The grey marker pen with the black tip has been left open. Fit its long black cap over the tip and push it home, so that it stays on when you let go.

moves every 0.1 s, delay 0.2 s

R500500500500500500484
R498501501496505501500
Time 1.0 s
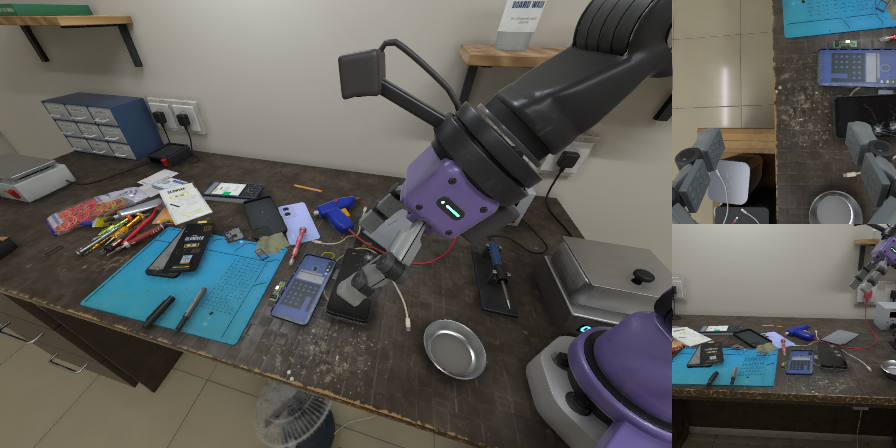C540 R502544286442581508525508597082

R494502503490512502500
R490504505483522504500
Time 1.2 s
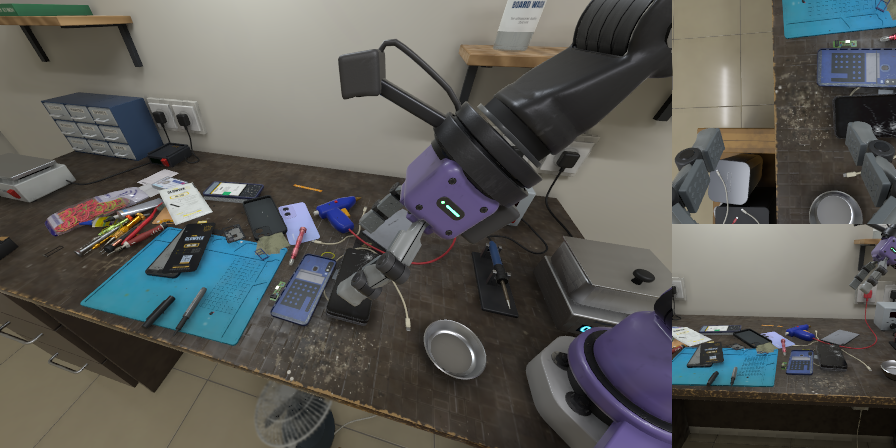C540 R501544286442581508528510596080

R486506506477531506500
R485508507472535506500
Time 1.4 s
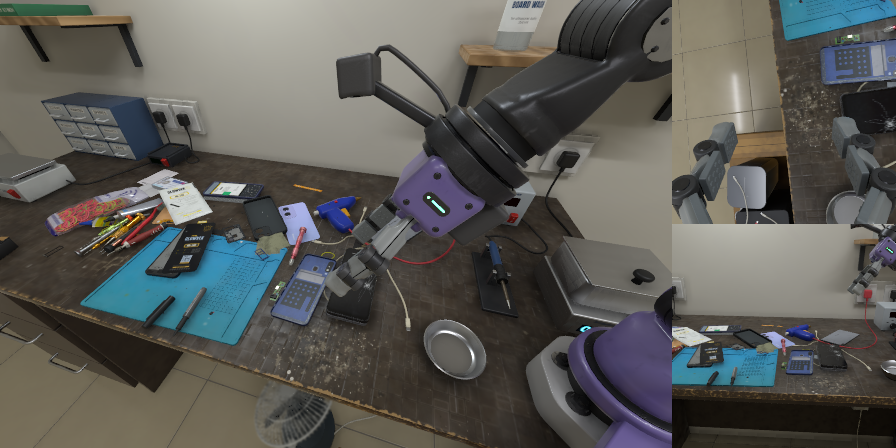C540 R500545287441581507537519591066

R484508508470536506500
R484507508470536507500
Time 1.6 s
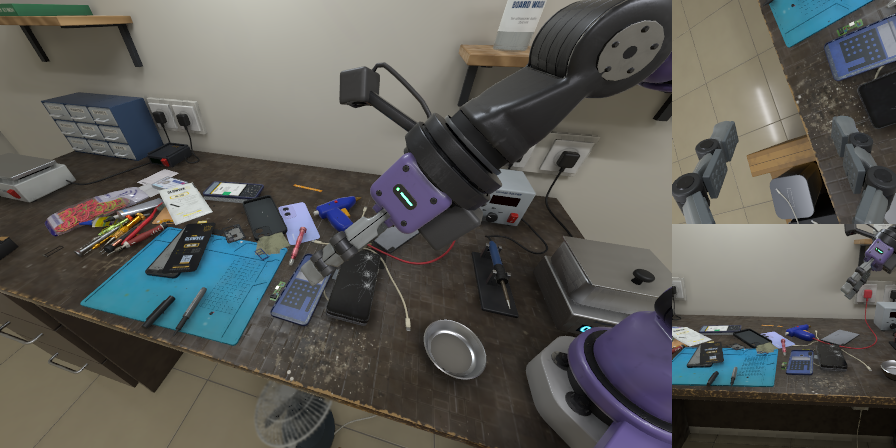C540 R497547288439579507557537574066

R484507508470536507500
R484508508469535506500
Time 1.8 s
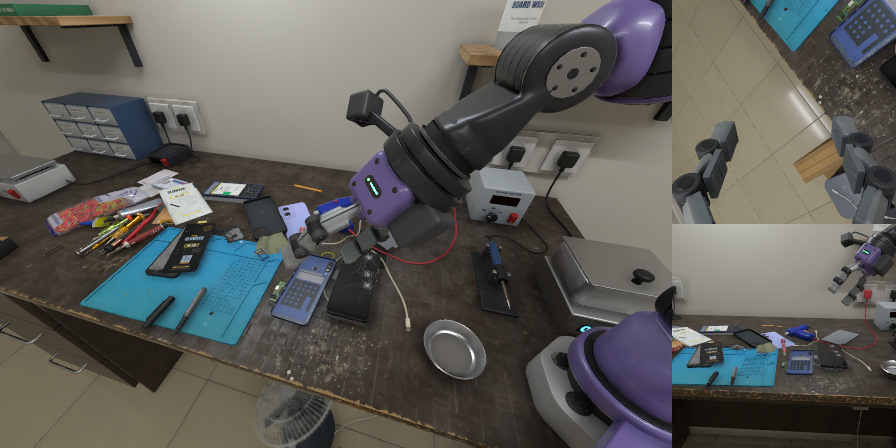C540 R493548290438578506571554545066

R484508507468535506500
R484508508467535505500
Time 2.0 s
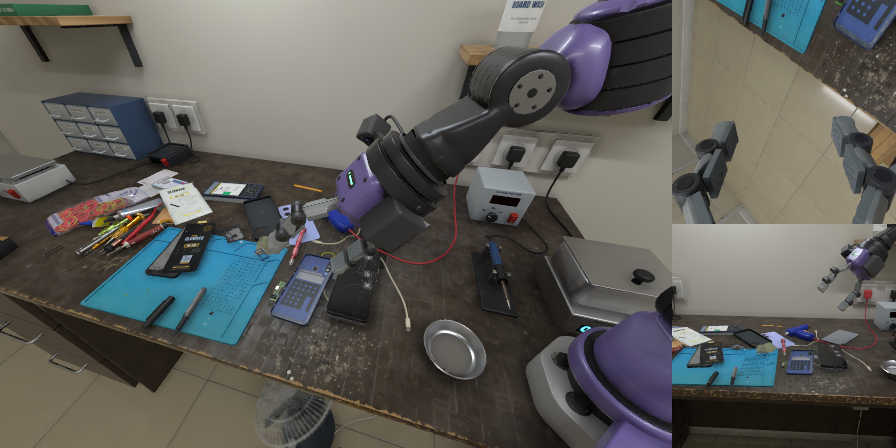C540 R489550292435576505576564510066

R484509508467534505500
R484510508467534505500
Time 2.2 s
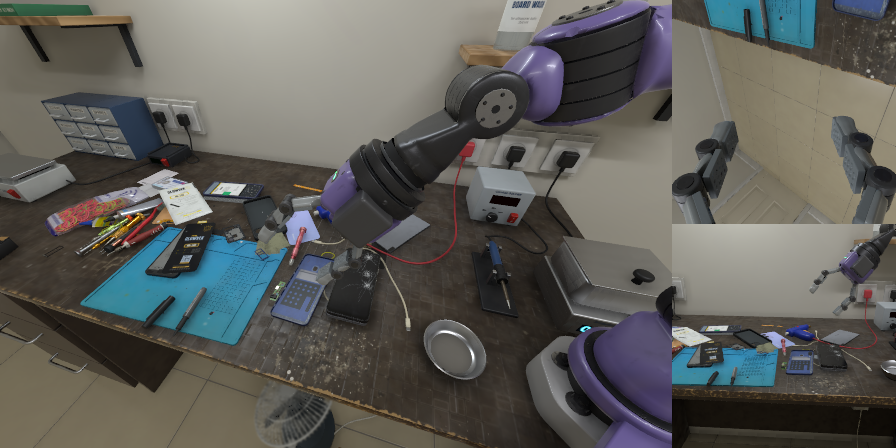C540 R486552293433575504571565474066

R484510507466534505500
R484510507465534505500
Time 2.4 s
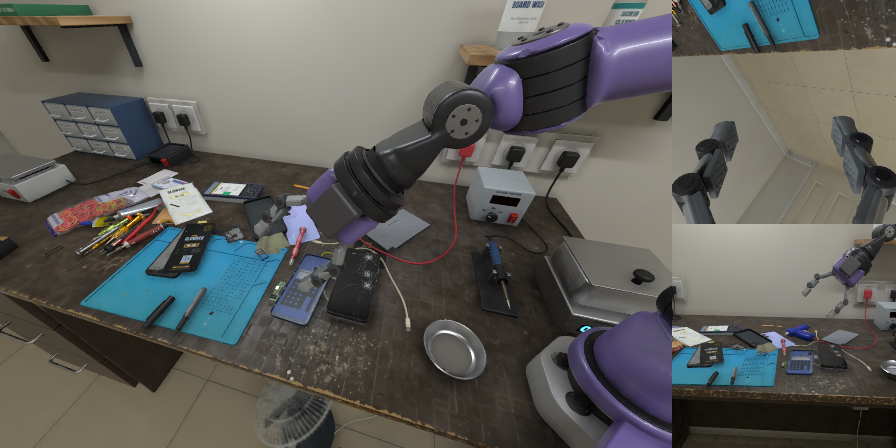C540 R481555296431573502554553434066

R485511508465533504500
R485512508464532504500
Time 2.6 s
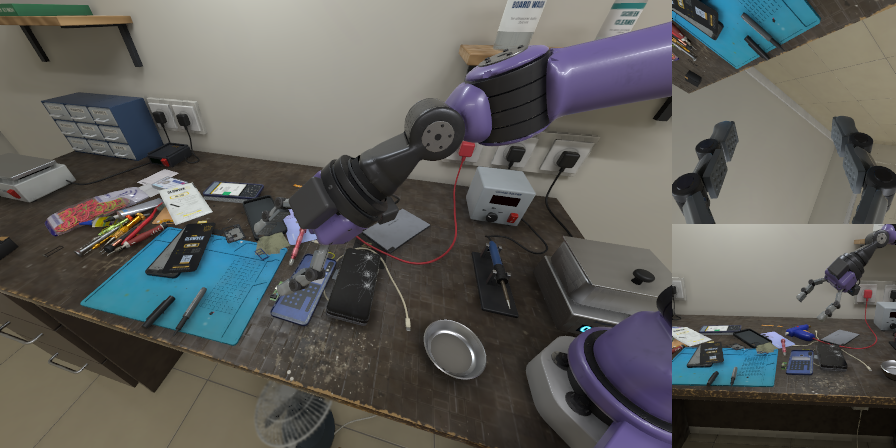C540 R478556297430571502538539416066

R484512507463532504500
R484512508463532504500
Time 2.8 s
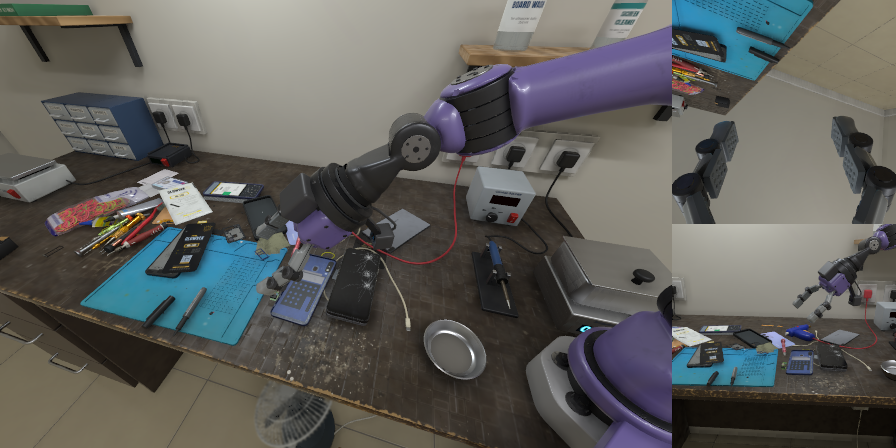C540 R474560299427569500508508401066

R484513508462532503500
R484513508462531503500
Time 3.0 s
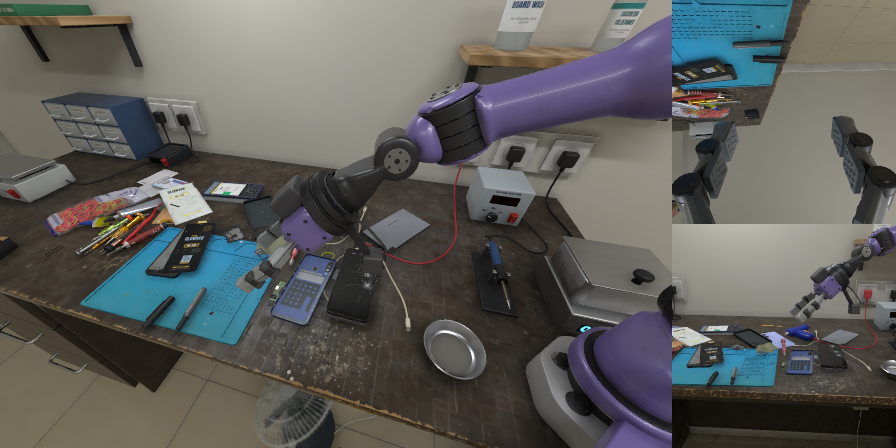C540 R471562300426567499489486402066

R484514508462530503500
R484515508461530503500
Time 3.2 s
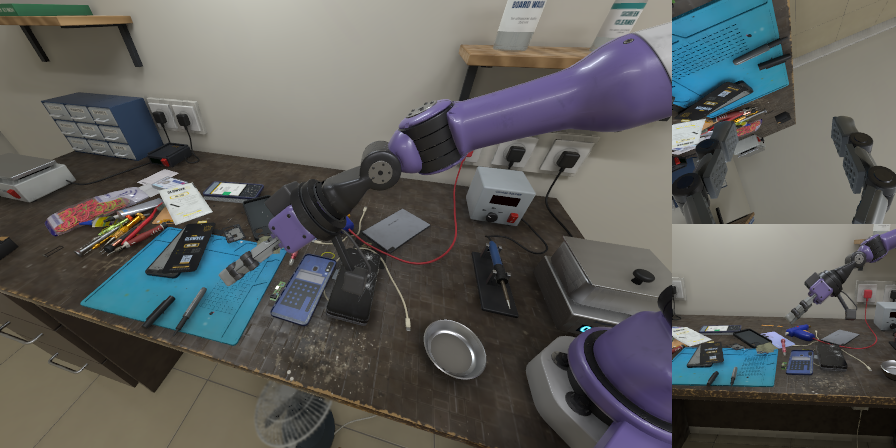C540 R467565302424565498467459415066

R484515507460530503500
R485515507460530502500
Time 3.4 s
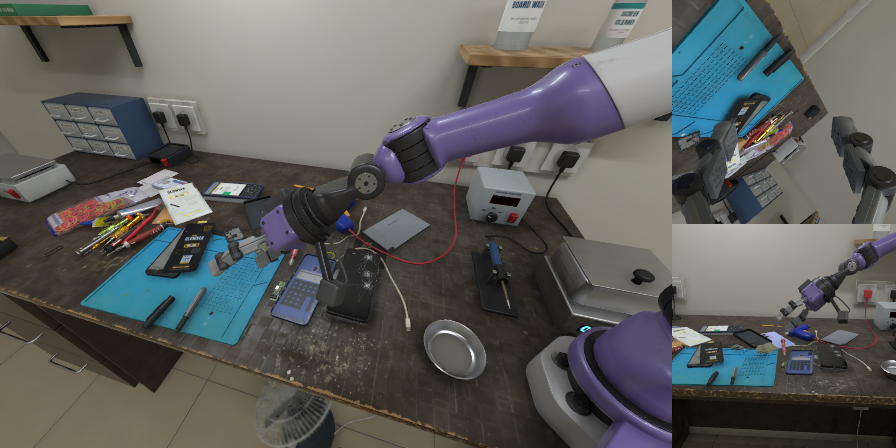C540 R464568304422563497451436440066

R485516508459529502500
R484516508458528502500
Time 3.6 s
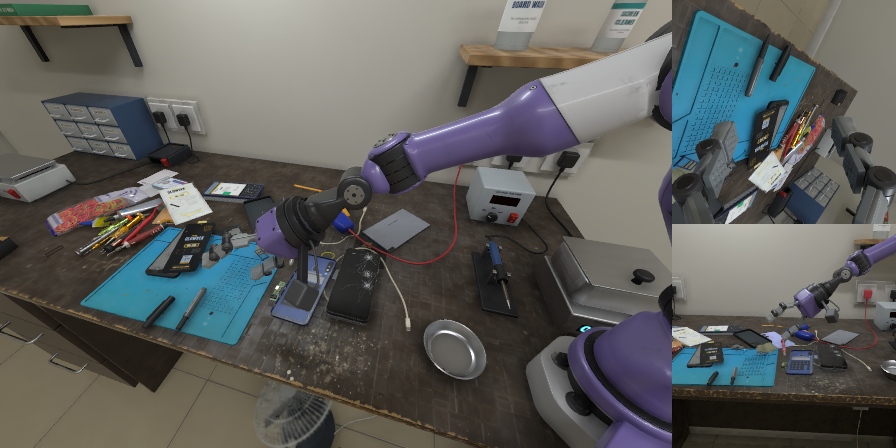C540 R460571305420560496443422475066

R484516508458528502500
R484517507458527502500
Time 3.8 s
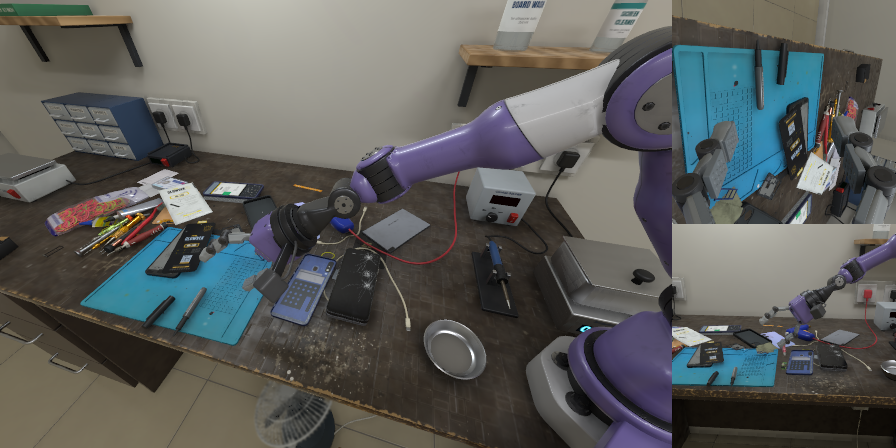C540 R457575307418558495442419513066

R484517508458526502500
R484517508457526501500
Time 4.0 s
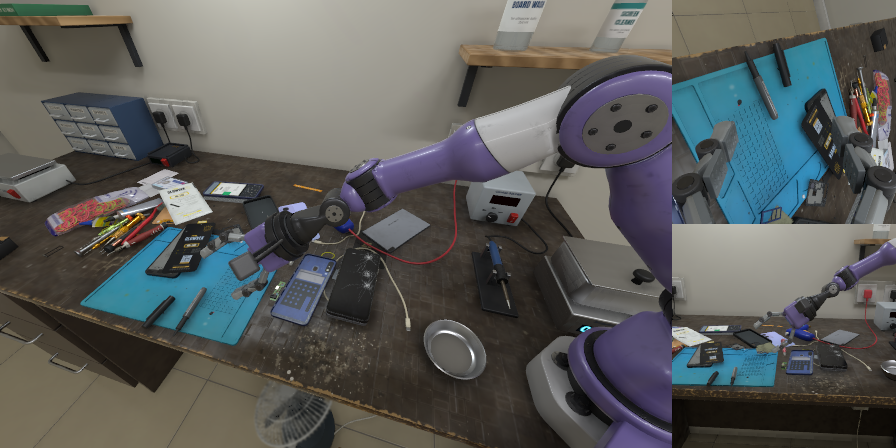C540 R453579309417555494450429549066

R484517508456526501500
R486516507462522501500
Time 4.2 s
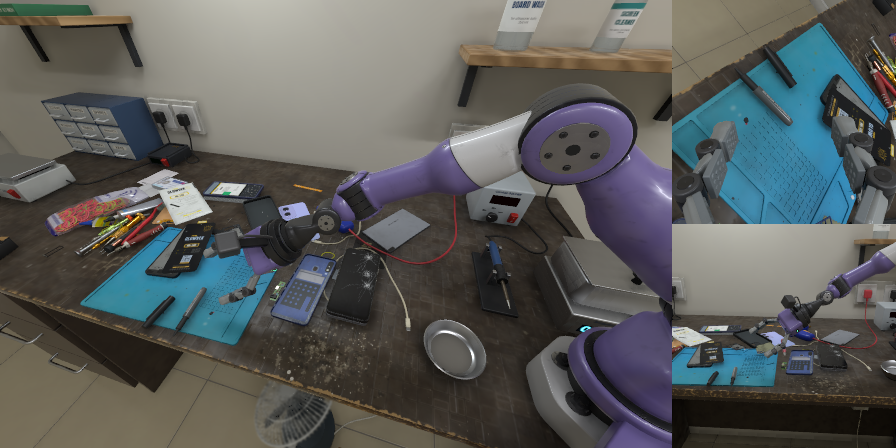C540 R448584311414551493467457584066

R490512505471517501500
R494507503482510501500
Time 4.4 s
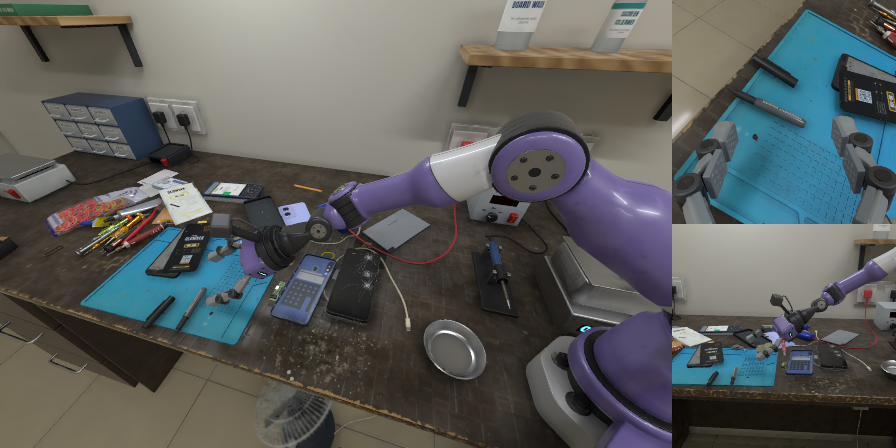C540 R446587312413549493480478596066

R497502501493504501500
hold
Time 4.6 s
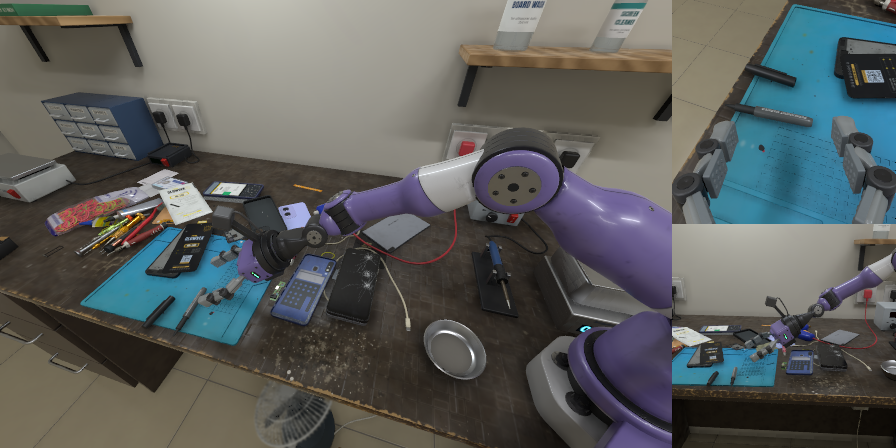C540 R444589313412548493491497600066

hold
R499501499
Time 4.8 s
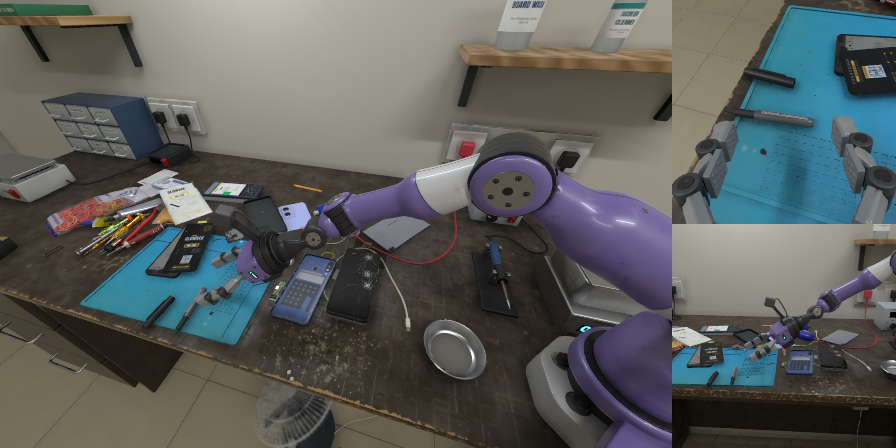C540 R443589313412547493493500600066

R491508499499498500500
R482515499498497501500
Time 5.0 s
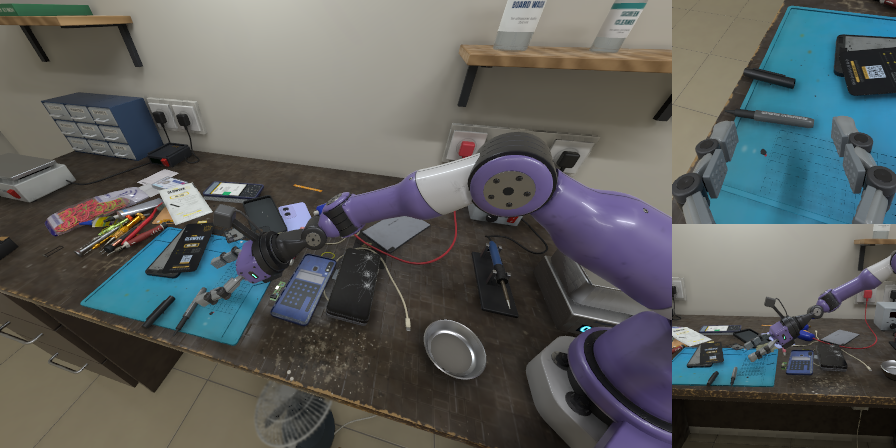C540 R443589313412547494493500600066

R481517499498497501500
R484516499499498501500
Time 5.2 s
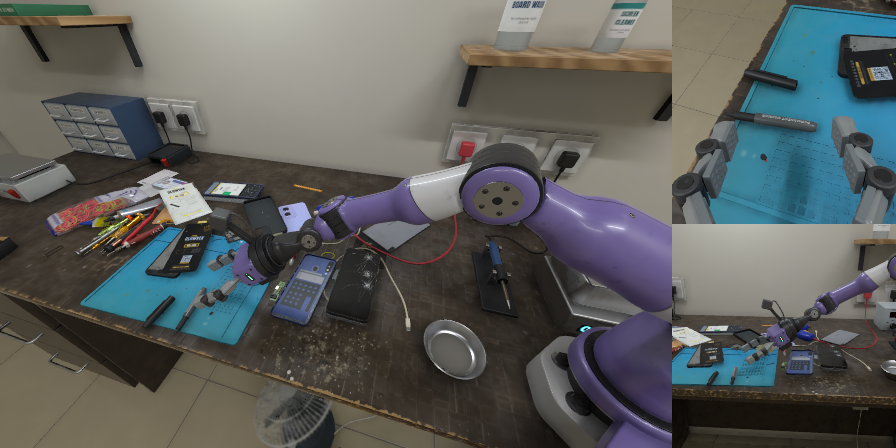C540 R441591313412546491491501600066

R488515499499499501500
R491514499
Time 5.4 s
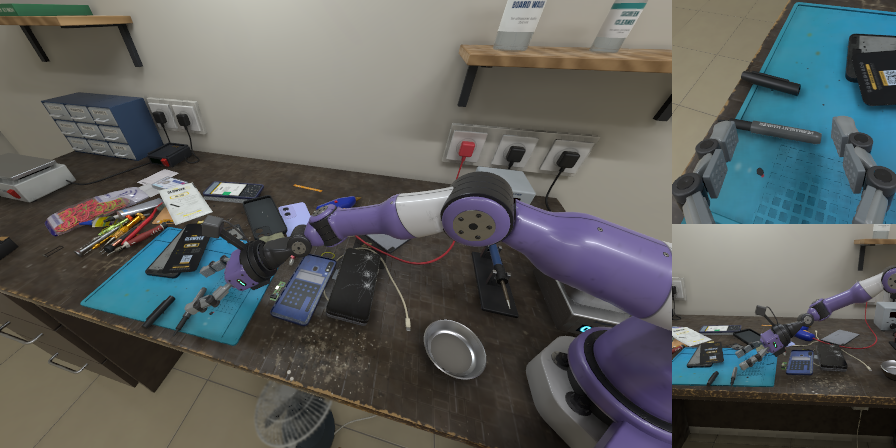C540 R436596313412546489489503599066

R494512499500499500500
R497510500
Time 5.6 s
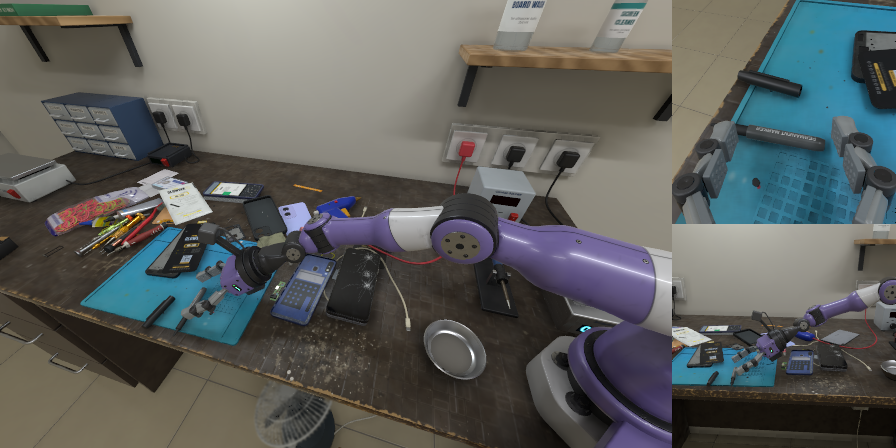C540 R434599312412545488488503599066

R500505499
R502501497500499500500
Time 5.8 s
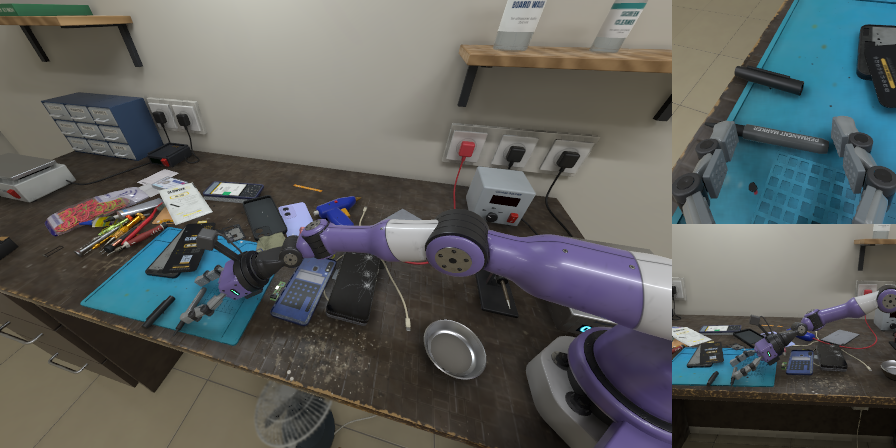C540 R433601312412545487487503599066

R506500496500496498500
R511500495501493497500
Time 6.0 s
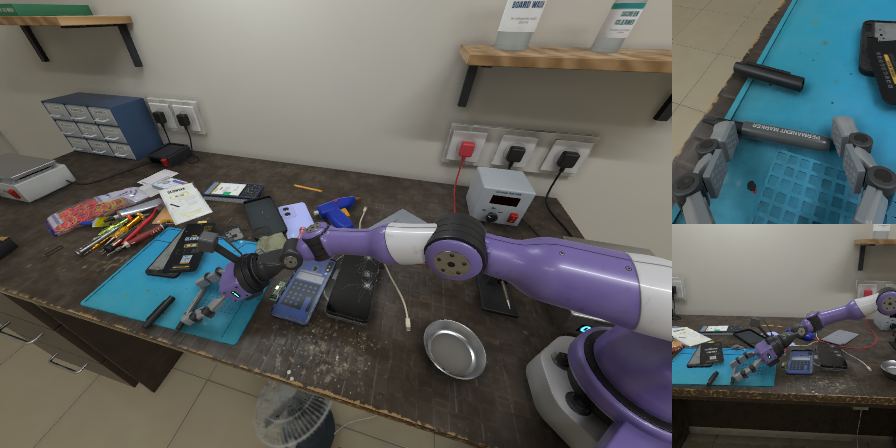C540 R433602312412545487487503599066

R514500493501492497500
R514500492500493497500
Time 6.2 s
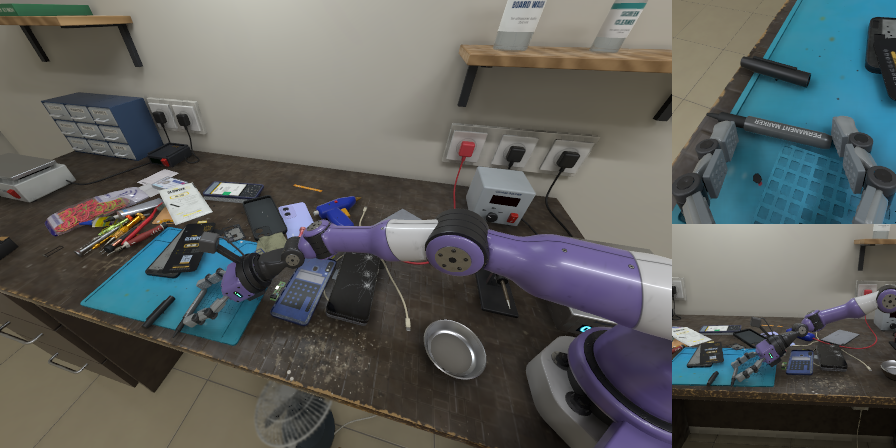C540 R436602311414547483482503598066

R514501490500494498500
R513501490500495499500
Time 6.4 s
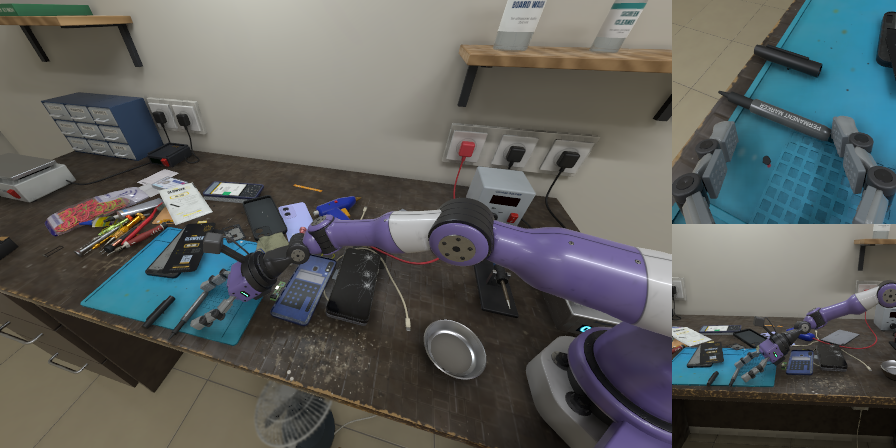C540 R438602309415549479478503597066

R512500490500495499500
R511500490500495499500
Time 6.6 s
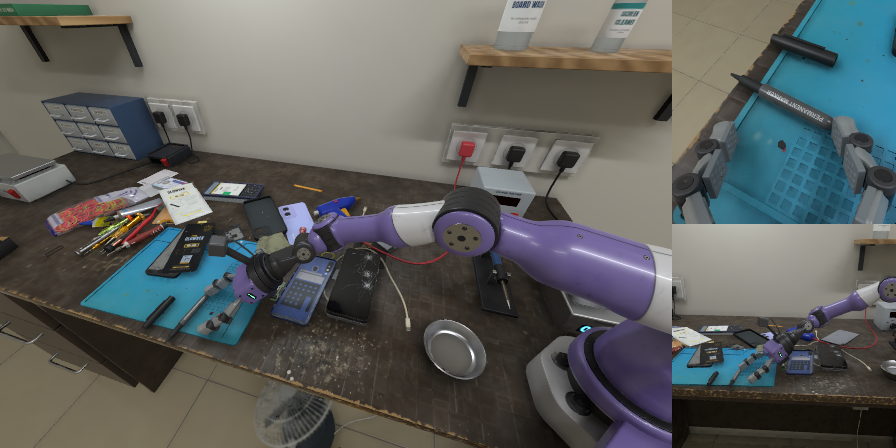C540 R442602307417550475473503596066

R507500494
R502500498
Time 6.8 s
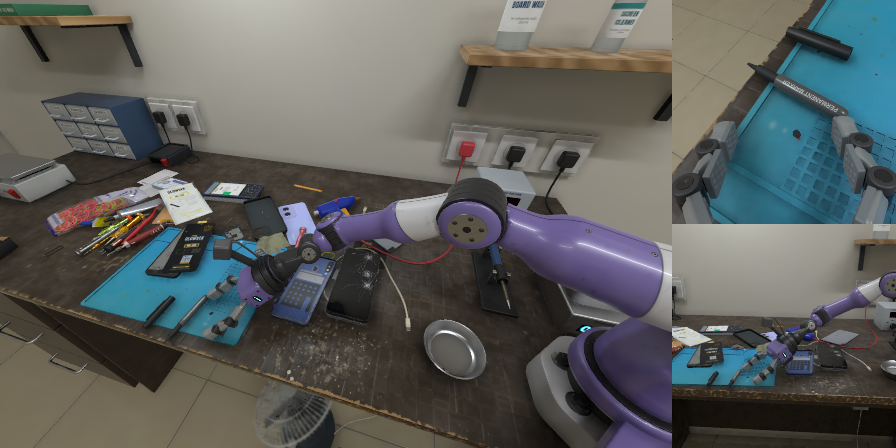C540 R444602305418550472470503595066

hold
hold
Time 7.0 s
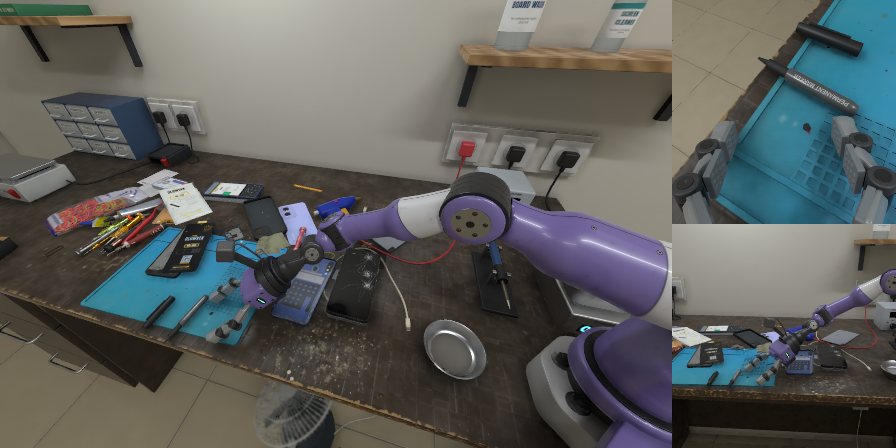C540 R445602304418550472469503595066

hold
R500493500
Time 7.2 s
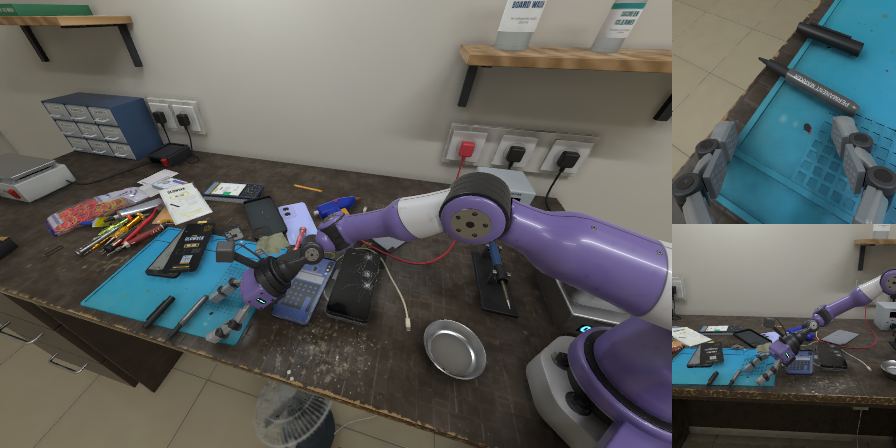C540 R445602304418550472469503595066

R499486501
R492490505500503501500
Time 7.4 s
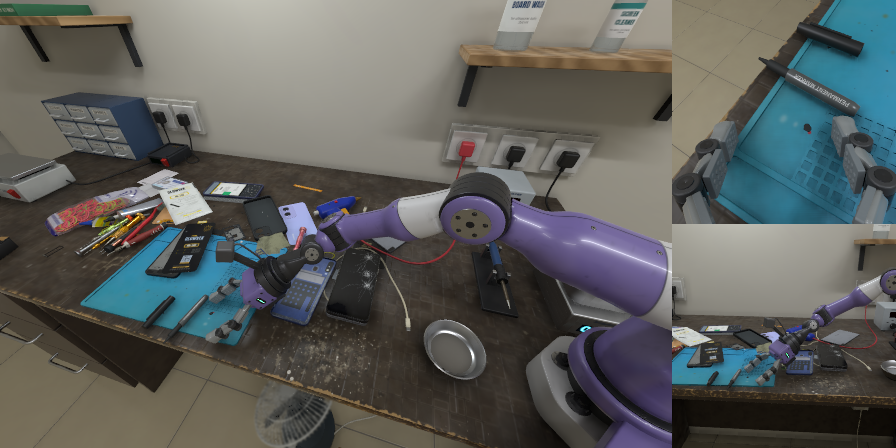C540 R445601304418550472469503595066

R485499509499505502500
R482504510499506502500
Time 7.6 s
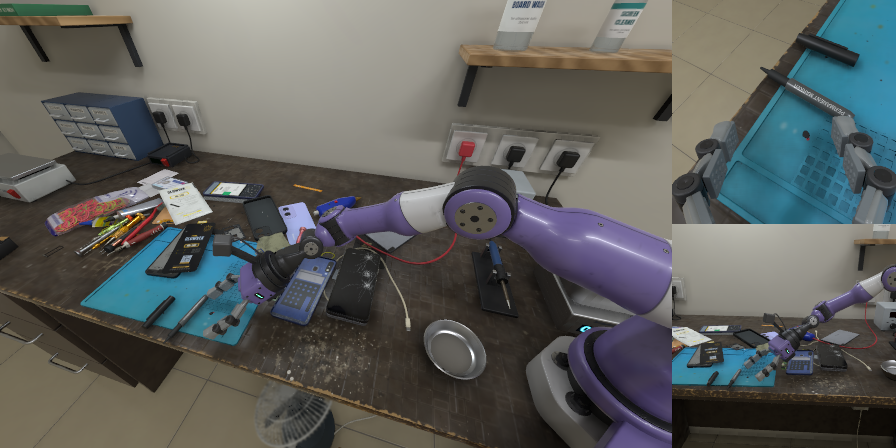C540 R444598305418550472470503595066

R483505510500506501500
R488507507500504501500
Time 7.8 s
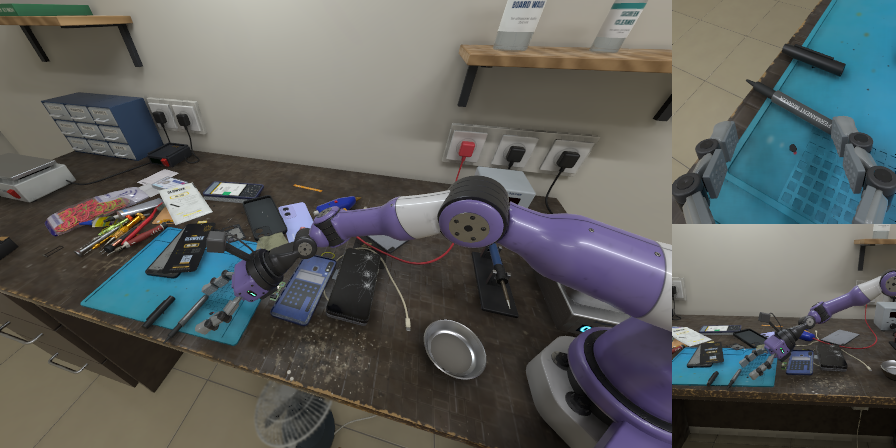C540 R439599307416549476475503597066

R495508502
R500506498
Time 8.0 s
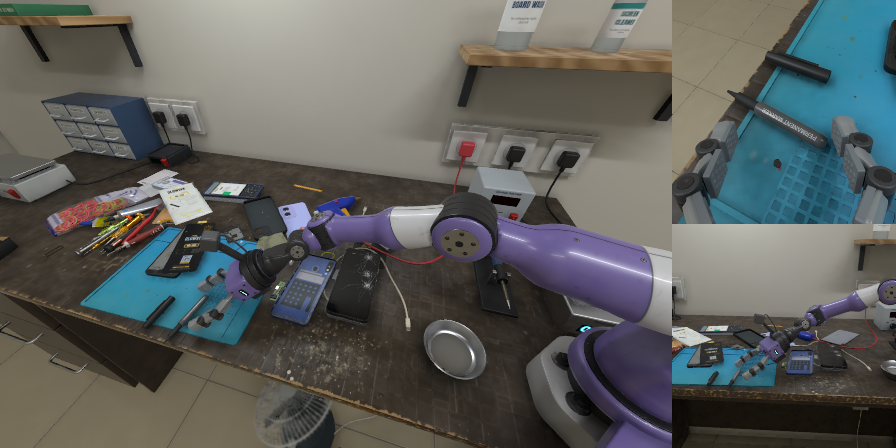C540 R437600309415548479477503597066

R502503496501500499500
R507500494501497498500
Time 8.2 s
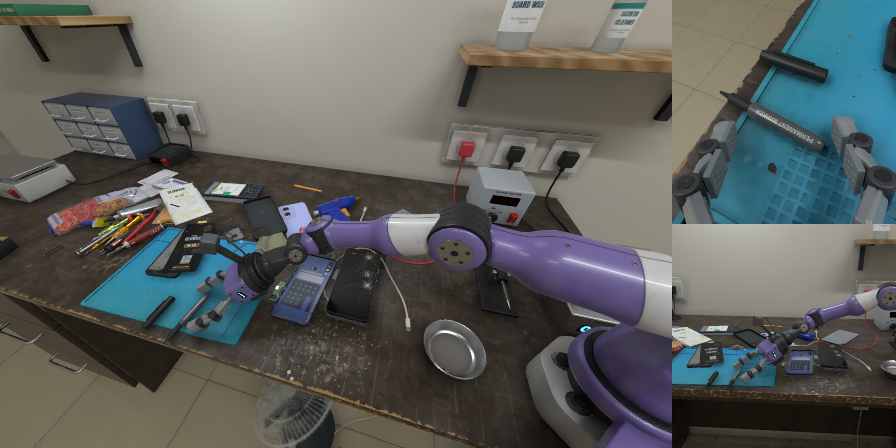C540 R436602308415548479478503597066

R512499493500495498500
R513500492500495499500
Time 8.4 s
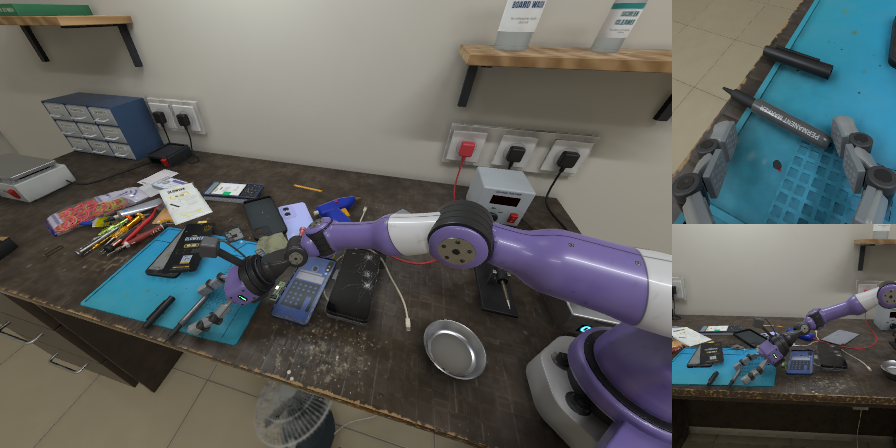C540 R438602307416549478476503597066

R512501491500495500500
R512501490500495500500
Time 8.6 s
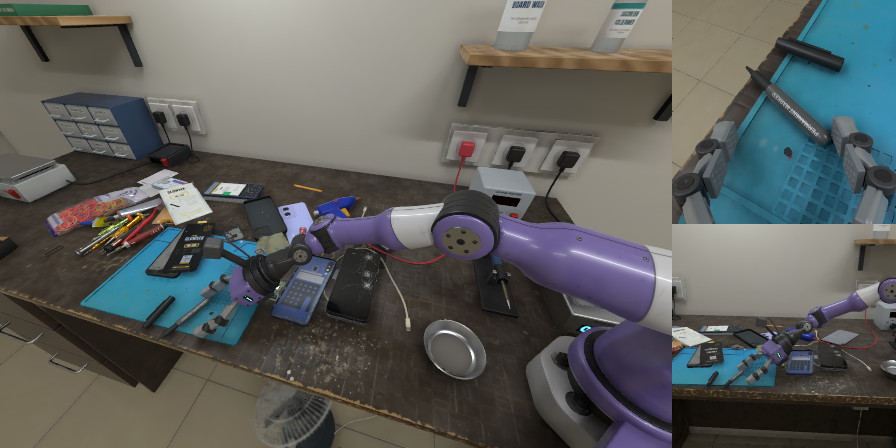C540 R441602305417550475473503596066

R511500489500496500500
R507500493500498499500
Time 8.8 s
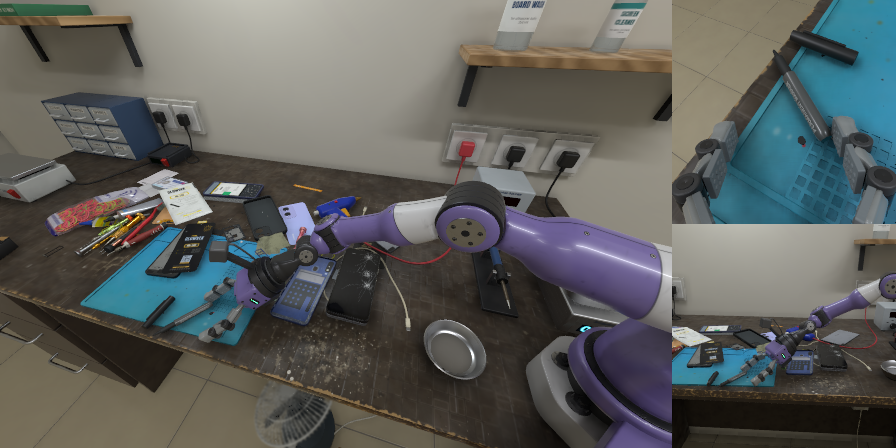C540 R443602303418550472469503595066

hold
hold
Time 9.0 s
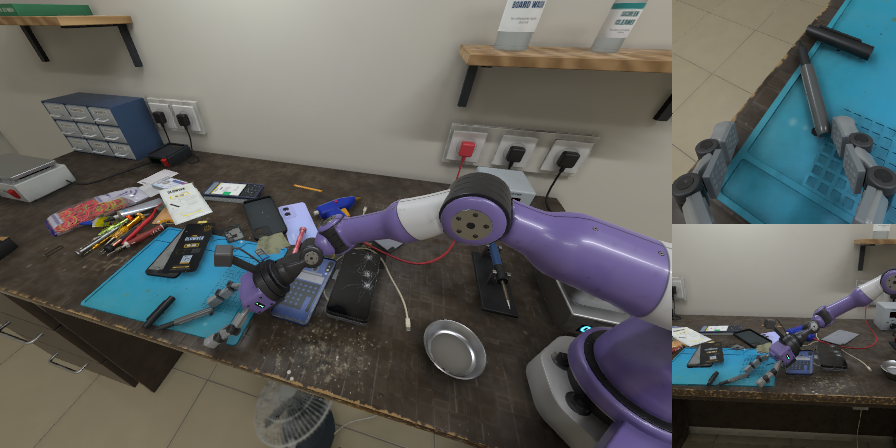C540 R445602302418550471468503595066

hold
R499500497500499500500
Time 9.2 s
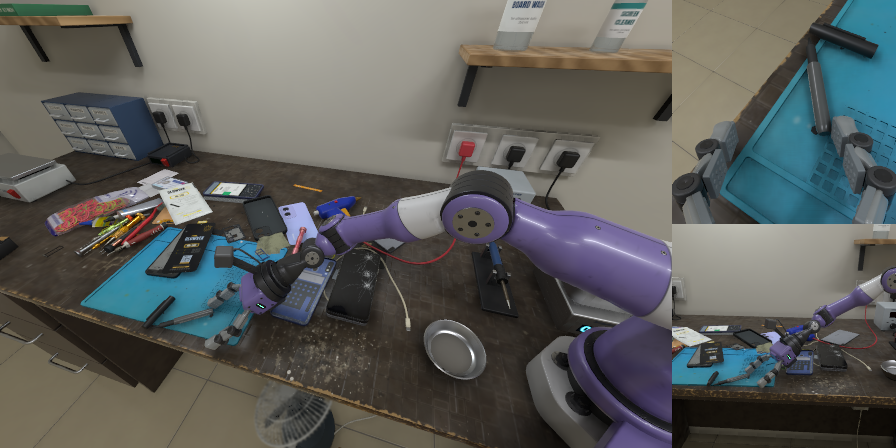C540 R445602301419550470467503594066

R497499497500499500462
R494496505502501496500
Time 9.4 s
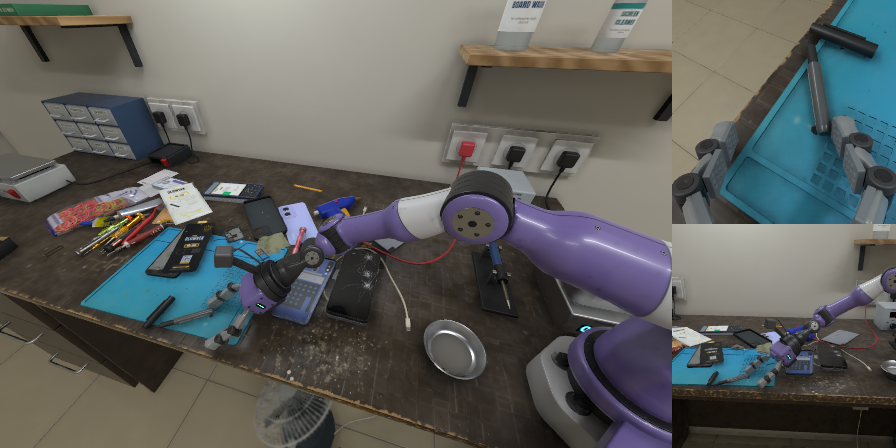C540 R445602301419550470467503594066

R491492514505504492500
R492492514505504490500
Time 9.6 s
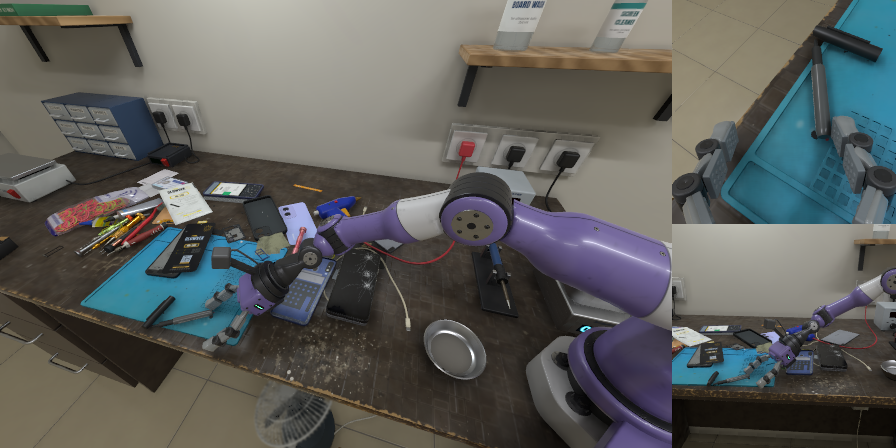C540 R444601302420553471467502594066

R493496510505503490500
R493502505504502491500
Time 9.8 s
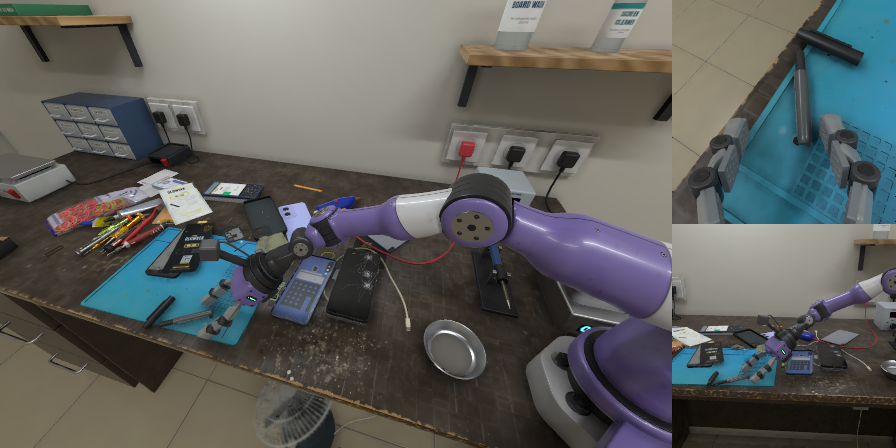C540 R442599305424560476470501595033

R493505500503501492500
R495505499502500495500
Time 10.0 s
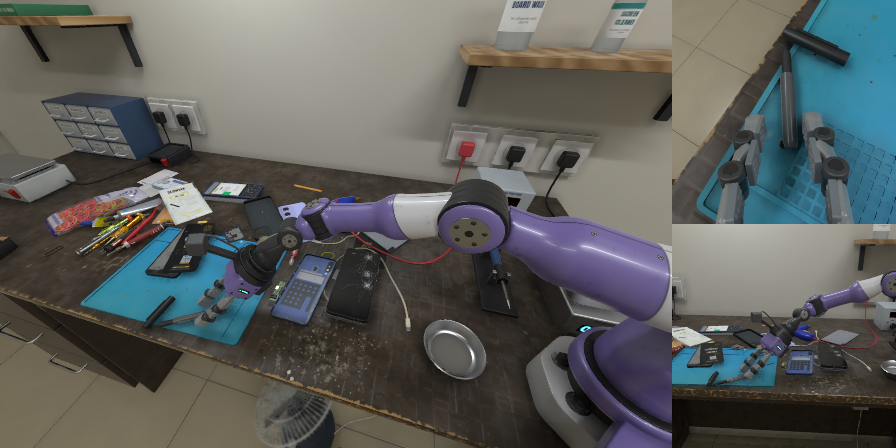C540 R441599306427565478472500596028

hold
R500501500
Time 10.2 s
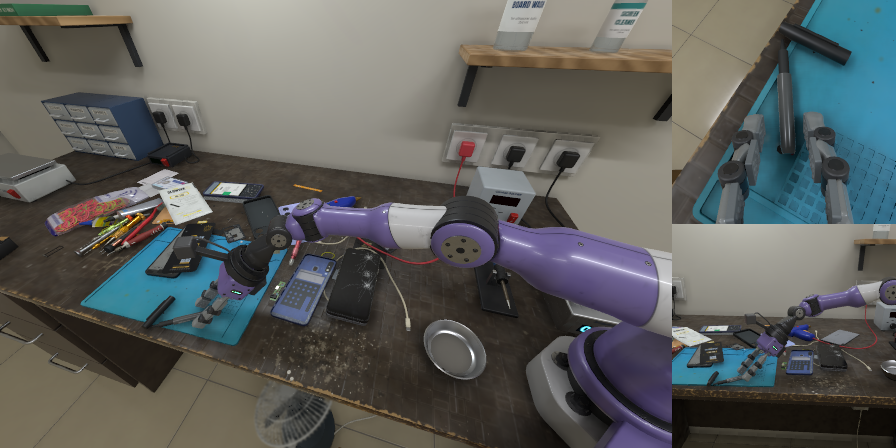C540 R439600306430569480472500596028

hold
hold
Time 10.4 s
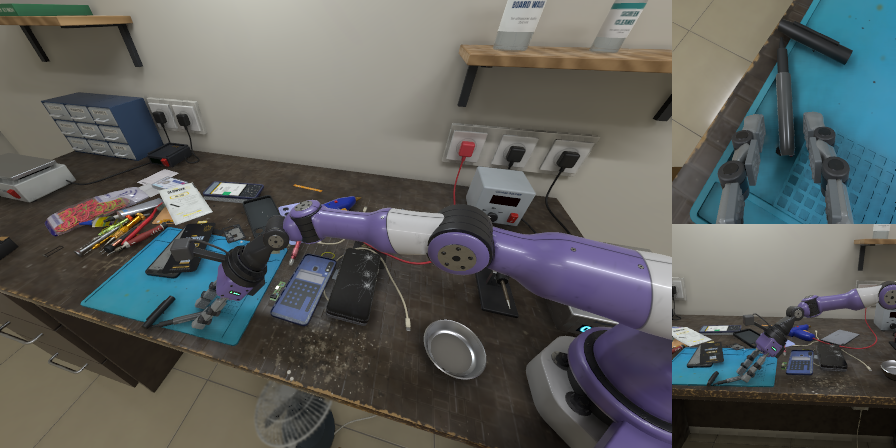C540 R439601306431569480472500596028

R500500500500500500472
hold
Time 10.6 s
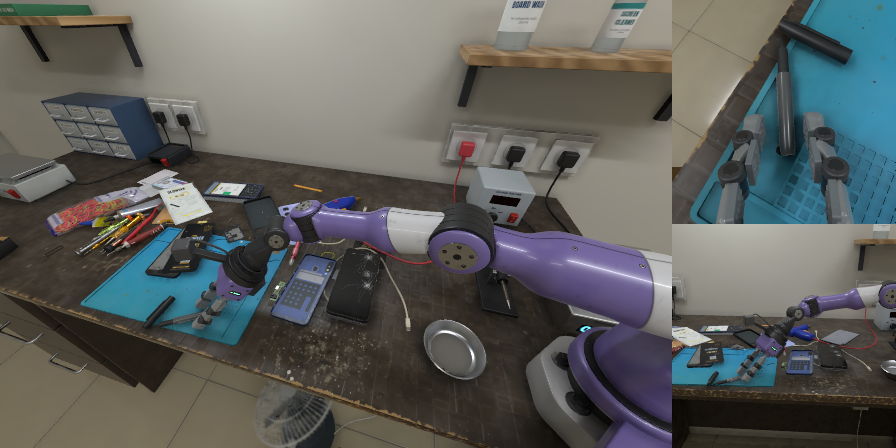C540 R439601306431569480472500596028

hold
hold
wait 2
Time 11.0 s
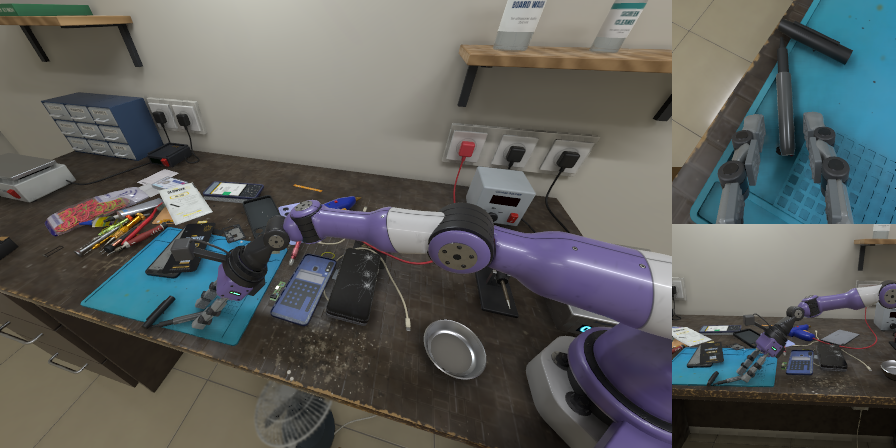C540 R439601306431569480472500596027

hold
hold
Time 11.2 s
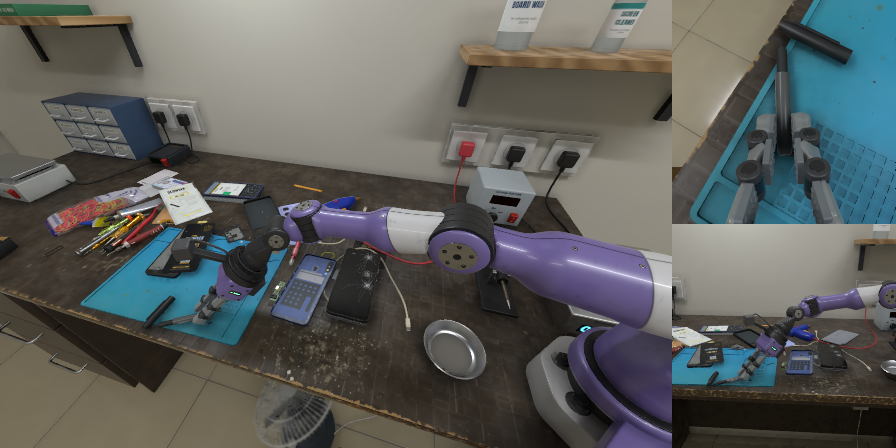C540 R439601306431569480472500596010

R500493499501502504500
R500486498504503508500
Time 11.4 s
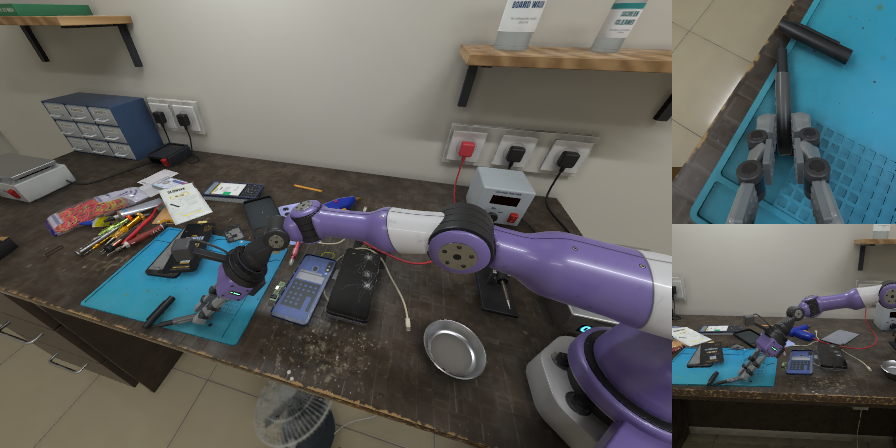C540 R439601306431569480472500596010

R501482497506504510500
R502483497505504510500
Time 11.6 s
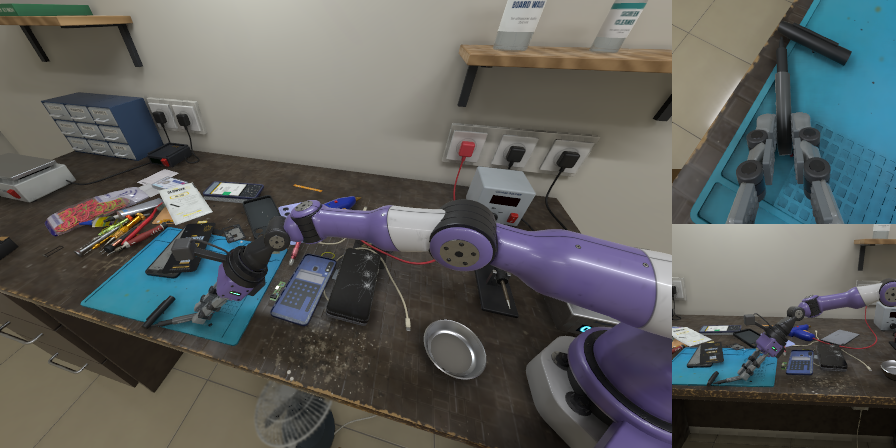C540 R439599306427566482474497596010

R502489498503503506500
R500496499
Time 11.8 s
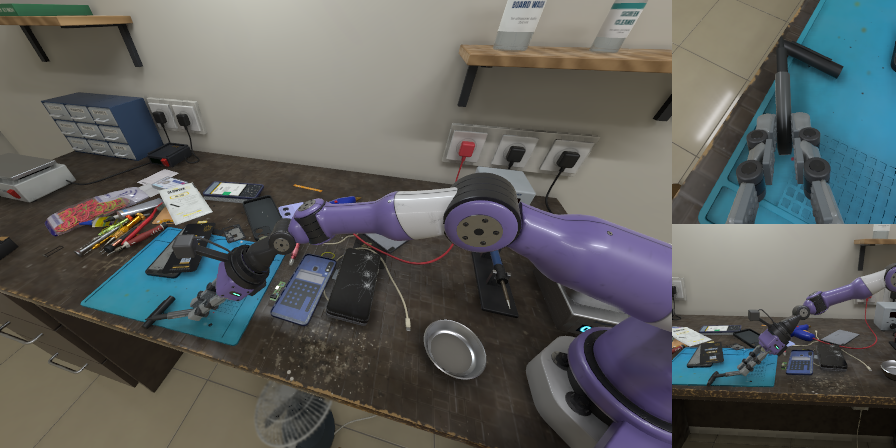C540 R439596305423563486476492597010

hold
hold
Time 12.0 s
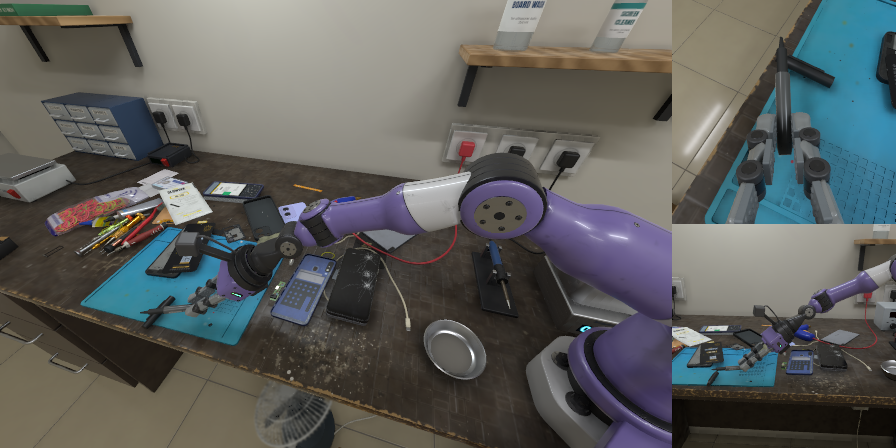C540 R440593305420559490479488597010

R498499494503505496500
R495497487505511492500
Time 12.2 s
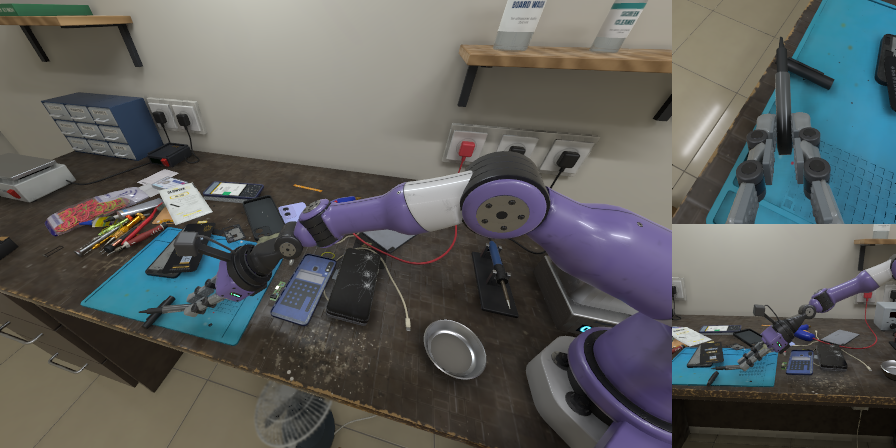C540 R440593305420559490479488597010

R494497486505512491500
R494498488504511491500
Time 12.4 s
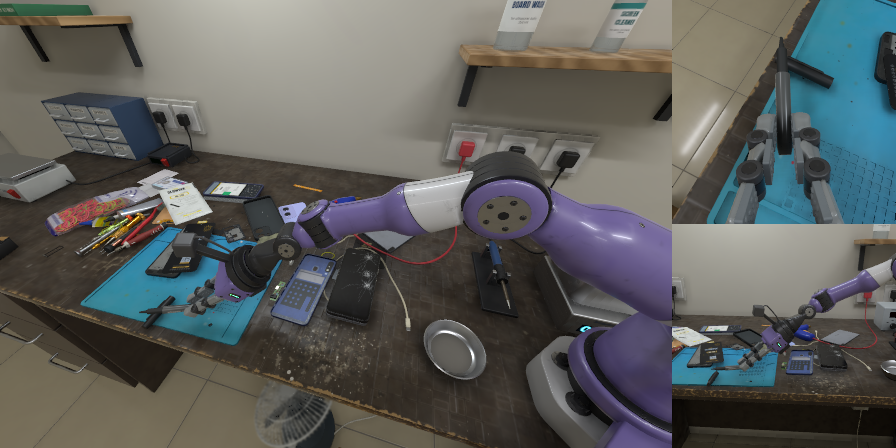C540 R439593304421561493482487597010

R494500489503510492500
R495502490503509493500
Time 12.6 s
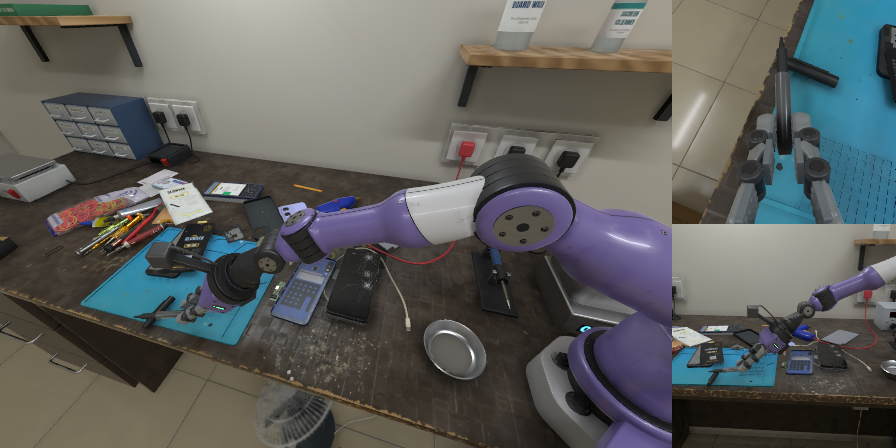C540 R438592300425566503490484598010

R496504493502507494500
R497505495501505496500
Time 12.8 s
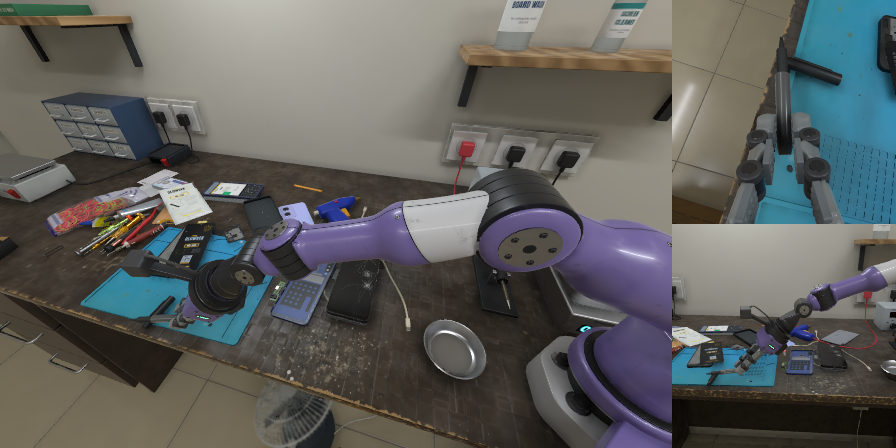C540 R437592298430571510497482598010

R498507496501503497500
R499508497
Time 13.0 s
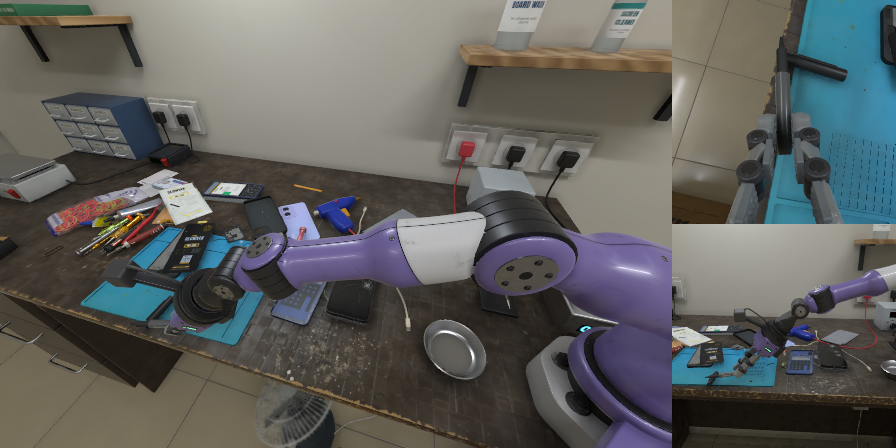C540 R436593296434574516501481598010

R500510500
R500511502500500500500
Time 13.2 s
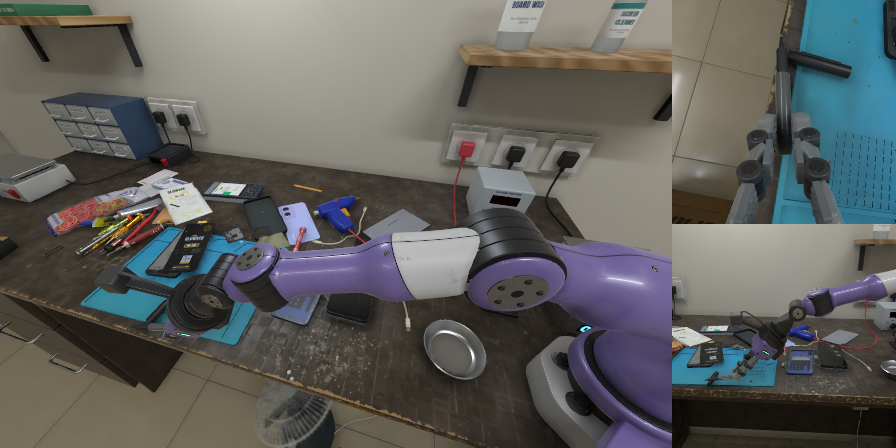C540 R435594295437575518504480598010

R501507504
R502502507
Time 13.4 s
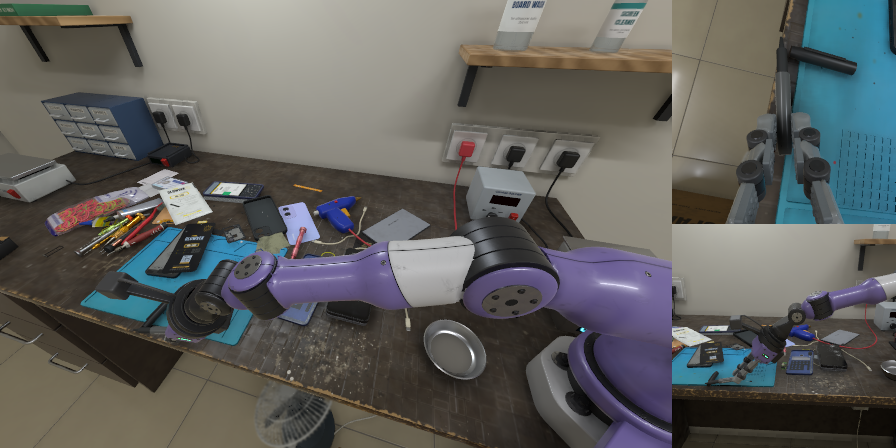C540 R435596295437576518504480598010

R502500510
R503501511
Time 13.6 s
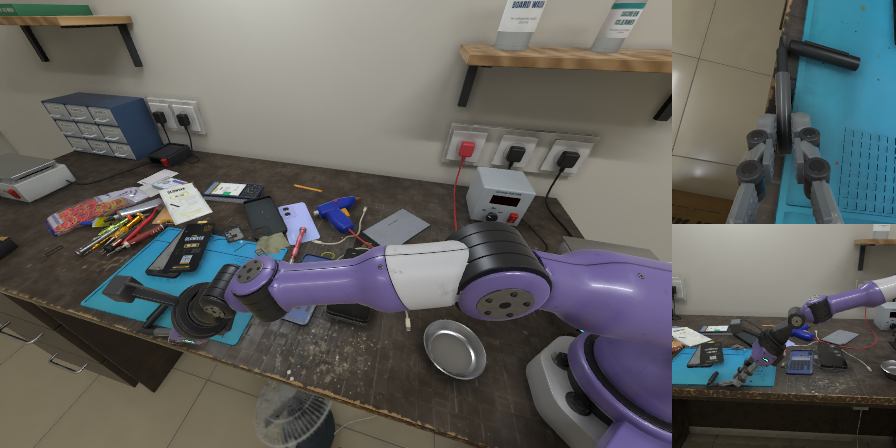C540 R435598296437576518504480598010

R504501510
R503501509
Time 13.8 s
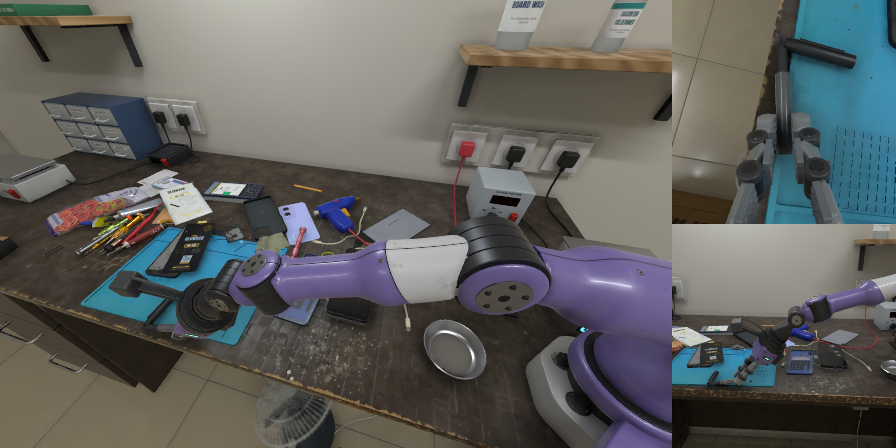C540 R436598299437576518504480598010

R502500507
R501499504501500500500
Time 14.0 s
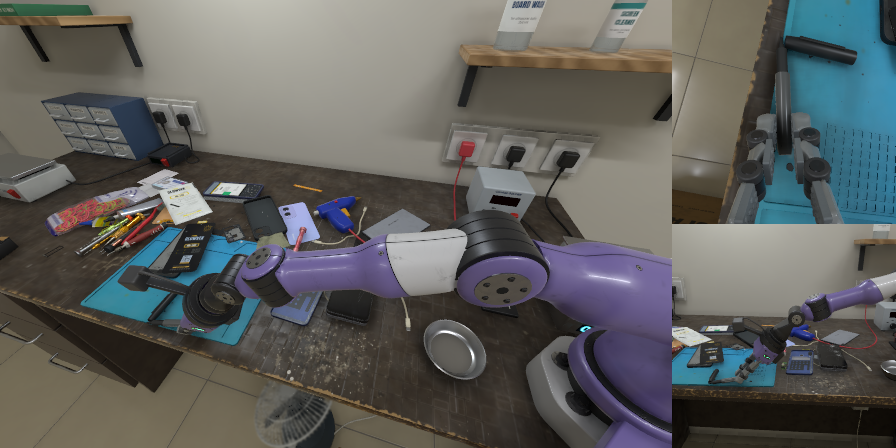C540 R437598301437576518504480598010

R500492502504498500500
R500486502507496499500
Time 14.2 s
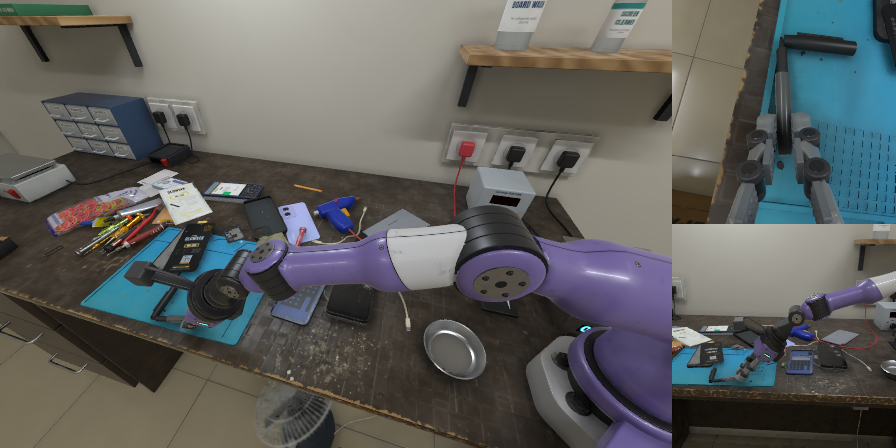C540 R437598302437576518504479598010

R501486503508494500500
R500489504508493501500
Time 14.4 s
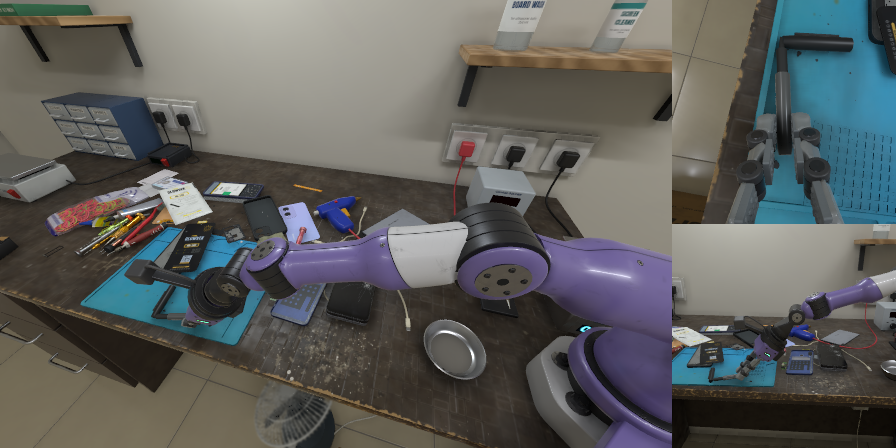C540 R437597303437575519502477597010

R500492507507492502500
R500493509507491503500
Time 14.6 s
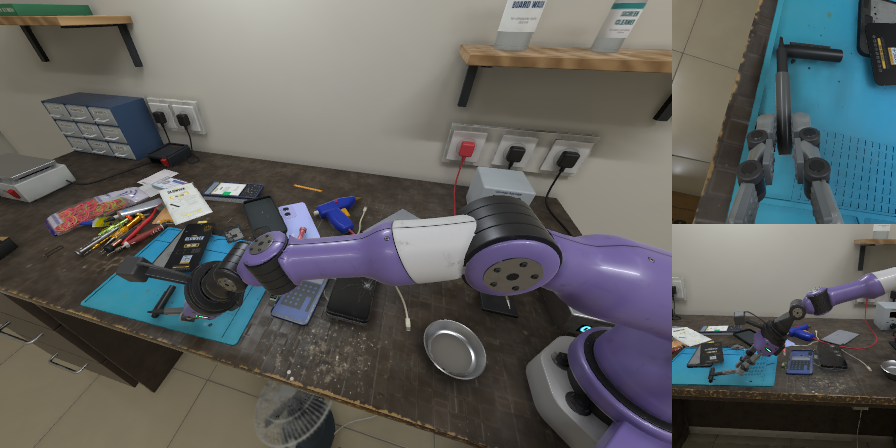C540 R437593304436573521497470595010

R499495511506491504500
R499497512505490504500
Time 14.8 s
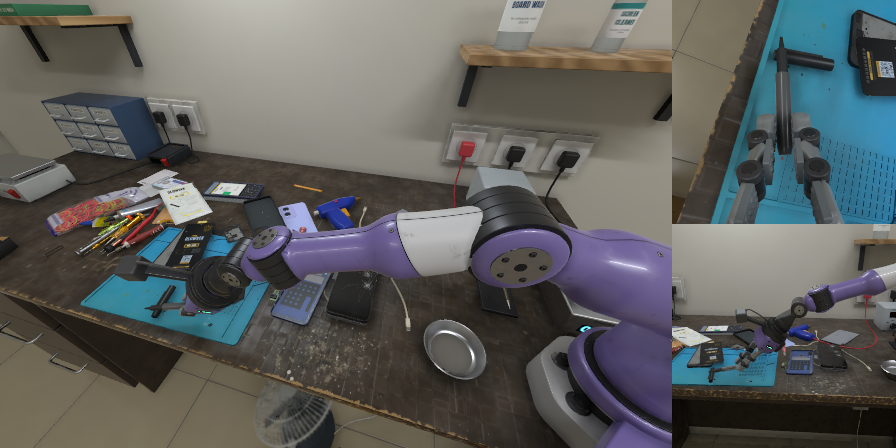C540 R437592305433571521491464593010

R499499514505489505500
R499500515504489506500
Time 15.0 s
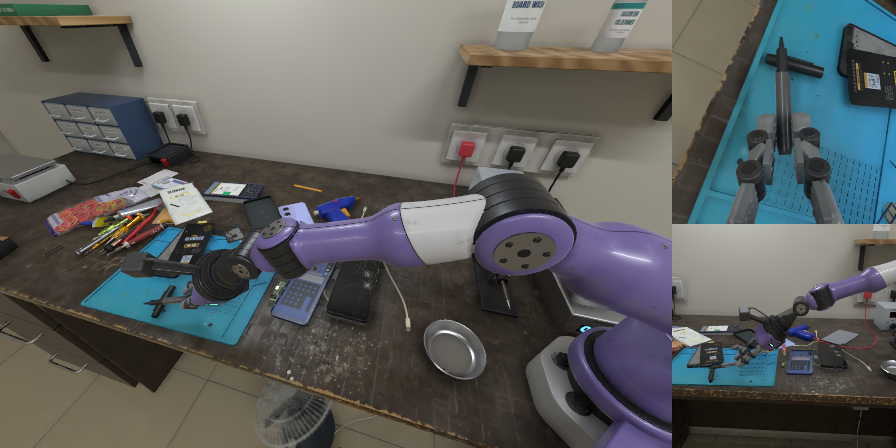C540 R437591307430569520487461591010

R499501509502493504500
hold
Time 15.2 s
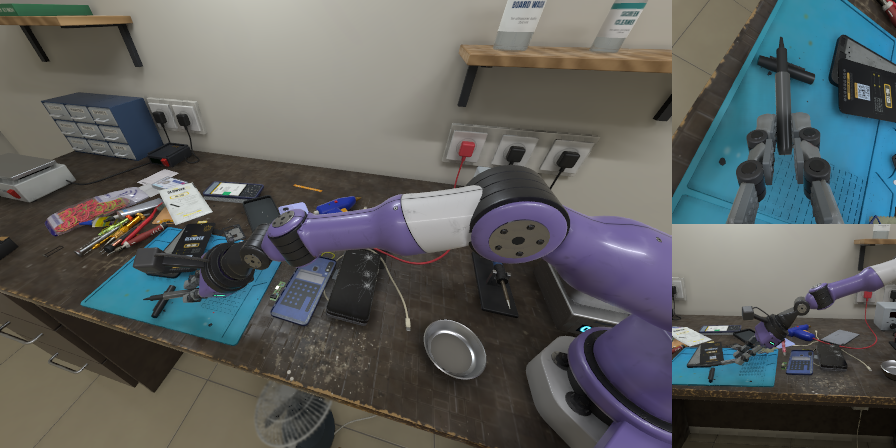C540 R437590310426565516481457588010

R500500500
hold
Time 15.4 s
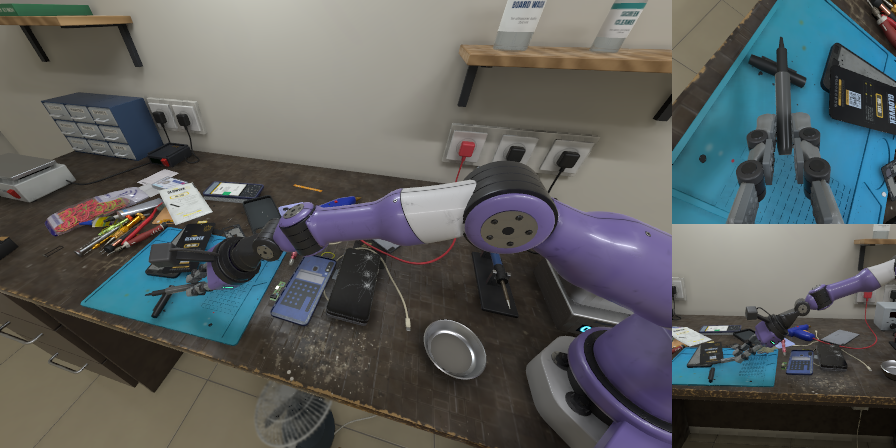C540 R437590313423562513477454586010

R500501501501500500500
R500502505506497500500
R500502509511493500500
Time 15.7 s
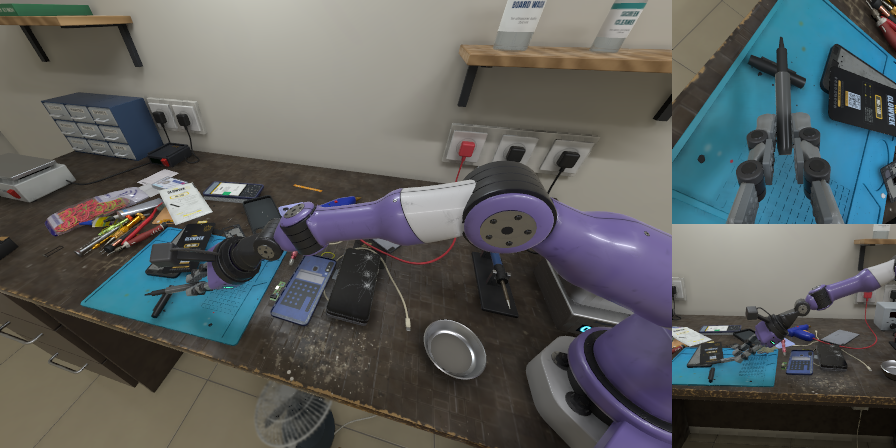C540 R437591313423562513477454586010

R499502511513492501500
R499502512514492502500
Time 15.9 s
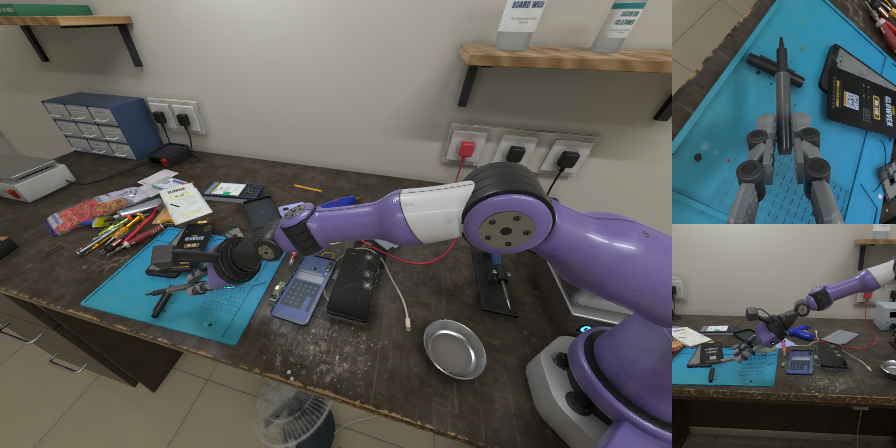C540 R437591314423562514474449582010

R500502512514491502500
R500503511514491502500
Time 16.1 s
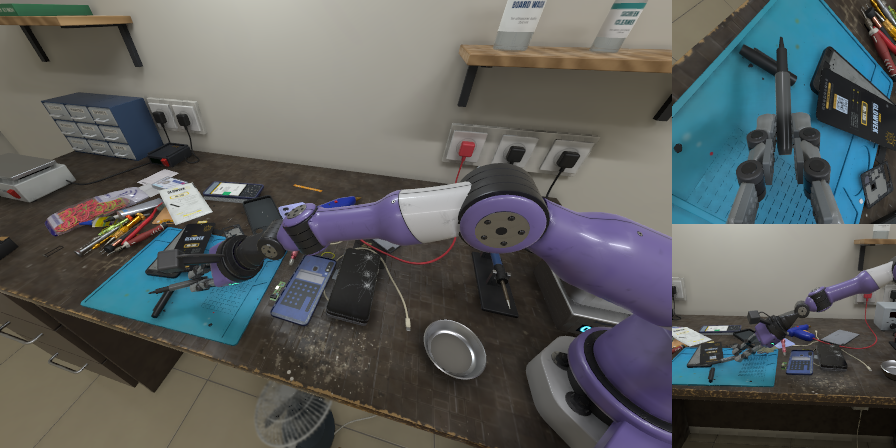C540 R436591317421559515470441575010

R500503512514492503500
R499502512514491503500
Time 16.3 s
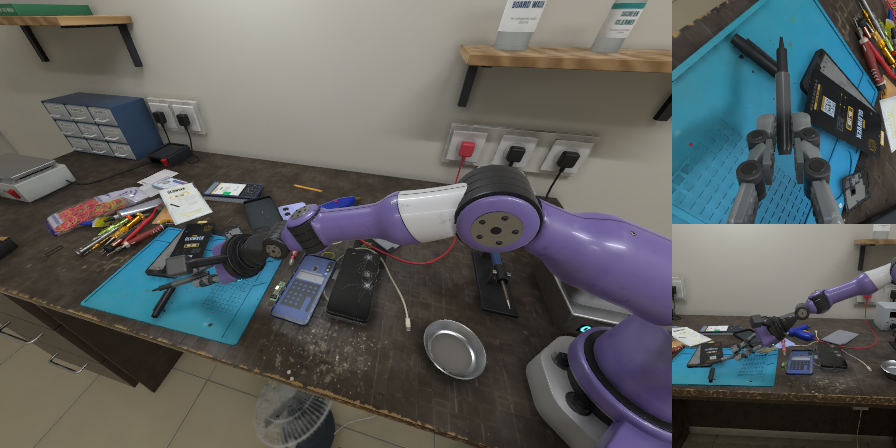C540 R436592319419556516466432565010

R499503511514491503500
R499503511513491504500
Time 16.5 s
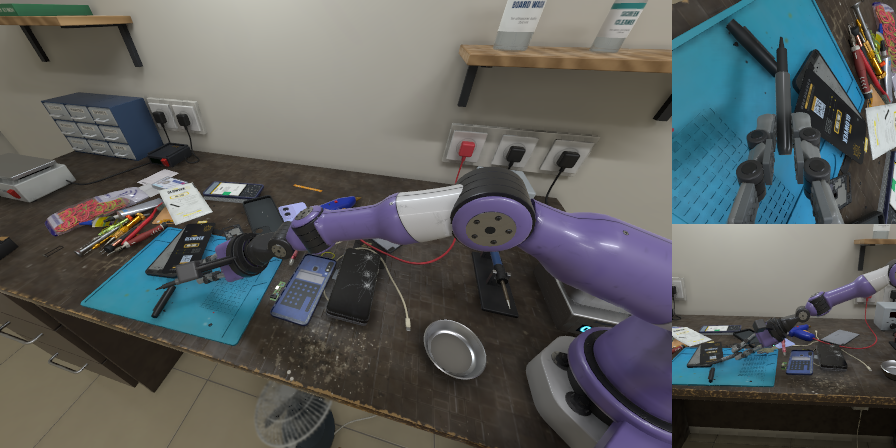C540 R436592321417553517464427558010

R499502511513491505500
R499502512513490505500
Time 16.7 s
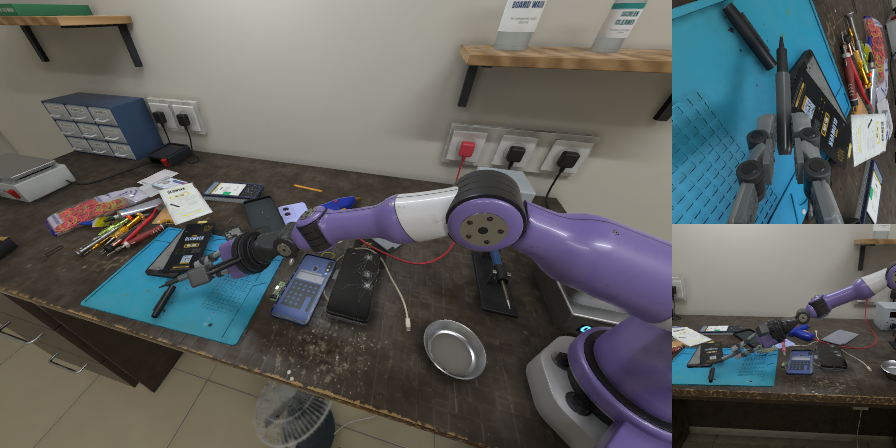C540 R436593324415550516462420547010

R499503512513490505500
R499503511513490505500
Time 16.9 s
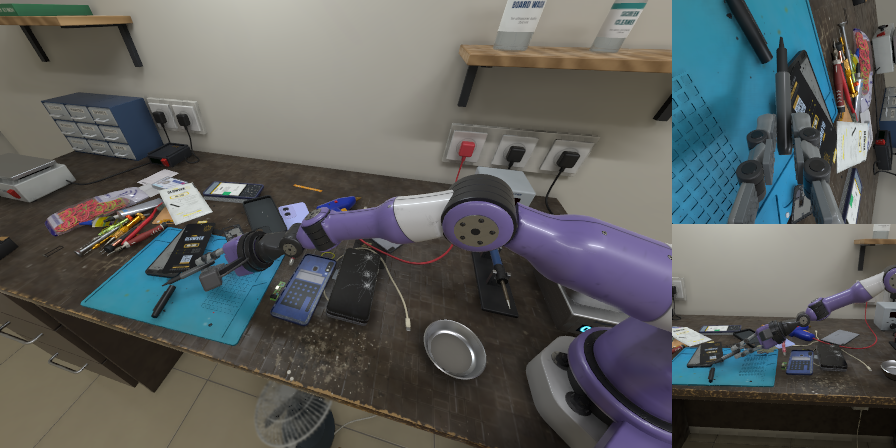C540 R436594327411544514463413533010

R498503511513490505500
R498504511511491506500
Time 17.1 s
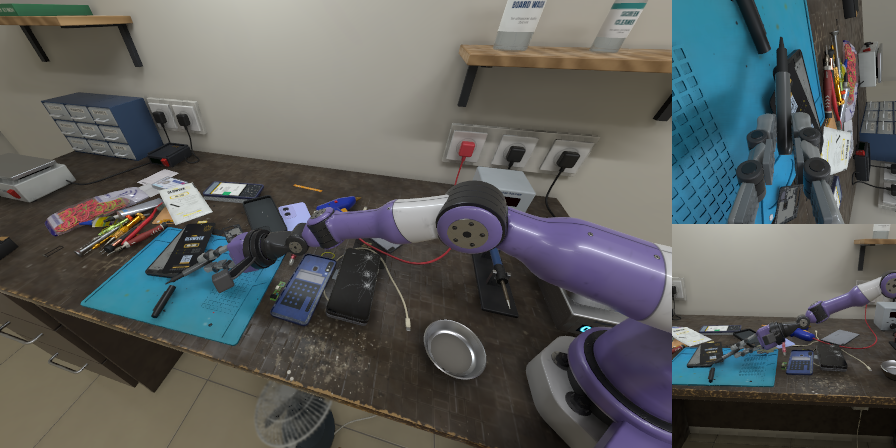C540 R435594329409539511464409521010

R499507506507494504500
R501510501
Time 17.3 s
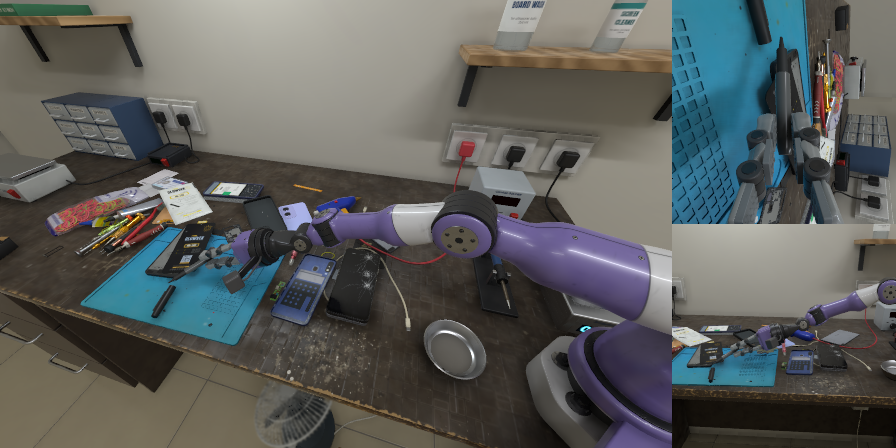C540 R435595332406534508467406509010

R500508499
R499504498
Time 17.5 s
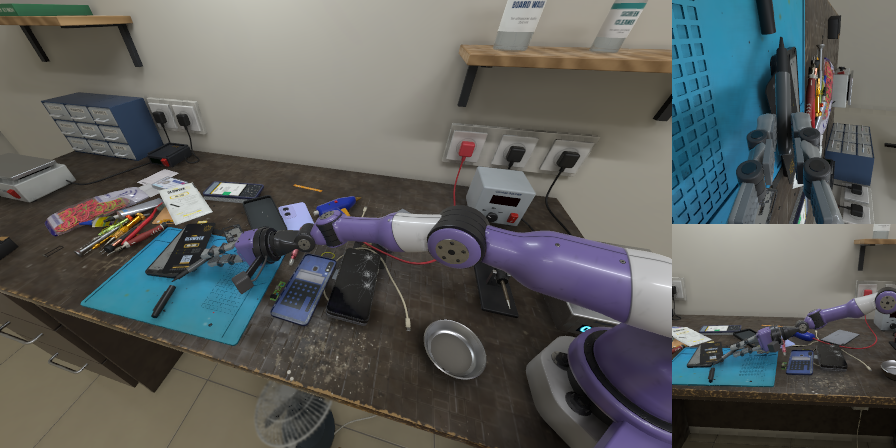C540 R435597333405532506469405504010

R498501496
R498500495
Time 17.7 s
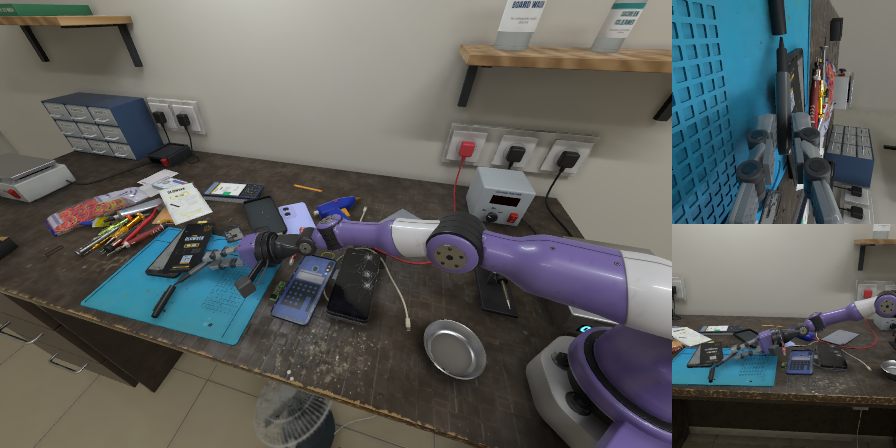C540 R435598332405532506469405504010

R499499496
R500499497
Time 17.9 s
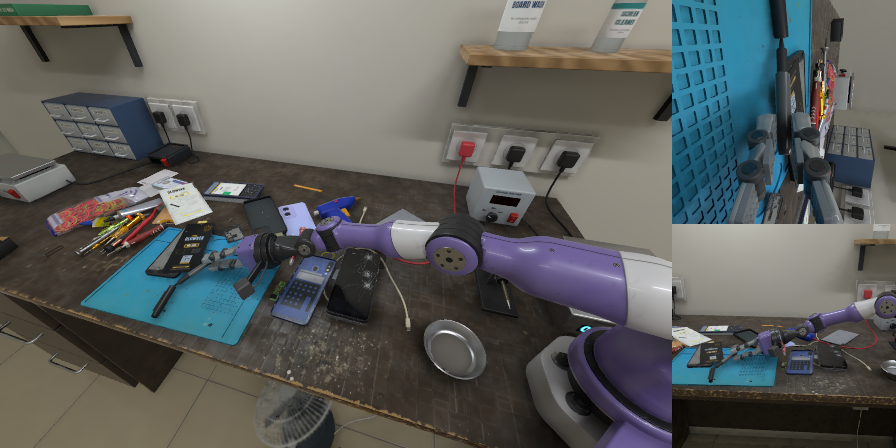C540 R435599332405532506468405504010

R502498498
R505497498
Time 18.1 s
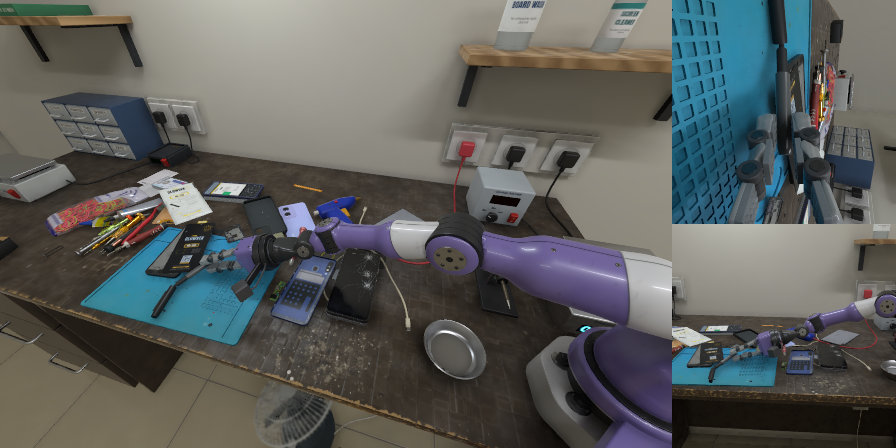C540 R434598331405532506469405505010

R506496498
R507496497
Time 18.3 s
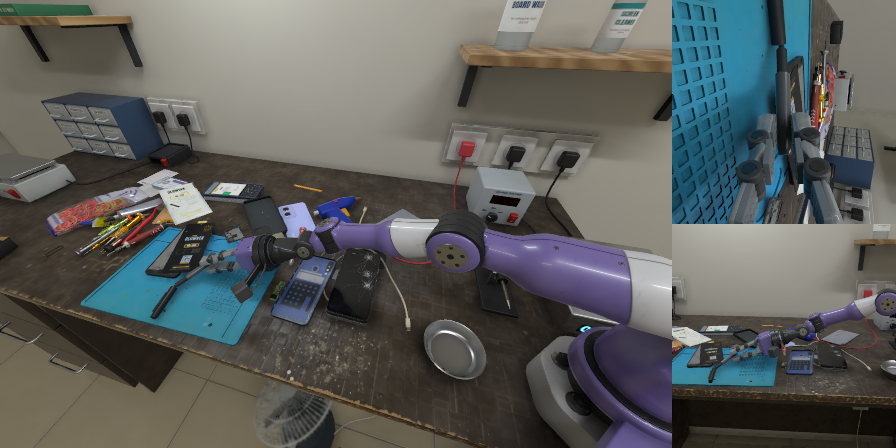C540 R435598330405532506469405505010

R507497497
R507497496499501499500
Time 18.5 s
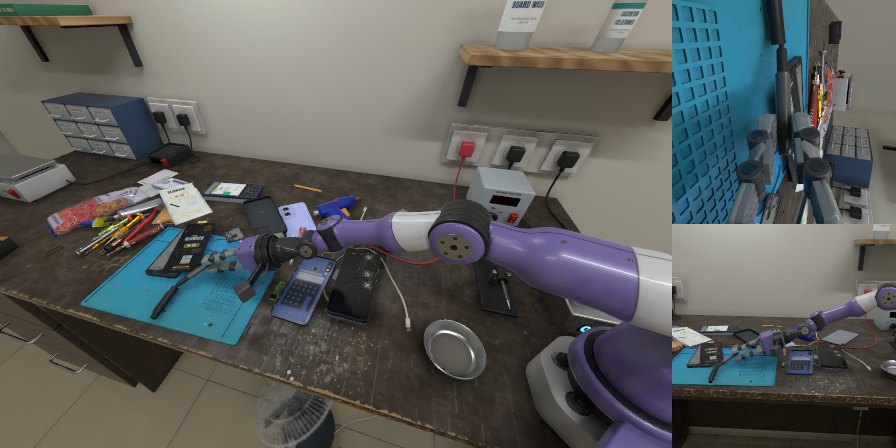C540 R436597330405532506469405505010

R507497495
R507497493499502499500
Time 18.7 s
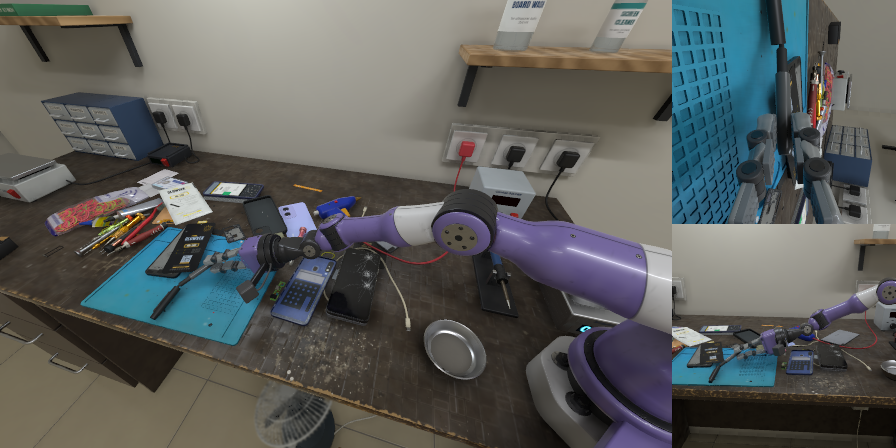C540 R438596329405532506468405505010

R509497492498503499500
R510497490498503499500
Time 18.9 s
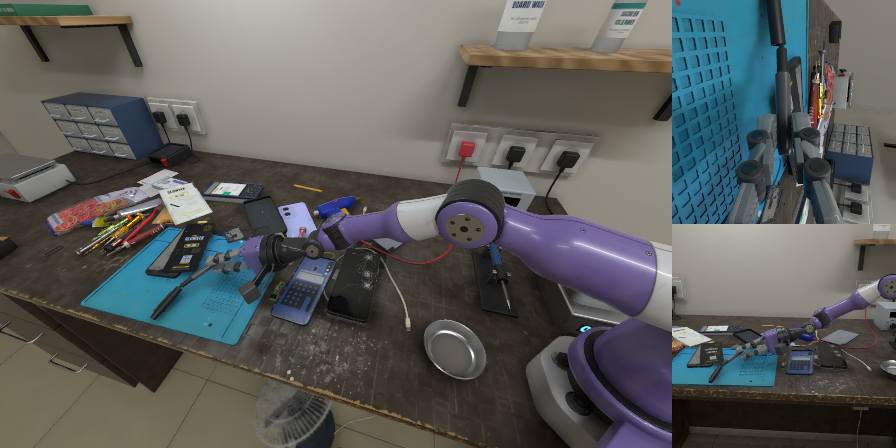C540 R439596328406532507468405506010

R509497489498504498500
R507497488498505498500
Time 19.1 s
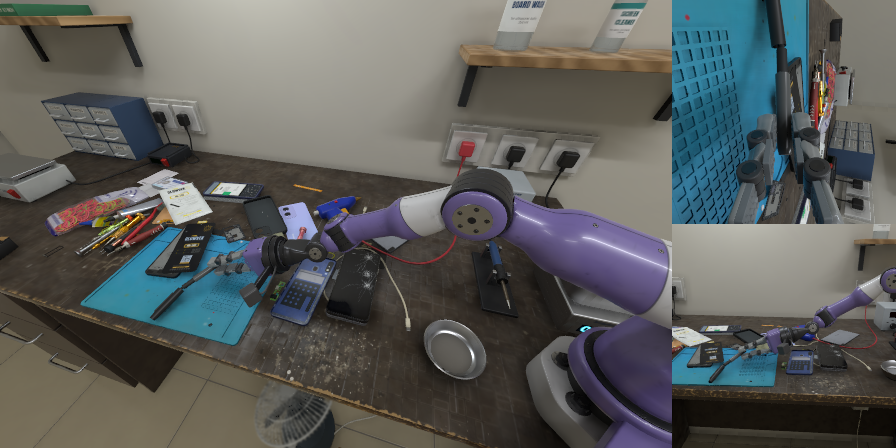C540 R441595326406533508467406508010

R505496488499506497500
R503495488499507496500
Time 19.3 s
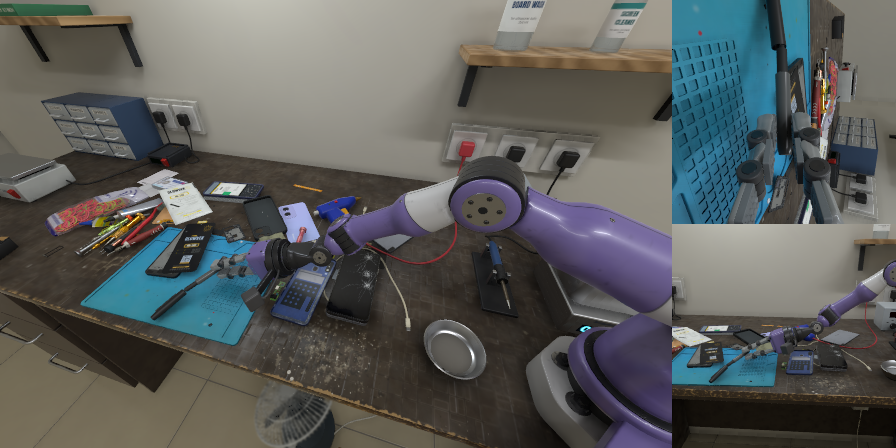C540 R444594323407535512466407511010

R501494489500509495500
R500493489500510495500
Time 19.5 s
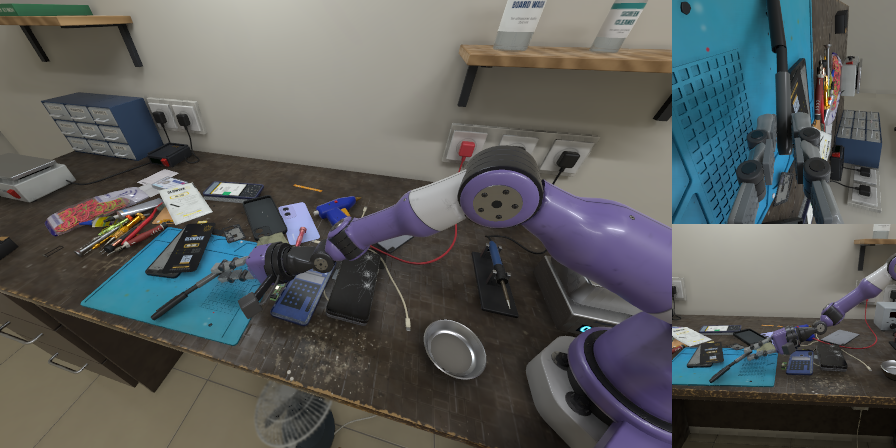C540 R445594321408537515465407513010

R499493491500509497500
R499494494500506499500
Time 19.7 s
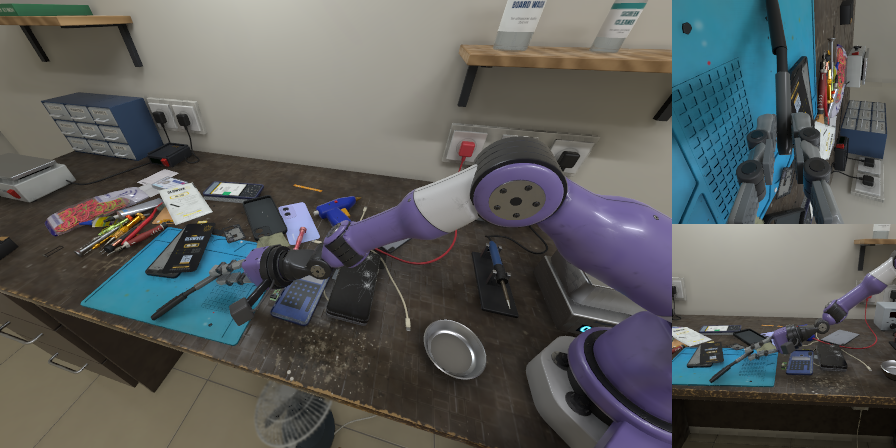C540 R445592319411540521462409515010

R499496496500503500500
R498497497500502500500
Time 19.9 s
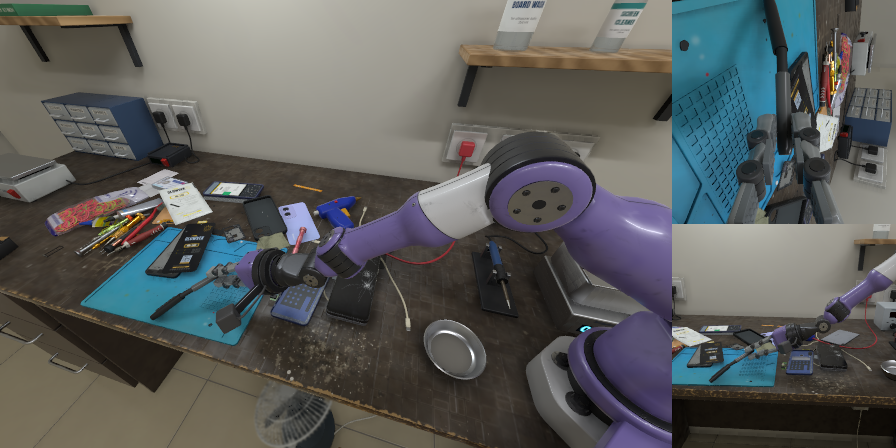C540 R445590316414542528461410518010

R497495497501501498500
R496493498502500496500
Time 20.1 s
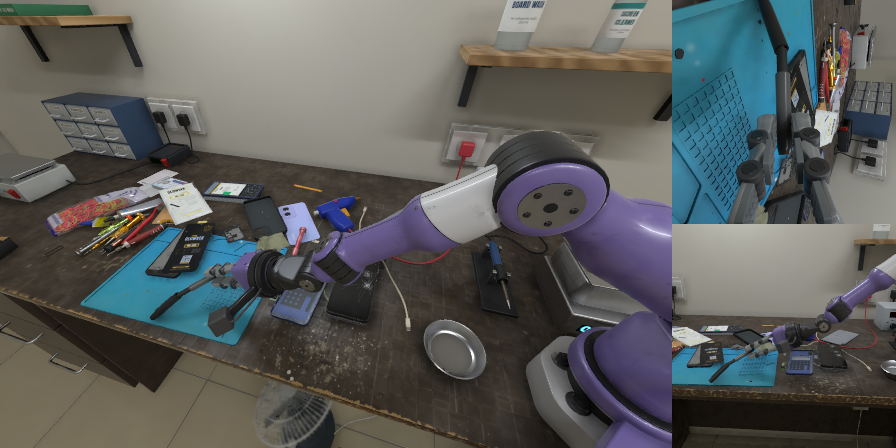C540 R445590316414543529462410519010

R497494499503500495500
R498497499503500496500
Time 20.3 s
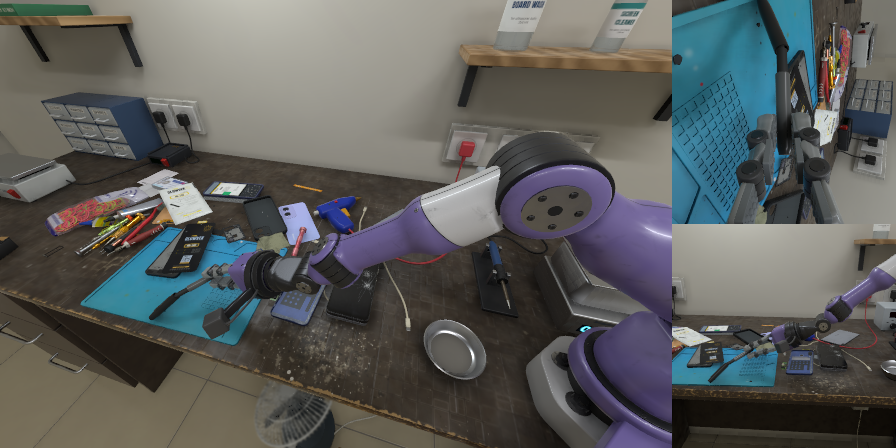C540 R444589315415543530461410519010

R497498498503499498500
R497499498504499499500
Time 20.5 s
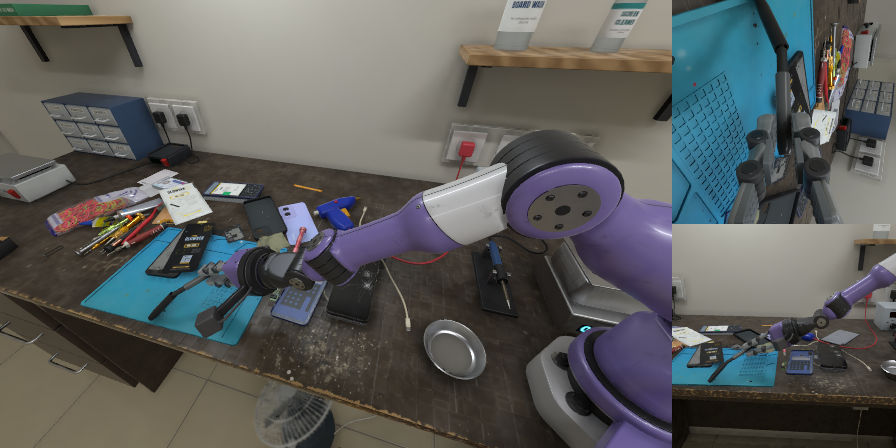C540 R443587315417546532457411516010

R498499499506498500500
R498499499508497500500
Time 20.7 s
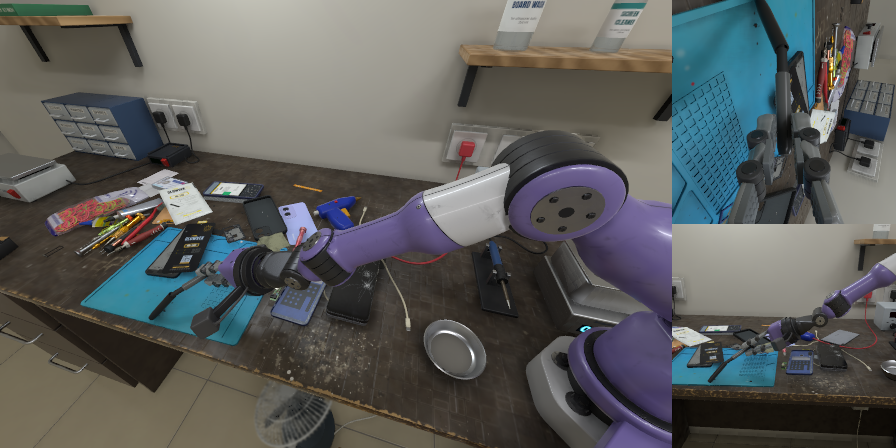C540 R443587314418547532456412515010

R497499498510496499500
R497497498512495499500
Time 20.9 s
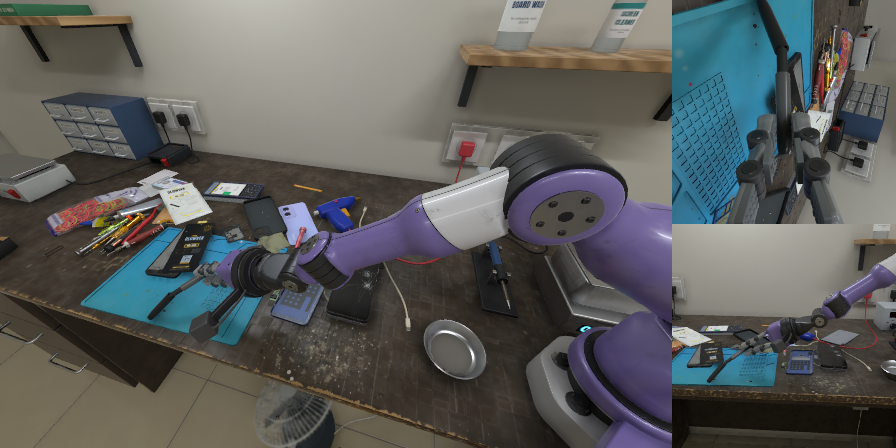C540 R442587314417545533455411508010

R497496498513494497500
R497495498514495495500
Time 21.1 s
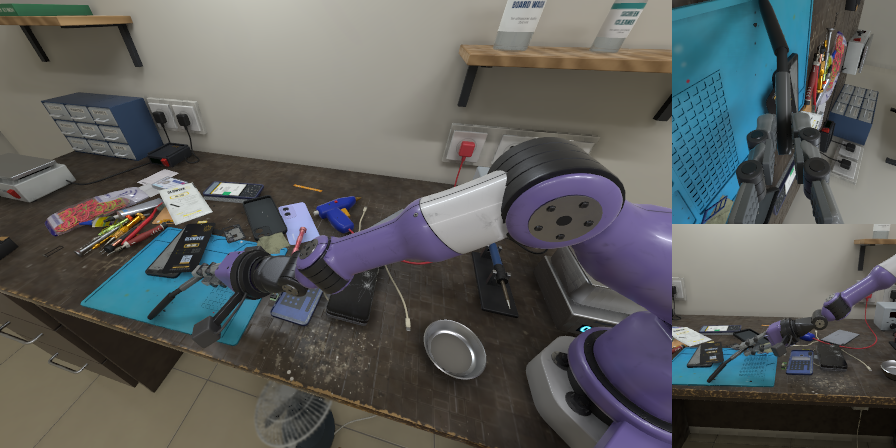C540 R442586314417544534454411502010

R497495499514495494500
R496495498513494494500
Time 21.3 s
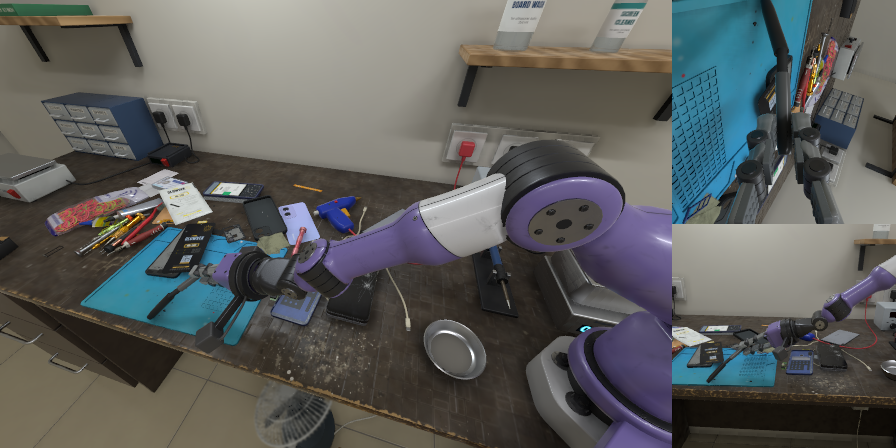C540 R441585313416542535452413488010

R495496498513493495500
R495497498513492495500
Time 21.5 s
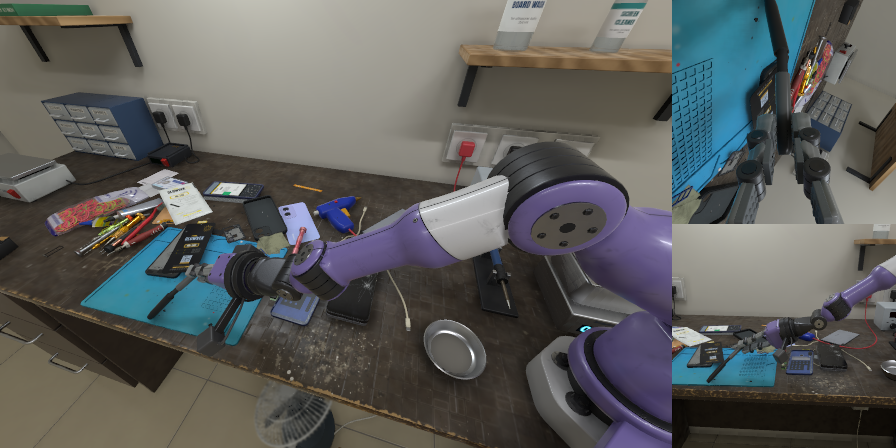C540 R441585313416542536449416480010

R495498497513492496500
R495499497512492497500
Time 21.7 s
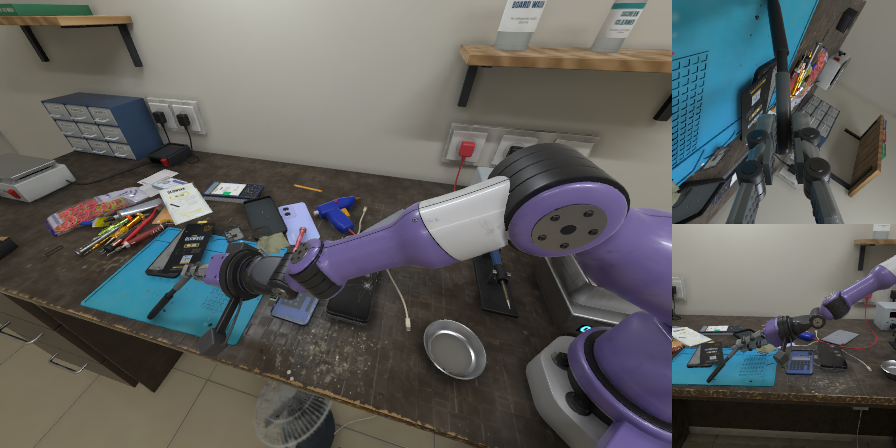C540 R439583313416542536447421469010

R496499498507495498500
hold
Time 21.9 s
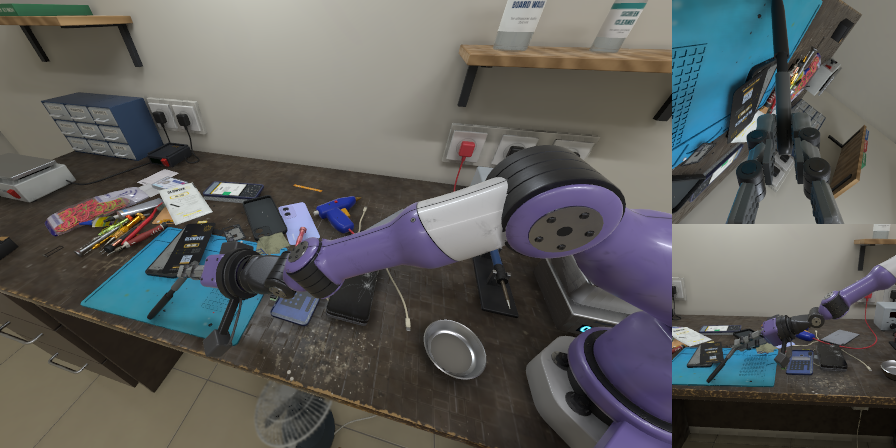C540 R438583312415541534447428455010

R500500500
hold
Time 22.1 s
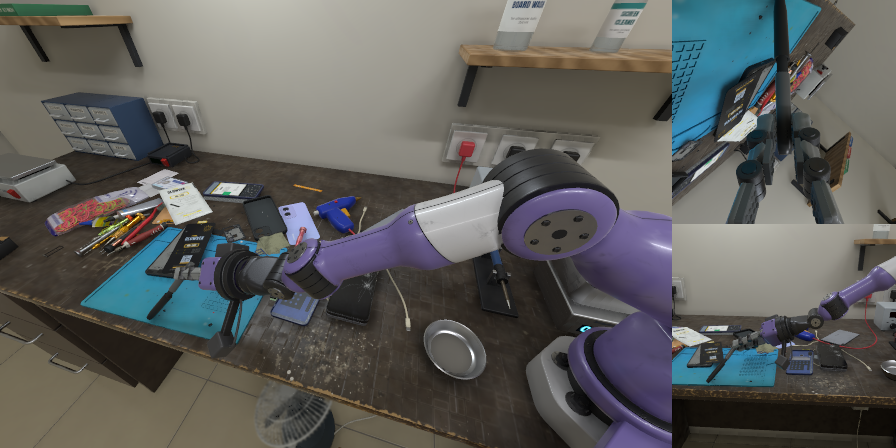C540 R437583312415540533448430451010

R500500499501499500500
R496498497505497498500
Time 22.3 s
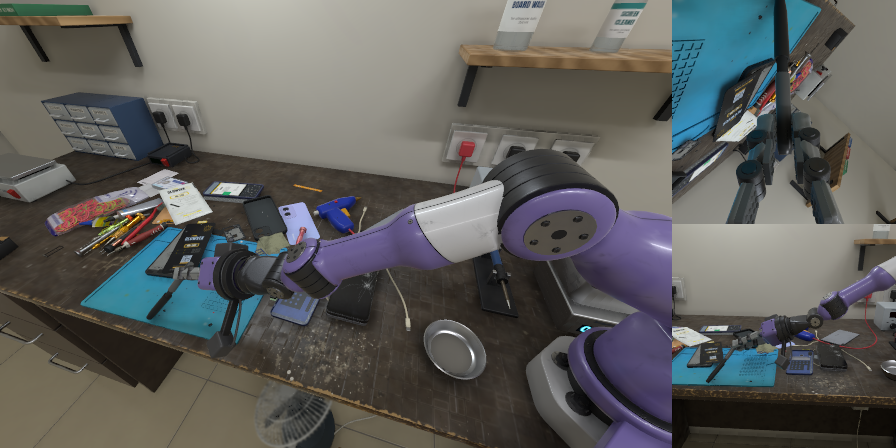C540 R437583312415540533448430451010

R493495495510495495500
R492495494511494493500
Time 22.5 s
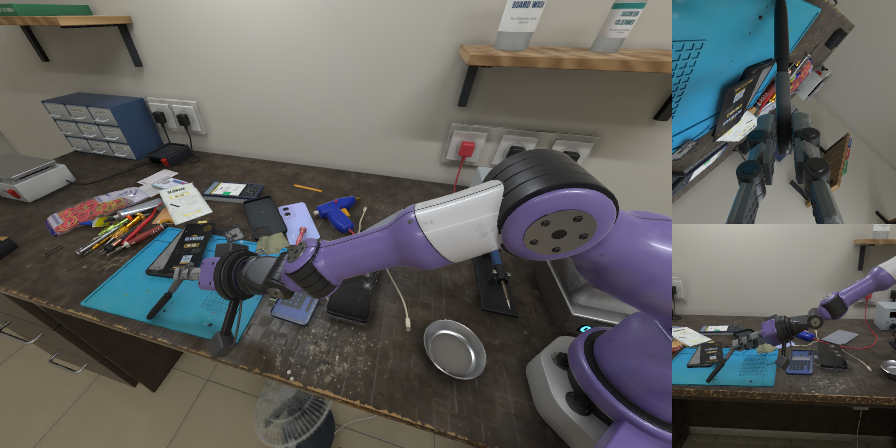C540 R437583311415540533448431450010

R492496495511493494500
R492497495511492494500
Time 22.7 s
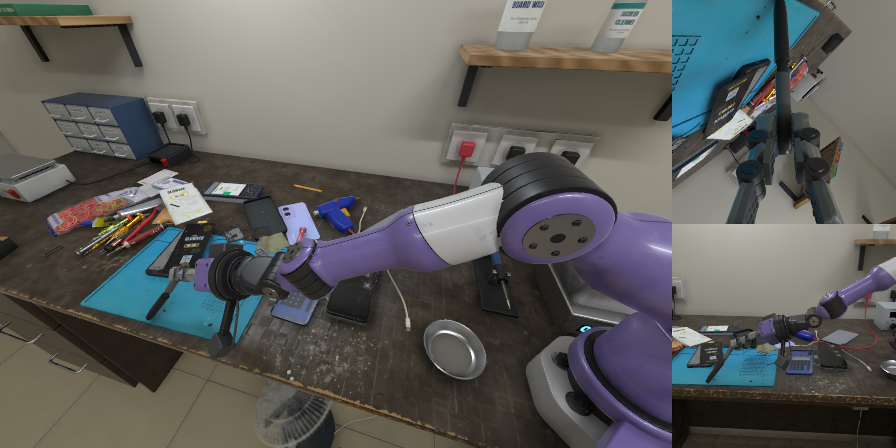C540 R436582310415541533448437443010

R492496495511492494500
R492496495511492494500
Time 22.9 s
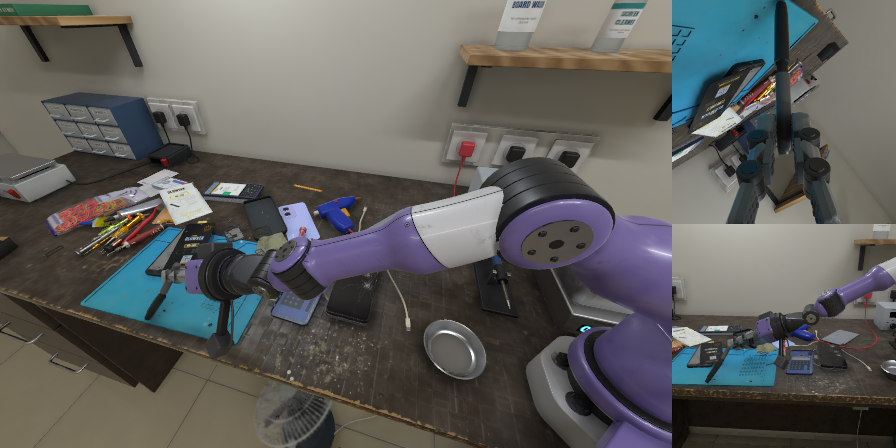C540 R434581309415542532448446433010

R493497496510491494500
R493497496510490494500
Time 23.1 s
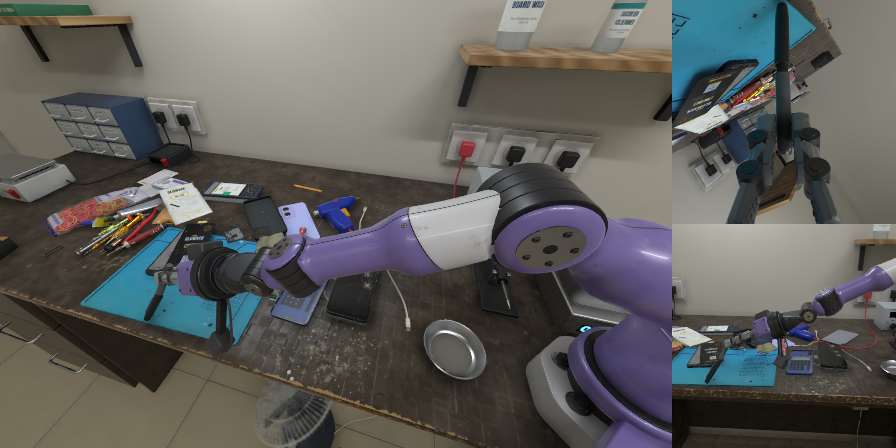C540 R432580308415543531450453428010

R493498497510490494500
R493498497509490494500
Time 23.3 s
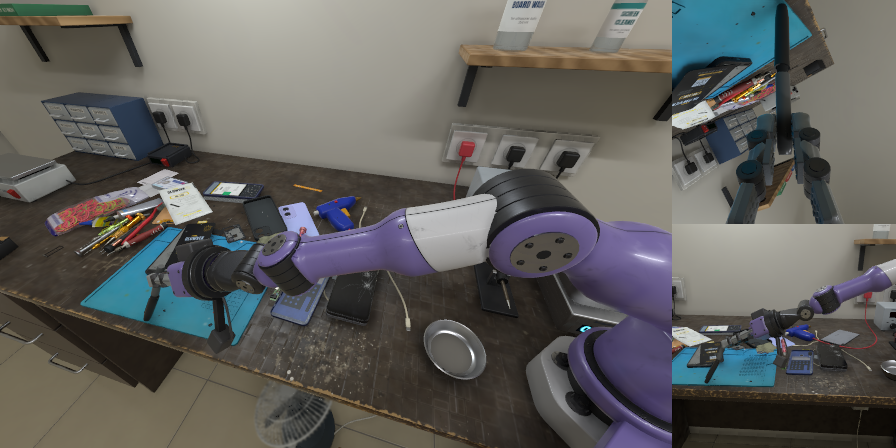C540 R430579307415545528454463419010

R493498497508490494500
R493498498508489494500
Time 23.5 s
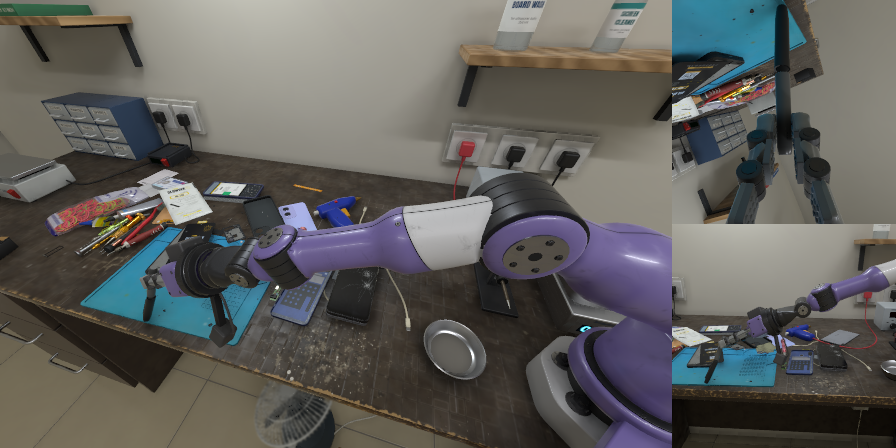C540 R429579306415547525457470415010

R494499498507490494500
R497501498504494496500
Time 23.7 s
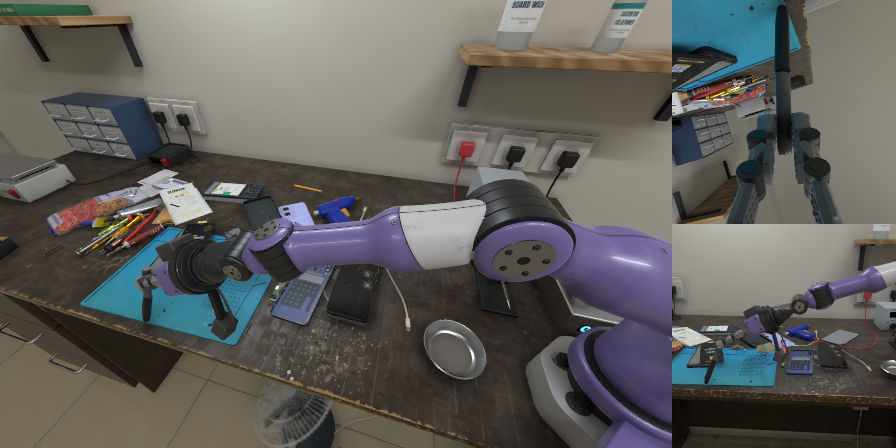C540 R427578306416549522463477410010

R499504499501497498500
R500506499
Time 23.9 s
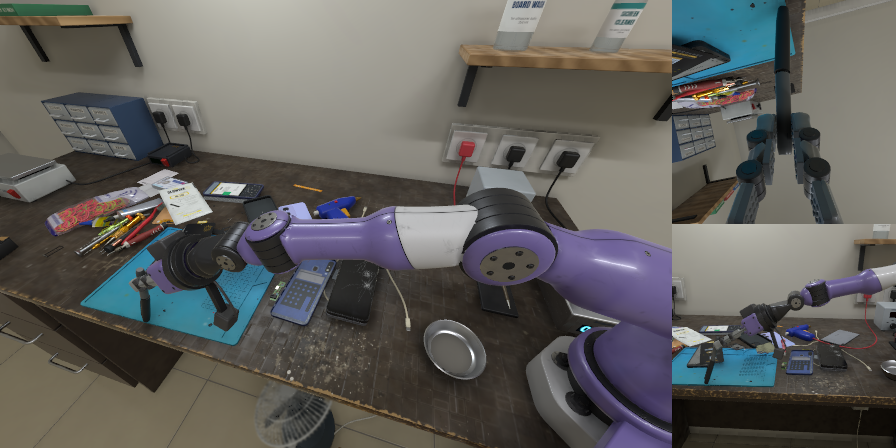C540 R426578305417552518470485406010

R501508499499500498500
R501510499499500497500
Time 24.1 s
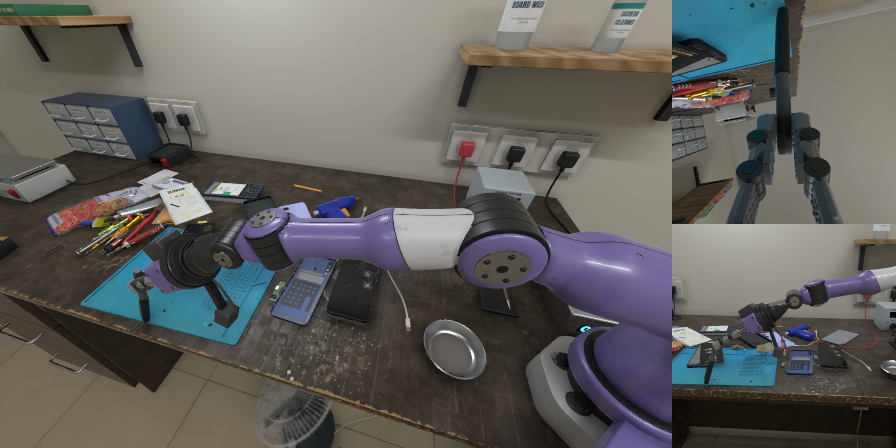C540 R426578305417553517472485405010

R501512498
R501512498499500497500
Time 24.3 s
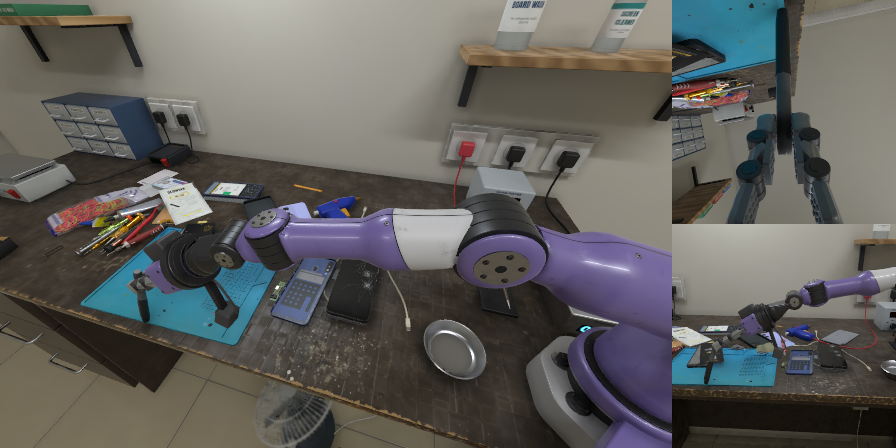C540 R425578305417553516472485405010

R501510499
hold
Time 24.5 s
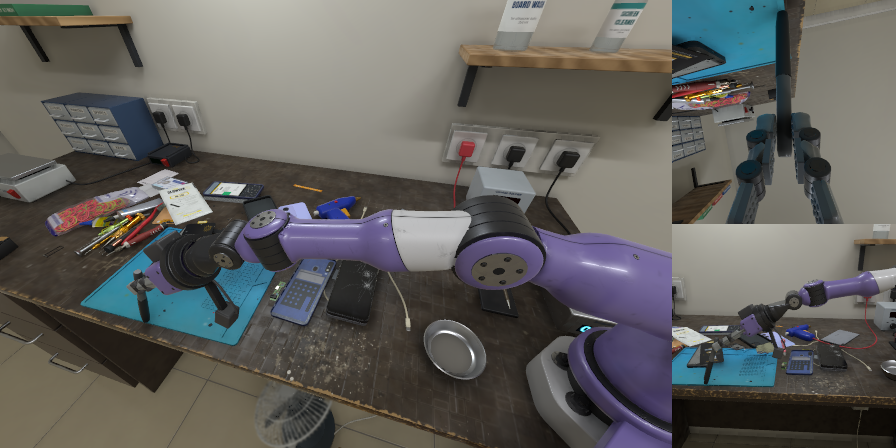C540 R425579305417553516472486405011

hold
R508498502497504500500
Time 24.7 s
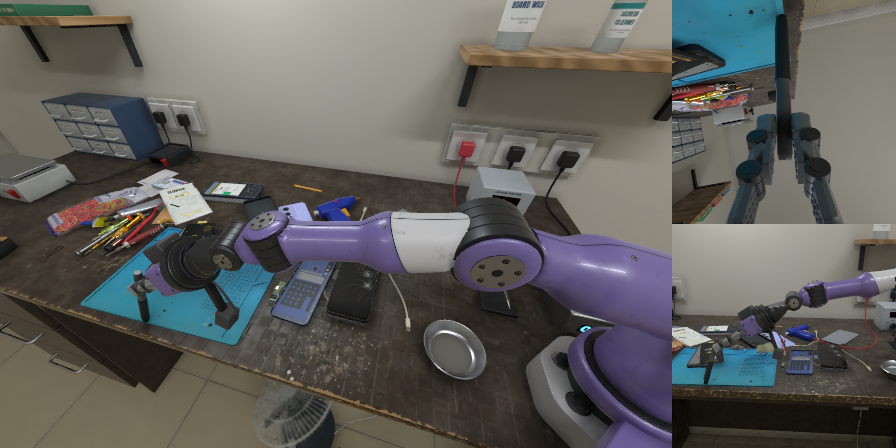C540 R425579305417553516472485405010

R515488504495508502500
R516483504493511507500
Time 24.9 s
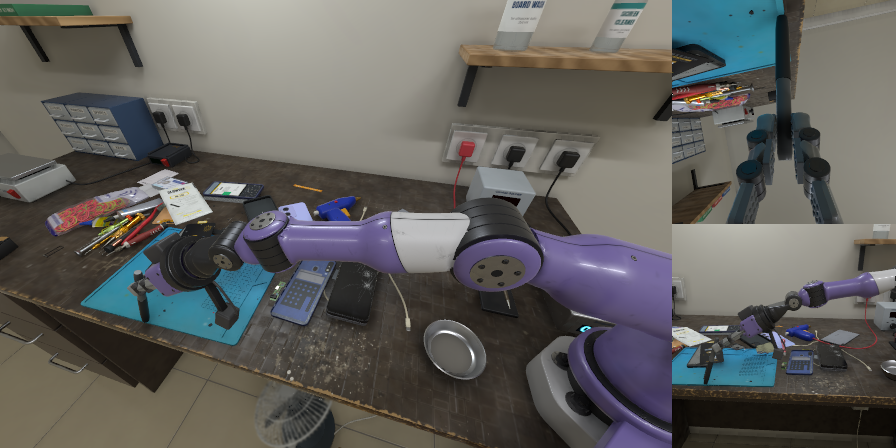C540 R425579305417553516472485405010

R517489503490513510500
R519500504485513515500
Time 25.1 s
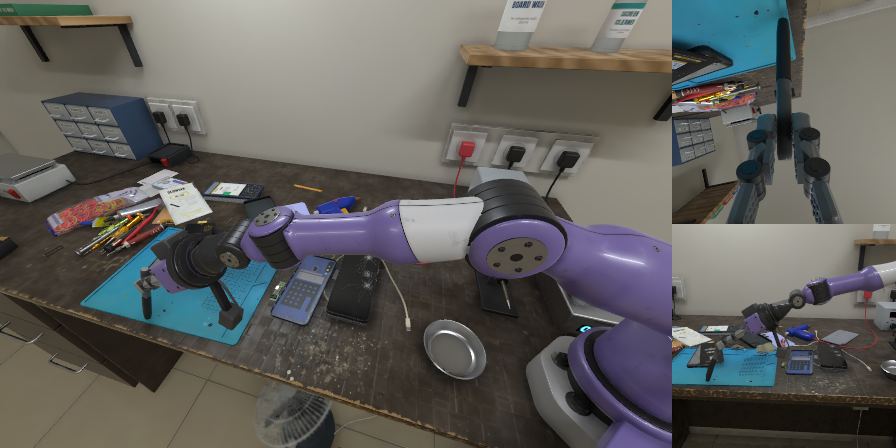C540 R429577305417553519467482407010

R521509505479512519500
R521517507468508520500
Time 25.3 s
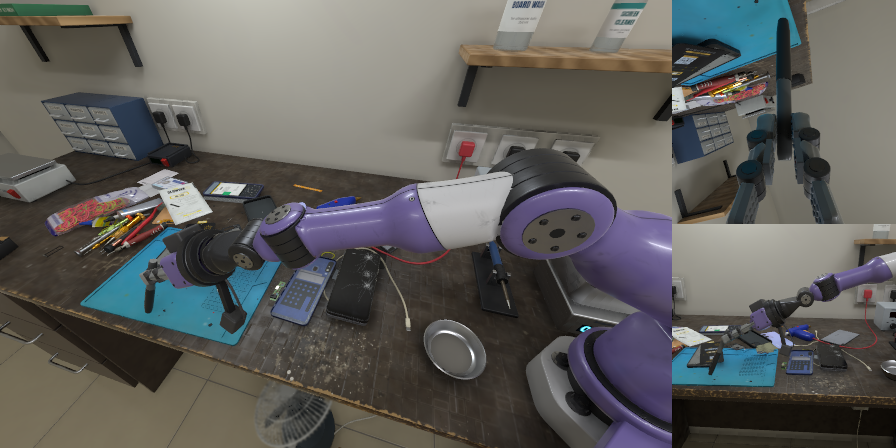C540 R433574306415546524459468414010

R520523510459503519500
R516525511454499512500
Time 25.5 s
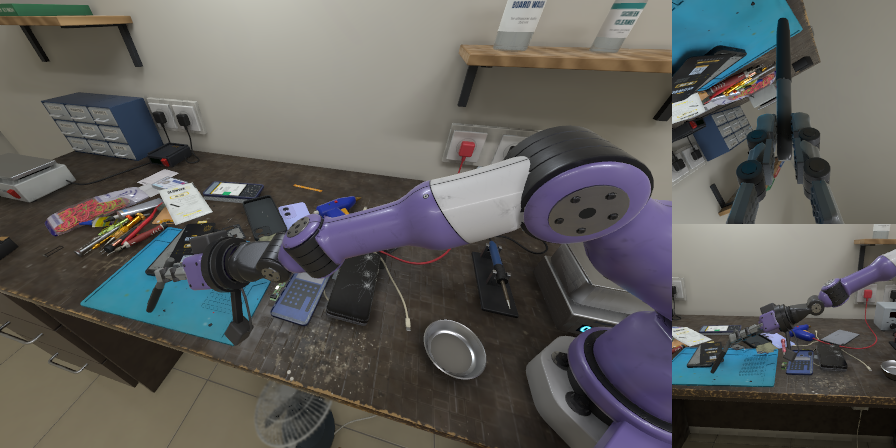C540 R437576307411539524458453422010

R510524511454496504500
R505521510456493494500
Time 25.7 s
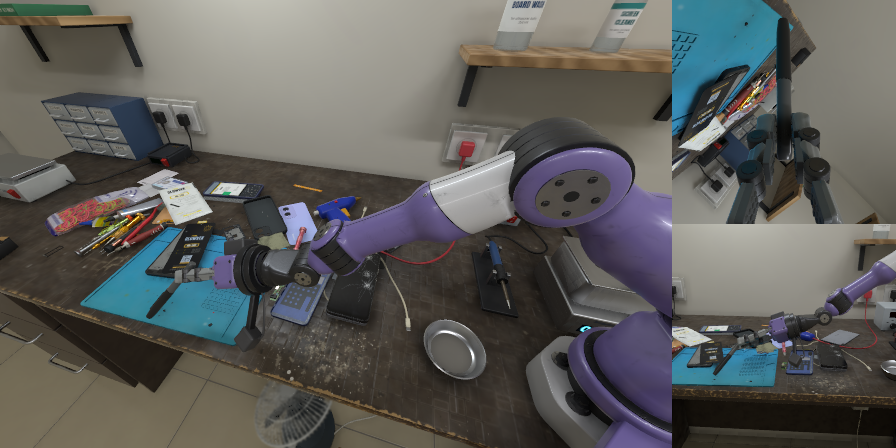C540 R441581309407532516465427442010

R502518508461491487500
R501515506472492486500
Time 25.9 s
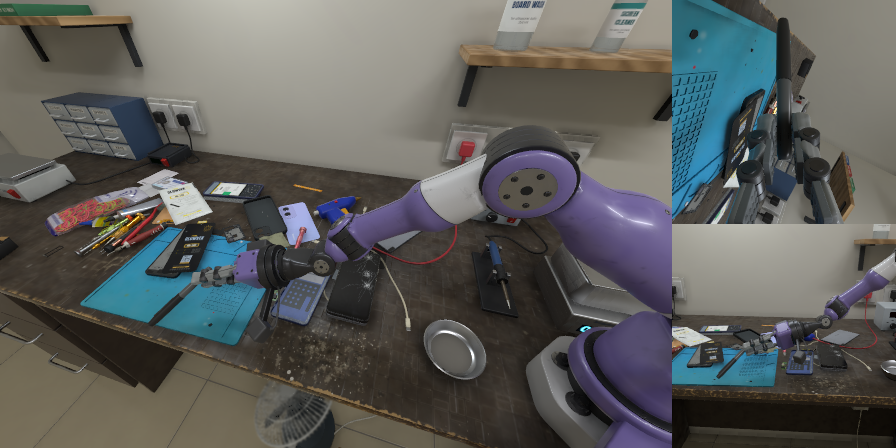C540 R444587312405532502469410470010

R500513504481494489500
R499512503485495491500
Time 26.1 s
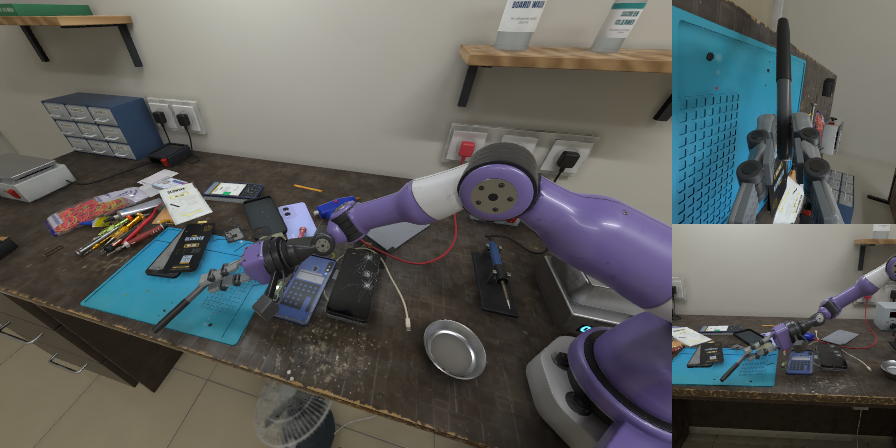C540 R444591313409539484461408496010

R500513502489497494500
R500512501493500497510
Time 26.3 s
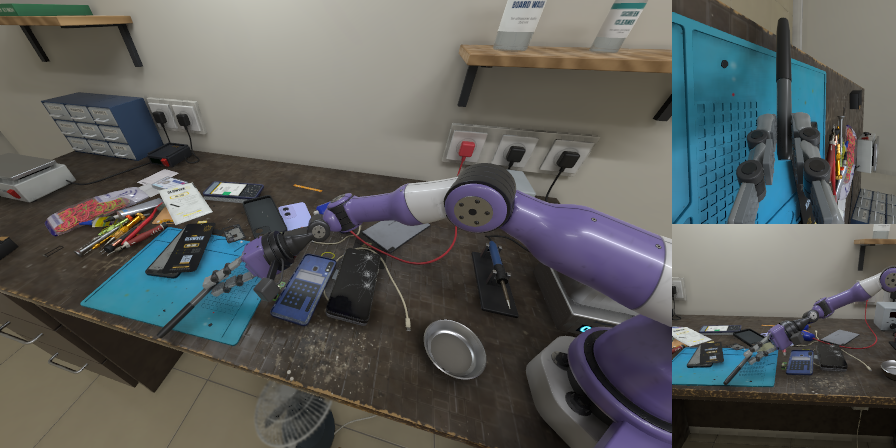C540 R444594314414543473453412508010

R500507501496501499507
hold
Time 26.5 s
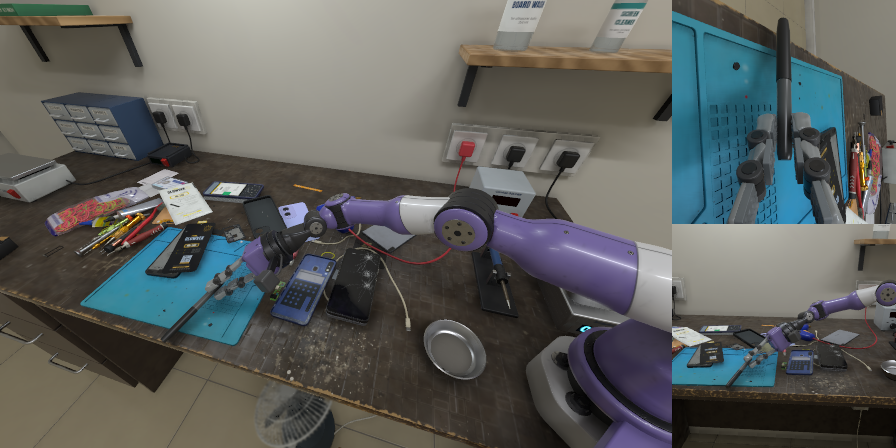C540 R444597315417545467448416514010

hold
hold
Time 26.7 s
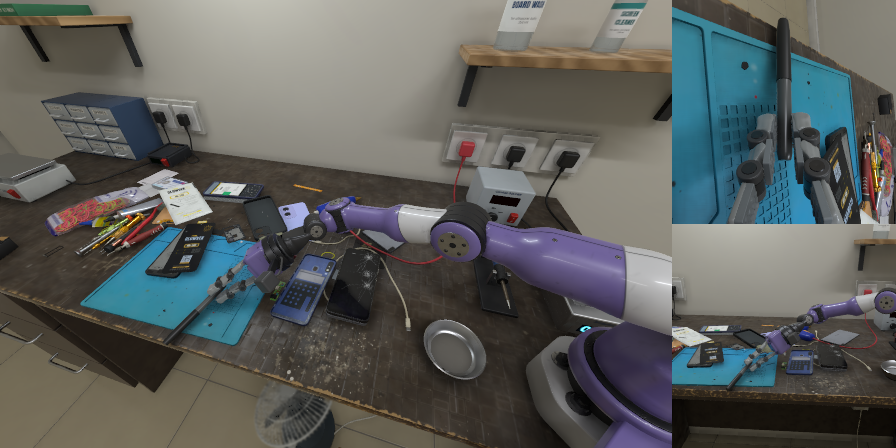C540 R444599315417545466447417518017

hold
hold
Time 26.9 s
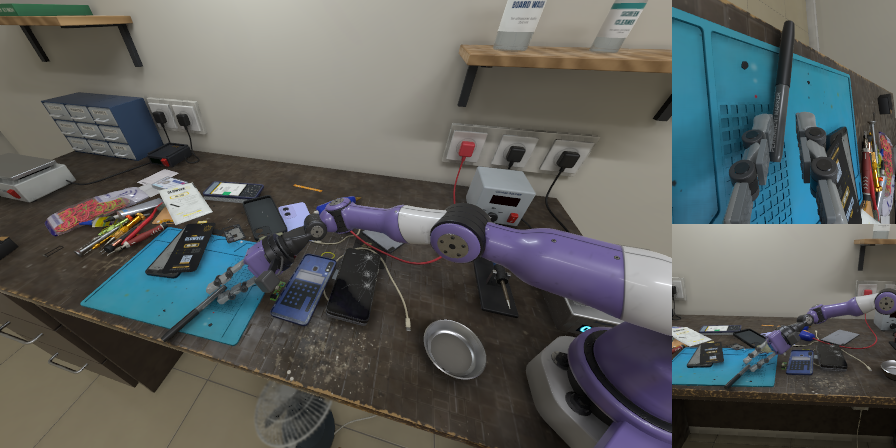C540 R444599315417545466447417518017

hold
R503495502
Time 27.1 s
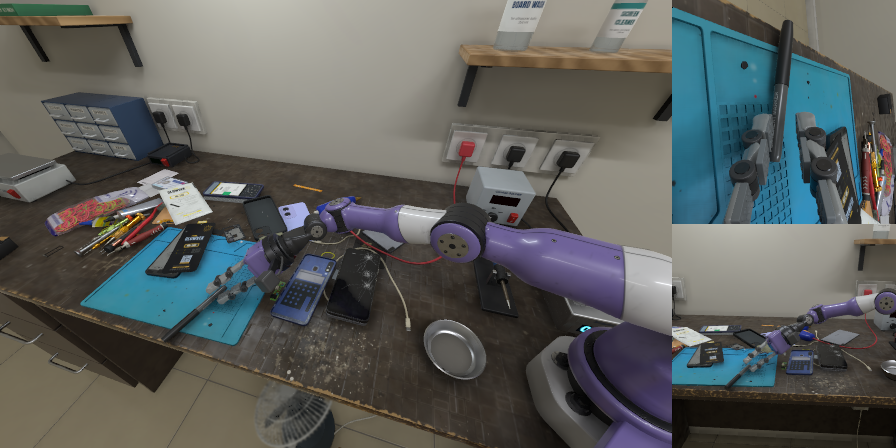C540 R444599315417545466447417518017

R506490503500500500523
R507485503499501499500
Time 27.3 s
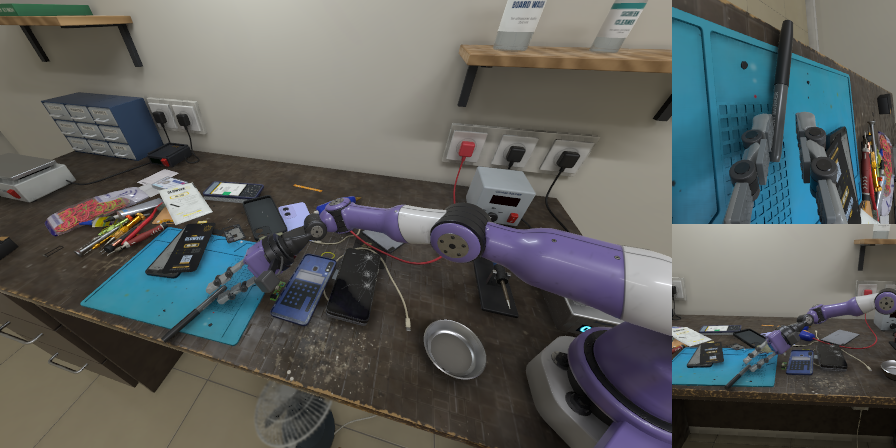C540 R445598315417545466447417518017

R508484503498503497500
R509482504496505495500
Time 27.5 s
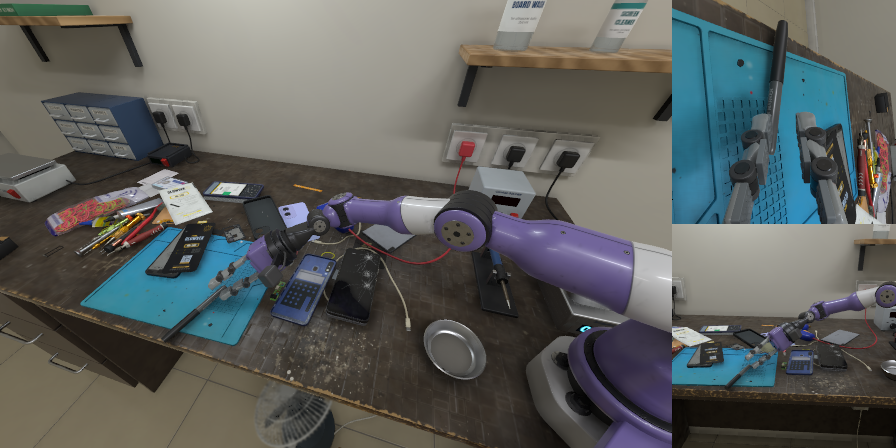C540 R447595316417545466447417519017

R509480504494507493500
R509478504493509491500
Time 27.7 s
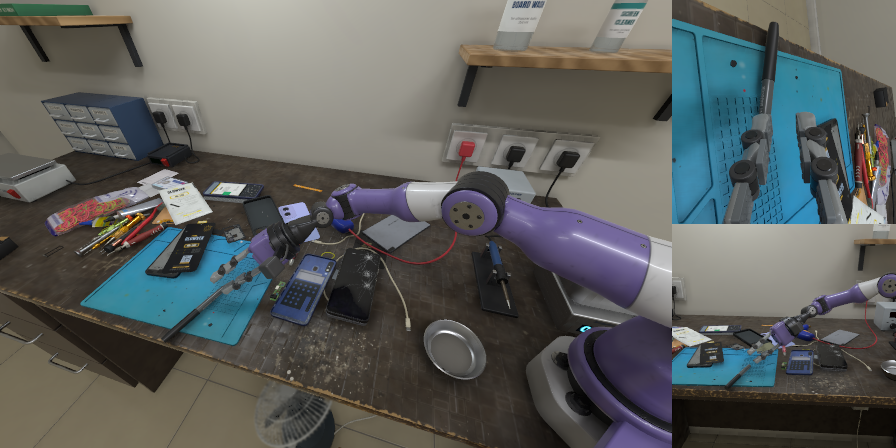C540 R448592316418547468446419522020

R509478504492510490500
R505486502495507493500
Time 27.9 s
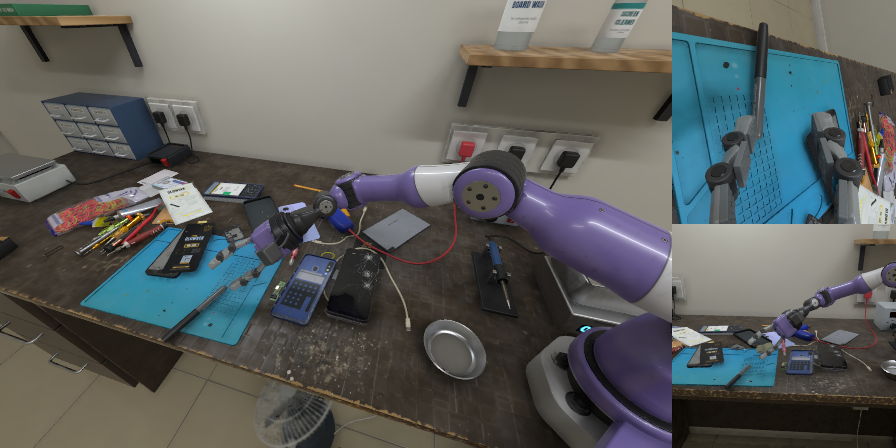C540 R450587317419550470443423529040

R501496501
R500500500
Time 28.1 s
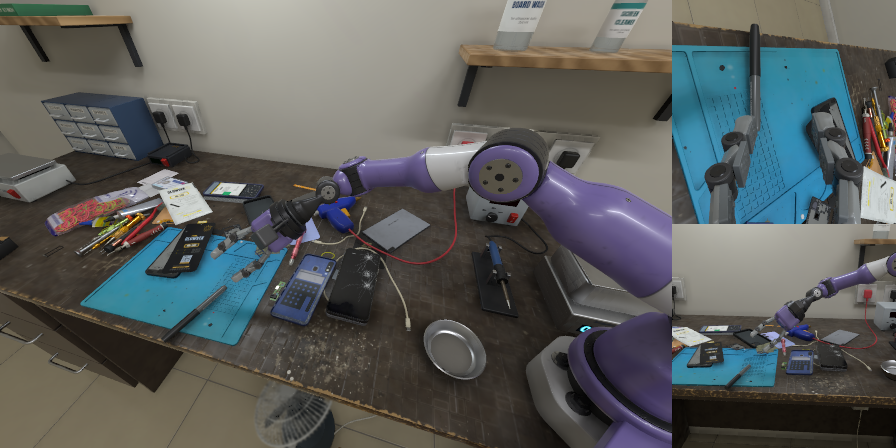C540 R452583318420554473440429538040

hold
hold
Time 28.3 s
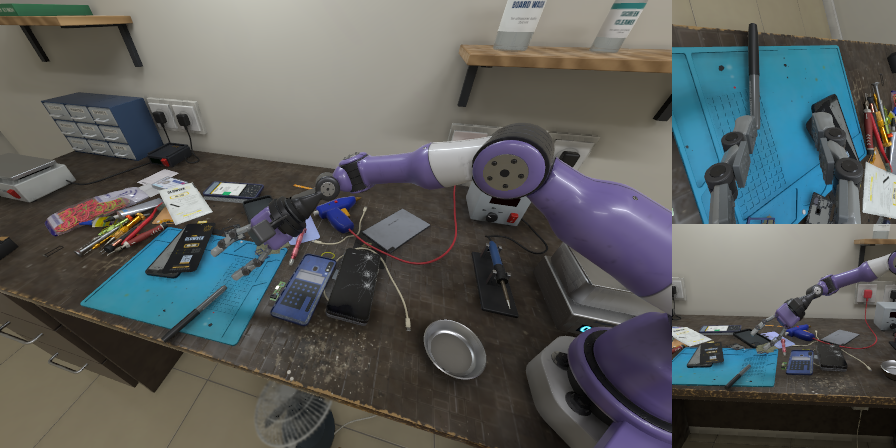C540 R452582318421555474439430538040

hold
hold
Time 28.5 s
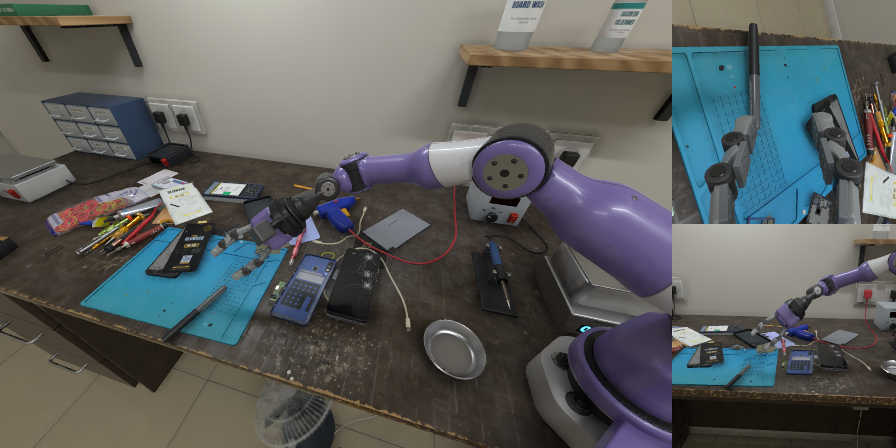C540 R452582318421555474439430538040

hold
hold
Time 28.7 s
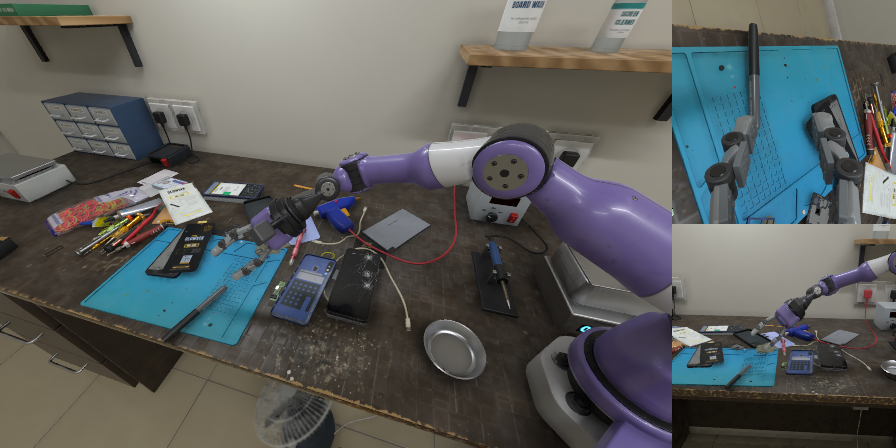C540 R452582318421555474439430538040

hold
hold
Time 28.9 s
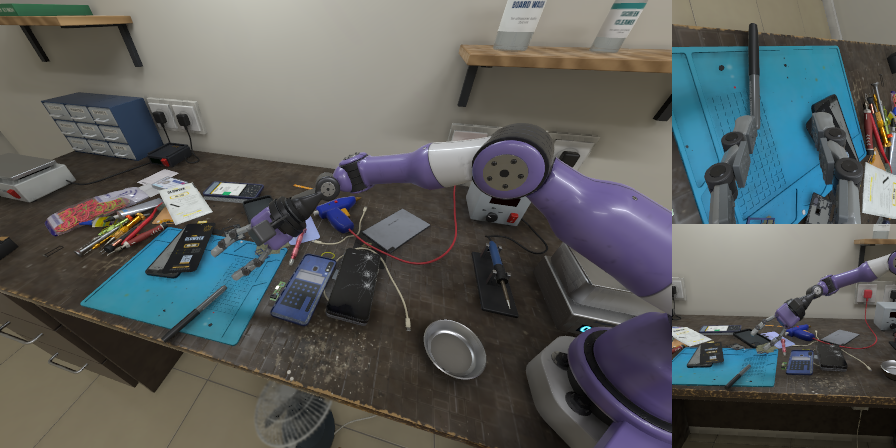C540 R452582318421555474439430538040

done
